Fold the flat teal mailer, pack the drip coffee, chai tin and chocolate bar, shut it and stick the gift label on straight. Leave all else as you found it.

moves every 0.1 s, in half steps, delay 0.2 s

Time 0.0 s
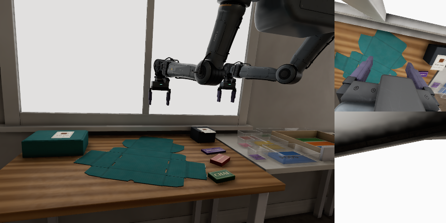C510 R600534565500600500596500526094e652486491 L489540516500600500596500526094e542493444

hold
B499500505
B496501516
B493502532
B490503547
B488503558
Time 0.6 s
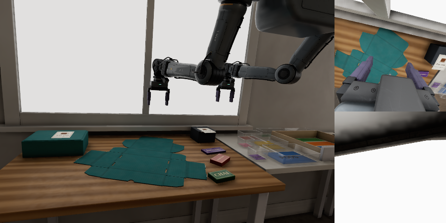C510 R595534564500600500596500530094e651486491 L487539511500600500596500530094e542493441

B486503564
B485503568
B486503567
B487503561
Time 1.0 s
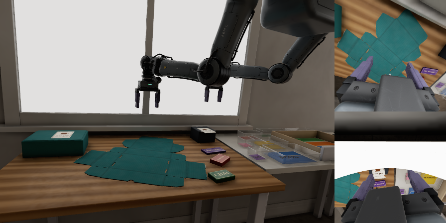C510 R572534551500600500589500547094e641486491 L475539480500600500588500547094e542493423

B489502551
B492502539
B495501524
B498500511
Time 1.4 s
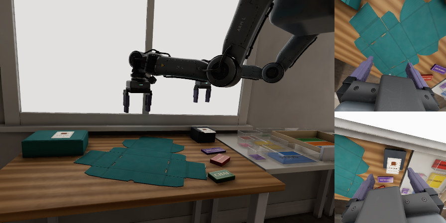C510 R552534535500600500579500561094e630486488 L469540448500600500579500561094e546493403

B502499510
B506497523
B510494539
B513492553
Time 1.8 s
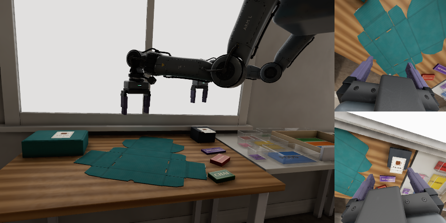C510 R547534532500600500576500565094e627486488 L469540441500600500576500565094e547493398

B515491562
B516491567
B517491568
B516491564
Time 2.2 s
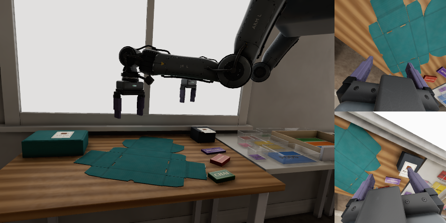C510 R528534525500600500564500577094e615486494 L466540422500600500564500577094e550493393

B514492557
B511493546
B507495532
B503498516
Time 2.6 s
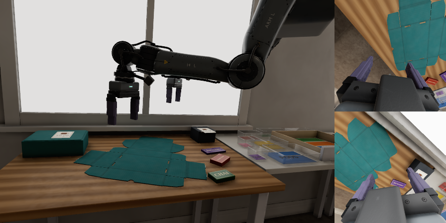C510 R508534513500600500548500588094e599486499 L467539400500600500548500588094e555493388

hold
hold
hold
hold
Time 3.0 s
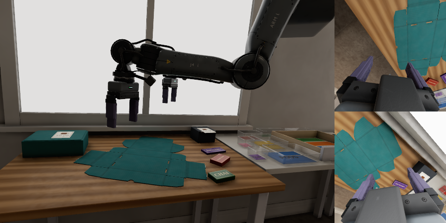C510 R504534509500600500544500590094e594486500 L468540395500600500544500590094e557493386

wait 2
L498498504
L491494512500502504500
L483488522500506507500
L477482532499508510500
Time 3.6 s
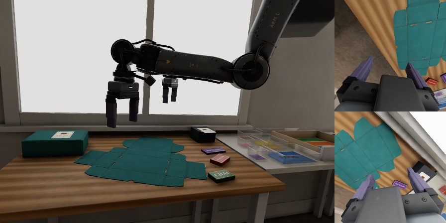C510 R504534509500600500544500590094e594486500 L467539395500600500544500590094e557493386

L468474545499510514500
L464466557500512519500
L461460570501516521500
L458452581501518525500
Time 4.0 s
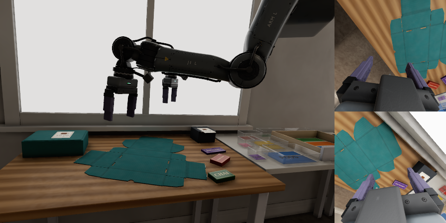C510 R504534509500600500544500590094e594486500 L462535402492600500549504587094e555492387

L456442594503518528500
L458434602504518530500
L464424610505518532500
L471416615507516535500
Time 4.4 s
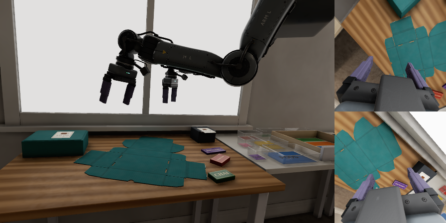C510 R504534509500600500544500590094e594486500 L453525420474596503558514580094e551491389

L481408616510514536500e469488495
L494408611514512536500e467486485
L508410603520508533500e468484477
L523422589524502528500e469484472
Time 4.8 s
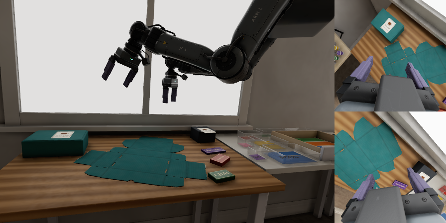C510 R504534509500600500544500590094e594486500 L446506445450586511562526574094e544488390

L535438574525500522500e471484464
L547452563525500515500e471482459
L557466557527502510500e472480456
L569480552526506505500e473478455
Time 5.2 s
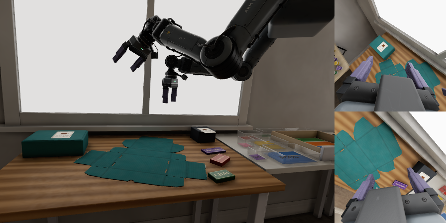C510 R504534509500600500544500590094e594486500 L451489465433570525558528576094e536484383

L583498548526510501500e471474452
L596520547520516498500e467466452
L605548542508526493500e464462459
L603572532491536493500e461458470
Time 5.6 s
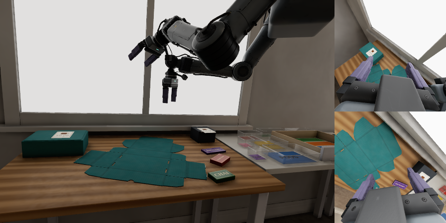C510 R504534509500600500544500590094e594486500 L466484477431560541560515579094e529478373

L590592518477544497500e461456481
L576608503466550502500e460454491
L558616484456556505500e458452500
L542612465453558507500e455448506
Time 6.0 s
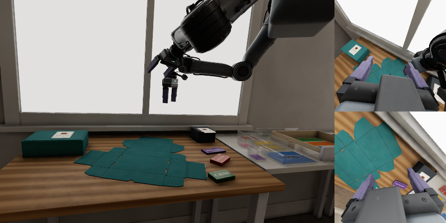C510 R504534509500600500544500590094e594486500 L488498485445564554578516560094e520469366

L525600452455554503500e455442511
L510580447460546499500e455438515
L498552450466538495500e457436519
L489528458474530492500e460432519
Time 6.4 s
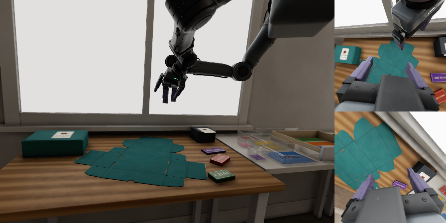C510 R504534509500600500544500590094e594486500 L498523478464579549593533515094e510457367

L483508464479522489500e464430522
L479494468481516488500e468430524
L476484468481510488500e473432521
L472478465484506489500e479434520
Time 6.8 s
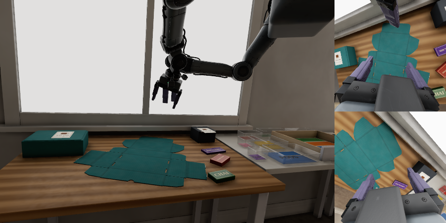C510 R504534509500600500544500590094e594486500 L497530469479590538595528486094e502442371

L471474464484504489500e483436517
L469472460482502490500e485436518
L468470458483498491500e489436516
L467466457483496491500e492442514
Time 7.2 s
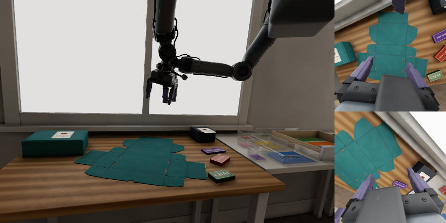C510 R504534509500600500544500590094e594486500 L491526461489596527596517477094e497427374

L470466457483494491500e495450510
Re500500500 L471466459484494493500e497452507
L475466462487494494500e499454503
L475466466488492496500e500458504
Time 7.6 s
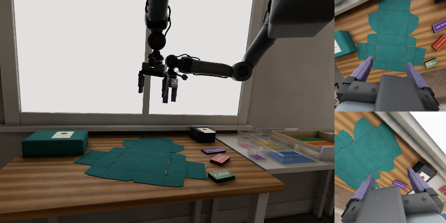C510 R504534509500600500544500590094e594487500 L484519451495599514597508478094e495414377

L479472468489492497500e501464502
L482472474492492498500e502466503
L486478476492494498500e502474503
L489482481493496497500e502480499
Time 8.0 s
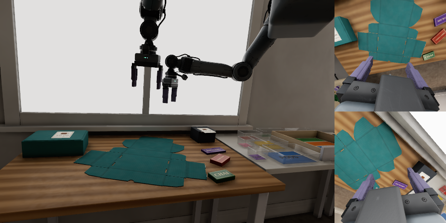C510 R504534509500600500544500590094e594486500 L478511443498600505599503483094e495405377

L493486488496496498500e501488502
L495490491e501492502
Le501494502
L499500498
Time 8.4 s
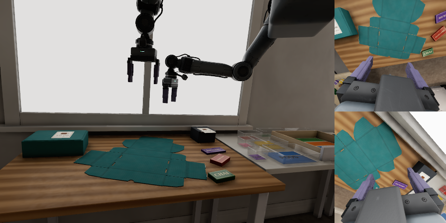C510 R504534509500600500544500590094e594486500 L476507439500600501599500487094e495401378

hold
hold
hold
hold
R499500503
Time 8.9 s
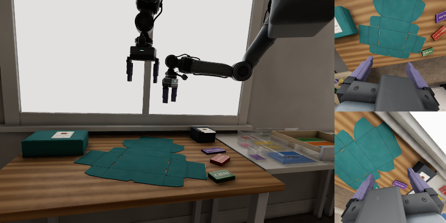C510 R504534509500600500544500590094e594486500 L475506439500600500599500487094e496400378

R497498507504500502500
R495496510508502502500
R492492514512504504500
R488490519514504508500
R488490523515502510500
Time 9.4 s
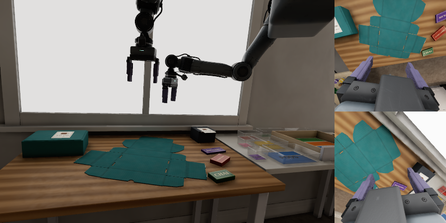C510 R503533511499600504545497589094e594486501 L475507439500600500599500487094e496400377

R485488525518504510500
R485486525522504513500
R477482521522500517500
R452468494519488531500e501490544
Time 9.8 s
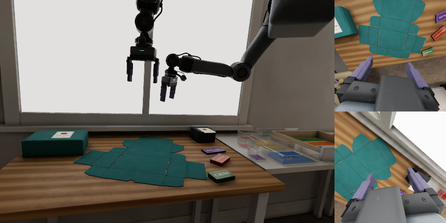C510 R500530516491598518548489587094e595486507 L475507439500600500599500487094e496400377

R416440441512468547500
R393412384502446557500
R401400350497436558500e481486516
R427410359500432551500e485480533
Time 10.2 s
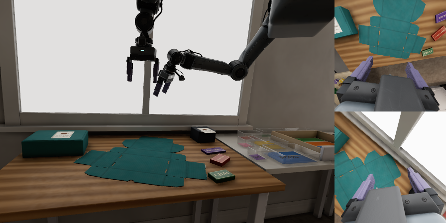C510 R487520509462589525537490592094e595484516 L475507439500600501599500487094e496400377

R468448419508436537500e497474565
R506494487512444521500e513466592
R539530530512448504500e523458605
R560544538509448492500e524446602
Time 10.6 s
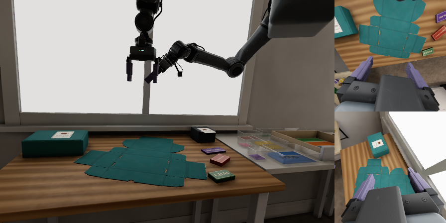C510 R475506486429571500492492599094e592479525 L475507438500600500599500487094e496400377

R565522484504444488500e498436578
R547478392499440491500e451434534
R536452334499438494500e415436495
R545452331502438492500e407432477
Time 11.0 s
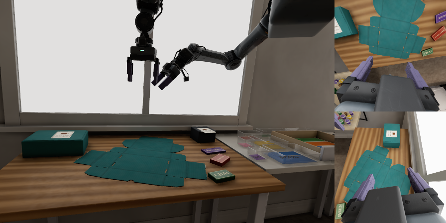C510 R487511486437574476453488587094e595468545 L475507439500600501599500487094e496400377

R565464356508442490500e413426471
R577478386515448486500e421422470
R582492418520452483500e428422466
R582504451525456483500e438422467
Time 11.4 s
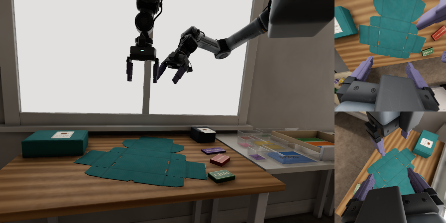C510 R499503452457579456419489558094e577453542 L475506439500600500599500487094e496400377

R581512479529464483500e446424465
R571514502531470481500e455424468
R561514520532476483500e463426469
R553512534531482486500e471436471
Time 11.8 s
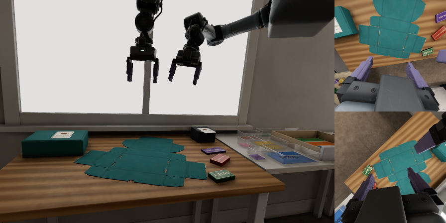C510 R517504443481591464405492530094e563436535 L475507439500600500599500487094e496400378

R545510540530486487500e477442474
R535508542528488488500e481452472
R525504541525492492500e486458476
R519502535522496494500e489466478
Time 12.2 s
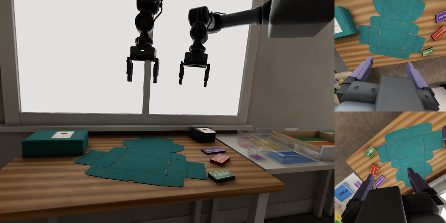C510 R528507451495599484401497516094e557422529 L475507439500600500599500487094e496400377

R516500530516496495500e495478487
R508500521510498497500e494484490
R503502510506500499500
hold
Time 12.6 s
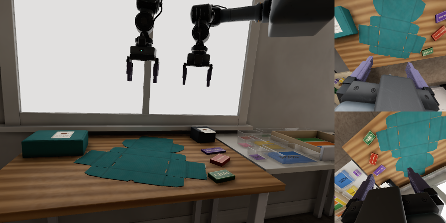C510 R532507459499600498401500512094e554414525 L475506439500600500599500487094e495399378

hold
R498500501
hold
R500502500
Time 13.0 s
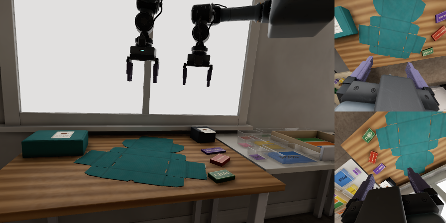C510 R532507459500600500401500512094e554413524 L475506439500600500599500487094e496400377

R500506500 L500506500
R500516500e501516502 L500516500e499516503
R500526500e501528502 L500526500e501528502
R503534501e501534502 L502534499e500536500
R500538500e500536500 L500538500e499538503
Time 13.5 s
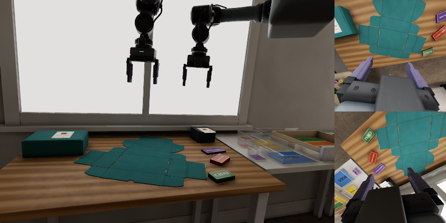C510 R532509459500600500401500512094e554415524 L475508439500600500599500487094e495401378

R500544500e499542498 L498544501e499542503
R500548500e500546500 L500548500e499546503
R500542500e500542500 L502542499e499542503
R500532500e500532500 L500532500e500534500
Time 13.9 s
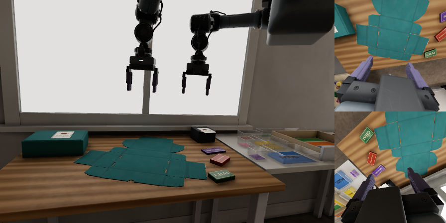C510 R532518459500600500401500513094e554423524 L475517439500600500599500487094e495410378

R500532500e500532500 L500532500e501534502
R500538500e500538500 L502538499e501538502
R500542500e500542500 L502542499e500544500
R500538500e500540500 L500538500e500540500
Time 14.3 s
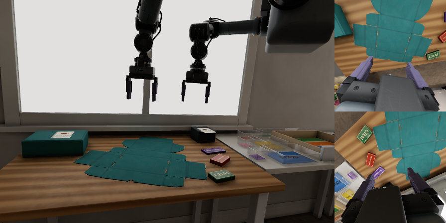C510 R532526460500600500401500512094e554432524 L475526439500600500599500487094e495418378

R500538500e500538500 L498540501e499540503
R500536500e500536500 L500536500e500536504
R500538500e500538500 L500538500e501538502
R500542500e500542500 L500540500e500544500
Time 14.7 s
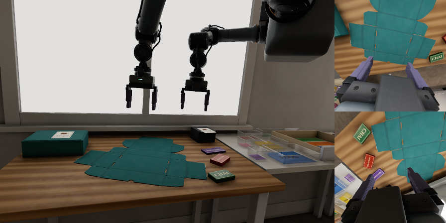C510 R532535459500600500401500512094e554441524 L475535439500600500599500487094e495427378

R500540500e500540500 L500540500e500542500
R500540500e500540500 L500540500e501540502
R500544500e500544500 L500544500e499544503
R500538500e500538500 L500538500e500538500
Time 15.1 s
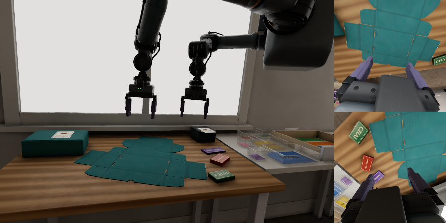C510 R532544460500600500401500512094e554450524 L475543439500600500599500487094e495436378

R500534500e500536500 L500536500e500538500
R500536500e500538500 L500536500e500538500
R500538500e500538500 L500538500e501538502
R500540500e500538500 L500538500e501540502
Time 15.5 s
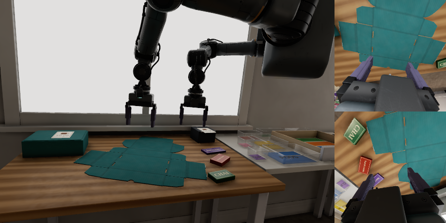C510 R532553459500600500401500512094e554458524 L475552439500600500599500487094e495445378

R500542500e500542500 L500542500e500544500
R500540500e500542500 L500540500e500542500
R500538500e500540500 L500540500e500540500
R500534500e500536500 L500534500e500536500
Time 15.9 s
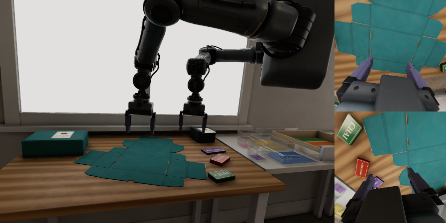C510 R532562459500600500401500512094e554467524 L475561439500600500599500487094e495454378

R500528500e500530500 L500528500e501530502
R500518500e500522500 L500518500e502522499
R500508500 L500508500
hold
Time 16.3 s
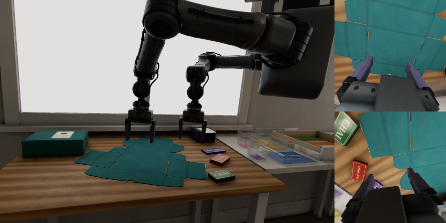C510 R532570459500600500401500512094e554475524 L475569439500600500599500487094e495462378

hold
hold
hold
R500514500499500498460e497496495 L490504534
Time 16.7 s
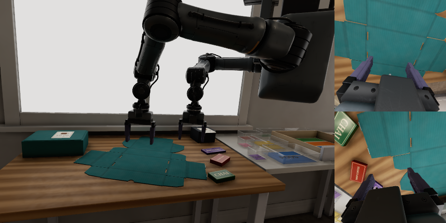C510 R532570459500600500401500512094e554476524 L475570439500600500599500487094e496463377

R500526500499500498460e494490490 L481506570
R500530504500500500460e497496490 L478508588500498500500
R502530503500500500460e500510496 L478510583
R500532500500500500460 L479518578
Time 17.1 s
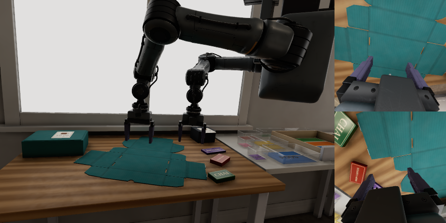C510 R532573459500600500401500513089e553475523 L473570446500600500599500487094e495464385

R498532501500500500460 L480532572498500501460
R501532502500500500460 L485554553498500501460
R503530501500500500460 L492570533501500502460
R501528497500500500465 L496572512
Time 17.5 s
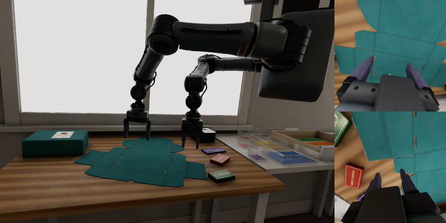C510 R532580460501600500401501512049e553479522 L468575463500600499599500488094e497470405

R499528498 L498562501500500500500
R500526500 L499544498500500500460
R501522502 L500530500500500500460
R500518500 L499520498501500502460
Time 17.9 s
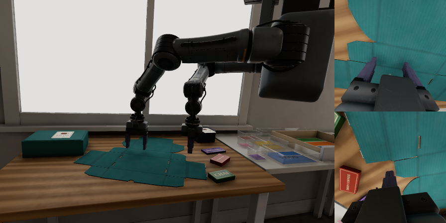C510 R532587460501600500401501513000e553483521 L467589468500600499599500488067e500481414

R500516500 L499516498500500500461
R500510500 L501516497
L505518497
hold
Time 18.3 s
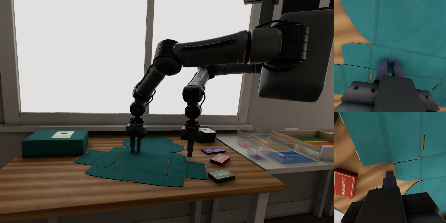C510 R532591460501600500401501512000e553486520 L466593468500600500599500488012e501484415

R504500500
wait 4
R506500499
R507500500
hold
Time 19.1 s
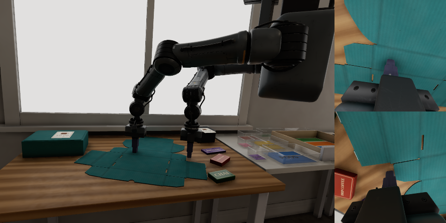C510 R532591460500600500401500513000e553486520 L466593468500600500599500488000e501484415

hold
hold
R506510499 L511520496
R508520498 L512520497
R506518499
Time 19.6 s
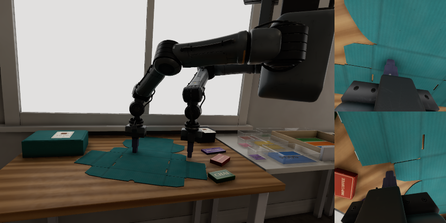C510 R532591460500600500401500513000e554486520 L466593468500600500599500488000e501484415

R505510501
R499506503 L517520497
R493504504 L521520497
R489504504 L523520496
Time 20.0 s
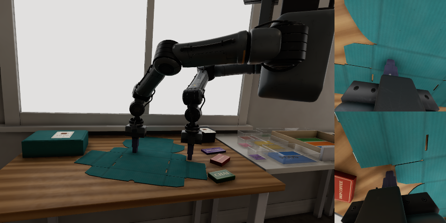C510 R533594460501600500401501512000e554488520 L466593468499600500599501488000e501484415

R490504503 L523520496
L523520496
hold
R495496503
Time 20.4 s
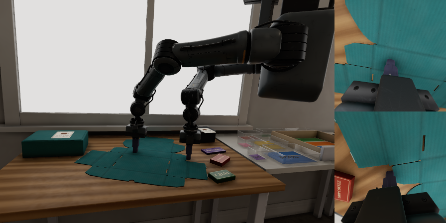C510 R531594460502600500401502512000e554488519 L466593468498600500599502489000e500484414

R492484502
R490474503
R486470504
R481466504e496472500
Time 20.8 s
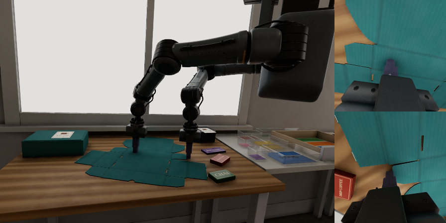C510 R531592460502600500401502512000e553487520 L466593468498600500599502489000e500484414

R474464504500500504500e497468502
R464464505 L520520495
R456468508 L519520496
R444480508 L514520496
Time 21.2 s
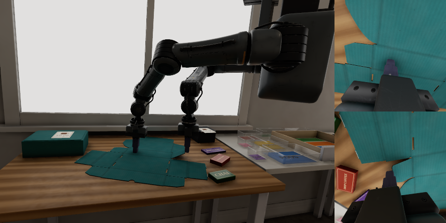C510 R528584460502600500401502512000e553482520 L466593468498600500599502489000e500484413

R436494510 L512520497
R442504509
R452506505501500502540
R476492503501500506540
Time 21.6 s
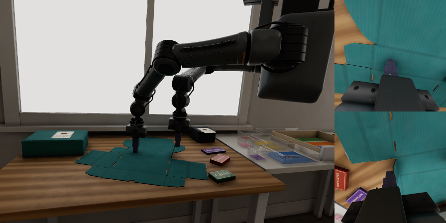C510 R516580462501600500401501512000e552478518 L467593468499600500599501489000e500484414

R504472500501500509540
R523462500501500513540
R531466498502500515540e508470528
R537488496502500515540e506480522
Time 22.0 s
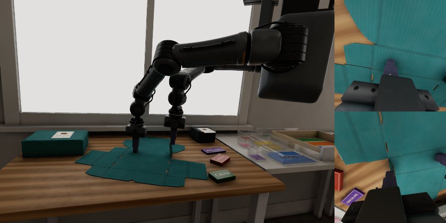C510 R512576463496600500401496512005e552477517 L467593468500600500599500489000e500484414

R536512495502500515531e506502517
R526530496501500513500e502516508
R511540498503500512500
R504540500502500511500
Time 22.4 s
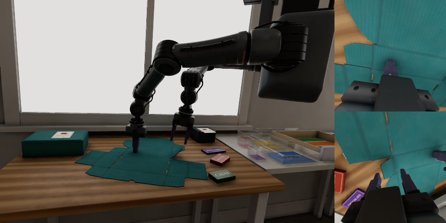C510 R518575462484599502402483512058e553474522 L467593468500600500599500489000e500484414

R500532500501500509486
R480512505500500507500
R464496505501500506468
R470494504500500496500
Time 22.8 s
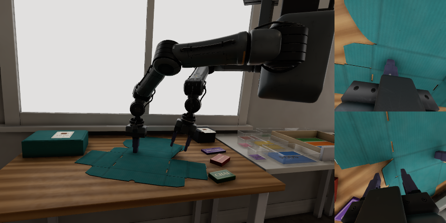C510 R518582462476597503404476512058e553478521 L467593468500600500599500489000e500484414

R487500501497500483460
R497506502497500476465
R501506502498500473470
R503506498496500474500
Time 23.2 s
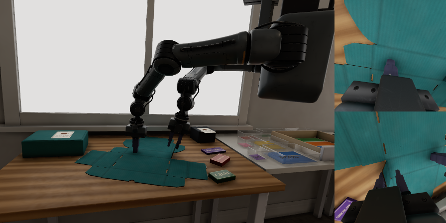C510 R511582463482598502402482512023e553478520 L467593468500600500599500489000e500484414

R503506498497500479500
R502506499497500488500
hold
hold
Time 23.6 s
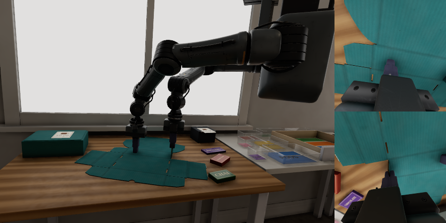C510 R511582463500600500401500512002e551480515 L467593468500600500599500489000e500484414

L511478496
L514438489
L514418473503498501500
R503506498 L522424452505494501500
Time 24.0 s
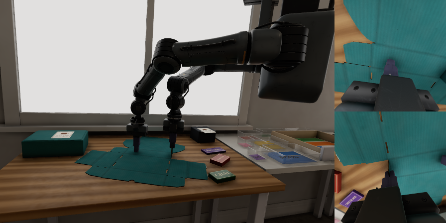C510 R511582463500600500401500512002e551480515 L468590468500600500599500488000e500483413

R502506487 L532448429507492500500
R500506472500500500500 L539468418506492499500e489466388
R496506454 L542478414506492499500e498474387
R491506447500496500500 L541480413509490499500e507484386
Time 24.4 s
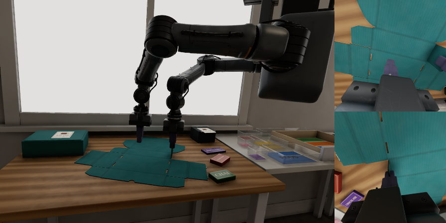C510 R511582462500600500401500513002e551480514 L473575456499600504600501493000e495472394

R486506457500490500500 L541480413509490499500
R477506474500484500500 L542480414509492499500
R472506500500482500500 L541480417509492499500
R468506521501484502500 L542480414507490500500
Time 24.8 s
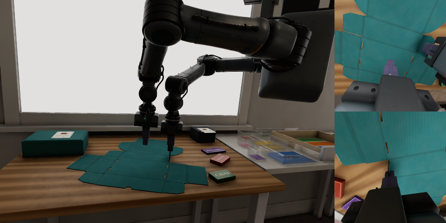C510 R508582452501600500400501508002e550481505 L482570437498599510600502500000e496467368

R468508533499484503500 L540480415507490500500
R470508539499482503500 L540482415509492499500
R473508540501482502500 L540480415509492499500
R480508537500482500500 L541480417506490499500
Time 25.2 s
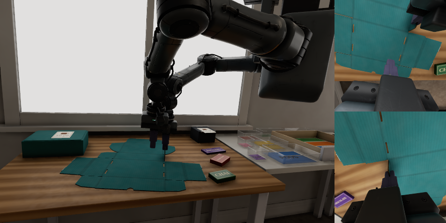C510 R502582456501600500400501495002e549480502 L491565418496599517600502507000e506468343

R501508532500480500500 L539482421506492499500
R521508527499480503500e501484537 L534484428507492500500
R528508520500484500500 L523490456
R525508515501488497500
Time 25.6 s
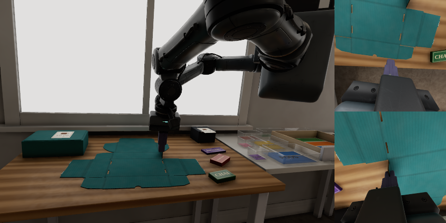C510 R499582463500600500402500480002e549479504 L500561399495597522599502514000e525472320

hold
R508508505
hold
hold
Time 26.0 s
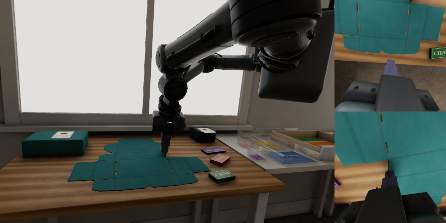C510 R502582465500600500404500473002e550476509 L502560396495597523599502515000e533475314

hold
hold
R503500501500500500500
hold
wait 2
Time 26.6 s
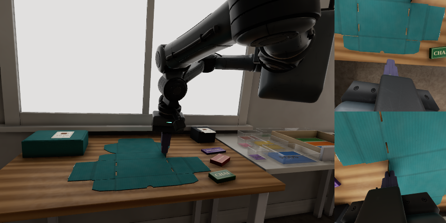C510 R502582465500600500404500473002e550476509 L502560396495597523599502515000e533475314

hold
R500500500500500500540
R500500500500500500540
R500500500500500500540
R500500500500500500540
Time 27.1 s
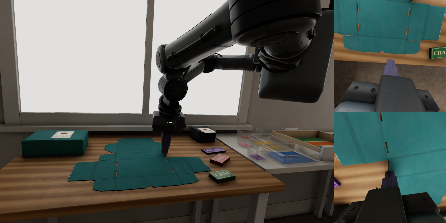C510 R502582465500600500404500473002e550476509 L502560396495597523599502515000e533475314

R500500500500500500537
hold
hold
hold
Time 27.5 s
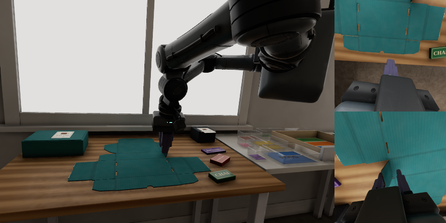C510 R503582465500600500404500473042e550476509 L502560396495597523599502515000e533475314

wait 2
R500496500
R501472502
R503446501499500498500
R501434502
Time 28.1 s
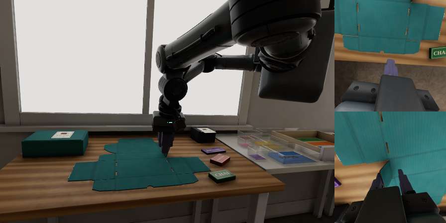C510 R503581465500600500404500473044e550476509 L502560396495597523599502515000e533475314

R501438502
R501464502
R500490500
hold
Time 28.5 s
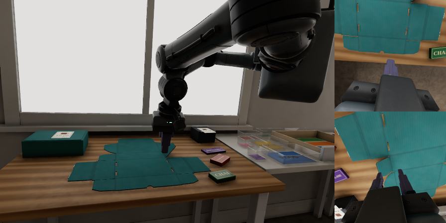C510 R503568465500600499404500473044e551468513 L502560396495597523599502515000e533475314

hold
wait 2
R498502501
R497502499
R497500499
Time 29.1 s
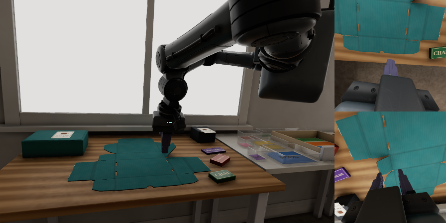C510 R503567465500600499404500473044e551467513 L502560396495597523599502515000e533475314

hold
hold
R500502500501500502460 L495500503
R495512499500500504460 L463502524502498499500
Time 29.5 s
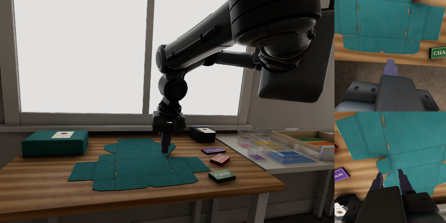C510 R502567465500600499404500473044e551467512 L502560396495597523599502515000e533475314

R489524497498500508460 L427502546503498501500
R485528498496500512500 L411502558503498501500
R486526497497500514462 L409502559503496501500
R490528495497500514500 L413502557503496501500e440480564
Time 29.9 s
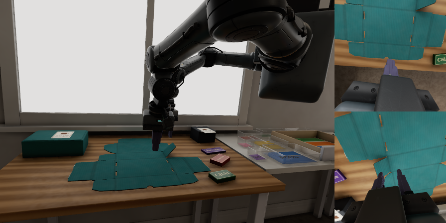C510 R501571465496600499404496473030e551469513 L491561402495597524599501516000e525473319

R487528494496500512500 L415502556503496501500e446482565
R486528497496500512500 L411502558503498501500e449488570
R486530497497500514500 L411502558503498501500e453494573
R488530496497500514500 L413502557503496501500e457500577
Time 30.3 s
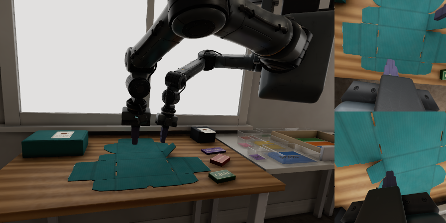C510 R498577464486599496405486474000e551473515 L472561415494596526598501519000e511469334

R490528495496500512500 L415504556503496501500e462500576
R488526496497500511500 L413504557504498502500e466500583
R486524497498500513500 L411500558504498502500
R489524497497500511500 L412502555503496501500
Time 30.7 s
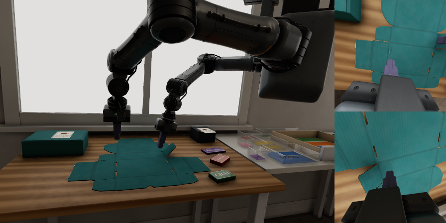C510 R495583463477597493406476474000e552477517 L452562428494596528598500521000e501468352

R493520497496500509500 L414508554503496501500
R493518497498500508500 L422532549501496502500
R495516499499500505500e500504496 L438556540502496503500
R497518499499500503500e500508496 L464582522504496502500
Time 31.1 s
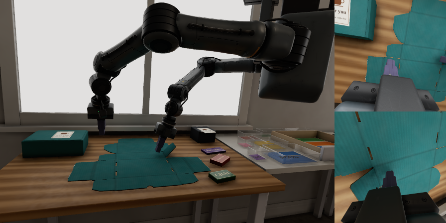C510 R493588462470595491409468475000e552482518 L433564441493595530597500523000e495471374

R499522498e502514499 L484596505503496501500
R503522498e502514499 L496594498503496501500
R500514500e502508499 L499578498
R500516500500500500500e501510497 L499546498501498502500
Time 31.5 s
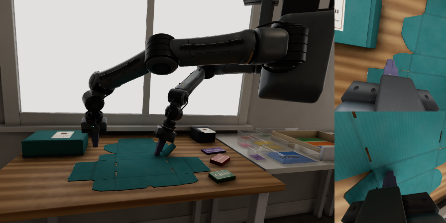C510 R492593462468594491409466475000e552484517 L426582446492594532597499525000e495484392

R500516500
R500516500 L498500497
hold
hold
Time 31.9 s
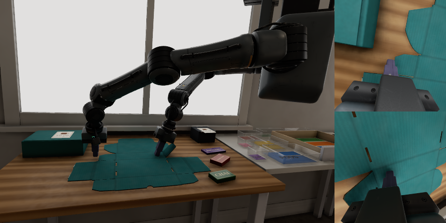C510 R492593462467594491409466475000e552485517 L426590446491594533596500527000e497492395

L501500497
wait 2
L500510500
L499518498
R500516500 L502518499
L501510497
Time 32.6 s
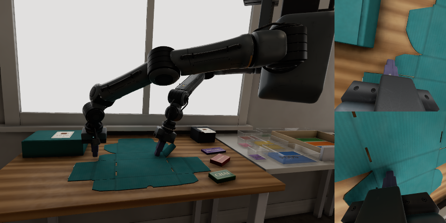C510 R492593462468594491409466475000e552485517 L426591445491594533596500527000e497493396

L505506501
L511504503
L516504504
L516504504
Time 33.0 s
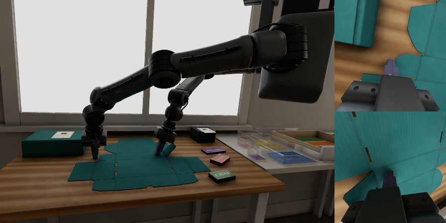C510 R492593462468594491409466475000e552485517 L426593445491594533596500527000e498495396

hold
L511502503
L511494503
L511484503
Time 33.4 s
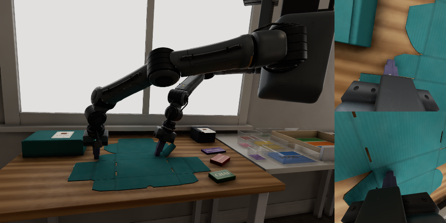C510 R492593462468594491409467475000e552485517 L427593446490594533596501527000e497494394

L514478503501500497500
L519474505
L525470506
L530468508
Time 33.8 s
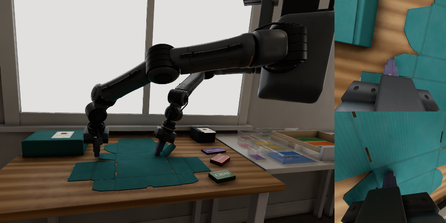C510 R492593462468594491409467475000e552485517 L427589446490594532596501527000e496491391

L538470510e495466468
L547474512
L556482515
L567496518
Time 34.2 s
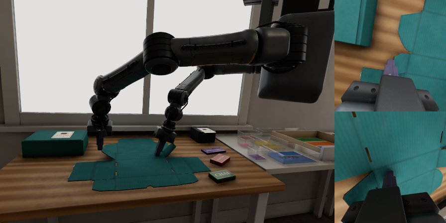C510 R492593462468594491409467475000e552485517 L431581447489594532596502527000e495484384

L566504516
L555508514
L549520512
L547528512
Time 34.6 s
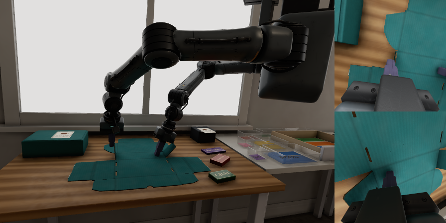C510 R492593462468594491409466475000e552484517 L444579450490594533596501527000e495481376

L540532509
L530534508
L522534505
L515530502
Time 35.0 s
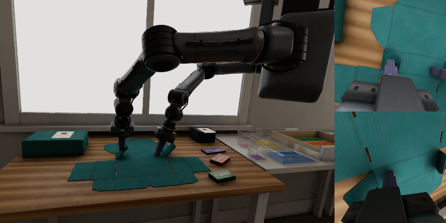C510 R492593462467594491409466475000e552484517 L453584453490594533596500527000e496484374

L507522500
L502516499
L500512500
R504512500501500497500 L499516498
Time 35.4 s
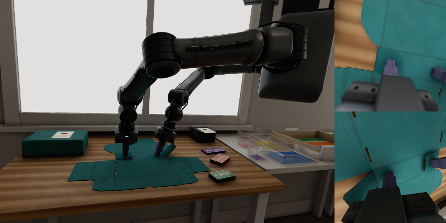C510 R492593462467594491409466475000e552484517 L457590454491594533596500527000e496487375

R522494505503500489500
R544474511505500481500 L499516498
R570472519505500478500
R583482522505500478500 L503516498
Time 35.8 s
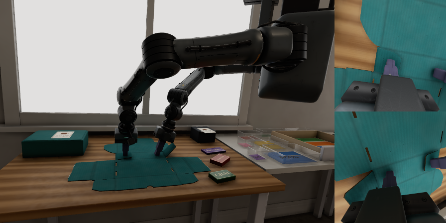C510 R494592462471595492408470475000e552484517 L457591454491594533596500527000e496488375

R590494525507500480500
R590500525507500480500e507488524
R578514521505500478500e502496508
R560528518505500478500
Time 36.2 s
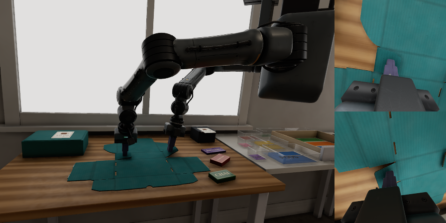C510 R510588467486599496405485474000e553479522 L456591454491594533596500527000e496488375

R536530509504500484500
R513524502
R503516501
R500510500
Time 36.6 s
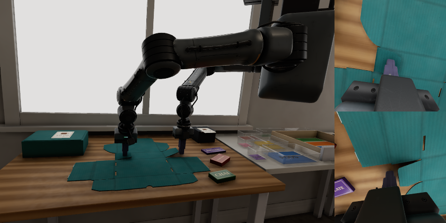C510 R523593470500600500404500473000e554480523 L456591454491594533596500527000e496488375

R496508500 L506516499
R489508497 L509516499
R485508498 L510516501
R481508495 L512516500
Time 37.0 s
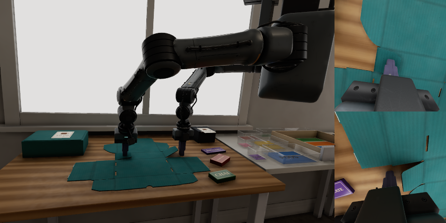C510 R523594470501600500404501473000e553481522 L456591454491594533596500527000e496488375

hold
R486506497
R487498498
R492488498
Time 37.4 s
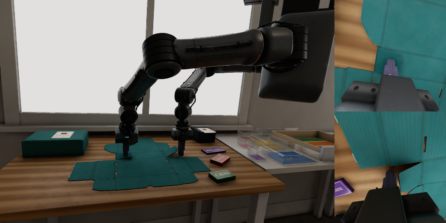C510 R522594470502600501404502473000e553482520 L457591454490594533596501527000e496488375

R495476499499500503500
R493470500
R489468497
R485466495
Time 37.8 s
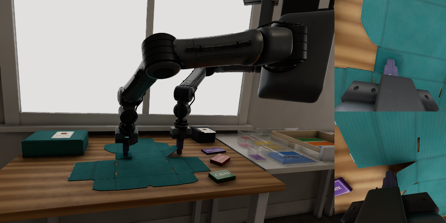C510 R520591469501600500404501473000e553480521 L457591454490594533596500527000e496488375

R476466491499500505500 L505516497
R469470491496500512500
R459478490496500516500 L502516496
R450488486496500516500
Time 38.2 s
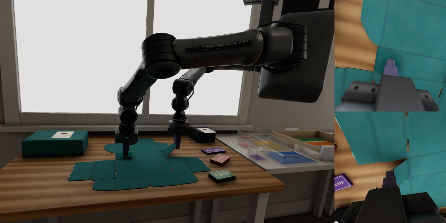C510 R516583468498600500404498473000e553475521 L457591454490594533596500527000e496488375

R446500484495500519500e495502491
R449512484493500520500e495508491
R452522487493500520500
R458530488495500519500
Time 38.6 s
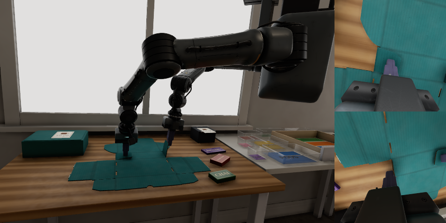C510 R505580465486599496405485474000e553474520 L457591454491594533596500527000e496488375

R466534490496500516500
R474534492496500516500
R483528494497500511500
R489520497
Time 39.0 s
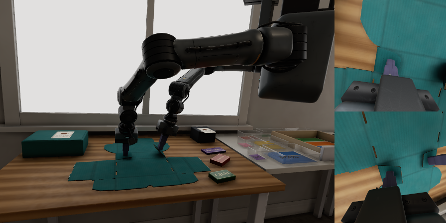C510 R495586463472596492408471475000e552479519 L457591454491594533596500527000e496488375

R495514499
R500512500
hold
R503504501
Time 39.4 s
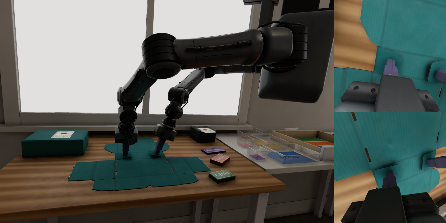C510 R492591462467594491409466475000e552483517 L457591454491594533596500527000e496488375

hold
hold
R503472501 L502486496e498484497
R503440501 L501454497e497466490
R498426501 L497428502
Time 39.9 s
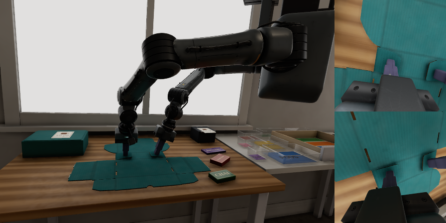C510 R492591462467594491409466475000e552484517 L457590454491594533596500527000e496488375

R497426499 L496422500
R499430498 L499428498
R500438500e504454507 L502438499
R500464500 L501464502
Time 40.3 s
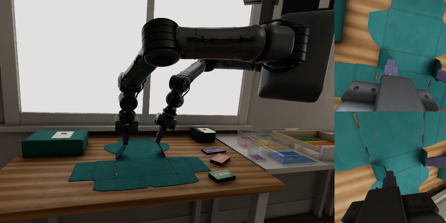C510 R492574462467594491409466475000e553474521 L457575454491594533596500527000e496480372

hold
hold
L502502499
hold
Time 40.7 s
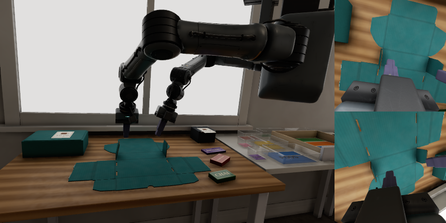C510 R492568462467594491409466475000e553468522 L457569454491594533596500527000e496476370

hold
B500501501
B496506511
R500500500 B489515528
B482523544
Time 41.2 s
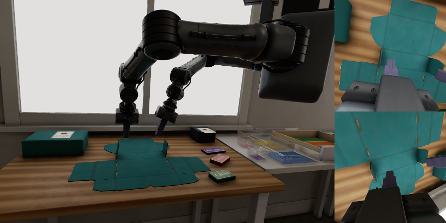C510 R492568462467594491409466475000e553468521 L457569454491594533596500527000e496476369

B478529554
B477530555
B480526548
B487517533
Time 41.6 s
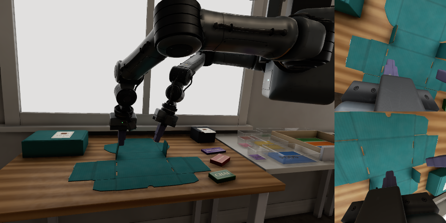C510 R492568435469594487413466464000e546468502 L458569423487594531592500539000e507476344

B494507515
hold
hold
hold
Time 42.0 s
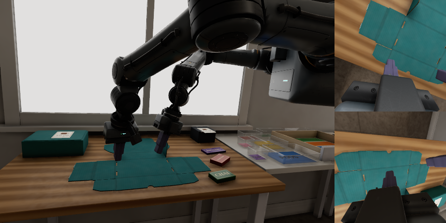C510 R496568411470594484417466455000e541468484 L463569395484594530588500548000e520476323

hold
hold
hold
hold
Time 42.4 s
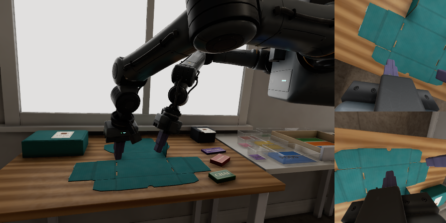C510 R495568413470594484417466455000e541468485 L463569397484594530588500548000e519476324

hold
R516530495500508500500 L471504494500504500500
R533562492500518500500 L440506489500510500500
R542574491500522500500 L429510487500512500500
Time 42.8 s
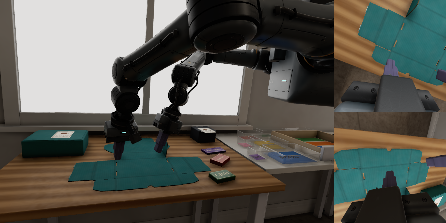C510 R495568413470594484417466455000e541468485 L463569397484594530588500548000e519476324

R540570492500522500500 L432514487500512500500
R535562493500518500500 L438528490500512500500
R528552492500514500500e502534480 L448542491500514500500
R515538498500508500500e502522487 L466558495500514500500
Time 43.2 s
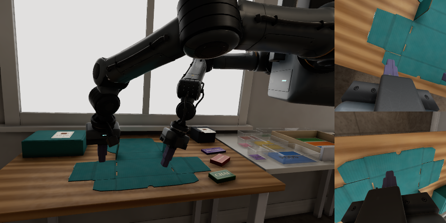C510 R503583411468594489411466468000e541479481 L449571394487594531592500540000e516478334

R504528500e502518492 L482566497499512503500
R500520500e502512499 L495562499499510503500
R502514499e501506497 L499548498501506502500
R500512500 L499526498500504500500
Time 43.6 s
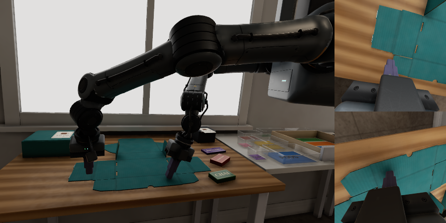C510 R507592410468594491409466474000e541485478 L441583393490594533595499530000e514487348

R500514500500500500500
L500500500
hold
hold
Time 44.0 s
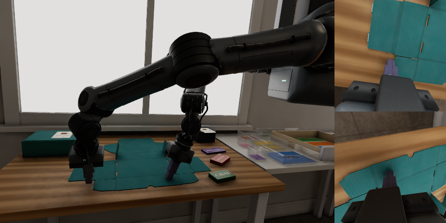C510 R507593410467594491410466474000e541486477 L441590394491594533596500527000e514491352

hold
L499508498
L499516498
L502518499
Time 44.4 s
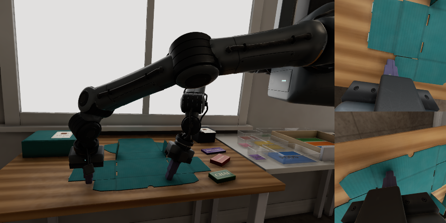C510 R507593410467594491410466474000e541486477 L441590393491594533596500527000e514492352

L502512499
L505506501
L511502503
L516502504
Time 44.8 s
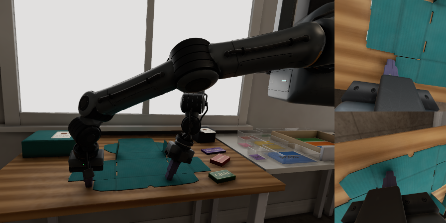C510 R507593410467594491410466474000e541486477 L441593393491594533596500527000e515494354

L516502504
hold
hold
L511494503
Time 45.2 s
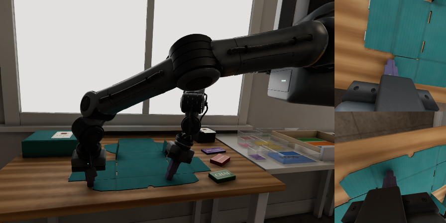C510 R507593410468594491409466474000e541486477 L442593394490594533596501527000e515493350

L511484503
L514476503501500497500
L516472504
L522470505
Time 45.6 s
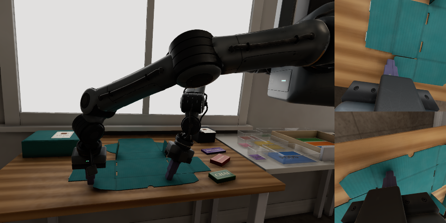C510 R507593410468594491409466474000e541486477 L442590394490594533596501527000e515491349

L528468509
L537468511e503468463
L545472513e505468462
L556482515
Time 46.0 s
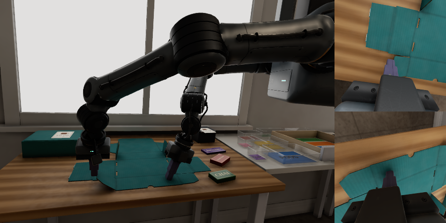C510 R507593410468594491409466474000e541486477 L445582395489594532596501527000e515486342

L564494518
L563504516
L558510514
L552520513
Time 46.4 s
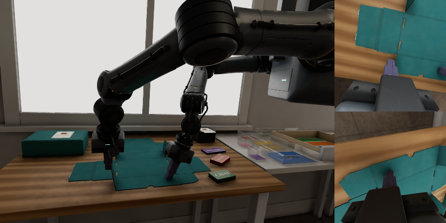C510 R507593410467594491410466474000e541486477 L457578398490594533596501527000e516481333

L547528512
L538532510
L530534508
L522532505
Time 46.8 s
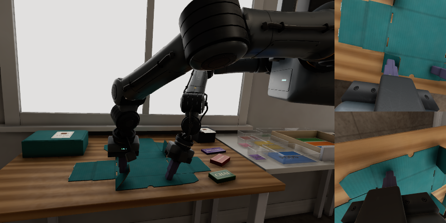C510 R507593410467594491410466474000e541486477 L467583401491594533596500527000e518483328

L514528503
L508522502
L503516501
L502512499
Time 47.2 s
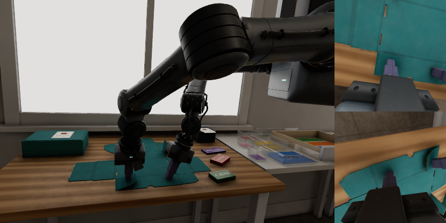C510 R507593410467594491410466474000e541486477 L471590402491594533596500527000e519487328

R504508500 L500514500e499500505
R522490505503500489500
R547470512505500478500 L502514499
R568470520507500477500
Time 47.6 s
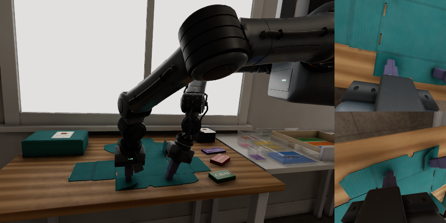C510 R507592410468594491409467474000e541485477 L472591402491594533596500527000e519487329

R580482524507502480500
R589494524505500481500
R589500524505500481500e500496516
R578514521505500478500
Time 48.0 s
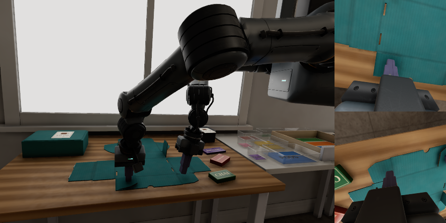C510 R523588414484599496405483473000e541482480 L472591402491594533596500527000e518487329

R559528516507500477500
R534530510505500485500
R512524504501500495500
R501516502
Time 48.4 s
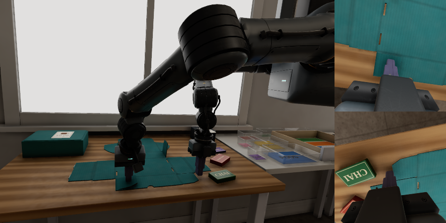C510 R538591418499600500404499473000e541484482 L472591402491594533596500527000e518487329

R500508500
R495502499 L503514501
R488502496 L505514501
R484502496 L508514502
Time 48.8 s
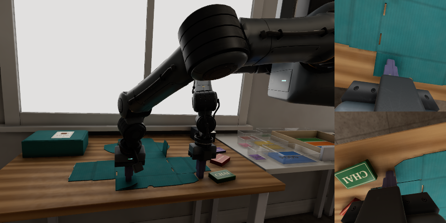C510 R538594419500600500404500473000e542487482 L472591402491594533596500527000e518487329

R486502497
hold
hold
R489492497
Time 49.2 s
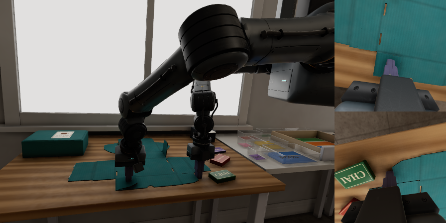C510 R537594418501600500404501473000e542487481 L472591402490594533596501527000e519487328

R489482497
R486474497
R484468496
R478464495
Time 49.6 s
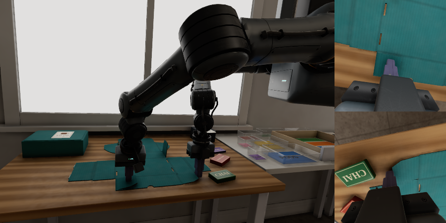C510 R536592418502600500404502473000e542486481 L472591402490594533596501527000e519487328

R472464491
R462466490497500511500
R453468488494500517500 L507514500
R442478486493500520500 L505514501
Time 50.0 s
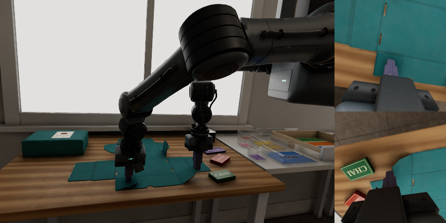C510 R533584417501600500404501473000e541482482 L472591402490594533596501527000e519487328

R436492482495502522500e499486491
R444502485496500521500 L504514500
R447510485493500520500
R451522488493500520500
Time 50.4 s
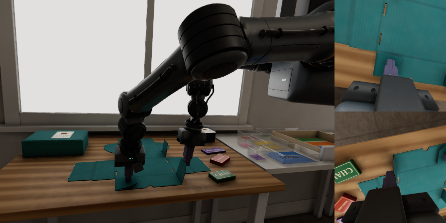C510 R521580414487599496404487473000e541477481 L471591402490594533596500527000e518487329

R456528489493500520500
R467534492495500519500
R475534494496500516500
R484526496
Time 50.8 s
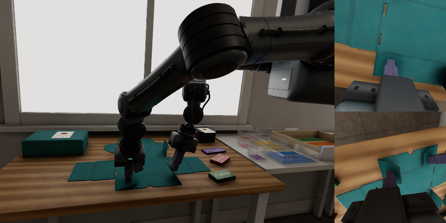C510 R511585411473596492408471474000e541480480 L471591402491594533596500527000e518487329

R489518497499500503500
R495514499
R500512500
R503508501
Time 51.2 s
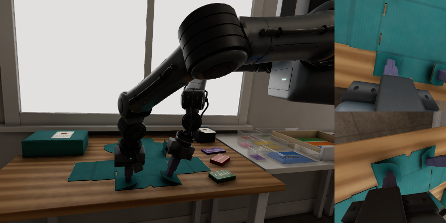C510 R507590410467594491410466475000e541484478 L471591402491594533596500527000e518487329

hold
hold
hold
R491482512 L507478496
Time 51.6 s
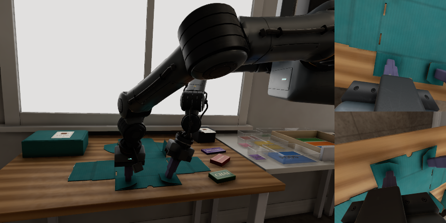C510 R507591410467594491410466475000e542485478 L471591402491594533596500527000e518487329

R478464525 L510442489500502500500
R464456533 L501430478499516505500
R456460536 L496444465496532509500
R454470539 L496466463494546513500
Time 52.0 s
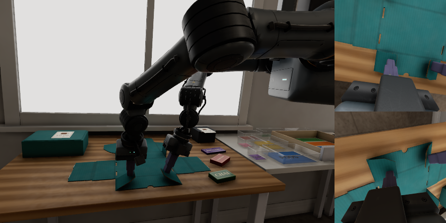C510 R504586413467594491409466475000e541483481 L473583400491594533597501525000e519483326

R450482541 L496480463493556516500e503468486
R447492544 L493488462491560517500e502470492
R444500543 L490492460491560517500e501472495
R444504543 L489502462491560517500
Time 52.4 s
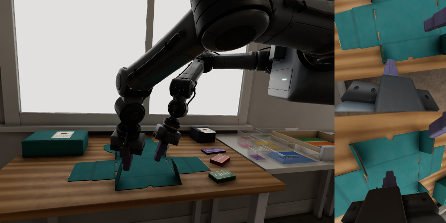C510 R493580422467594491409466475000e541478487 L472575392493595531599512488000e521476320

R446506542 L490508468494558517500
R446508542 L493514476494560517500
R446512539e500506496 L491520482492560519500e497506507
R451520534 L491528489491560517500e492512514
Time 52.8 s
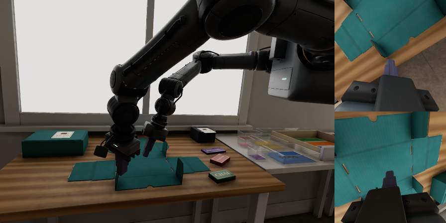C510 R480581432467594491409466475000e542478490 L470576384494595529580522445000e521471319

R456524528 L492534495491558517500e492524514
R468526521 L492536502491556517500e492526519
R479520512 L496538505493550516500e490514522
R491512505 L496522505496530509500e491506517
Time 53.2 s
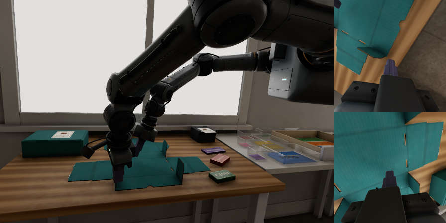C510 R470585439467594491409466475000e542481488 L468582382494596526544526414000e520474322

Le497500507
hold
hold
R498514501
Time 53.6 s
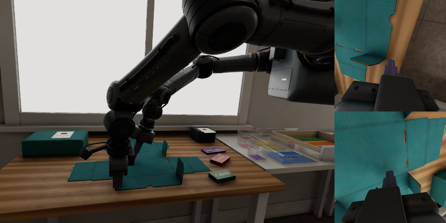C510 R468588440467594491409466475000e542484486 L467586383493597525526525407000e519476325

R497526502
R497526499
R499520498 L499500503
R500516500 L494500513
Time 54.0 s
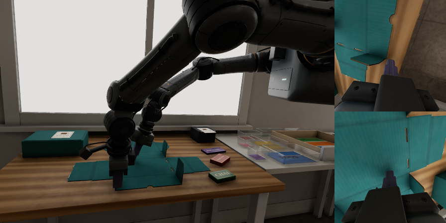C510 R468591440467594491409466475000e542486485 L467586383493597525526525407000e519476325

R502514499 L490500522
R502516499 L492502521
R501518497 L494500517
R502516496 L496492516
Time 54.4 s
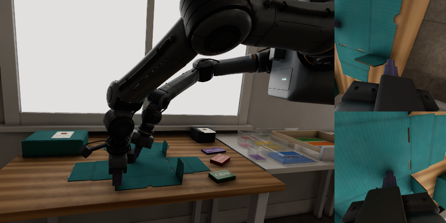C510 R467593440467594491410466475000e542488484 L466586386493597525526526407000e518476328

L496484521
L493478527
L493474535
L492474542
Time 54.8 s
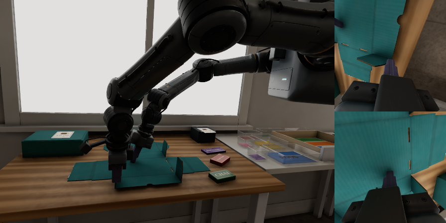C510 R467593440467594492409466475000e542488483 L465584388493597523527524407000e517476330

R506518494 L493476546
L493480551500502500500
L491488552496502498500
L490496550493502497500
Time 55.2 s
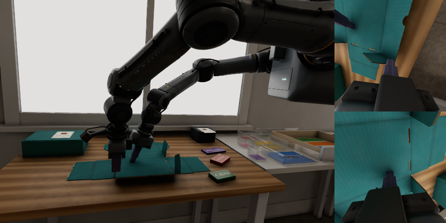C510 R467593440467594492410466475000e542488483 L463578395493597523527524407000e516473334

L493502544489500497500
L494508536489500497500
L500508528491500496500
L527492507497500499500
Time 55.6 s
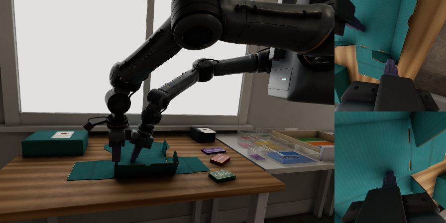C510 R467593440467594492410466475000e542488483 L460575404495598517527518405000e513472346

L559474490505500501540
L578476486511500503540e515472412
L589490493511500503540
L595498499511500503540
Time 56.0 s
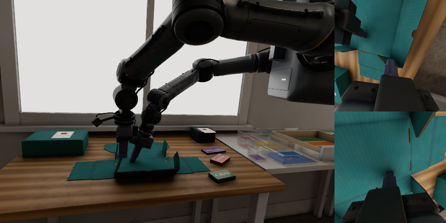C510 R467593440467594491410466475000e542488483 L467571405495598517527518405000e514469344

L593504500511500503540
L581526496513500502531
L566550493513500502500
L545564489510500501500
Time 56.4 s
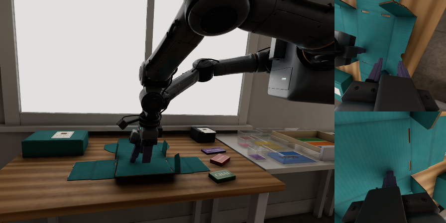C510 R467593440467594491410465475000e542488483 L487572405492596526526527407050e518468328

L525562495510500501496e506534487
L506524517514500503500
R505516497 L493482539517500506484
L490476538
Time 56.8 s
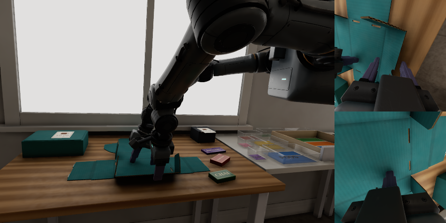C510 R467593440466594491410465475000e542488483 L495584405491594534526535410060e520476322

L491488531499502498468
L492498526485502495500
L495504519472500491481
L497506514464500491500
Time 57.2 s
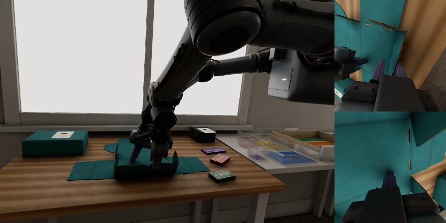C510 R467593440467594491410466475000e542488483 L493580412490592537525538411028e520477324

L496504509464500491485
L499504505464498491500
L500504504467498492500
L501504502479498496500
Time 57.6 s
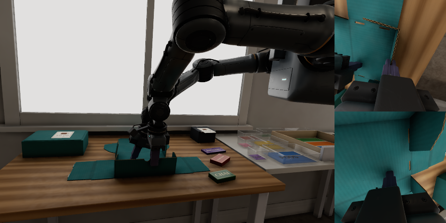C510 R467593440467594491410466475000e542488483 L493581414497599512526513404003e514473342

hold
hold
hold
R505474497
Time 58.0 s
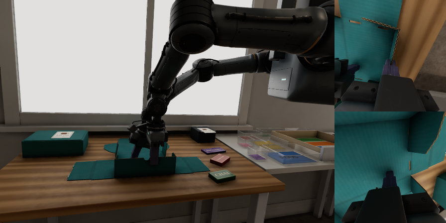C510 R467593440467594491410466475000e542488483 L493581415500600501526501404003e513473355

R509436499499502498500
R515422510496512498500e499440540
R527434521493524497540
R534458526491540493540
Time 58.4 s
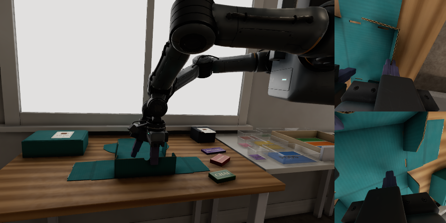C510 R468584440467594491409466477000e542484486 L493581415500600501527501404003e513473354

R538476528487554489540
R542488531485560490540
R546494533487562489540e512506544
R548496534487560489540e514504543 Le501496509
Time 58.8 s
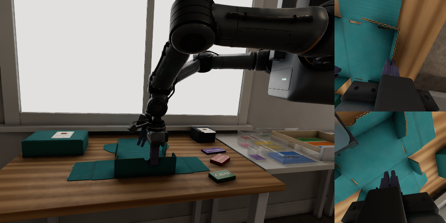C510 R476575446470595494405470512014e543477497 L493581415500600501527501404002e513473354

R548494534487560489540e519510547
R548494537485562490540e520510549
R549500536485562490529e521514546
R550496533487560489500e521512543
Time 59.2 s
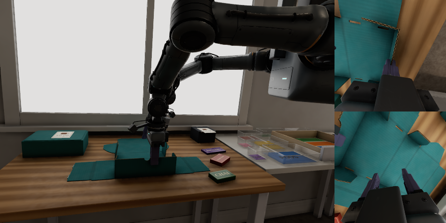C510 R486574454475597497420481556072e547479508 L493581415500600501527501404002e513471355

R547494532487560489500e523508542
R548496534486560488500
R545494532485556490500
R527498519491534493500
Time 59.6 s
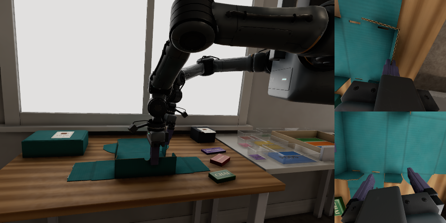C510 R497573461481598497453494588094e552481518 L493581415500600501527501404002e513472355

R510500505498512497500
R499500498500502500500
hold
R500506500
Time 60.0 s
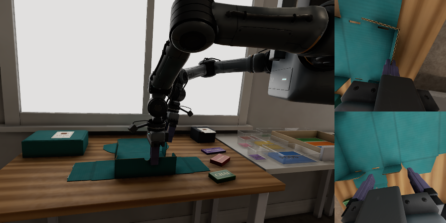C510 R502572465484599495474500596094e556483524 L493581415500600501527501404002e513472355

R499534498
R499564498
R501572497
R500560496500502500500
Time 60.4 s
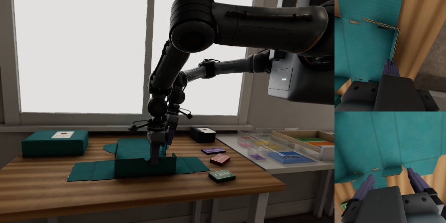C510 R502577465484599495473500596094e555485524 L493581415500600501527501404002e513472355

R501534490
R504508484
R507488480e493490492
R507478473e490482492
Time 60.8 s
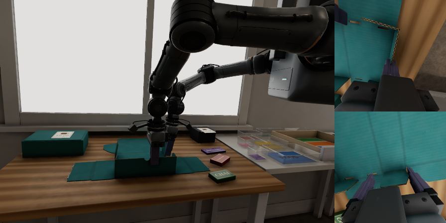C510 R502588463483599496474500597094e555492521 L493581415500600501527501404002e513472355

R510472466e491488489 L500506500500498500500
R512472462e491490489
R514476457
R514480454
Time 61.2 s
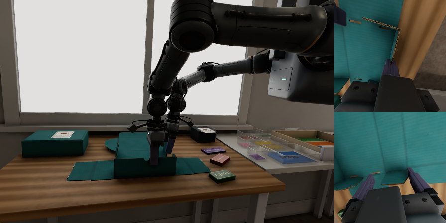C510 R503582459483598497475499597094e553490519 L493581414500600499525499403003e513471356

R517484450
R519490449495498499492
R519496449
R516502453493498497486
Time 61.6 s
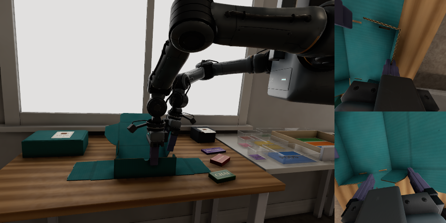C510 R504577453482598498474497597094e551487515 L493581414500600499525499403003e513471356

R518508456
R519512458492500495484
R519516465
R516516472495500496487
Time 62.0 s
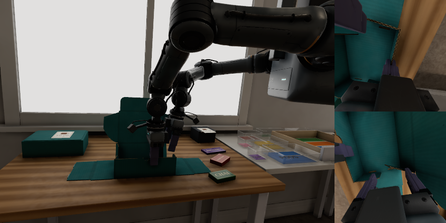C510 R506575444481598498474497597077e548487510 L493581414500600499525499403003e513472356

R513512483
R510508489498498497492
R508510490
R507512496
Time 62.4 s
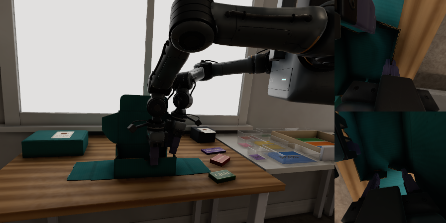C510 R508576439482598496474499597058e547488507 L493581414500600499525499403003e513472356

R505514497
R505516497
R505516497
hold
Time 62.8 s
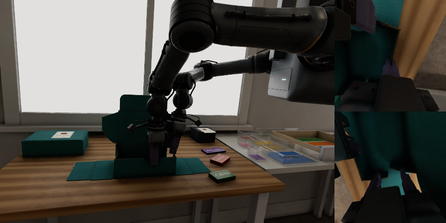C510 R508576439483598496474499596055e547489506 L493581414500600499525499403003e513472356

hold
R499516505499494498500 L500504507503490501500
R489516513499488498500 L497504511503484501500
R483516522500484500500 L496504516503478501500
R481516530500480500500e506492517 L496506521503474501500
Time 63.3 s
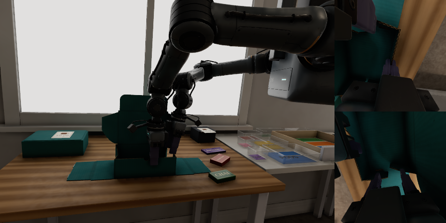C510 R508577438483598495472500596055e547489507 L493581414500600499527499404003e513472356

R485516533500478500500 L503504524501472502500
R488516535502476499500 L509504527500472500500
R493516539502476499500 L516504530503470501500
R498516543502474499500 L522504533503468501500
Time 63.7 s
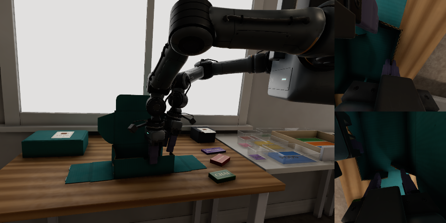C510 R503577443484598492457501590056e548486510 L492581417500600499541499409004e512473358

R503516545502474499500 L530504538502468499500
R510516548502474499500 L536504541500468500500
R519516547502474499500 L543504544501468502500
R525518546502474499500 L548504546503468501500
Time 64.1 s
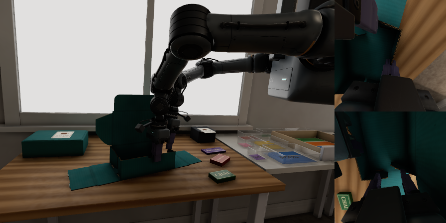C510 R501577451486598489440500580056e551485516 L496581423500600499559499419004e513476362

R531518544501474497500 L551504546503468501500
R538518545501474497500 L554504547503470501500
R544518542501476497500e522492533 L556504546503474501500
R545518536501480497500e524494532 L556504546501476502500
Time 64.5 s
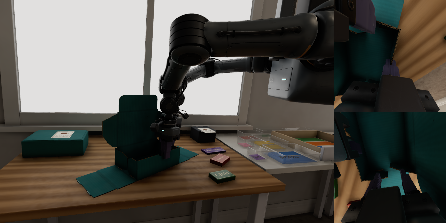C510 R504576460487598486425500566055e555483524 L505581431500600499575499434003e513479367

R545518532502482496500 L552506541501478502500
R540518525502484496500 L547506535503482501500
R531518512 L529506522
R521518504
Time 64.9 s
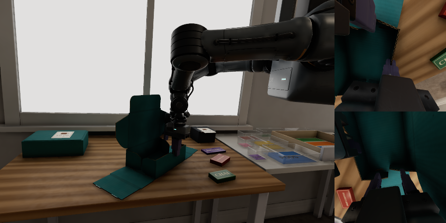C510 R510576468489598485415499553055e561480532 L516581439500600499585499447003e514482373

hold
hold
R513518499
R512518500499498498500 L502506508501496502500 B499501498
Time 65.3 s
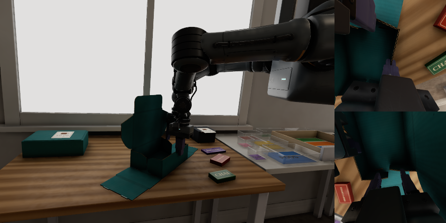C510 R512576470490598485413499550055e562480533 L519581441501600499587499450003e515483375

R509518499 L501506509 B498503496
R504518500501498497500 L498506508501494502500 B497504493
R502518499501496497500 L495506508 B496505491
R499518498501496497500 L493504509501494502500 B495506490
R496518500501496497500 L492504510501492502500 B494508488
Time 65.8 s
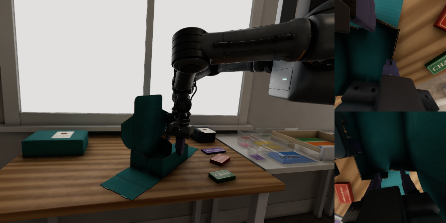C510 R512576470490598485413499550055e564480532 L519581441501600499587499450003e515483375

R493518500501494497500 L489506509501492502500 B493509486
R490518499501494497500 L487506510501492502500 B492510485
R488518500501494497500 L487506510501492502500e501496506 B491510484
R488518500501494497500 L485506509501490502500 B491511482
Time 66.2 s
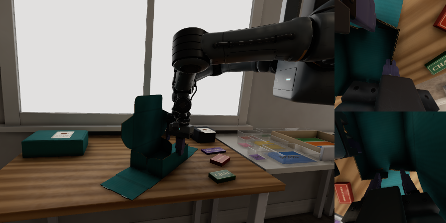C510 R512576470490598485413499549055e568480528 L519581441501600499587499450003e515483375

R487518498501492497500 L485504509501490502500 B491512481
R486518499501492497500 L485504509502490503500 B491512481
R486518499501492497500 L483506510504490502500 B490512481
R484518500501492497500 L483506510503490501500 B490513480
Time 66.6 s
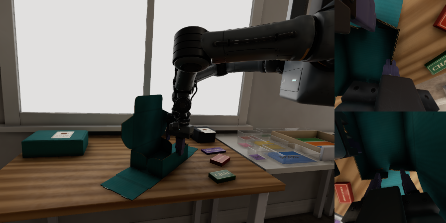C510 R512576470491598485413499549054e573480522 L519581441501600499587498450003e516483375

R486518499501492497500 L483504510501490502500 B490513480
R486518499501494497500e484500477 L483504510501490502500 B490512480
R486518499501494497500 L485506509501490502500 B491512481
R488518500501492497500 L486506511503490501500 B491511482
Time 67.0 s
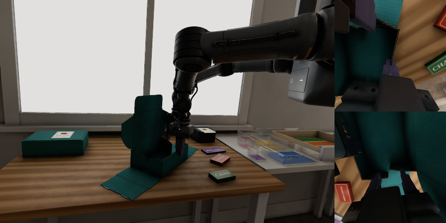C510 R512576470491598485413499549054e579480514 L519581441501600499587499450003e517483375

R489518497501492497500 L486506508503492501500 B491511483
R490518499501494497500 L487504510502492503500 B492510484
R495518499501494497500 L489504509501492502500 B493509486
R496518498 L492506510503494501500 B494508488
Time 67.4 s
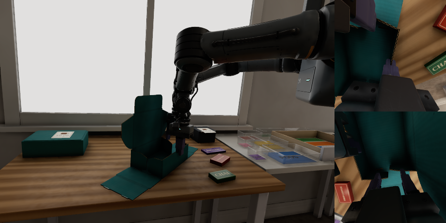C510 R512576470490598485413499549055e583479505 L519581441501600499587499450003e517483375

R499518498501496497500 L493506509503494501500 B494507489
R501518497499496498500 L495504508501494502500 B495506490
R503518498 L498504508 B497504493
R508518498501498497500 L501506509503496501500 B498503495
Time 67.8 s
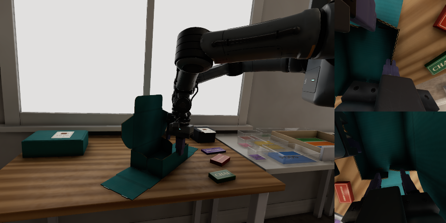C510 R512576471490598485413499550055e586479499 L519581441501600499587499450003e518483375

B498502497
R511518498 L503504510
hold
hold
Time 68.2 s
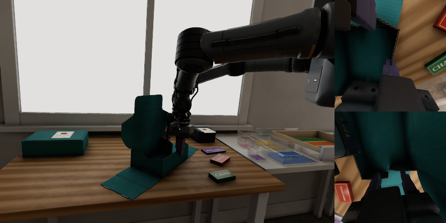C510 R512576471490598485413499550055e587479496 L519581442501600499587499450003e518483375

R520530495 L505504509501498502523
R525540495
R525542495
R525542495 L504500507
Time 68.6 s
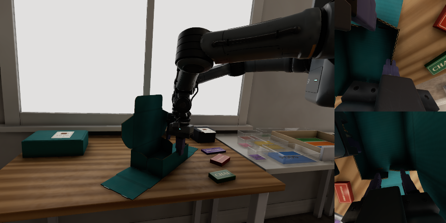C510 R512576471490598485413499550055e587479496 L519581442501600499587499450003e518483375

L503464489e492464486
L493430476500496500474e485434474
L472438454500476500500e474432457
L455466433500454500500e472460438
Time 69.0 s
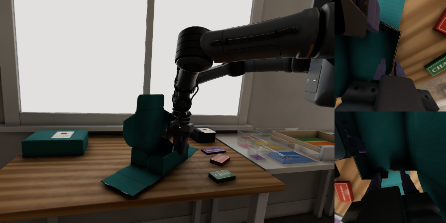C510 R513577471490598484413499550054e587480497 L518578443500600500587500451026e517480375

L448490421499446498500e470490427
L443498420499448498500
L442506418500450500500
L442508418500450500500
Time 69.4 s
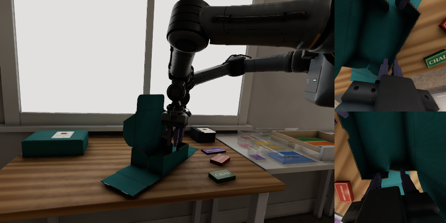C510 R513577471490598484413500550054e587480497 L508568431500600500597500478008e512471362

L442508418499450498500
L442508418499450498500
L442508418500450500500e493504439
L443512420500448500500e498504445
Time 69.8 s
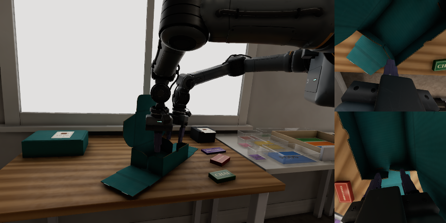C510 R513577471490598484413500550054e587480497 L493569414500600500599500517000e508473346

L443524425500448500500e498516457
L443540429500448500500e501524467
L447558439500448500500e503534482
L451568445500450500500e502540496
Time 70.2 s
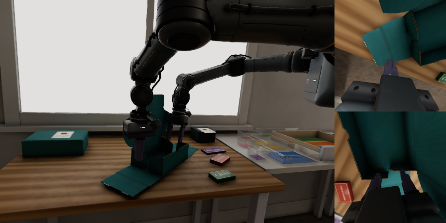C510 R513577471490598484413500550054e587480497 L479571397500600501584500554000e508475334

L460566452500454500500e504538502
L466556460500462500500
L483534475500478500500
L501514490
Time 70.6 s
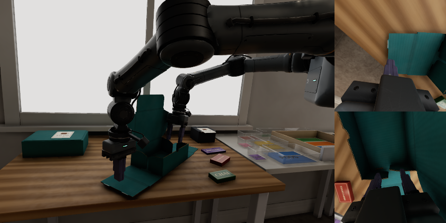C510 R513577471490598484413500550054e587480497 L466584386500600501558499582000e508483332

hold
hold
hold
hold
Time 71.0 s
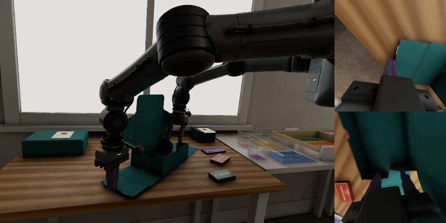C510 R513577471490598484413500550054e587480497 L463588383499600501549499587000e509486333

L510504494
L512506493
L513506490
hold
L510504494
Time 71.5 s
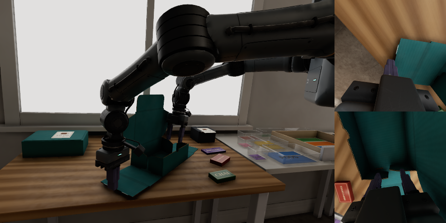C510 R513577471490598484413500550054e587480497 L464589383499600501550499587000e509486333

hold
hold
L509518495
L509530495
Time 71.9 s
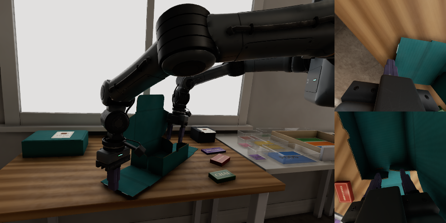C510 R513577471490598484413500550054e587480497 L464589383499600501550499587000e509486332

L510530497
L507522496
L508518493
L509512495
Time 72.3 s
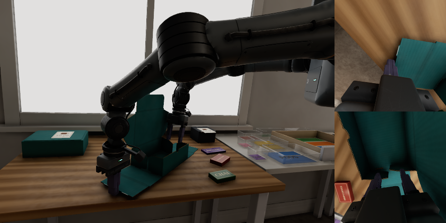C510 R513577471490598484413500550054e587480497 L464593383499600501550499587000e509489334

L513512502
L517512509
R524542493 L521512515
L523512519
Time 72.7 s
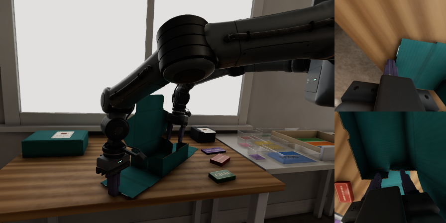C510 R513577471491598484413500550054e587480497 L464594383499600500549500587000e509489334

hold
L520510514
L520498514
L523484514503500498500
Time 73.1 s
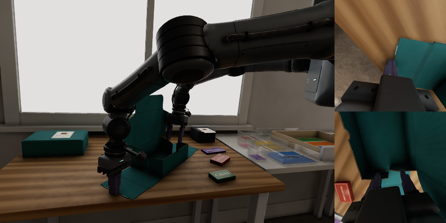C510 R513577471491598485413500550054e587480497 L464594384499600499549501587000e509490335

L522468517
L524460521
L527452526e497470490
L529448529e497464495
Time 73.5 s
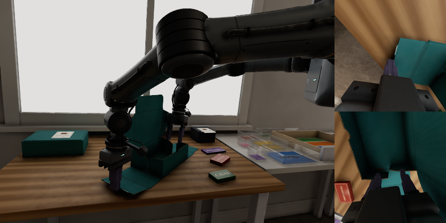C510 R513577471491598485413500550054e587480497 L465588385498600499549502587000e509488334

L531448533
L531448533
L533448536e499464510
L536448541e497458518
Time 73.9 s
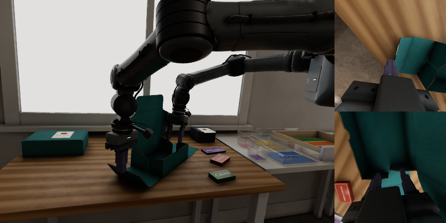C510 R513577471490598484413499550054e587480496 L469576391499600500549501587000e508481333

L538452545e499454526
L538458545e501456529
L539466549e504456537
L540476551e505470544
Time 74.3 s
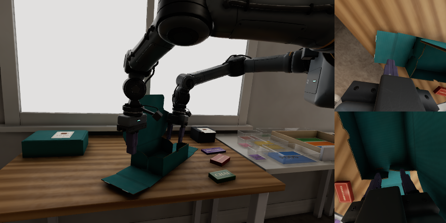C510 R513577471490598484413499550054e587480497 L475564401499600501549500587000e508472337

L537500550e505490544
L534526540502500499540e505514539
L522530517505500497540
L507522496510500494540
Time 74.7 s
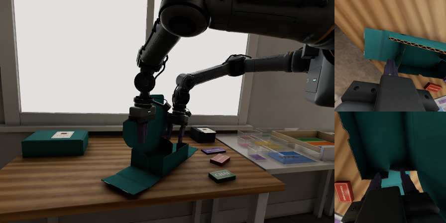C510 R513577471490598484413500550054e587480497 L481561413499600501549500587000e509466347

L501520486514500492540
L502522485515500491540
L503522486515500491540
L503522486515500491528
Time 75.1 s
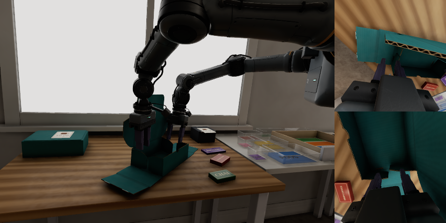C510 R513577471490598484413500550054e587480497 L482566413504600509549490587034e508470344

L502524485517500490500
L501522483517500490500
L503514486510500494500
hold
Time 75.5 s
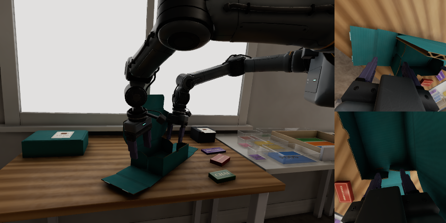C510 R513577471491598484413500550054e587480497 L481570411511597522548476584070e508474336

hold
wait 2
L509506495
hold
L509506495501500497500
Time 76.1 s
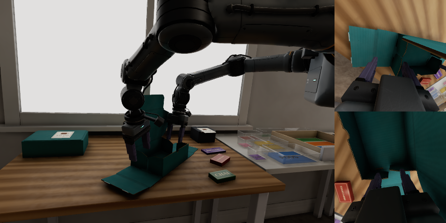C510 R513577471490598484413500550054e587480497 L480570411512596525548473584070e508476333

hold
hold
hold
R521540492 L491492470495500503460
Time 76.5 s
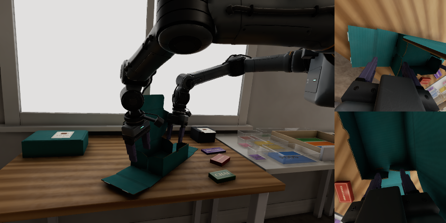C510 R513577471491598484413500550054e587480497 L480571411513596525547472583070e508476333

R519536493 L476484444489502504460
R518534491 L468488431489502504460
R516530492 L467498429490500503500e499484479
L465504426489500504460e500484484
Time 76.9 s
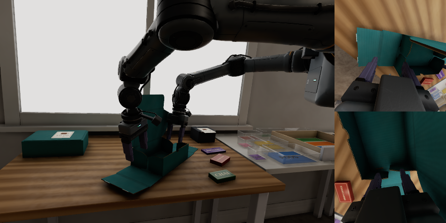C510 R513577471491598485413500550054e587480497 L477569405511597521548476584070e508474331

L464508428490500506460e503488486
L467524433488500507468
L474544441485500507500
L487562463485502507500
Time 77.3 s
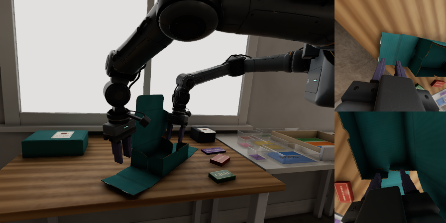C510 R513577471490598485413499550054e587480496 L468568390507599514549484586030e508471327

L498574480485502507500
L504572491487500505500
L507558496491500505500
L505534497
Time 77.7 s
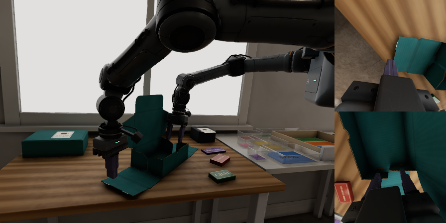C510 R513577471490598485413499550054e587480496 L463580382502600503551496586000e508477332

hold
hold
hold
hold
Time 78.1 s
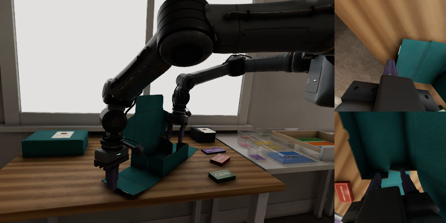C510 R513577471490598485413499550054e587480496 L463588382500600500551500586000e508481335

hold
hold
L505502497
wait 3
L504516495
L504530495
L506530494
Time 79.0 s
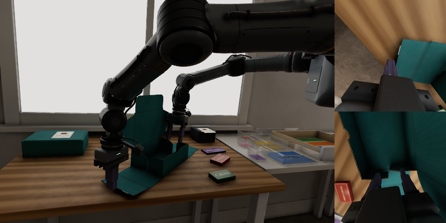C510 R513577471490598485413499550054e587480496 L463588382500600500551500586000e508481335

L505522497
L505516497
L508512498
L511508503
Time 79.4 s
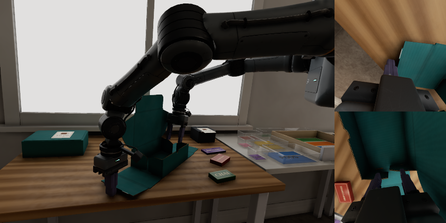C510 R513577471490598485413499550054e587480496 L462593382500600500551500586000e508484337

L515504510
L517504513
L515504510
L512504504
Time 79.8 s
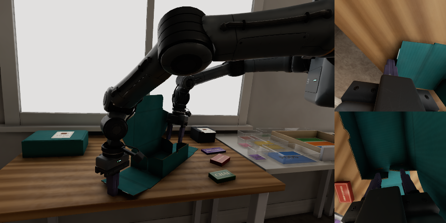C510 R513577471490598485413499550054e587480496 L464594384500600500551501586000e508485338

L511502503
L511490503e497484502
L511476503
L512466504
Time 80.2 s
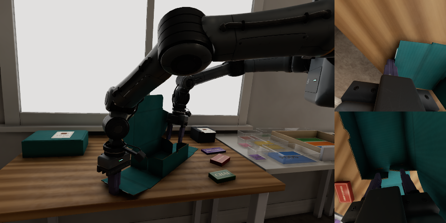C510 R513577471490598485413499550054e587480496 L464594385499600499550501586000e508485339

L513460506
L514454512
L516446516
L520444521
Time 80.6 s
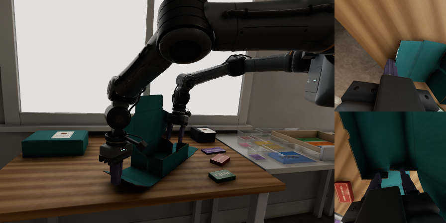C510 R513577471490598485413499550054e587480496 L465585386500600500551501586000e508480337

L523444526
L527446533
L530450538
L533454543e503468524
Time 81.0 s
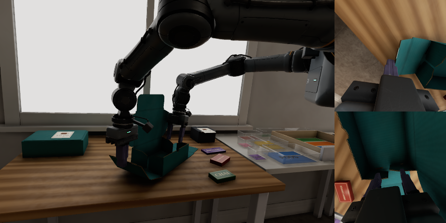C510 R513577471491598485413499550054e587480497 L469572393500600500551500586000e508473337

L535458547
L537466550
L538476552
L536500548
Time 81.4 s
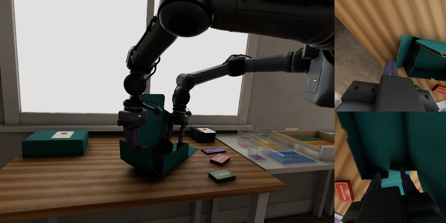C510 R513577471491598485413499550054e587480497 L475561403500600500551500586000e508467341

L531524540502500499540
L519528519505500497540
L508522498510500494540
L502522487513500490540
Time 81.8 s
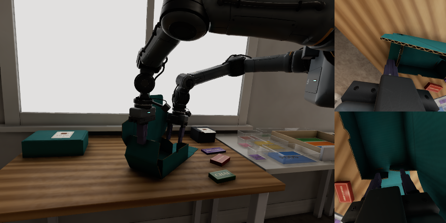C510 R513577471490598485413499550054e587480496 L481562414500600501551499586000e509467349

L502526487514500489540
L502526487515500491539
L501524486517500490500
L500524484517500490500
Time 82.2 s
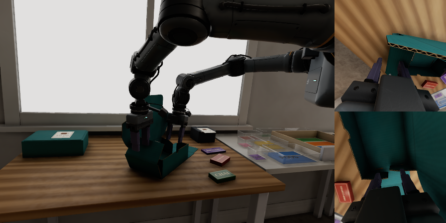C510 R513577471490598485413499550054e587480496 L480566412506599511550487586053e508471344

L500524484517500490500
L503518489
L505510492
hold
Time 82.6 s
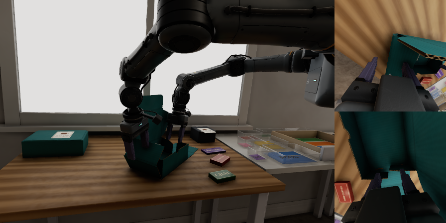C510 R513577471490598485413499550054e587480496 L479570410513596523549473583070e508476335

hold
L514520508513500490500e502516492
L522534522526500482496e502534485
L523536523531500481500e504542479
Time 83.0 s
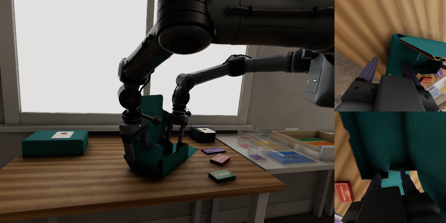C510 R513577471490598485413499550054e587480496 L479570411514596525549471582070e508476335

L522530522527500484484
L523518523
L525508527498500501487
L527500530486500508500
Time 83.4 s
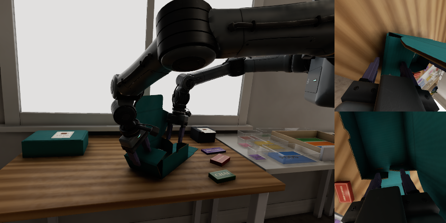C510 R513577471490598485413499550054e587480496 L482576416526586544543449574054e508484331

L526498528477500512500
L520510518470500516500
L512522509471500517500
L507530500480500517500
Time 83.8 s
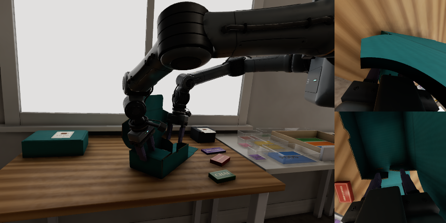C510 R513577471490598485413499550054e587480496 L487576423520592533546462580047e508483338

L503546498487500517488
L499546494493500523500e501506513
L493538488494498529500
L494530490493496527500
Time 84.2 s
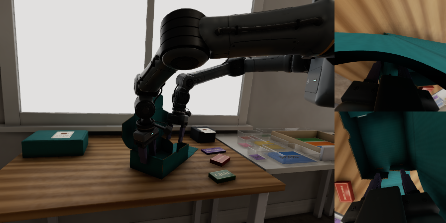C510 R513576471491598485413500550055e587480496 L487582424507598521550479584047e509483347

L496524493491496524496
L499520498490498522500
L499520498492498521495
L498522497497498518500
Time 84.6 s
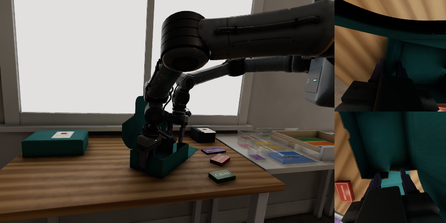C510 R513576471491598485413500550055e587480496 L484587424487598516551493585035e509483349

L498522492503498512490
L499516487503500505490
L500512484499500503490
L498510480498500501490
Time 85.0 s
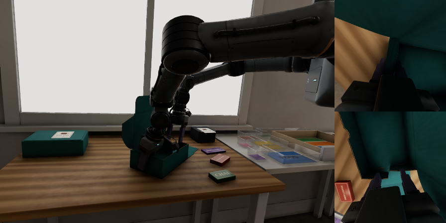C510 R513576471491598485413500550055e587480496 L483589424475596515551499586031e510485350

L497510479496500500490
L498510480494500501490
L498510480496500505490
L493512485502500515490
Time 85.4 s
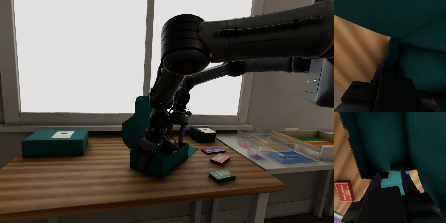C510 R513576471491598484414500550055e587480496 L483589424476596517551498586027e509485348

L488516488505498525490
L487520489508498528490
L486524492509498527490e501514490
L490528492504498519490
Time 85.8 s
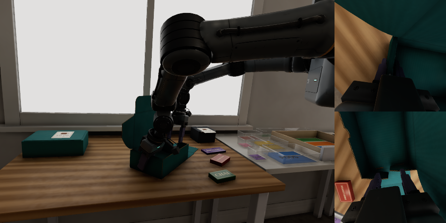C510 R513576471491598485414500550055e587480496 L482589424466591522551498586022e509485345

L495530491498498508490
L497532490496498505490
L497530490496498505491
L497522490
L497516490
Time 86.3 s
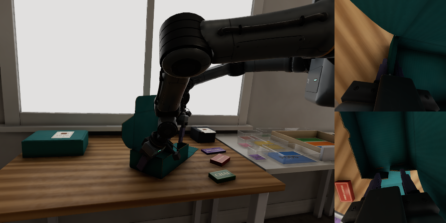C510 R513577471491598485413500550055e587479496 L480590424459587527551498586019e509486342

L497514490
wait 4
L497504490
L497498490
L498496492498500504491
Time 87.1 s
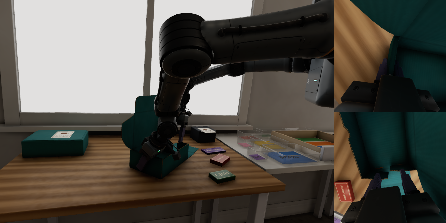C510 R513576471491598485413500550055e587480496 L480590424459587526551498586018e509486342

hold
hold
hold
hold
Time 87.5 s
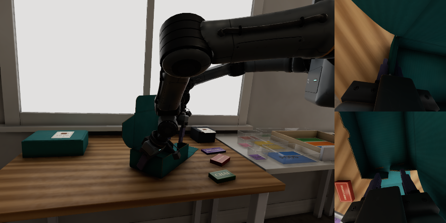C510 R513577471491598485414500550055e587480496 L480589423458587525550500586016e509486343

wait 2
L499506494
L499512494
L500520493
L500530493
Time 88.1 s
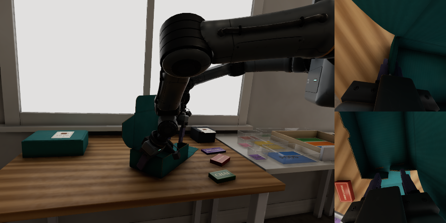C510 R513577471491598485414500550055e587480496 L480589423458587525551500586015e509486343

L500536493e504514514
Le503512512
L502530492
L502518492
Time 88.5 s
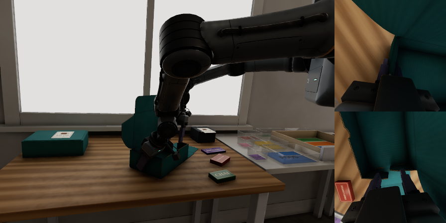C510 R513577471491598485413500550055e587479496 L480590423458587525551499586015e509486343

L500514493
hold
L501512495
hold
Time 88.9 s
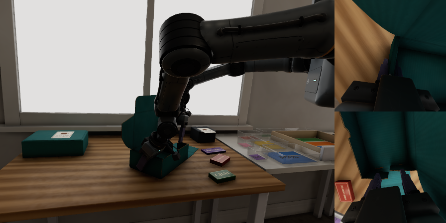C510 R513577471491598485413500550055e587480496 L480590423458587525551499586015e509486343

hold
L500504496
L500494496499502503500
L497494495
L496496493
L497500490
L496500489
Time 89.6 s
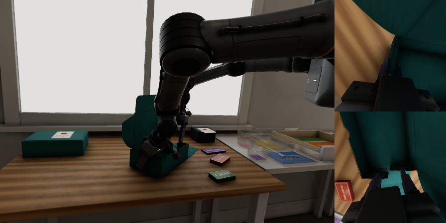C510 R513577471491598485414500550055e587480496 L480589423458587525551500586014e509486343

hold
hold
L496500489
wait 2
L497508490
L498516492
L498522492
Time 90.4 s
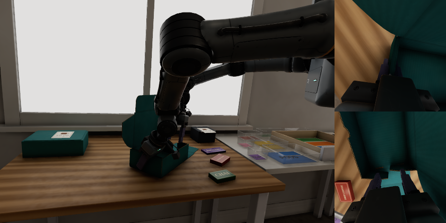C510 R513577471491598485414500550055e587480496 L480589423458587525551500586014e509486343

L499528491
L500530493
hold
L501522495
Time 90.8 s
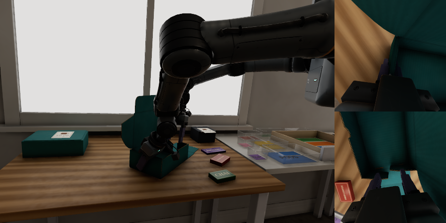C510 R513577471491598485414500550055e587479496 L480590423458587526551499586014e509486342

L501514495
hold
hold
L501506495e501496509
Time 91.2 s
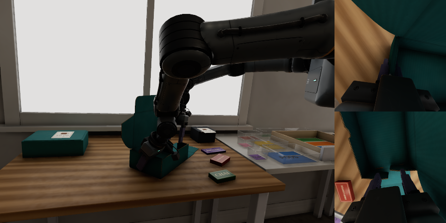C510 R513577471491598485413500550055e587480496 L480590423458587526551499586014e509487342

L501498495
hold
L499498494
L498500492
L497500490
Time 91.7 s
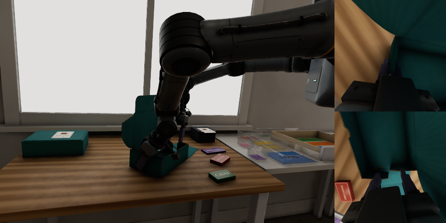C510 R513577471491598485413500550055e587480496 L480590423458587525551500586014e509486343

hold
hold
hold
L503502493500500500500
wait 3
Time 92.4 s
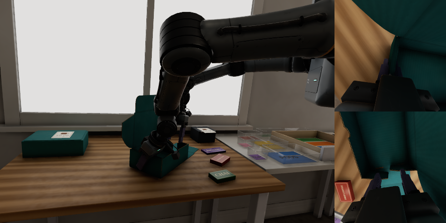C510 R513577471491598485414500550055e587480496 L480589423458587525551500586014e509485343

L504502495500500500500
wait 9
L503502493501500502500
L501502495502500503500
hold
hold
L501502495500500504510
L498502492500500504503
L496502489502500503500
L495502487
L493500485502500503493
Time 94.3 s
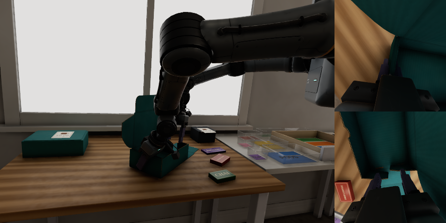C510 R513577471491598485414500550055e587480496 L480589423459588525552500586013e509485343

L497502488501500502482
hold
hold
hold
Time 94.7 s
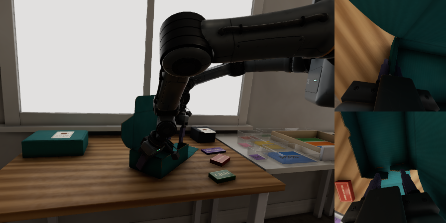C510 R513576471491598484414500550056e587480496 L479589423458587525552500586013e509485342

hold
L499510491
L500518493
L500526493
L500532493
L502536492
L502538492
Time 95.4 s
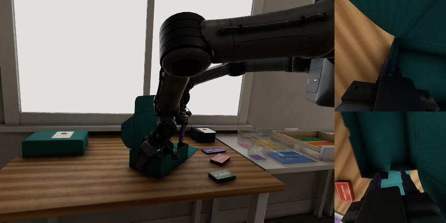C510 R513577471491598485413500550056e587479496 L479589423458587526552500586013e509486342

hold
L502536492
hold
hold
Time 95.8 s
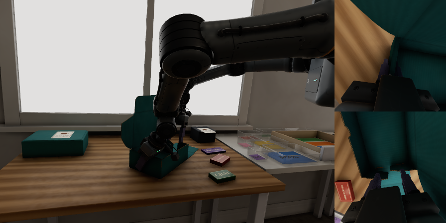C510 R513577471492598485413500550056e587479496 L479590423458587526552500586013e509487342

hold
hold
hold
R521508508502516499500 L503530493
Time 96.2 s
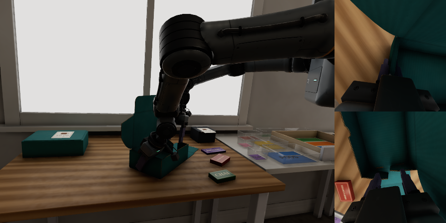C510 R513577471492598485413500550056e587480496 L479590423458587526552500586013e509487342

R531486524502534496460 L503524493
R538482545501548495460 L503518493
R536484560501558495460 L504514495
R538494563502562492500 L504512495
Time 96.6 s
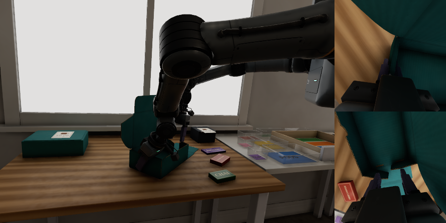C510 R517575474492599487420502560056e589479499 L479590423458587526552500586013e509487342

R539500561502562492460 Le501498509
R536504560502562492467
R535510558502562492500e526502520
R534516552500564493500
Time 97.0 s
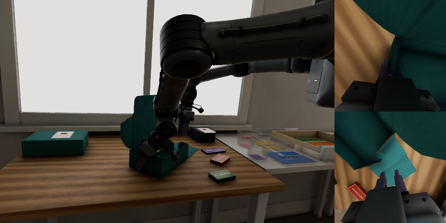C510 R524573487491599492456503590018e598480508 L479590423458587526551500586013e509486343

R532526549502564492500
R527538542502562492500
R525546534502560492500
R523552531502560492500
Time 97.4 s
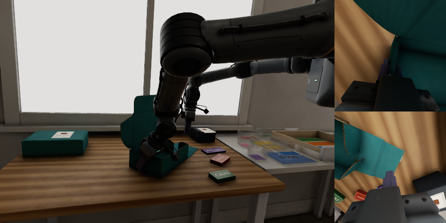C510 R531576500495600497503504600000e603482512 L479590423458587526551500586013e509486343

R519554524503556493500
R512536512502534496500
R504512502
hold
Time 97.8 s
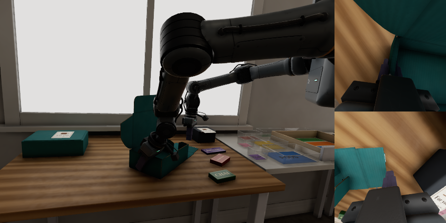C510 R536587507500600500547500588000e604490511 L479590423458587526551500586013e509486343

hold
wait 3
R503502498
hold
hold
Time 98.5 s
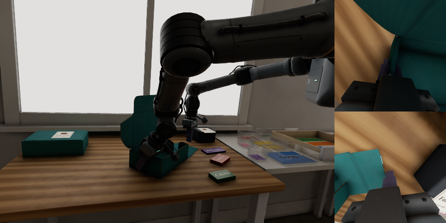C510 R536588507500600500551500586000e604491510 L479590423458587526551500586013e509486343

hold
R491492461
R480484424e475496482
R474482406e467494476
R475482408e467492473
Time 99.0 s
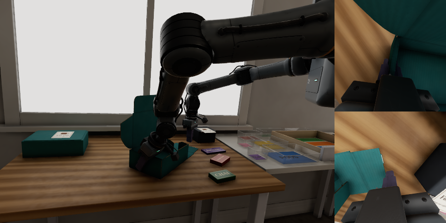C510 R536587504500600500551500586000e603491510 L479590423458587526551500586013e509486343

R472482410
R467488410
R461494411
R457498416
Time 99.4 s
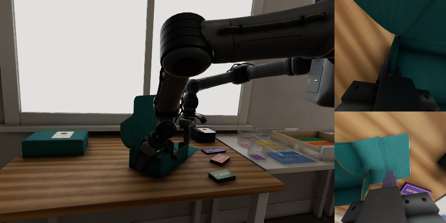C510 R529583484500600500551500586000e595490503 L479590423458587526551500586013e509486343

R461500428
R474502448
R500502500
R527500554
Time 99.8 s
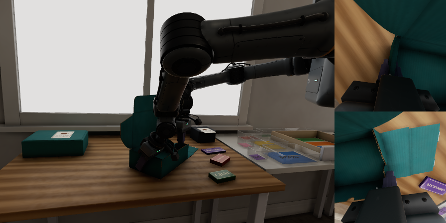C510 R520582466500600500551500586000e585491491 L479590423458587526551500586013e509486343

R545500583e548490564
R545504587e551490562
R541508587e547498551
R538514587e545500543
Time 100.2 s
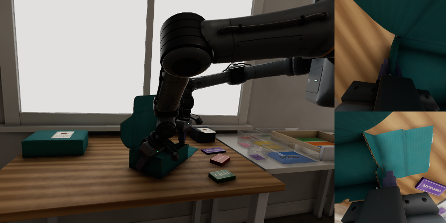C510 R524582473500600500551500586000e589490497 L479590423458587525551500586013e509486343

R534518587e540496536
R530520589
R526518582
R522516568
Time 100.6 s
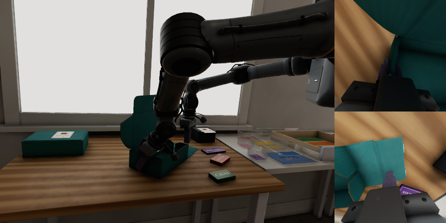C510 R532585493500600500551500586000e599490507 L479590423458587525551500586013e509486343

R514510538
R506504510
R502502499
hold
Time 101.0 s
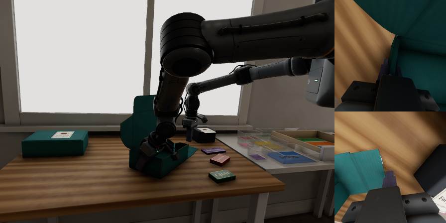C510 R536588507500600500551500586000e603490510 L479590423458587525551500586013e509486343

R502502499
R500514500
R500526500
R501526497
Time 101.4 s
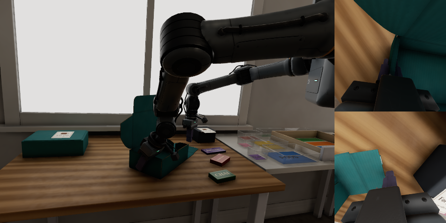C510 R536588507500600500551500586000e603490510 L479590423458587525551500586013e509486343

R502520499
R502514499
R502508499
R498504492
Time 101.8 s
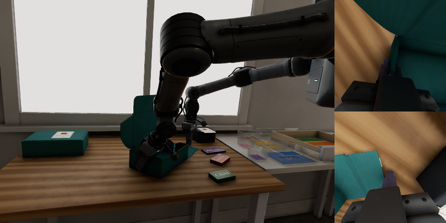C510 R536593507500600500551500586000e602493509 L479590423458587525551500586013e509486343

R493504485
R490504480
R490504480
hold
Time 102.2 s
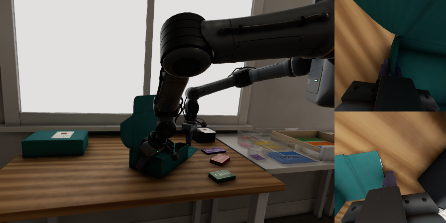C510 R535594506500600500551500586000e602494508 L479590423458587525551500586013e509486343

R498502489
R498490489
R497476488
R493462488
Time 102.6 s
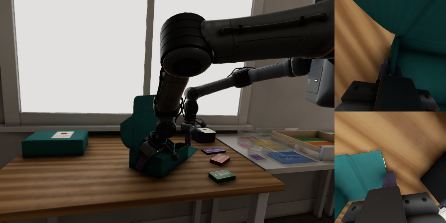C510 R535594505500600501551499586000e601494507 L479590423458587525551500586013e509486343

R491454485
R490448480
R487442475e498466504
R483440468e490452499
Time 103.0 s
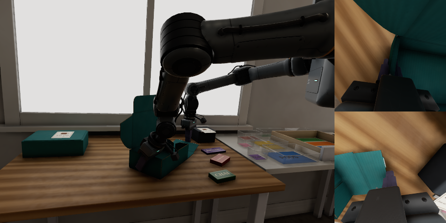C510 R534587504501600501551499586000e601491508 L479590423458587525551500586013e509486343

R480442463e481444492
R477444458e477442486
R475444454e473444481
R472450449e469444476
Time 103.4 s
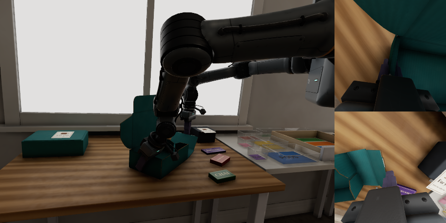C510 R531574498500600500551499586000e599481508 L479590423458587525551500586013e509486343

R472456445e469452472
R468462442e467458464
R468472442e467468461
R470496446
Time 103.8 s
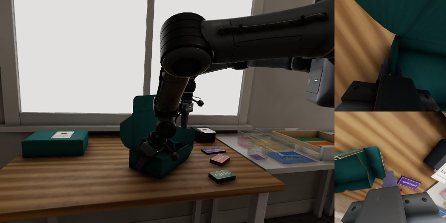C510 R525562488500600500551500586000e592469503 L479590423458587525551500586013e509485343

R475520454498500501540
R489528474493500504540
R501522497490500506540
R508520509486500508540
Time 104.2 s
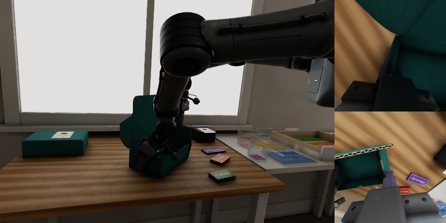C510 R518561476500600500551500586000e585467494 L479590423458587525551500586013e509486343

R507520508485498509540
R507520508485500509540
R507518508483500510540
R508520509483500510540
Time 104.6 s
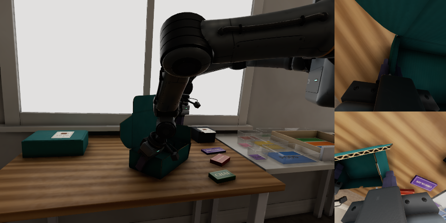C510 R518565477494599490550511586000e590471500 L479590423458587525551500586013e509486343

R508520509483500510540
R504512507490500506531
R502506503
hold
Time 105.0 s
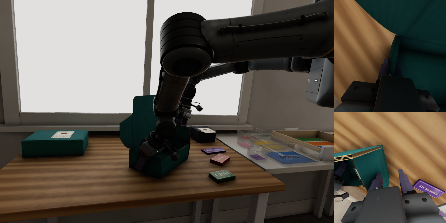C510 R519569479486596478549526583053e597476508 L479590423458587525551500586013e509486343

hold
R495516487486500508500
R486530473473500516497e524536516
R488534472468500517500
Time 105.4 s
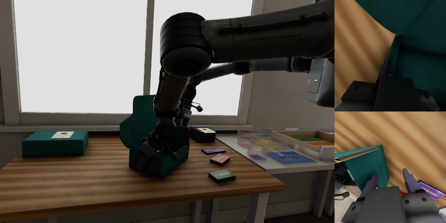C510 R519570479486596476549528583069e598477508 L479590423458587525551500586013e509486343

R488528472470500516485
R486518469486500508500
R486512469503500498489
R483504464515500491500
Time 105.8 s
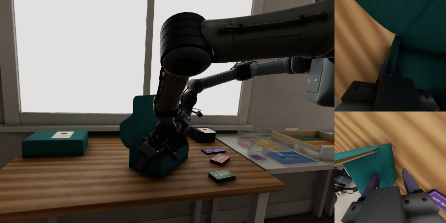C510 R516575474474586456543552574058e604485511 L479590423458587525551500586013e509485343

R482502462524500486500
R487510470531500481500
R495520484531500481500
R500528496526500489500
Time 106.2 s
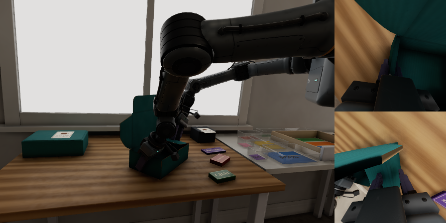C510 R512576467478590463546543578046e596484506 L479590423458587525551500586013e509486343

R499532503521500497488
R502536511524502504500e486502485
R502536515529502510500
R500528512528502509500
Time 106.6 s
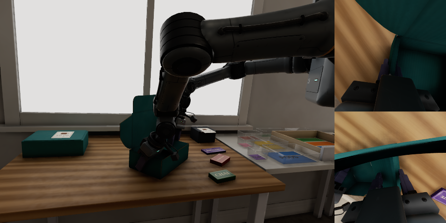C510 R511581466486597481549524584047e587483496 L479590423458587525551500586013e509486343

R497522507525504503490
R497518507524504502500
R499518505524502502495e487520475
R500518507517502506500 L503512498
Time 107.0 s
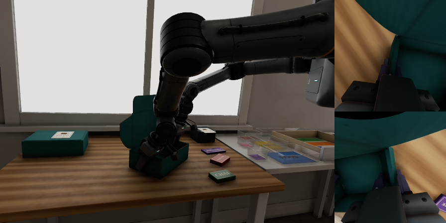C510 R510586468480598501550510586035e585484493 L479590423458587525551500586013e509486343

R502518511510502508484 L502512496
R507512515506500506500 L501512495
R510504517505500504480 L500512493
R510500524508500509500
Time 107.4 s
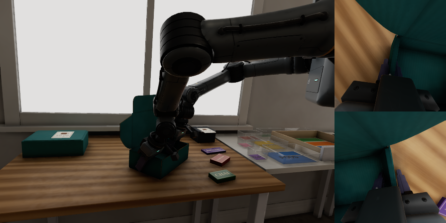C510 R509590469476596513551501586036e583487490 L479590423458587525551500586013e509486343

R505498525515500517500 L499512491
R501498525520502521500e517506520
R499498526519502524500e522520522
R501498525514502515500 L499512491
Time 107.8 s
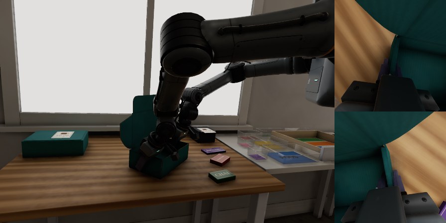C510 R510589470467593517550503586019e587487495 L479590423458587525551500586013e509486343

R504500523509502504480
hold
hold
hold
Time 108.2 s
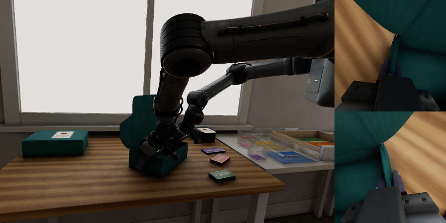C510 R509589472457587523551502586020e589490497 L479590423458587524550500587013e509486344

hold
hold
hold
R505502516502502499500
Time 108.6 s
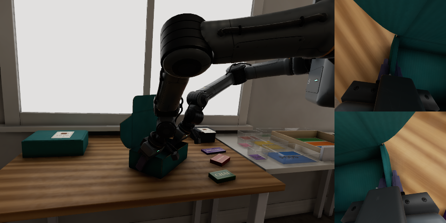C510 R509589472456587524550501586013e589490497 L479590423458587524550500587013e509486344

hold
R505502516
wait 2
R504510514 L498512489
R502518511 L499512491
R502526511 L500512493
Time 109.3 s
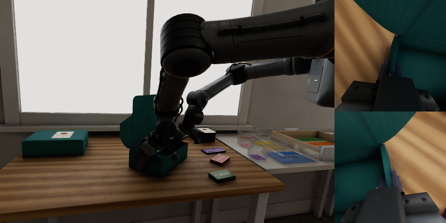C510 R509589472457587524550500587013e589490497 L479590423458587524550500587013e509486344

R501534509
R502534508 L501512495
R501534506
L502512496
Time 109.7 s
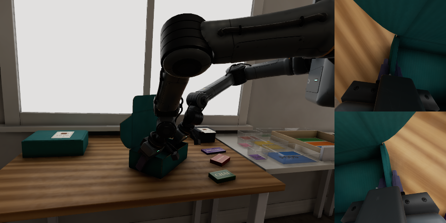C510 R509590472457587524550501587014e589491496 L479590423458587524550500587013e509486344

R500530504
R500520504
R499512503
R499510503
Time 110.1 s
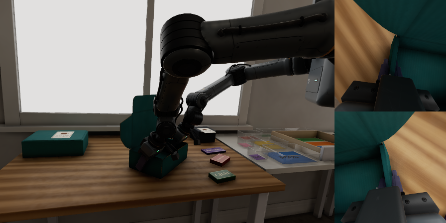C510 R509590472457587524550500587013e589491496 L479590423458587524550500586013e509486344

R499508503 L502512496
hold
hold
R502500499500500500500 L502500499500500500500
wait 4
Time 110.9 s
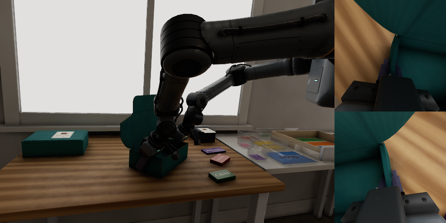C510 R509590472457587524550501587013e589491497 L479590423458588524550500587013e509486344

R498500501500500500521 L500502500500500500521
hold
hold
R500500500
hold
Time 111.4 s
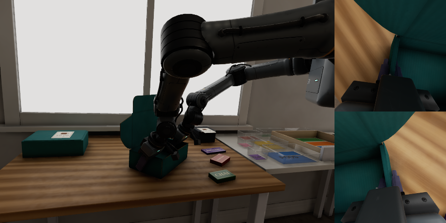C510 R509590472457587524550501587013e589491496 L479590423458587524550500587014e509486344

hold
R502496499 L502496499501502502500
R511470496501502502500 L512472493502504503500
R520438490 L522446487
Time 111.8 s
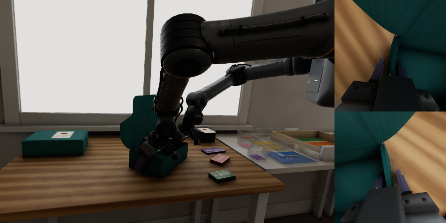C510 R509590472457587524550501587034e589491497 L479590423458588524550500587034e509486344

R524416486e508452521 L526422485e497452472
R530410484502498499540e510448520 L524412481497500499500e493446474
R545426482501484497540e526454531 L514414473492504491500e499446471
R564452483501466495540e545462548 L501422460483510480496e501442471
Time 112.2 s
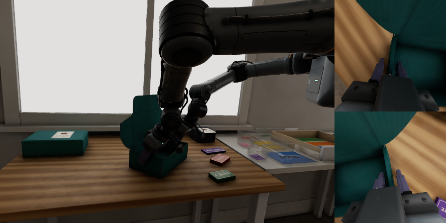C510 R513578470456587525550501586034e591485500 L483579420457587526552500586034e508479338

R583480483502448492540e564474557 L482436443473518467500e503446477
R592500482501438490540e578484560 L467444433467524457500e504452495
R596508482501434490538e585492556 L464448428466524455500e503460521
R598508481501432490500e586494551 L469454437469522460500e504464542
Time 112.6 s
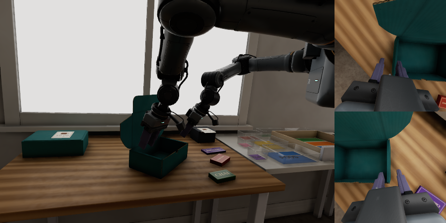C510 R526566466455588515528498596043e600476510 L483562412472594518559502581034e508467331

R600508480499432491500e585492545 L484472465481512476500
R601508482499432491500
R599508483502432492500
R592516482502434492500
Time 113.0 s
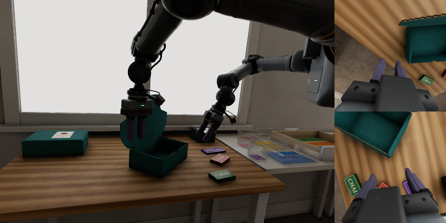C510 R547568462459591493477497597081e619475521 L477552399499600500570500571030e509460336

R564538487501436490500
R537552492499442491500e495510499
R516536495500466496500e489508497
Re496500500 L499500498
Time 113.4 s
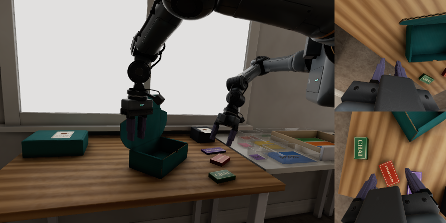C510 R567572459473593477433499574081e631476525 L478553399500600500570500571030e509460337

hold
hold
hold
hold
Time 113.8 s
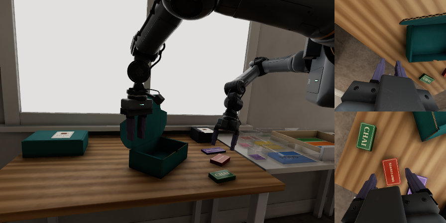C510 R569577458478594473422500563081e629476525 L477553399500600500570501571030e509460337

R498500501 L499500503
L496498505
R498498501
hold
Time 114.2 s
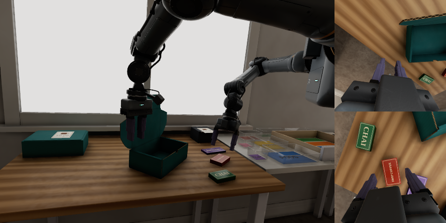C510 R568577458478594473422500563081e629476525 L477553399500600499570501571030e509460337

L500500500
hold
R500504500
R500532500
R502564499
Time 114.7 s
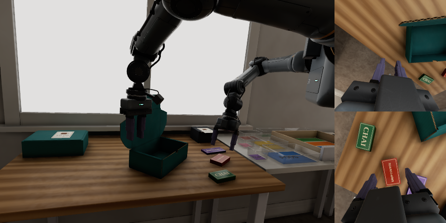C510 R568577458478594473422500563081e629476525 L477552400500600499570501571030e509460338

R501572497
R501560497
R500534500
R501512502
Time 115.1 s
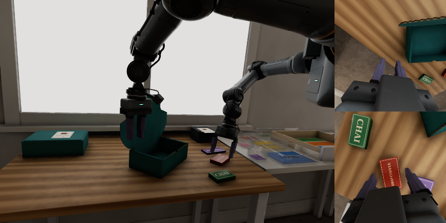C510 R569588458479594473422501563081e627483524 L477552400500600499570501571030e509460338

hold
R500500500500500500470
hold
hold
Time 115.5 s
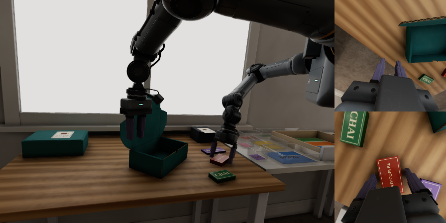C510 R569592458478594473422500563081e626486523 L477552400500600499570501571030e509460338

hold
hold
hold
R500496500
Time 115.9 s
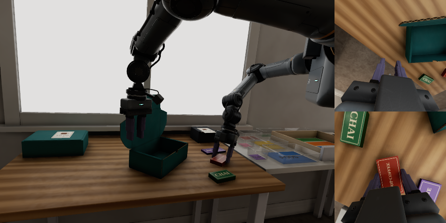C510 R569592458478594473422500563057e626486523 L477552400500600499570501571030e509460338

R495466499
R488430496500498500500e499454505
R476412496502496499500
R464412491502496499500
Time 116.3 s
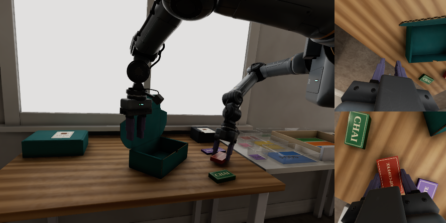C510 R568587458478594473422500563057e627484523 L477552400500600499570501571030e509460338

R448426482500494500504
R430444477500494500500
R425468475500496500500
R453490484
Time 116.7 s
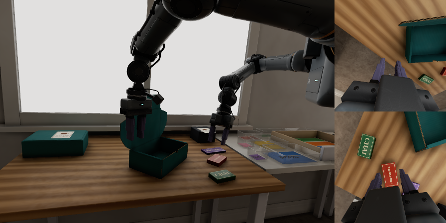C510 R559569455479594472420500560051e622473522 L477553400500600499570501571030e509460338

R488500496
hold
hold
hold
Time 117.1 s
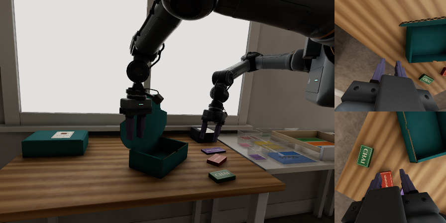C510 R550567452480594472419500559052e614471518 L477552400500600499570501571030e509460338

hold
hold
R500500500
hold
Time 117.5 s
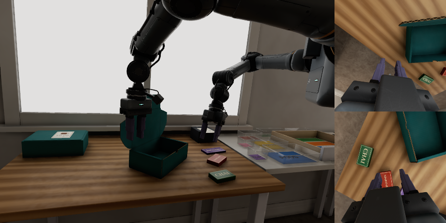C510 R550567452480594472419500559052e614472519 L477552400500600499570501571030e509460338

hold
R527520510500502500530
R556540520
R569546522500502500500
R561542520500502500500
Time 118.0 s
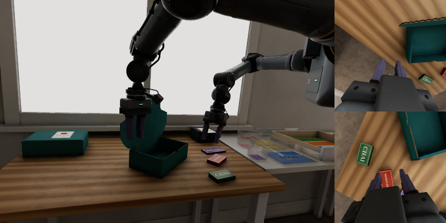C510 R554570454479594472420500560052e616473519 L476552400500600499570501571030e509460338

R535526512
R509508504
hold
hold
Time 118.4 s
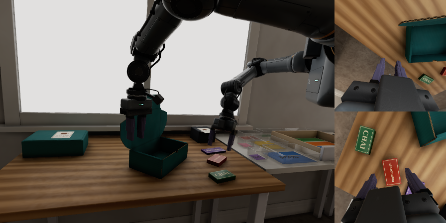C510 R565577457479594473420500560082e626478523 L477552400500600500570501571030e509460338

hold
hold
R500500500
hold
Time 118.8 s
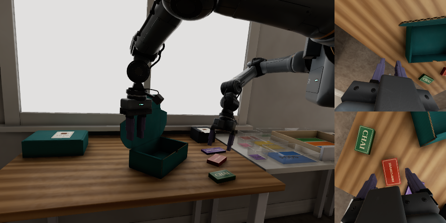C510 R564577457479594473420500560082e626478523 L477552400500600499570501571030e509460338

hold
R500536500
R500568500e486536492
R501572497e483532491
R500558500
R499532503
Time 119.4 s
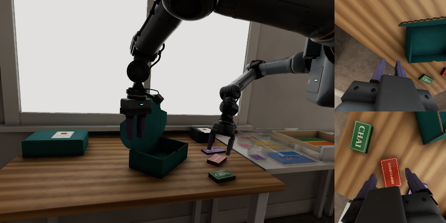C510 R564585457479594473420500560082e624482523 L477552400500600499570501571030e509460338

R501510502
hold
R500498500500500500470
hold
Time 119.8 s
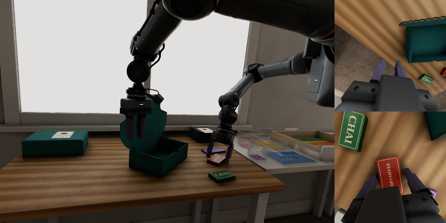C510 R564593457479594473420500560082e622486521 L477552400500600499570501571030e509460338

R500500500
hold
hold
hold
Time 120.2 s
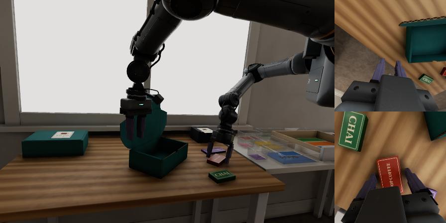C510 R564592457479594473420500560082e622486521 L477552400500600499570501571030e509460338

hold
hold
R499492498500500500495
R493458497
R486422497
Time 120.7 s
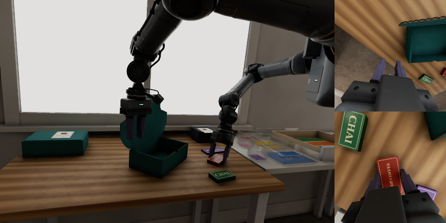C510 R564592457479594473420500560056e622486521 L477552400500600499570501571030e509460338

R471406494500498500500
R457408486500494500500e472448491
R434428476500494500500e448454480
R415454472500496500500e429468468
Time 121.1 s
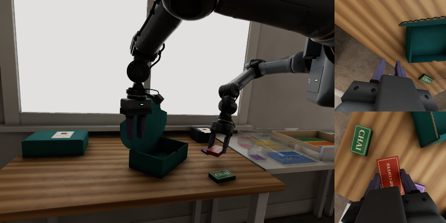C510 R561578456479594473420500560056e623479522 L477552400500600500570501571030e509460338

R404478469500496500500e421486458
R399494467500494500500
R401500466500494500500
R398498466
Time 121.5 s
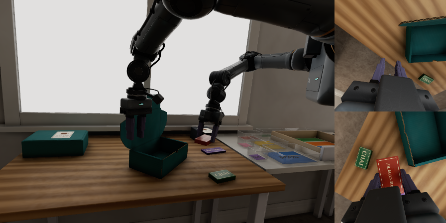C510 R544567451480594472418500557056e608471515 L477552400500600500570501571030e509460338

R397500468501496502500
R399498467501494502500
R399500467500496500500e430504418
R399500467500496500500e435502406
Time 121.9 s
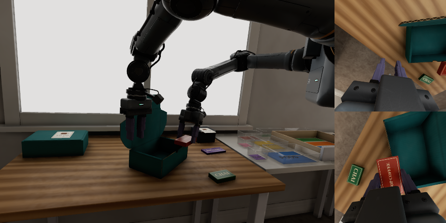C510 R521567443482594471415500553056e591473502 L477552400500600499570501571030e509460338

R403500470501496502500
R412500474501496502500
R447500485
hold
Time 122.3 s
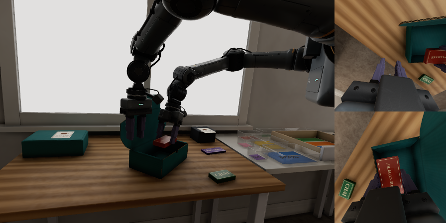C510 R499567435483594470413501550056e577474481 L477552400500600499570501571030e509460338

hold
R502500503
hold
hold
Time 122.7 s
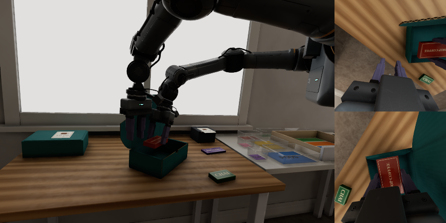C510 R492567434483594470413500549056e573476473 L477552400500600499570501571030e509460338

R501538502
R502576503
R503590501
R499584503
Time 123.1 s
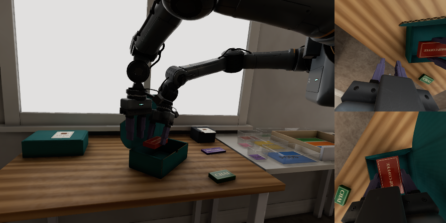C510 R492570434483594470413500549056e573478472 L477552400500600500570501571030e509460338

R498568501
R500548500500500500513
R500526500
hold
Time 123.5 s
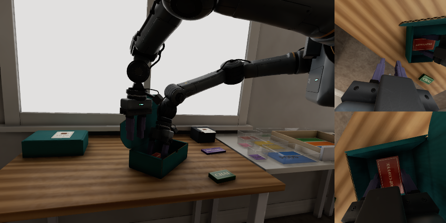C510 R493588434483594470413500549056e572490465 L477552400500600499570501571030e509460338

hold
hold
hold
hold
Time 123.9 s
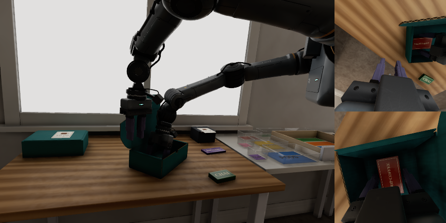C510 R493591434484594470413500549069e572493463 L477552400500600499570501571030e509460338

R498462501
R498422501
R499402503e503428545
R506406499500502500510
R534428491500508500500
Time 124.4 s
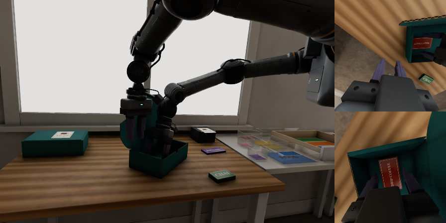C510 R492583434483594470413500549069e573487468 L477552399500600499570501571030e509460338

R563454485500514500500
R585480482500520500500
R594500478499522498500e538498568
R598506476499522498500e536504556
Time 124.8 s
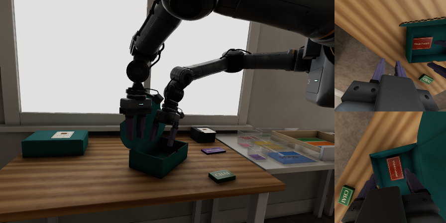C510 R499567432481594472416499554079e577475482 L477552400500600500570501571030e509460338

R598506476499522498500e536506548
R598506476497522499500
R598510476500522500500
R598508476500522500500
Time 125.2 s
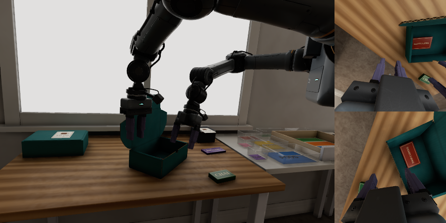C510 R521567428476594475427500569079e586476495 L477552400500600500570500571030e509459338

R596506477499522498500e515506517
R597506479499522498500
R593512479500522500500
R571534483500522500500
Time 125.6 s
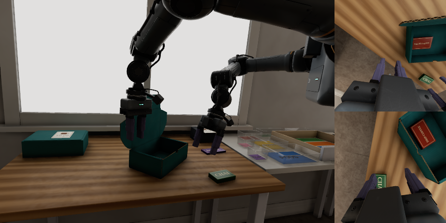C510 R542568423472594479440500580079e591479501 L477553400500600500570501571030e509460338

R545554489499522498500
R521538497501514497500
R506512499
R500502500500500500500
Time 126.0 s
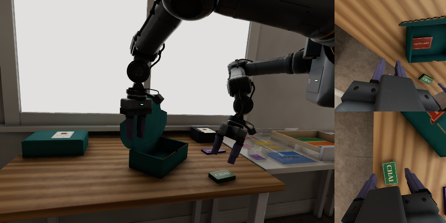C510 R558575419469594484455500589079e591486500 L477552400500600499570501571030e509460338

hold
hold
R502534499e501518495
R503568498e506540494
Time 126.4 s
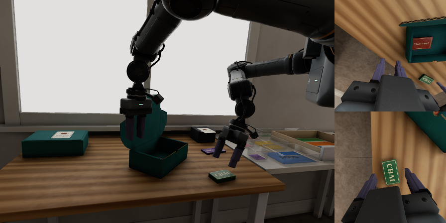C510 R559577419469594485457500590079e591487500 L477552400500600499570501571030e509460338

R505572497e509546495
R502558499
R500532500
hold
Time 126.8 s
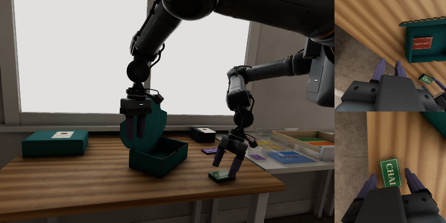C510 R560588419469594485457500590079e592494499 L477552400500600499570501571030e509460338

hold
R500500500500500500469
hold
hold
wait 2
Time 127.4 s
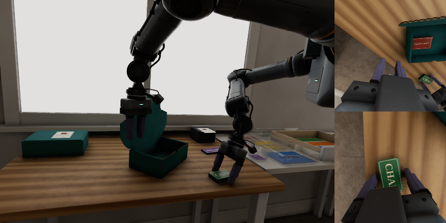C510 R560592419469594485457500590079e592497498 L477552400500600499570501571030e509460338

hold
hold
hold
R500494500500498500493
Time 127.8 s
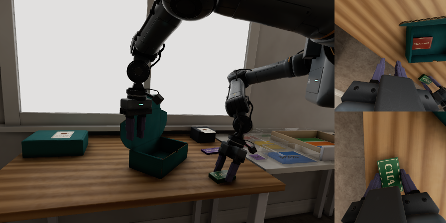C510 R560592419469594485457500590055e592497498 L477552400500600499570501571030e509460338

R497462502
R491428508500496500500
R479414515500488500500e498432515
R468414521500482500500e503424521
R456426531500478500500
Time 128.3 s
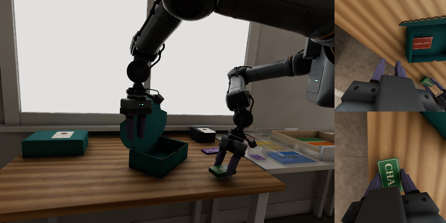C510 R559584419469594484455500589055e592492500 L477552400500600499570501571030e509460338

R442444539500476500500
R430468547500476500500
R421488552500478500500
R420498553500480500500e501488502 Le500498500
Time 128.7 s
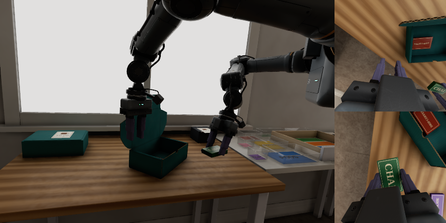C510 R549568426472594480441500581055e595478505 L477552400500600500570501571030e509460338

R421500555500480500500e494486494 Le500500500
R421500555501478502500e487492489
R422500553501478502500e481492484
R421500552500480500500e473492474
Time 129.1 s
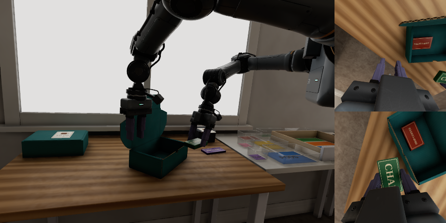C510 R532567438477594475428500570055e595475506 L477552400500600500570501571030e509460338

R421500555500480500500e467494468
R424500552501480502500e464494463
R433498547501482502500
R459498529501490502500
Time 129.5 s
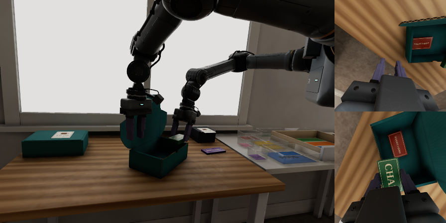C510 R514567450481594471418501557055e590474500 L477552400500600499570501571030e509460338

hold
R503502501500500500500
hold
hold
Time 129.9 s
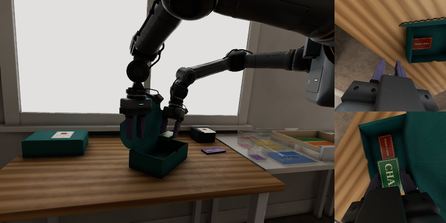C510 R505567456483594470413500549055e585473495 L477552400500600499570501571030e509460338

R500538500
R500576500
R502590496
R502582499
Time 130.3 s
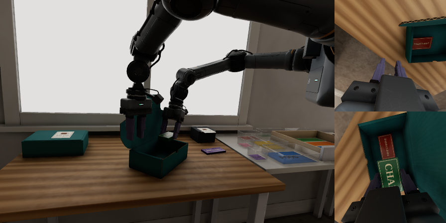C510 R505570456483594470413500549055e585475494 L477552400500600500570501571030e509460338

R498566501
R498548501500500500513
R500526500
R500508500
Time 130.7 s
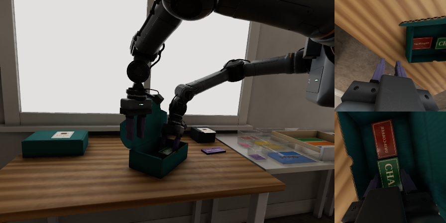C510 R505588456483594470413500549055e583487489 L477552400500600499570501571030e509460338

hold
hold
hold
hold
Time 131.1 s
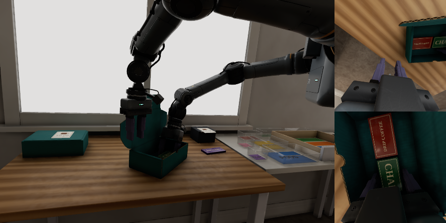C510 R505591456483594470413500549068e582489488 L477552400500600499570501571030e509460338

hold
R500462500e505466513
R500422500
R499402503
R507404503500502500511
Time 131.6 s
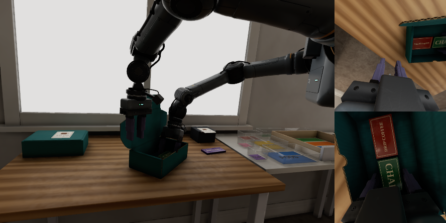C510 R505588456483594470413500549068e583486489 L477553399500600499570501571030e509460338

R532428514500508500500
R560456530500514500500
R579482542499518498500
R588500545499522498500e579492569
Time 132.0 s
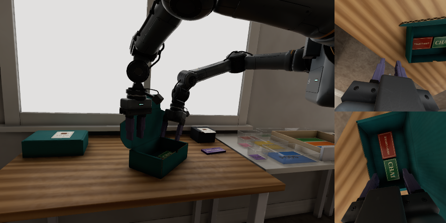C510 R508568457482594471415499552068e588474498 L476552400500600499570501571030e509460338

R588506543500522500500
R590506544500522500500
R591508546499522498500
R591508546499522498500
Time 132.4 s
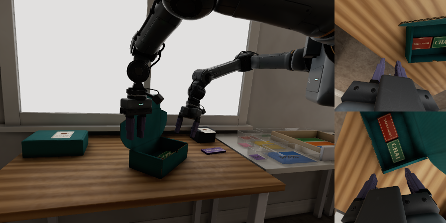C510 R526566467477594474424499565079e605472513 L477552400500600500570501571030e509460338

R590506544500524500500
R590506544500524500500e596500531
R588508545499522498500e599498525
R585512545499522498500e596506517
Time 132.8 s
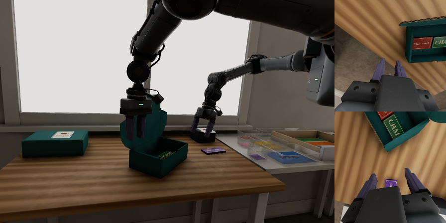C510 R546568477473594479437499577079e626474524 L477552400500600500570500571030e509460338

R567534534500524500500e572518508
R544552523500522500500e539518502
R518540510500512500500e514514501
R502512503500504500500
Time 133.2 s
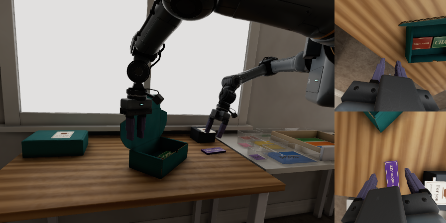C510 R564572486470594484452500588079e646475528 L477552400500600500570500571030e509460338

hold
hold
R501536502
R501570502
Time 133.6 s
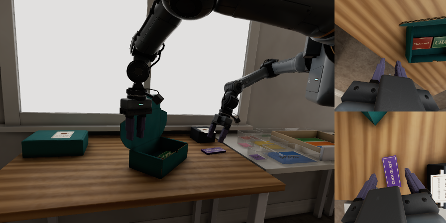C510 R567577488469594485457500590079e648477528 L477552400500600500570501571030e509460338

R502574499
R502558499
R501532502500502500500
hold
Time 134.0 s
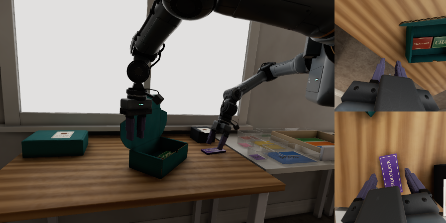C510 R567588488469594485457500590079e645483527 L477552400500600499570501571030e509460338

hold
R500500500500500500468
hold
hold
hold
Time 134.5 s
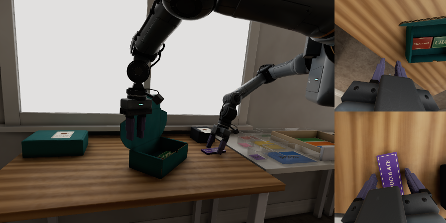C510 R567593488469594485458500591079e644485527 L477552400500600499570501571030e509460338

hold
hold
R500492500
R496460498500498500500
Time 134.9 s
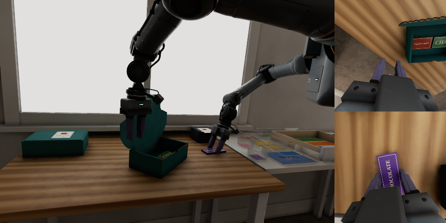C510 R567593488469594485458500591054e644485527 L477552400500600499570501571030e509460338

R489428493500494500492e506462506
R478412487500488500500e492458502
R466412478500484500500e479458501
R450426467500480500500
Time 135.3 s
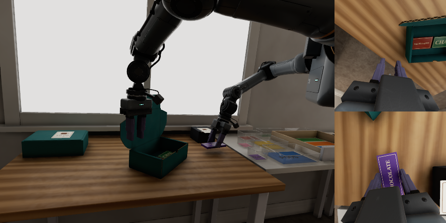C510 R565582487469594484455500589054e645481527 L477553400500600499570501571030e509460338

R433444458500478500500
R422472451500480500500
R417490447500480500500
R414498446500480500500
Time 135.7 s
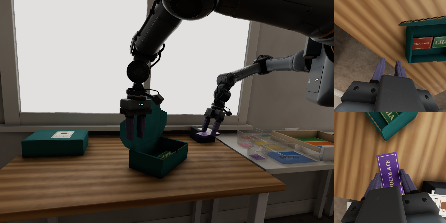C510 R553567479472594480442500581054e636473526 L477552400500600499570501571030e509460338

R415500448500482500500e405496462
R415500448500482500500e408496455
R415498448501480502500e414498449
R414498446501480502500e415502444
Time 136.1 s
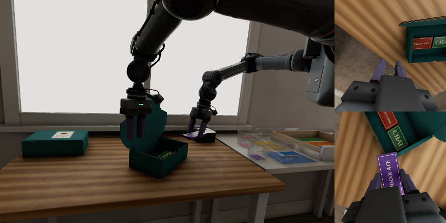C510 R534567467476594476430500572054e614473519 L477552400500600499570501571030e509460338

R415498448501482502500e419502439
R415500448500482500500e422504428
R417500447500482500500e425506421
R421500450500482500500e432506415
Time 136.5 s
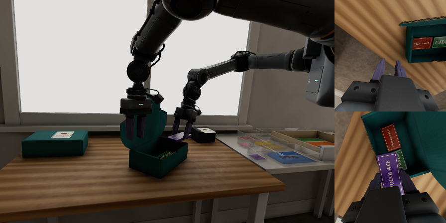C510 R515567456479594473420500560054e595473506 L477552400500600499570501571030e509460338

R429500456501484502500e442504418
R457498475
R486498492
R499500503500500500500
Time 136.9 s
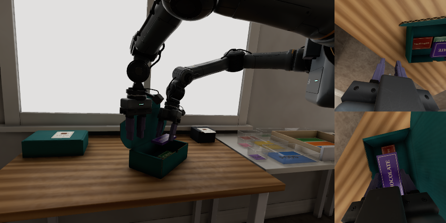C510 R499567445483594470413500549054e580474487 L477552400500600499570501571030e509460338

hold
hold
R501532502
R502564503
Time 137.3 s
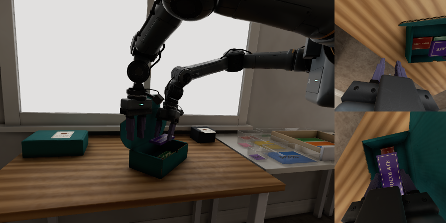C510 R499567445483594470413500549054e578475484 L477552400500600499570501571030e509460338

R503574501
R502566499
R500554500
R498540501500500500513
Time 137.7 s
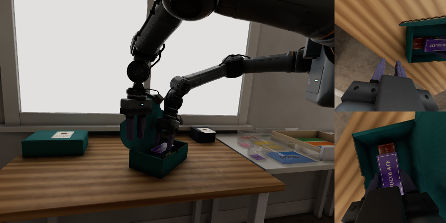C510 R499580445483594470413500549054e578482482 L477552400500600499570501571030e509460338

R500520500
hold
hold
hold
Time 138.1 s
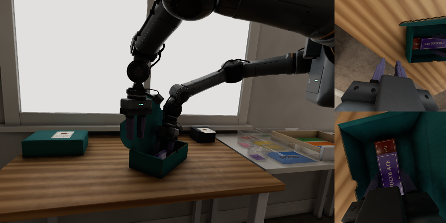C510 R499587445483594470413500549054e577488479 L477552400500600499570501571030e509460338

hold
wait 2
R501460502 L502484511502518499516
R501418502e508446528 L503468521502536499500
R502400511e512432532 L500460528502542499500
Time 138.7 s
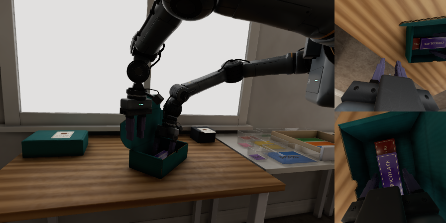C510 R499587445483594470413500549067e577487479 L477552400500600499570501571030e509460338

R510404520498500501479e519438543 L502462527502542499500
R527426545492500502500e541454564 L503464524502542499500
R540448571490500503500 L498466524503542498500
R547460586489500504500 L495472526503542498500
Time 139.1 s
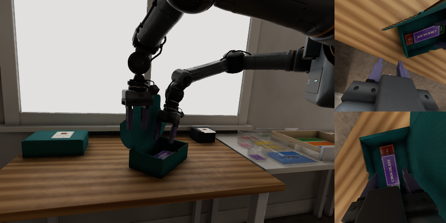C510 R500567447482594470413499549067e580475487 L477545405501600501588499547046e510455341

R546460584489500504500 L489476525503542501500
R545462583488500503500 L484480524502542499500
R545462583488500503500 L478484522502542499500
R546462584489500504500e568480548 L475488524502542499500
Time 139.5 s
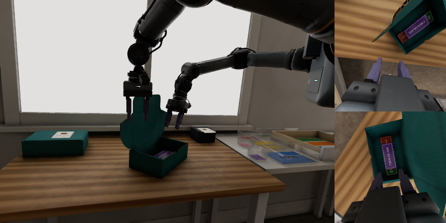C510 R509556464479590463413500550046e594469505 L476538410502600503599498516046e511451346

R539462584490500503500 L472492524502542499500
R506470580489500504500 L467496522503542498500
R467480573487500505500 L461498521504542500500
R436490560489500504500 L460498522503542501500e521510567
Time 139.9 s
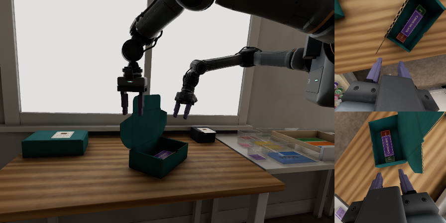C510 R519548483476586455413502550046e609465515 L471535416504600503599496484046e514450356

R427496546490500503500 L463500520502540499500
R452500524 L478498513501524502500
L493500504501508502500
hold
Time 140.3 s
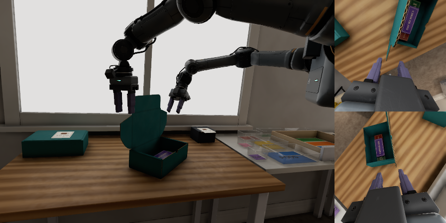C510 R508545497474581448413504549046e599468509 L462535420507600504588496454046e518453371

hold
R485526483 L498534501
R475552466 L498566501e491550505
R477558458 L501572497e494550506
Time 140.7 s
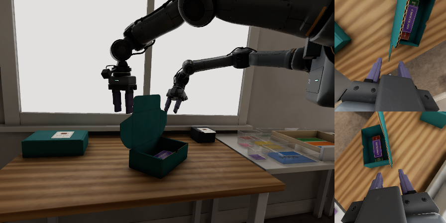C510 R506545498473581447413504549046e596468506 L462535421506600504587497450046e518453372

R481546469 L502556499500498500500
R489526486 L501532502
hold
hold
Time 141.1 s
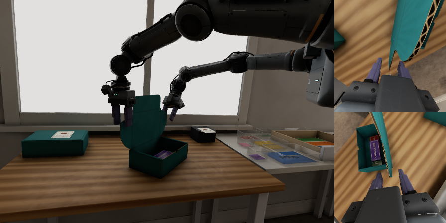C510 R501556490474581447413504549046e591475502 L462549421506600504587496451046e517462372

R500500500500500500460 L498498501500500500460
R500500500500500500460 L500500500500500500460
R500500500500500500460 L500500500500500500460
L500500500500500500460
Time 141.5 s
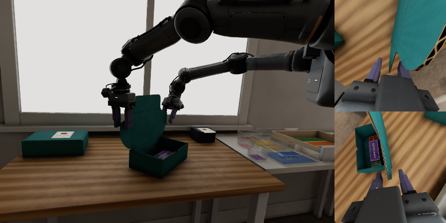C510 R500557490473581447413504549046e591476501 L461550421506600504587497451046e517463373

R500500500500500500461
hold
hold
hold
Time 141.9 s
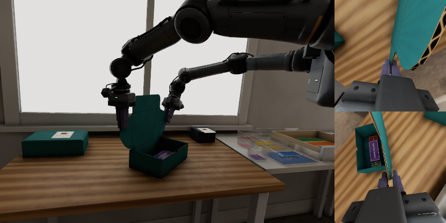C510 R500557490473581447413504549010e591476501 L461550421506600504587497451007e517463372

R502502499500502500500 L502500499500498500500
R507502496500514500500 L505500497498484501500
R514502492502528499500 L511500496498470501500
R516502488502536499500 L516500495500466500500
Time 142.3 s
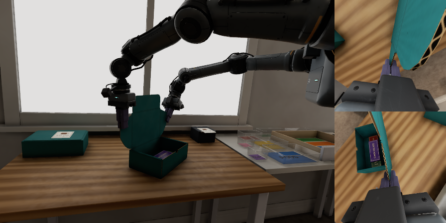C510 R500557490473581448413503550006e591476502 L462550421506600504587497452006e517463372

R515502486500536500500 L517500494500464500500
R512500486500536500500 L517498497500464500500
R511500484500536500500 L517500497499464498500
R509500483500536500500e533506520 L516500500499464498500
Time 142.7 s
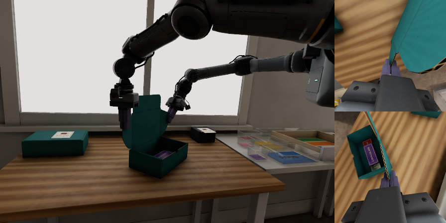C510 R503557488461582457428503570006e603478512 L464550420504600505597498475006e514462366

R509500483500536500500 L517500501500464500500
R508500481500534500500 L517500501500464500500
R505500481502534499500 L518500503499464498500
R502498480502536499500 L516498504499464498500
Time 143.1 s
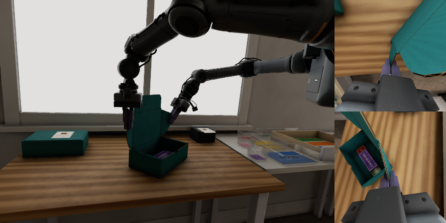C510 R506557485451582470451503587006e612480517 L467550419502600505600498502006e512462360

R502498480500536500500 L516498507500464500500e499494494
R502500480500536500500 L516500507498464501500e500488493
R499500479500536500500 L516500507500464500500e500494496
R499500479502534499500 L515500510500464500500
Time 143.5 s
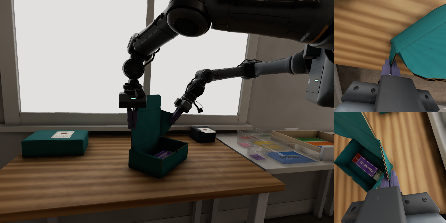C510 R507556482445582485476502597006e613482518 L471550420500600504595498530006e511462358

R497500479502534499500 L513500511500464500500e501498502
R495500480500536500500 L512500512500466500500e503492510
R495500480500536500500 L513500511498466501500e503494510
R495500480502536499500 L513500511499464503500
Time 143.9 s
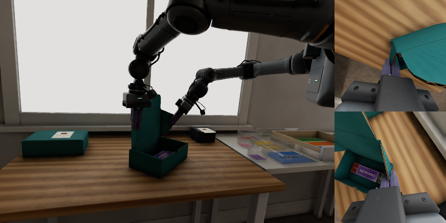C510 R508556478443582501504501600006e609484515 L474550421499600504583499555006e511462358

R495502480503536501500e452498466 L513502511501464502500
R495504480502536503500 L513502511503464505500
R496504481504536507500 L515504510504466507500
R498508480505534509500 L517506509508468509500
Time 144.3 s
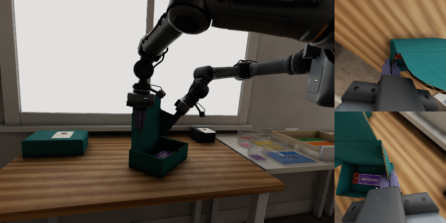C510 R507556474445582517531501595006e601484509 L477550423496600502565500576006e512462358

R499510479507530512500 L517508506509470511500
R504514484510518517500 L521512499510480517500
R511516487513506522500 L521516492513494522500
R515520491514498524500e519536508 L522520487514502524500
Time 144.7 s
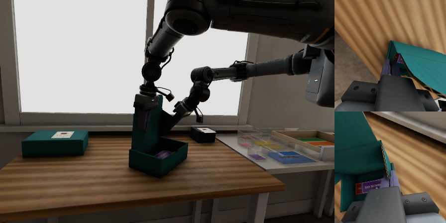C510 R507557470446577534554501584006e592487501 L480551425488599505544500590006e510463354

R514522492515494526500e528536516 L521522485514506527500
R515524493515492526500e525510518 L520524486514508527500
R514526496517492525500e502476511 L518526487512508528500
R512524497518492522500e480454493 L514524489511508526500
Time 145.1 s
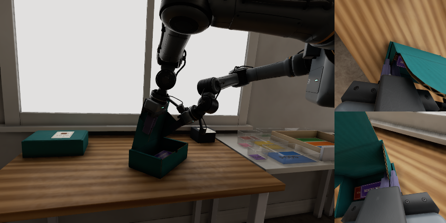C510 R509561468433561543555502584006e595494502 L484554423469594516543499590006e508466342

R509520499516494519500e465454481 L513520490509508523500
R503512501509496511500e475472482 L506512494505504513500
hold
L500502500
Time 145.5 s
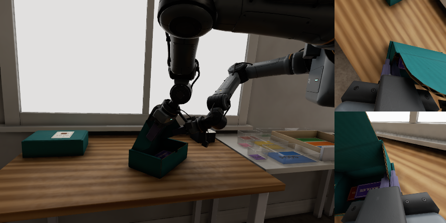C510 R512565467422542546551501586006e592487501 L488559420452584526548500588006e508469335

R498502501
L500502500500502500514
hold
hold
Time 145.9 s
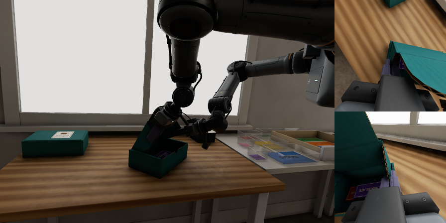C510 R512566467421540546550500587006e591486500 L488559420451583527548500588006e508470335

hold
L501494497498502501500
L515468486488520507500
L528440474477540512500
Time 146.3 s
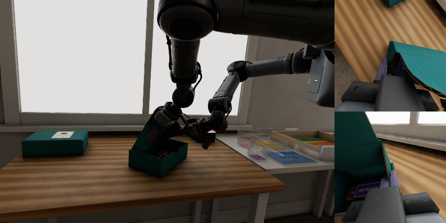C510 R512566467421540546550500587006e591486500 L488560420451583527549500587020e508470334

L519428458474548507500
L503424451475550497500
L485418463476552491500
L472418484475552489500
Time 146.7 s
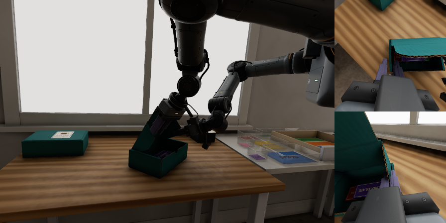C510 R512566467421540546550500587006e591486500 L492549415453584528568514572020e509462328

L461424516475550489500e509450515
L455428541478550490500e505450555
L455432553478548490500e504454581
L461442559476548491540e510458602
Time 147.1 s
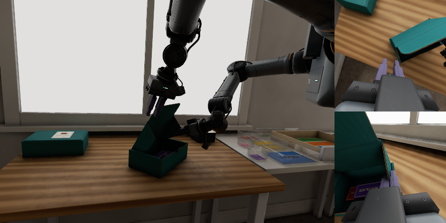C510 R512566467421540546550501587006e591486500 L487531411471592526591519536020e512452321

L479466573476552491540e516468623
L499494584476552491540e524484642
L515518587476550491540e536500649
L523536582479548492540
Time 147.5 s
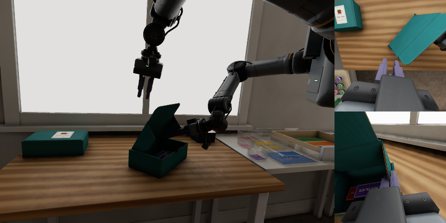C510 R512566467421540546550500587006e591486500 L479519425487598518599514496020e514443344

R500502500 L529548564481544492538
L529552545483538494500
L518534522489522497500
hold
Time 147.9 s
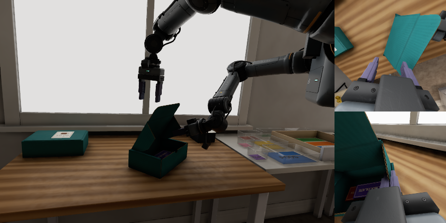C510 R512566467421540546550500587006e591486500 L484526442498600504591503459071e522446375

hold
hold
hold
L512506493
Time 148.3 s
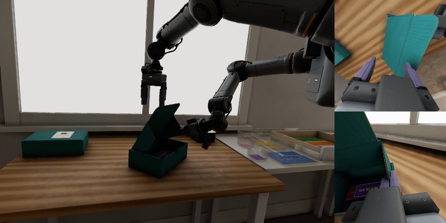C510 R512566467421540546550500587006e591486500 L486531445500600499587500450080e526449383

L524514486
L526520482
L526526485
L522532487
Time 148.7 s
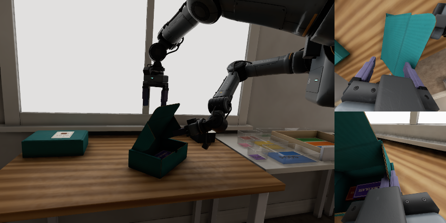C510 R512566467421540546550500587006e591486500 L489532444499600499587500450080e524449379

L519538489
L519544489
L518546491500502500500
L510546497498502497500
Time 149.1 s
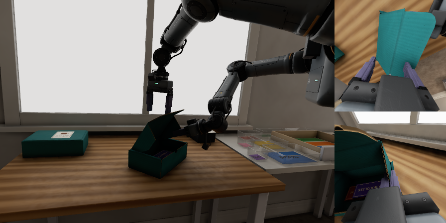C510 R512566467421540545550500587006e591486500 L494537440500600499587500450080e520450374

L501546502498500492496
L494546506497500490500
L491542505494500490488
L491536505492500491500
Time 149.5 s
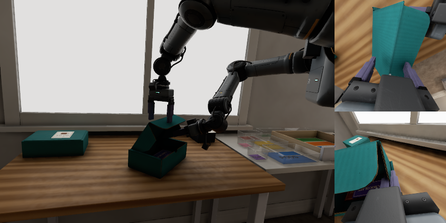C510 R512566467421541545550500587006e591486500 L495546439503600498586496450080e519455375

L491528505493500492477
L493516504497500495500
L498510501498500497500
hold
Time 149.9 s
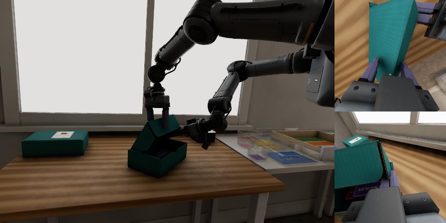C510 R512566468421541545550500587006e591486500 L494553440511599492586486450057e524463384

R502500499500500500512
hold
hold
hold
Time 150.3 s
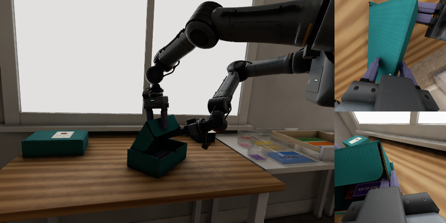C510 R512566468421541546550500587006e591486500 L494554441513599492585485450058e525464386

hold
hold
R505498497
R533484480
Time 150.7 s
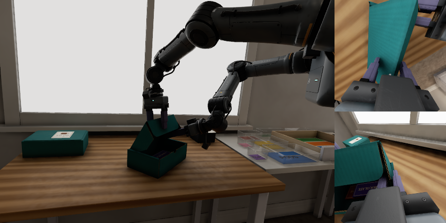C510 R512566467421541546550500587018e591486500 L494554441513599492585485450058e525464386

R563470469
R580472489
R584480520
R580488548
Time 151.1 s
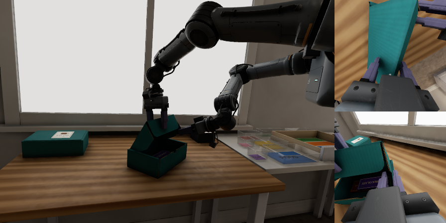C510 R522562463421541545550501587018e596490504 L494554441513599492585485450058e525464386

R571498560 L501508497501500502500
R542500543 L508516493507500512500
R514500515500500500500 L514524489513500525500
L518528487517500529500
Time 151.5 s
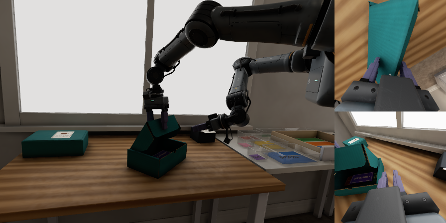C510 R538560473421541545550500587018e602480511 L494554440511599493586487450058e524464385

L518528487517500529500e468492431
L517530490517500529500
L517532490517500529500
L515532491516500527500
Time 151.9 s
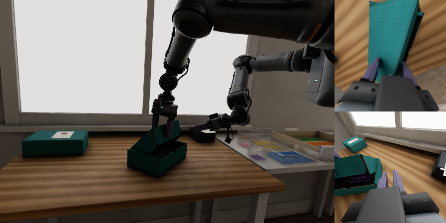C510 R538560474421541545550501587018e602477511 L498560438488599505585513450058e515461369

L514534492516500527500
L510536494517500529500
L509534495515500526500
L505522497509500515500
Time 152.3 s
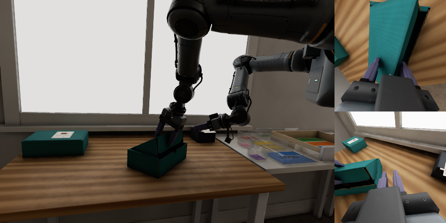C510 R538560474421541545550501587018e602477511 L500566437466592519580539453058e512463361

hold
L502504499
hold
L502504499499500498509
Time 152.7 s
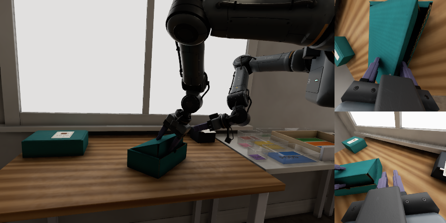C510 R538560474421541545550500587018e602477511 L501569436457587524575549456058e512467361

L507504496496500493500e502492503
L514506492493500488521
L517506490489500481500
L515504491485500474517
R498500501 L515502491484500473500
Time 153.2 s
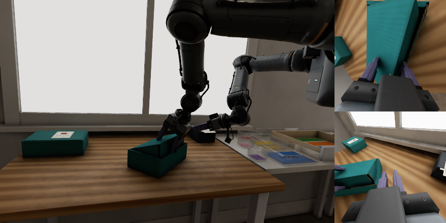C510 R538560474421541545550500587018e602477511 L503570435461589522577545455071e512466361

L515504491484500473500
L515510491484500473500
L512512493485500474500
L507516496487500478500
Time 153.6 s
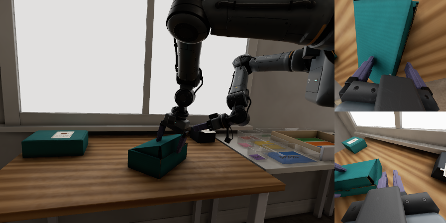C510 R538560474421541545550500587018e601477511 L506570433479597511584524451089e512466362

L505518497490500483500
L503518498492500486500
L503518498494500490500
L502516499
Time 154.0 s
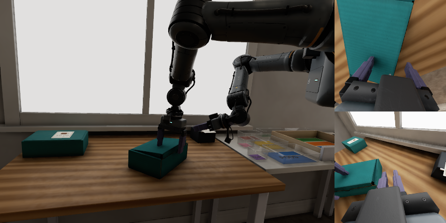C510 R538560474421541545550500587018e601477511 L507573432495600502586505450088e513469366

L501512497
L501510497
L499502498
L487480501
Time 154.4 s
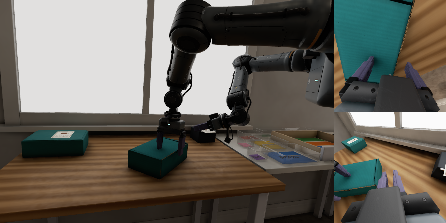C510 R538560474421541545550500587018e601477511 L508575432499600500587501450088e514471367

L465454504499500498460e505466504
Re500494500 L438452509500500500460e507470512
L421468512498500501460
L416482515500500500460
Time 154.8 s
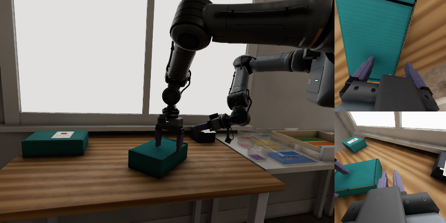C510 R538560474421541545550500587018e602477511 L504571433500600500586500450088e514467368

L413488515500500500460
L417488513500500500460
L427488511500500500460
L456490508
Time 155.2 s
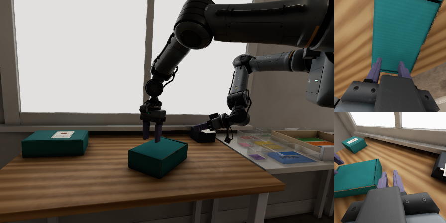C510 R538560474421541545550500587018e601476511 L486565436500600499586500450040e517467375

L486496504
L497500499
hold
L497500499
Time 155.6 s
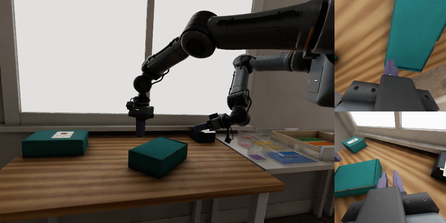C510 R538560474421541545550500587018e602476511 L476563437501600499586499450000e522471383

L496500498 B500500499
L496500493501498502500 B499501496
L494500490501496502500 B498501493
L492500486500496500500 B497502491
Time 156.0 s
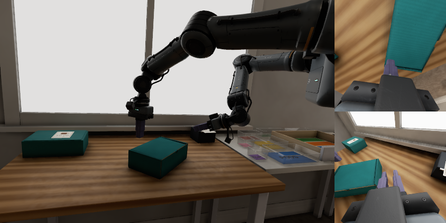C510 R538560474421541545550500587018e602476511 L475563437500600499586500450000e522471383

L488502484500496500500 B496503489
L485500479500494500500 B496503487
L483500475500494500500 B495503485
L482500474500494500500 B495504483
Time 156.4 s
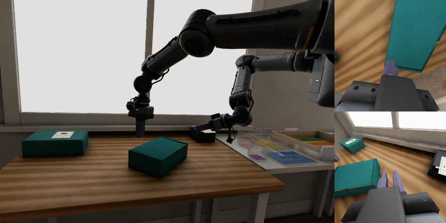C510 R541560475422541547552500585018e606476510 L476564437500600500587500450000e520471381

L483500471500492500500 B494504481
L479500468500492500500 B494504479
L476500468500492500500 B493504478
L478500467500490500500 B493505478
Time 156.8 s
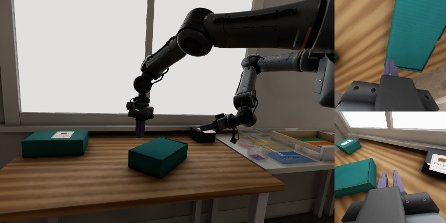C510 R547560477424541551556500583018e613476509 L475564437500600500587500450000e519470380

L477500465500490500500 B493505478
L474500464500492500500e486490476 B493505478
L477500465500492500500 B493505477
L478500467500490500500 B493505477
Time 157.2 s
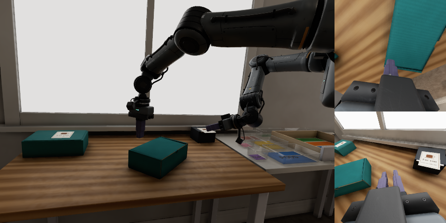C510 R556560479428541556562501579018e624476506 L475564437500600500587500450000e517470379

L478502467500490500500 B494505478
L479500468500492500500 B494505480
L478498471500492500500 B494504481
L481498472500494500500 B494503482
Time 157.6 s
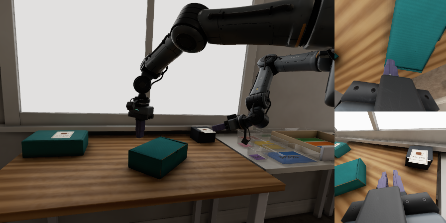C510 R564560481432541561567500574018e633475503 L476564437500600500587500450000e514468378

L486500476500494500500 B495503484
L486500480500494500500 B496503486
L485500483500496500500 B496503488
L487500487500496500500 B497502491
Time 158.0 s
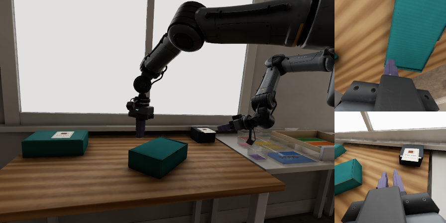C510 R571560482436541565571500570018e641475500 L476564437500600500587500450000e513468377

L493500488 B498502493
L496500493500498500500 B499501495
hold
hold
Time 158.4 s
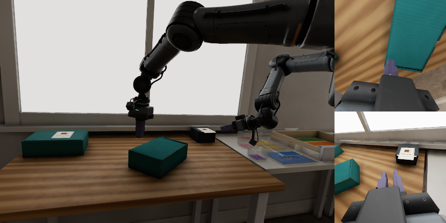C510 R575560482438541567573500568018e645475498 L476564437500600500587500450000e512468377

hold
hold
R498500515488516519526
R495498531474534539500
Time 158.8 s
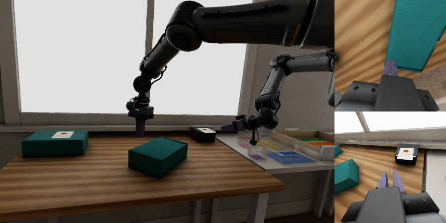C510 R575560482438541567574500568018e646475498 L476564437500600500587500450000e512468377

R494498536470538544500
R495500538470538544500
R494502536470538544500
R496504535470538544500e521528504
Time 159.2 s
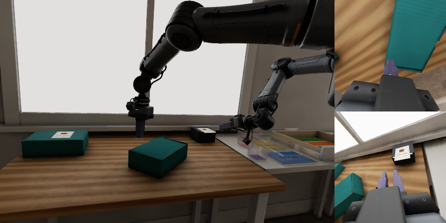C510 R574560488443538573582527550018e649479499 L476564437500600500587500450000e512468377

R496506533471538545500e514526501
R495508531471538545500e512534497
R495510531470538544500e513544495
R496512528470538544500e512550493
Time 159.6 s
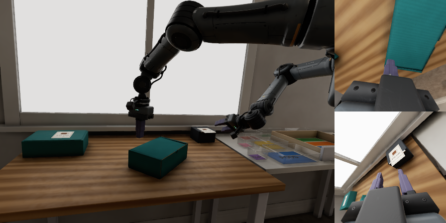C510 R573561496454538580576563514044e655487500 L476564437500600500587500450000e512468377

R497516525471538545500e512554488
R496516524471538545500e510558482
R496518524471538545500e509566476
R496518521474534541500e509568472
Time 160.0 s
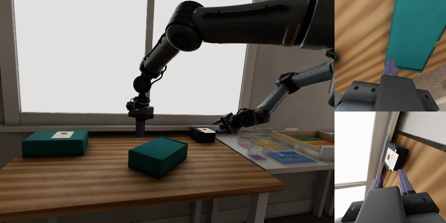C510 R572563502464544583550584477044e658498497 L476564437500600500587500450000e512468377

R498512513485520525500
hold
R499498503501502502500
hold
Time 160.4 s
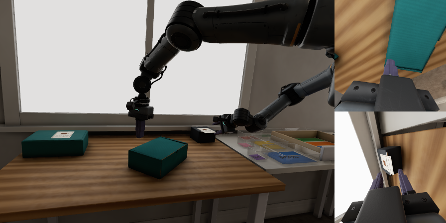C510 R572567506471550581517586453044e661512492 L476564437500600500587500450000e512468377

hold
R488520531500498500500
R480538563
R485534568e538574466
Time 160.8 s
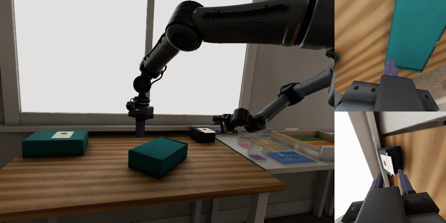C510 R572567507471550582516587453044e660511492 L475564437500600500587500450000e512468377

R485516556e521550476
R490506534
hold
hold
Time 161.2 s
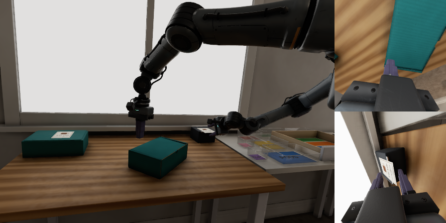C510 R567573520471550582517587453044e667526485 L476564437500600500587500450000e511469377

R502500499500500500460
R500500500500500500460
R498500501500500500460
hold
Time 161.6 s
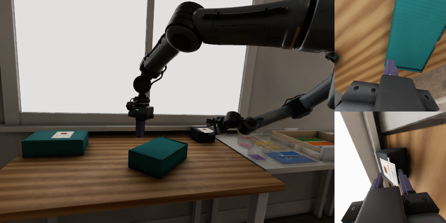C510 R567573521471550582517587453044e667527485 L476564437500600500587500450000e511469377

R500500500500500500460
R502500499500500500472
hold
R500500500
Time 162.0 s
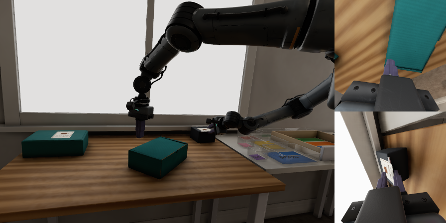C510 R567573521471550582516587453013e667527485 L476564437500600500587500450000e511469377

hold
hold
R500496500
R500470500
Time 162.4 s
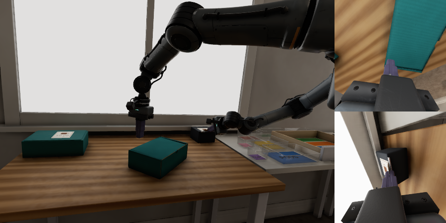C510 R567573521471550582517587453000e667527485 L476564437500600500587500450000e511469377

R500442496
R497424483500498500500
R489418469500496500500
R466442451499490498500
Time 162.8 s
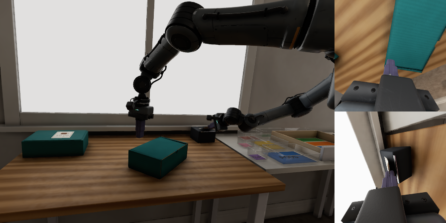C510 R567567521471550582517587453000e668524486 L475564437500600500587500450000e511469377

R441472433500482500500
R429490421500478500500
R428496419500478500500
R428496422500480500500e450506483
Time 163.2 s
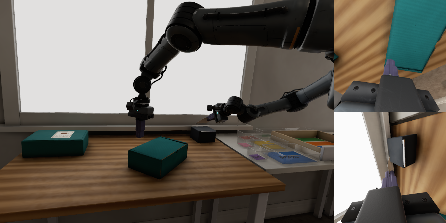C510 R560554510464550579521587454000e662520489 L476564437500600500587500450000e511469377

R429494424500480500500
R430496423500478500500
R430500418500478500500
R430502418500478500500
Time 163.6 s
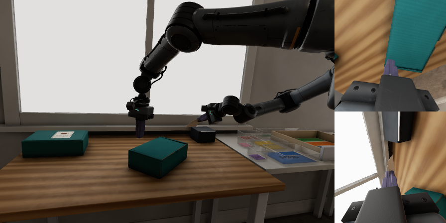C510 R544553493452550572528587459000e651521485 L475564437500600500587500450000e511469377

R429502421500478500500
R430504423498478501500
R431506420498478501500e459518455
R431506420500478500500e457510456
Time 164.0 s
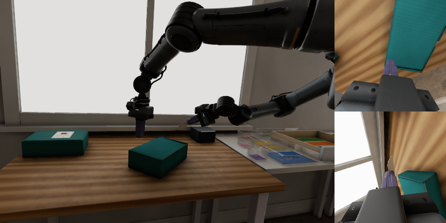C510 R528553475441550563535587464000e640526476 L475564437500600500587500450000e511469377

R430506423500478500500e457512451
R430508423500480500500
R435512422500480500500
R450528439500484500500
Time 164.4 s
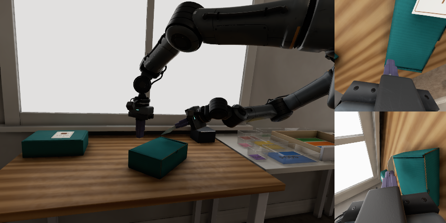C510 R512554457431550553540587470000e631529466 L475564437500600500587500450000e511469377

R469544460500488500500
R492544479
R509532488e505504501 L505502504
R515526493 L520508518
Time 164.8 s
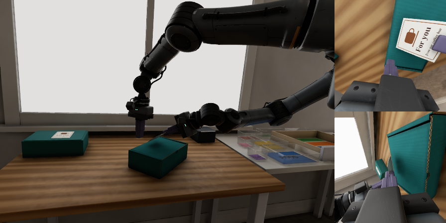C510 R501560443426550544544586475000e624532455 L475563437500600500587500450000e511469377

R514524496 L538514536
R511526496 L550520545
R509526495 L550526545
R505522497 L541530534
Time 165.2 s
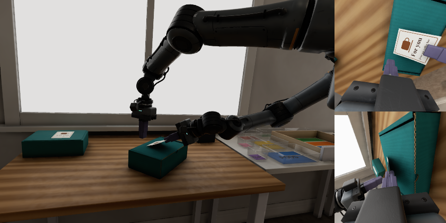C510 R503567441425550543544587475000e625533455 L480565441500600500587500450000e513470379

R503516498 L528528523
R499508498 L514518512
R499502498
L499500498
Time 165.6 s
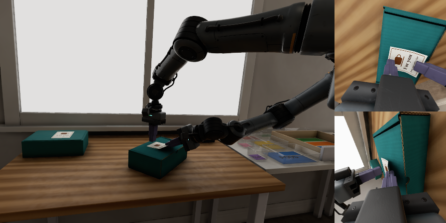C510 R505572441425550543544586475000e626534454 L489571449500600500587500450000e517474386

hold
R500500500
hold
L499508498
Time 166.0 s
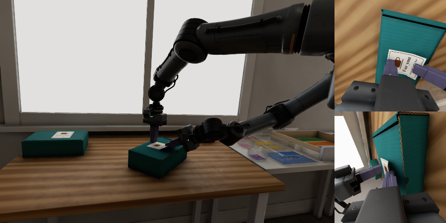C510 R504572441425550544544586475000e626534454 L489572449500600500587500450000e517475386

L497514499
L499516498
L501514497
L502512496
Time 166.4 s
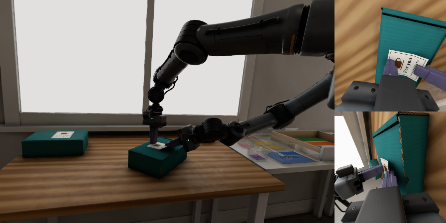C510 R505572441425550543544586475000e626534454 L489574449500600500587500450000e518476386

L502514496
hold
R500500500500500500510
R500500500500500500509
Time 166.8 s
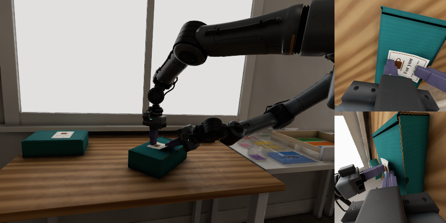C510 R504572441425550543544586475000e626534454 L489575449500600500587501450000e517476386

hold
hold
hold
hold
hold
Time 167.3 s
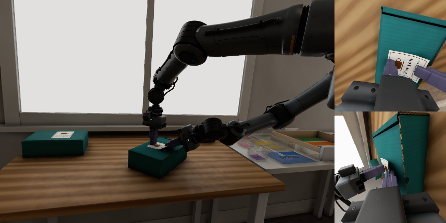C510 R504572441425550543544586475007e626535454 L489575449500600500587501450000e517476386

hold
R507500496
R529494483
R554490470500500500491e516496527
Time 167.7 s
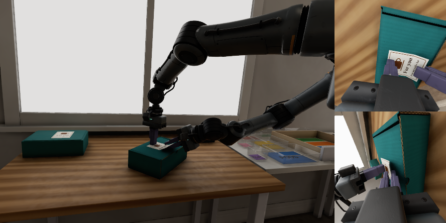C510 R504572441425550543544587475008e626535454 L489575449500600500587500450000e517477386

R564508464e516496527
R559530467500500500500e514500515
R528546481e507508496
R496546500e501512483
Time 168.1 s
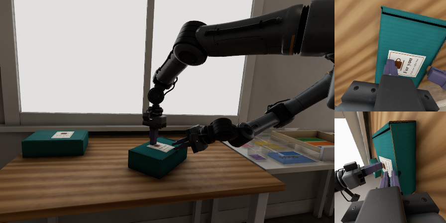C510 R514571435425550543543587475002e629534458 L489575449500600500587500450000e517477386

R487530505
hold
hold
hold
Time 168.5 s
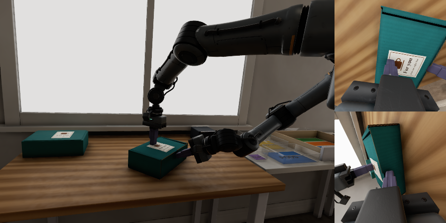C510 R516580434425550543543587475000e630536456 L489575449500600500587501450000e517477386

hold
hold
R504502500
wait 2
R503500498
hold
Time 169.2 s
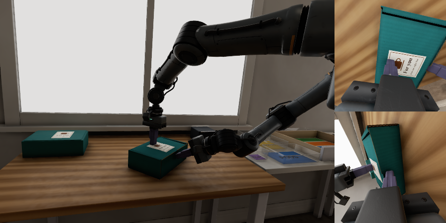C510 R516580434425550543543587475000e630536456 L489575449500600500587501450000e517477386

hold
L503512498
L506508499
L511508496
L522510489
L542510477499500498500
L562512463e470488457
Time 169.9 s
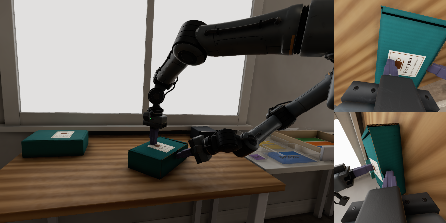C510 R516580434425550543543587475000e630536456 L490575449499600500587501450000e517476385

L572512457e469486456
L573512459e477492462
L559512467
L539508476
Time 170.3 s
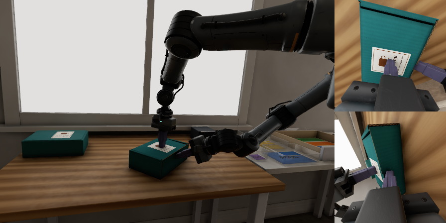C510 R516580434425550543544587475000e630536456 L501575442499600501587501451000e511473377

L504496488
L469484500
L434480514
L417486524
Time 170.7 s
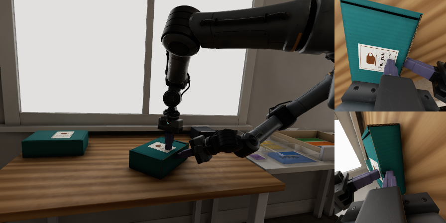C510 R516580434425550543543587475000e630536456 L505575439499600500587501450000e509472372

L419498525
L432510520
L460518510
L488518503
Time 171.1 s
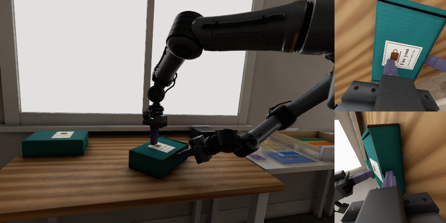C510 R516580434425550543544587475000e630536456 L488573443500600500587500450000e512473378

L510512494
L526508485
L548510471
L565512461e472484454
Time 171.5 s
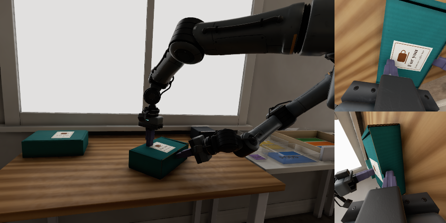C510 R516580434425550543544587475000e630536456 L486575444500600500587501450000e514476381

L572512457
L571512460
L558512465
L542508477
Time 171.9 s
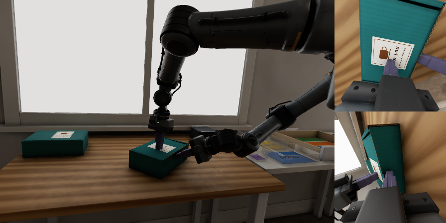C510 R516580434425550543544587475000e630536456 L498575437498600501587502450000e508473371

L516496507
L494484536
L465480566
L445486580
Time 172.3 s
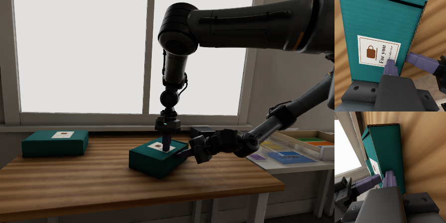C510 R516580433425550543543587475000e630536456 L504575436499600500587500450000e507472369

L448500576
L458510562
L475514536
L493516511
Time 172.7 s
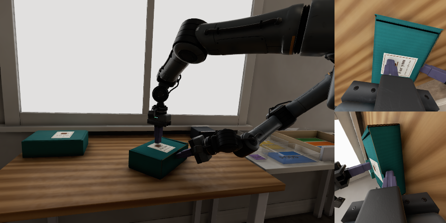C510 R516580434425550543543587475000e630536456 L493573452500600500587499450000e517475385

L507514491
L522510482
L547512469e463480457
L564512459
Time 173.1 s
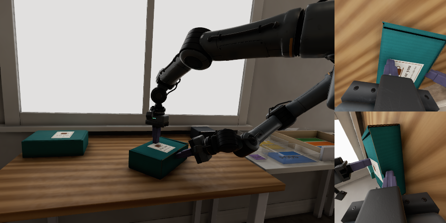C510 R516580434425550543544587475000e630536456 L492575454500600500587501450000e522479391

L572512457
L572512457
L560512464
L543512474
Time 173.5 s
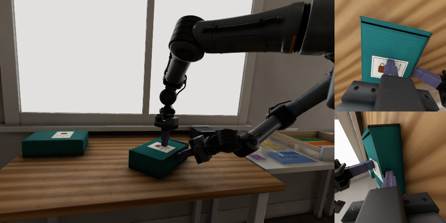C510 R516580434425550543544586475000e630536456 L504575448499600501587502450000e514475381

L527510484
hold
hold
hold
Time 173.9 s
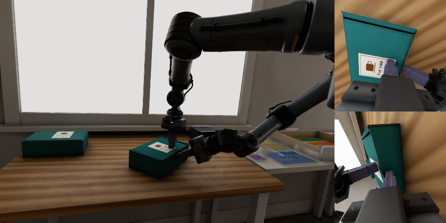C510 R516580433425550543544586475000e630536456 L510575444498600501587502451000e511474377

R521476504 L495474480498500497540
R539450507500500500540 L480440463498500497540
R544436518500500500540 L457426451500500500540
R541430534500500500540e527470561 L443432441500500500540e474454434
R541432541500500500540 L439438437499500498540e480456435
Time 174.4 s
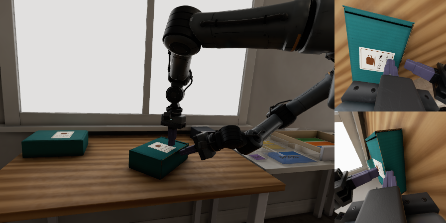C510 R521575434425550543544586475000e632534461 L508569440500600500587500450000e509471372

R537442538500500500540 L440442436499500498540e483464433
R521466523500500500540 L442446434500500500528e486470434
R506488506500500500533 L449450442e492468444
L468470466e499476475
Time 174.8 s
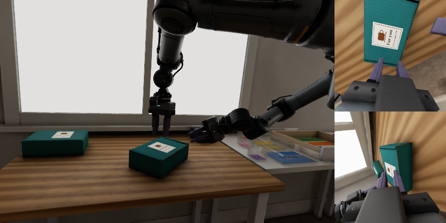C510 R530560442425550543544586475027e639529473 L495555426500600500587500450046e504461357

L489490490
hold
hold
hold
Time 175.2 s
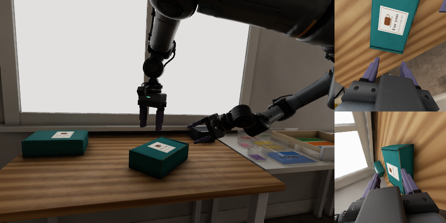C510 R530559443425550543544586475060e640529474 L488548418500600500587500450059e503457349

hold
R498500501
R497502499
hold
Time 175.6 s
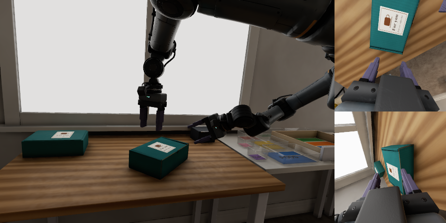C510 R530559443425550543544586475060e640529474 L488548418500600500587500450059e503457349

hold
hold
hold
hold
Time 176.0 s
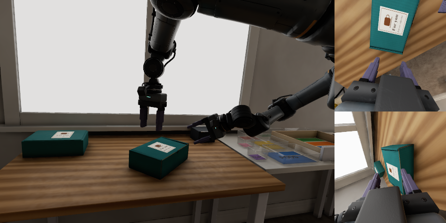C510 R530559443425550543544586475060e640529473 L488548418500600500587500450059e503457349

hold
hold
hold
hold
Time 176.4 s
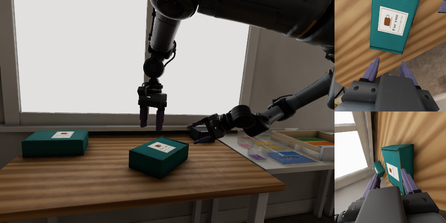C510 R530559443425550543544586475060e640529473 L488548418500600500587500450059e503457349

hold
hold
hold
hold
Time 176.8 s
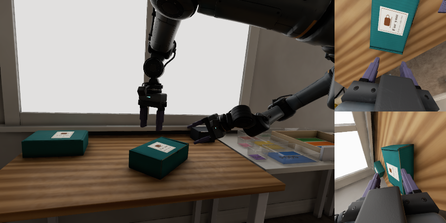C510 R530559443425550543544586475060e640529473 L488548418500600500587500450059e503457349

done
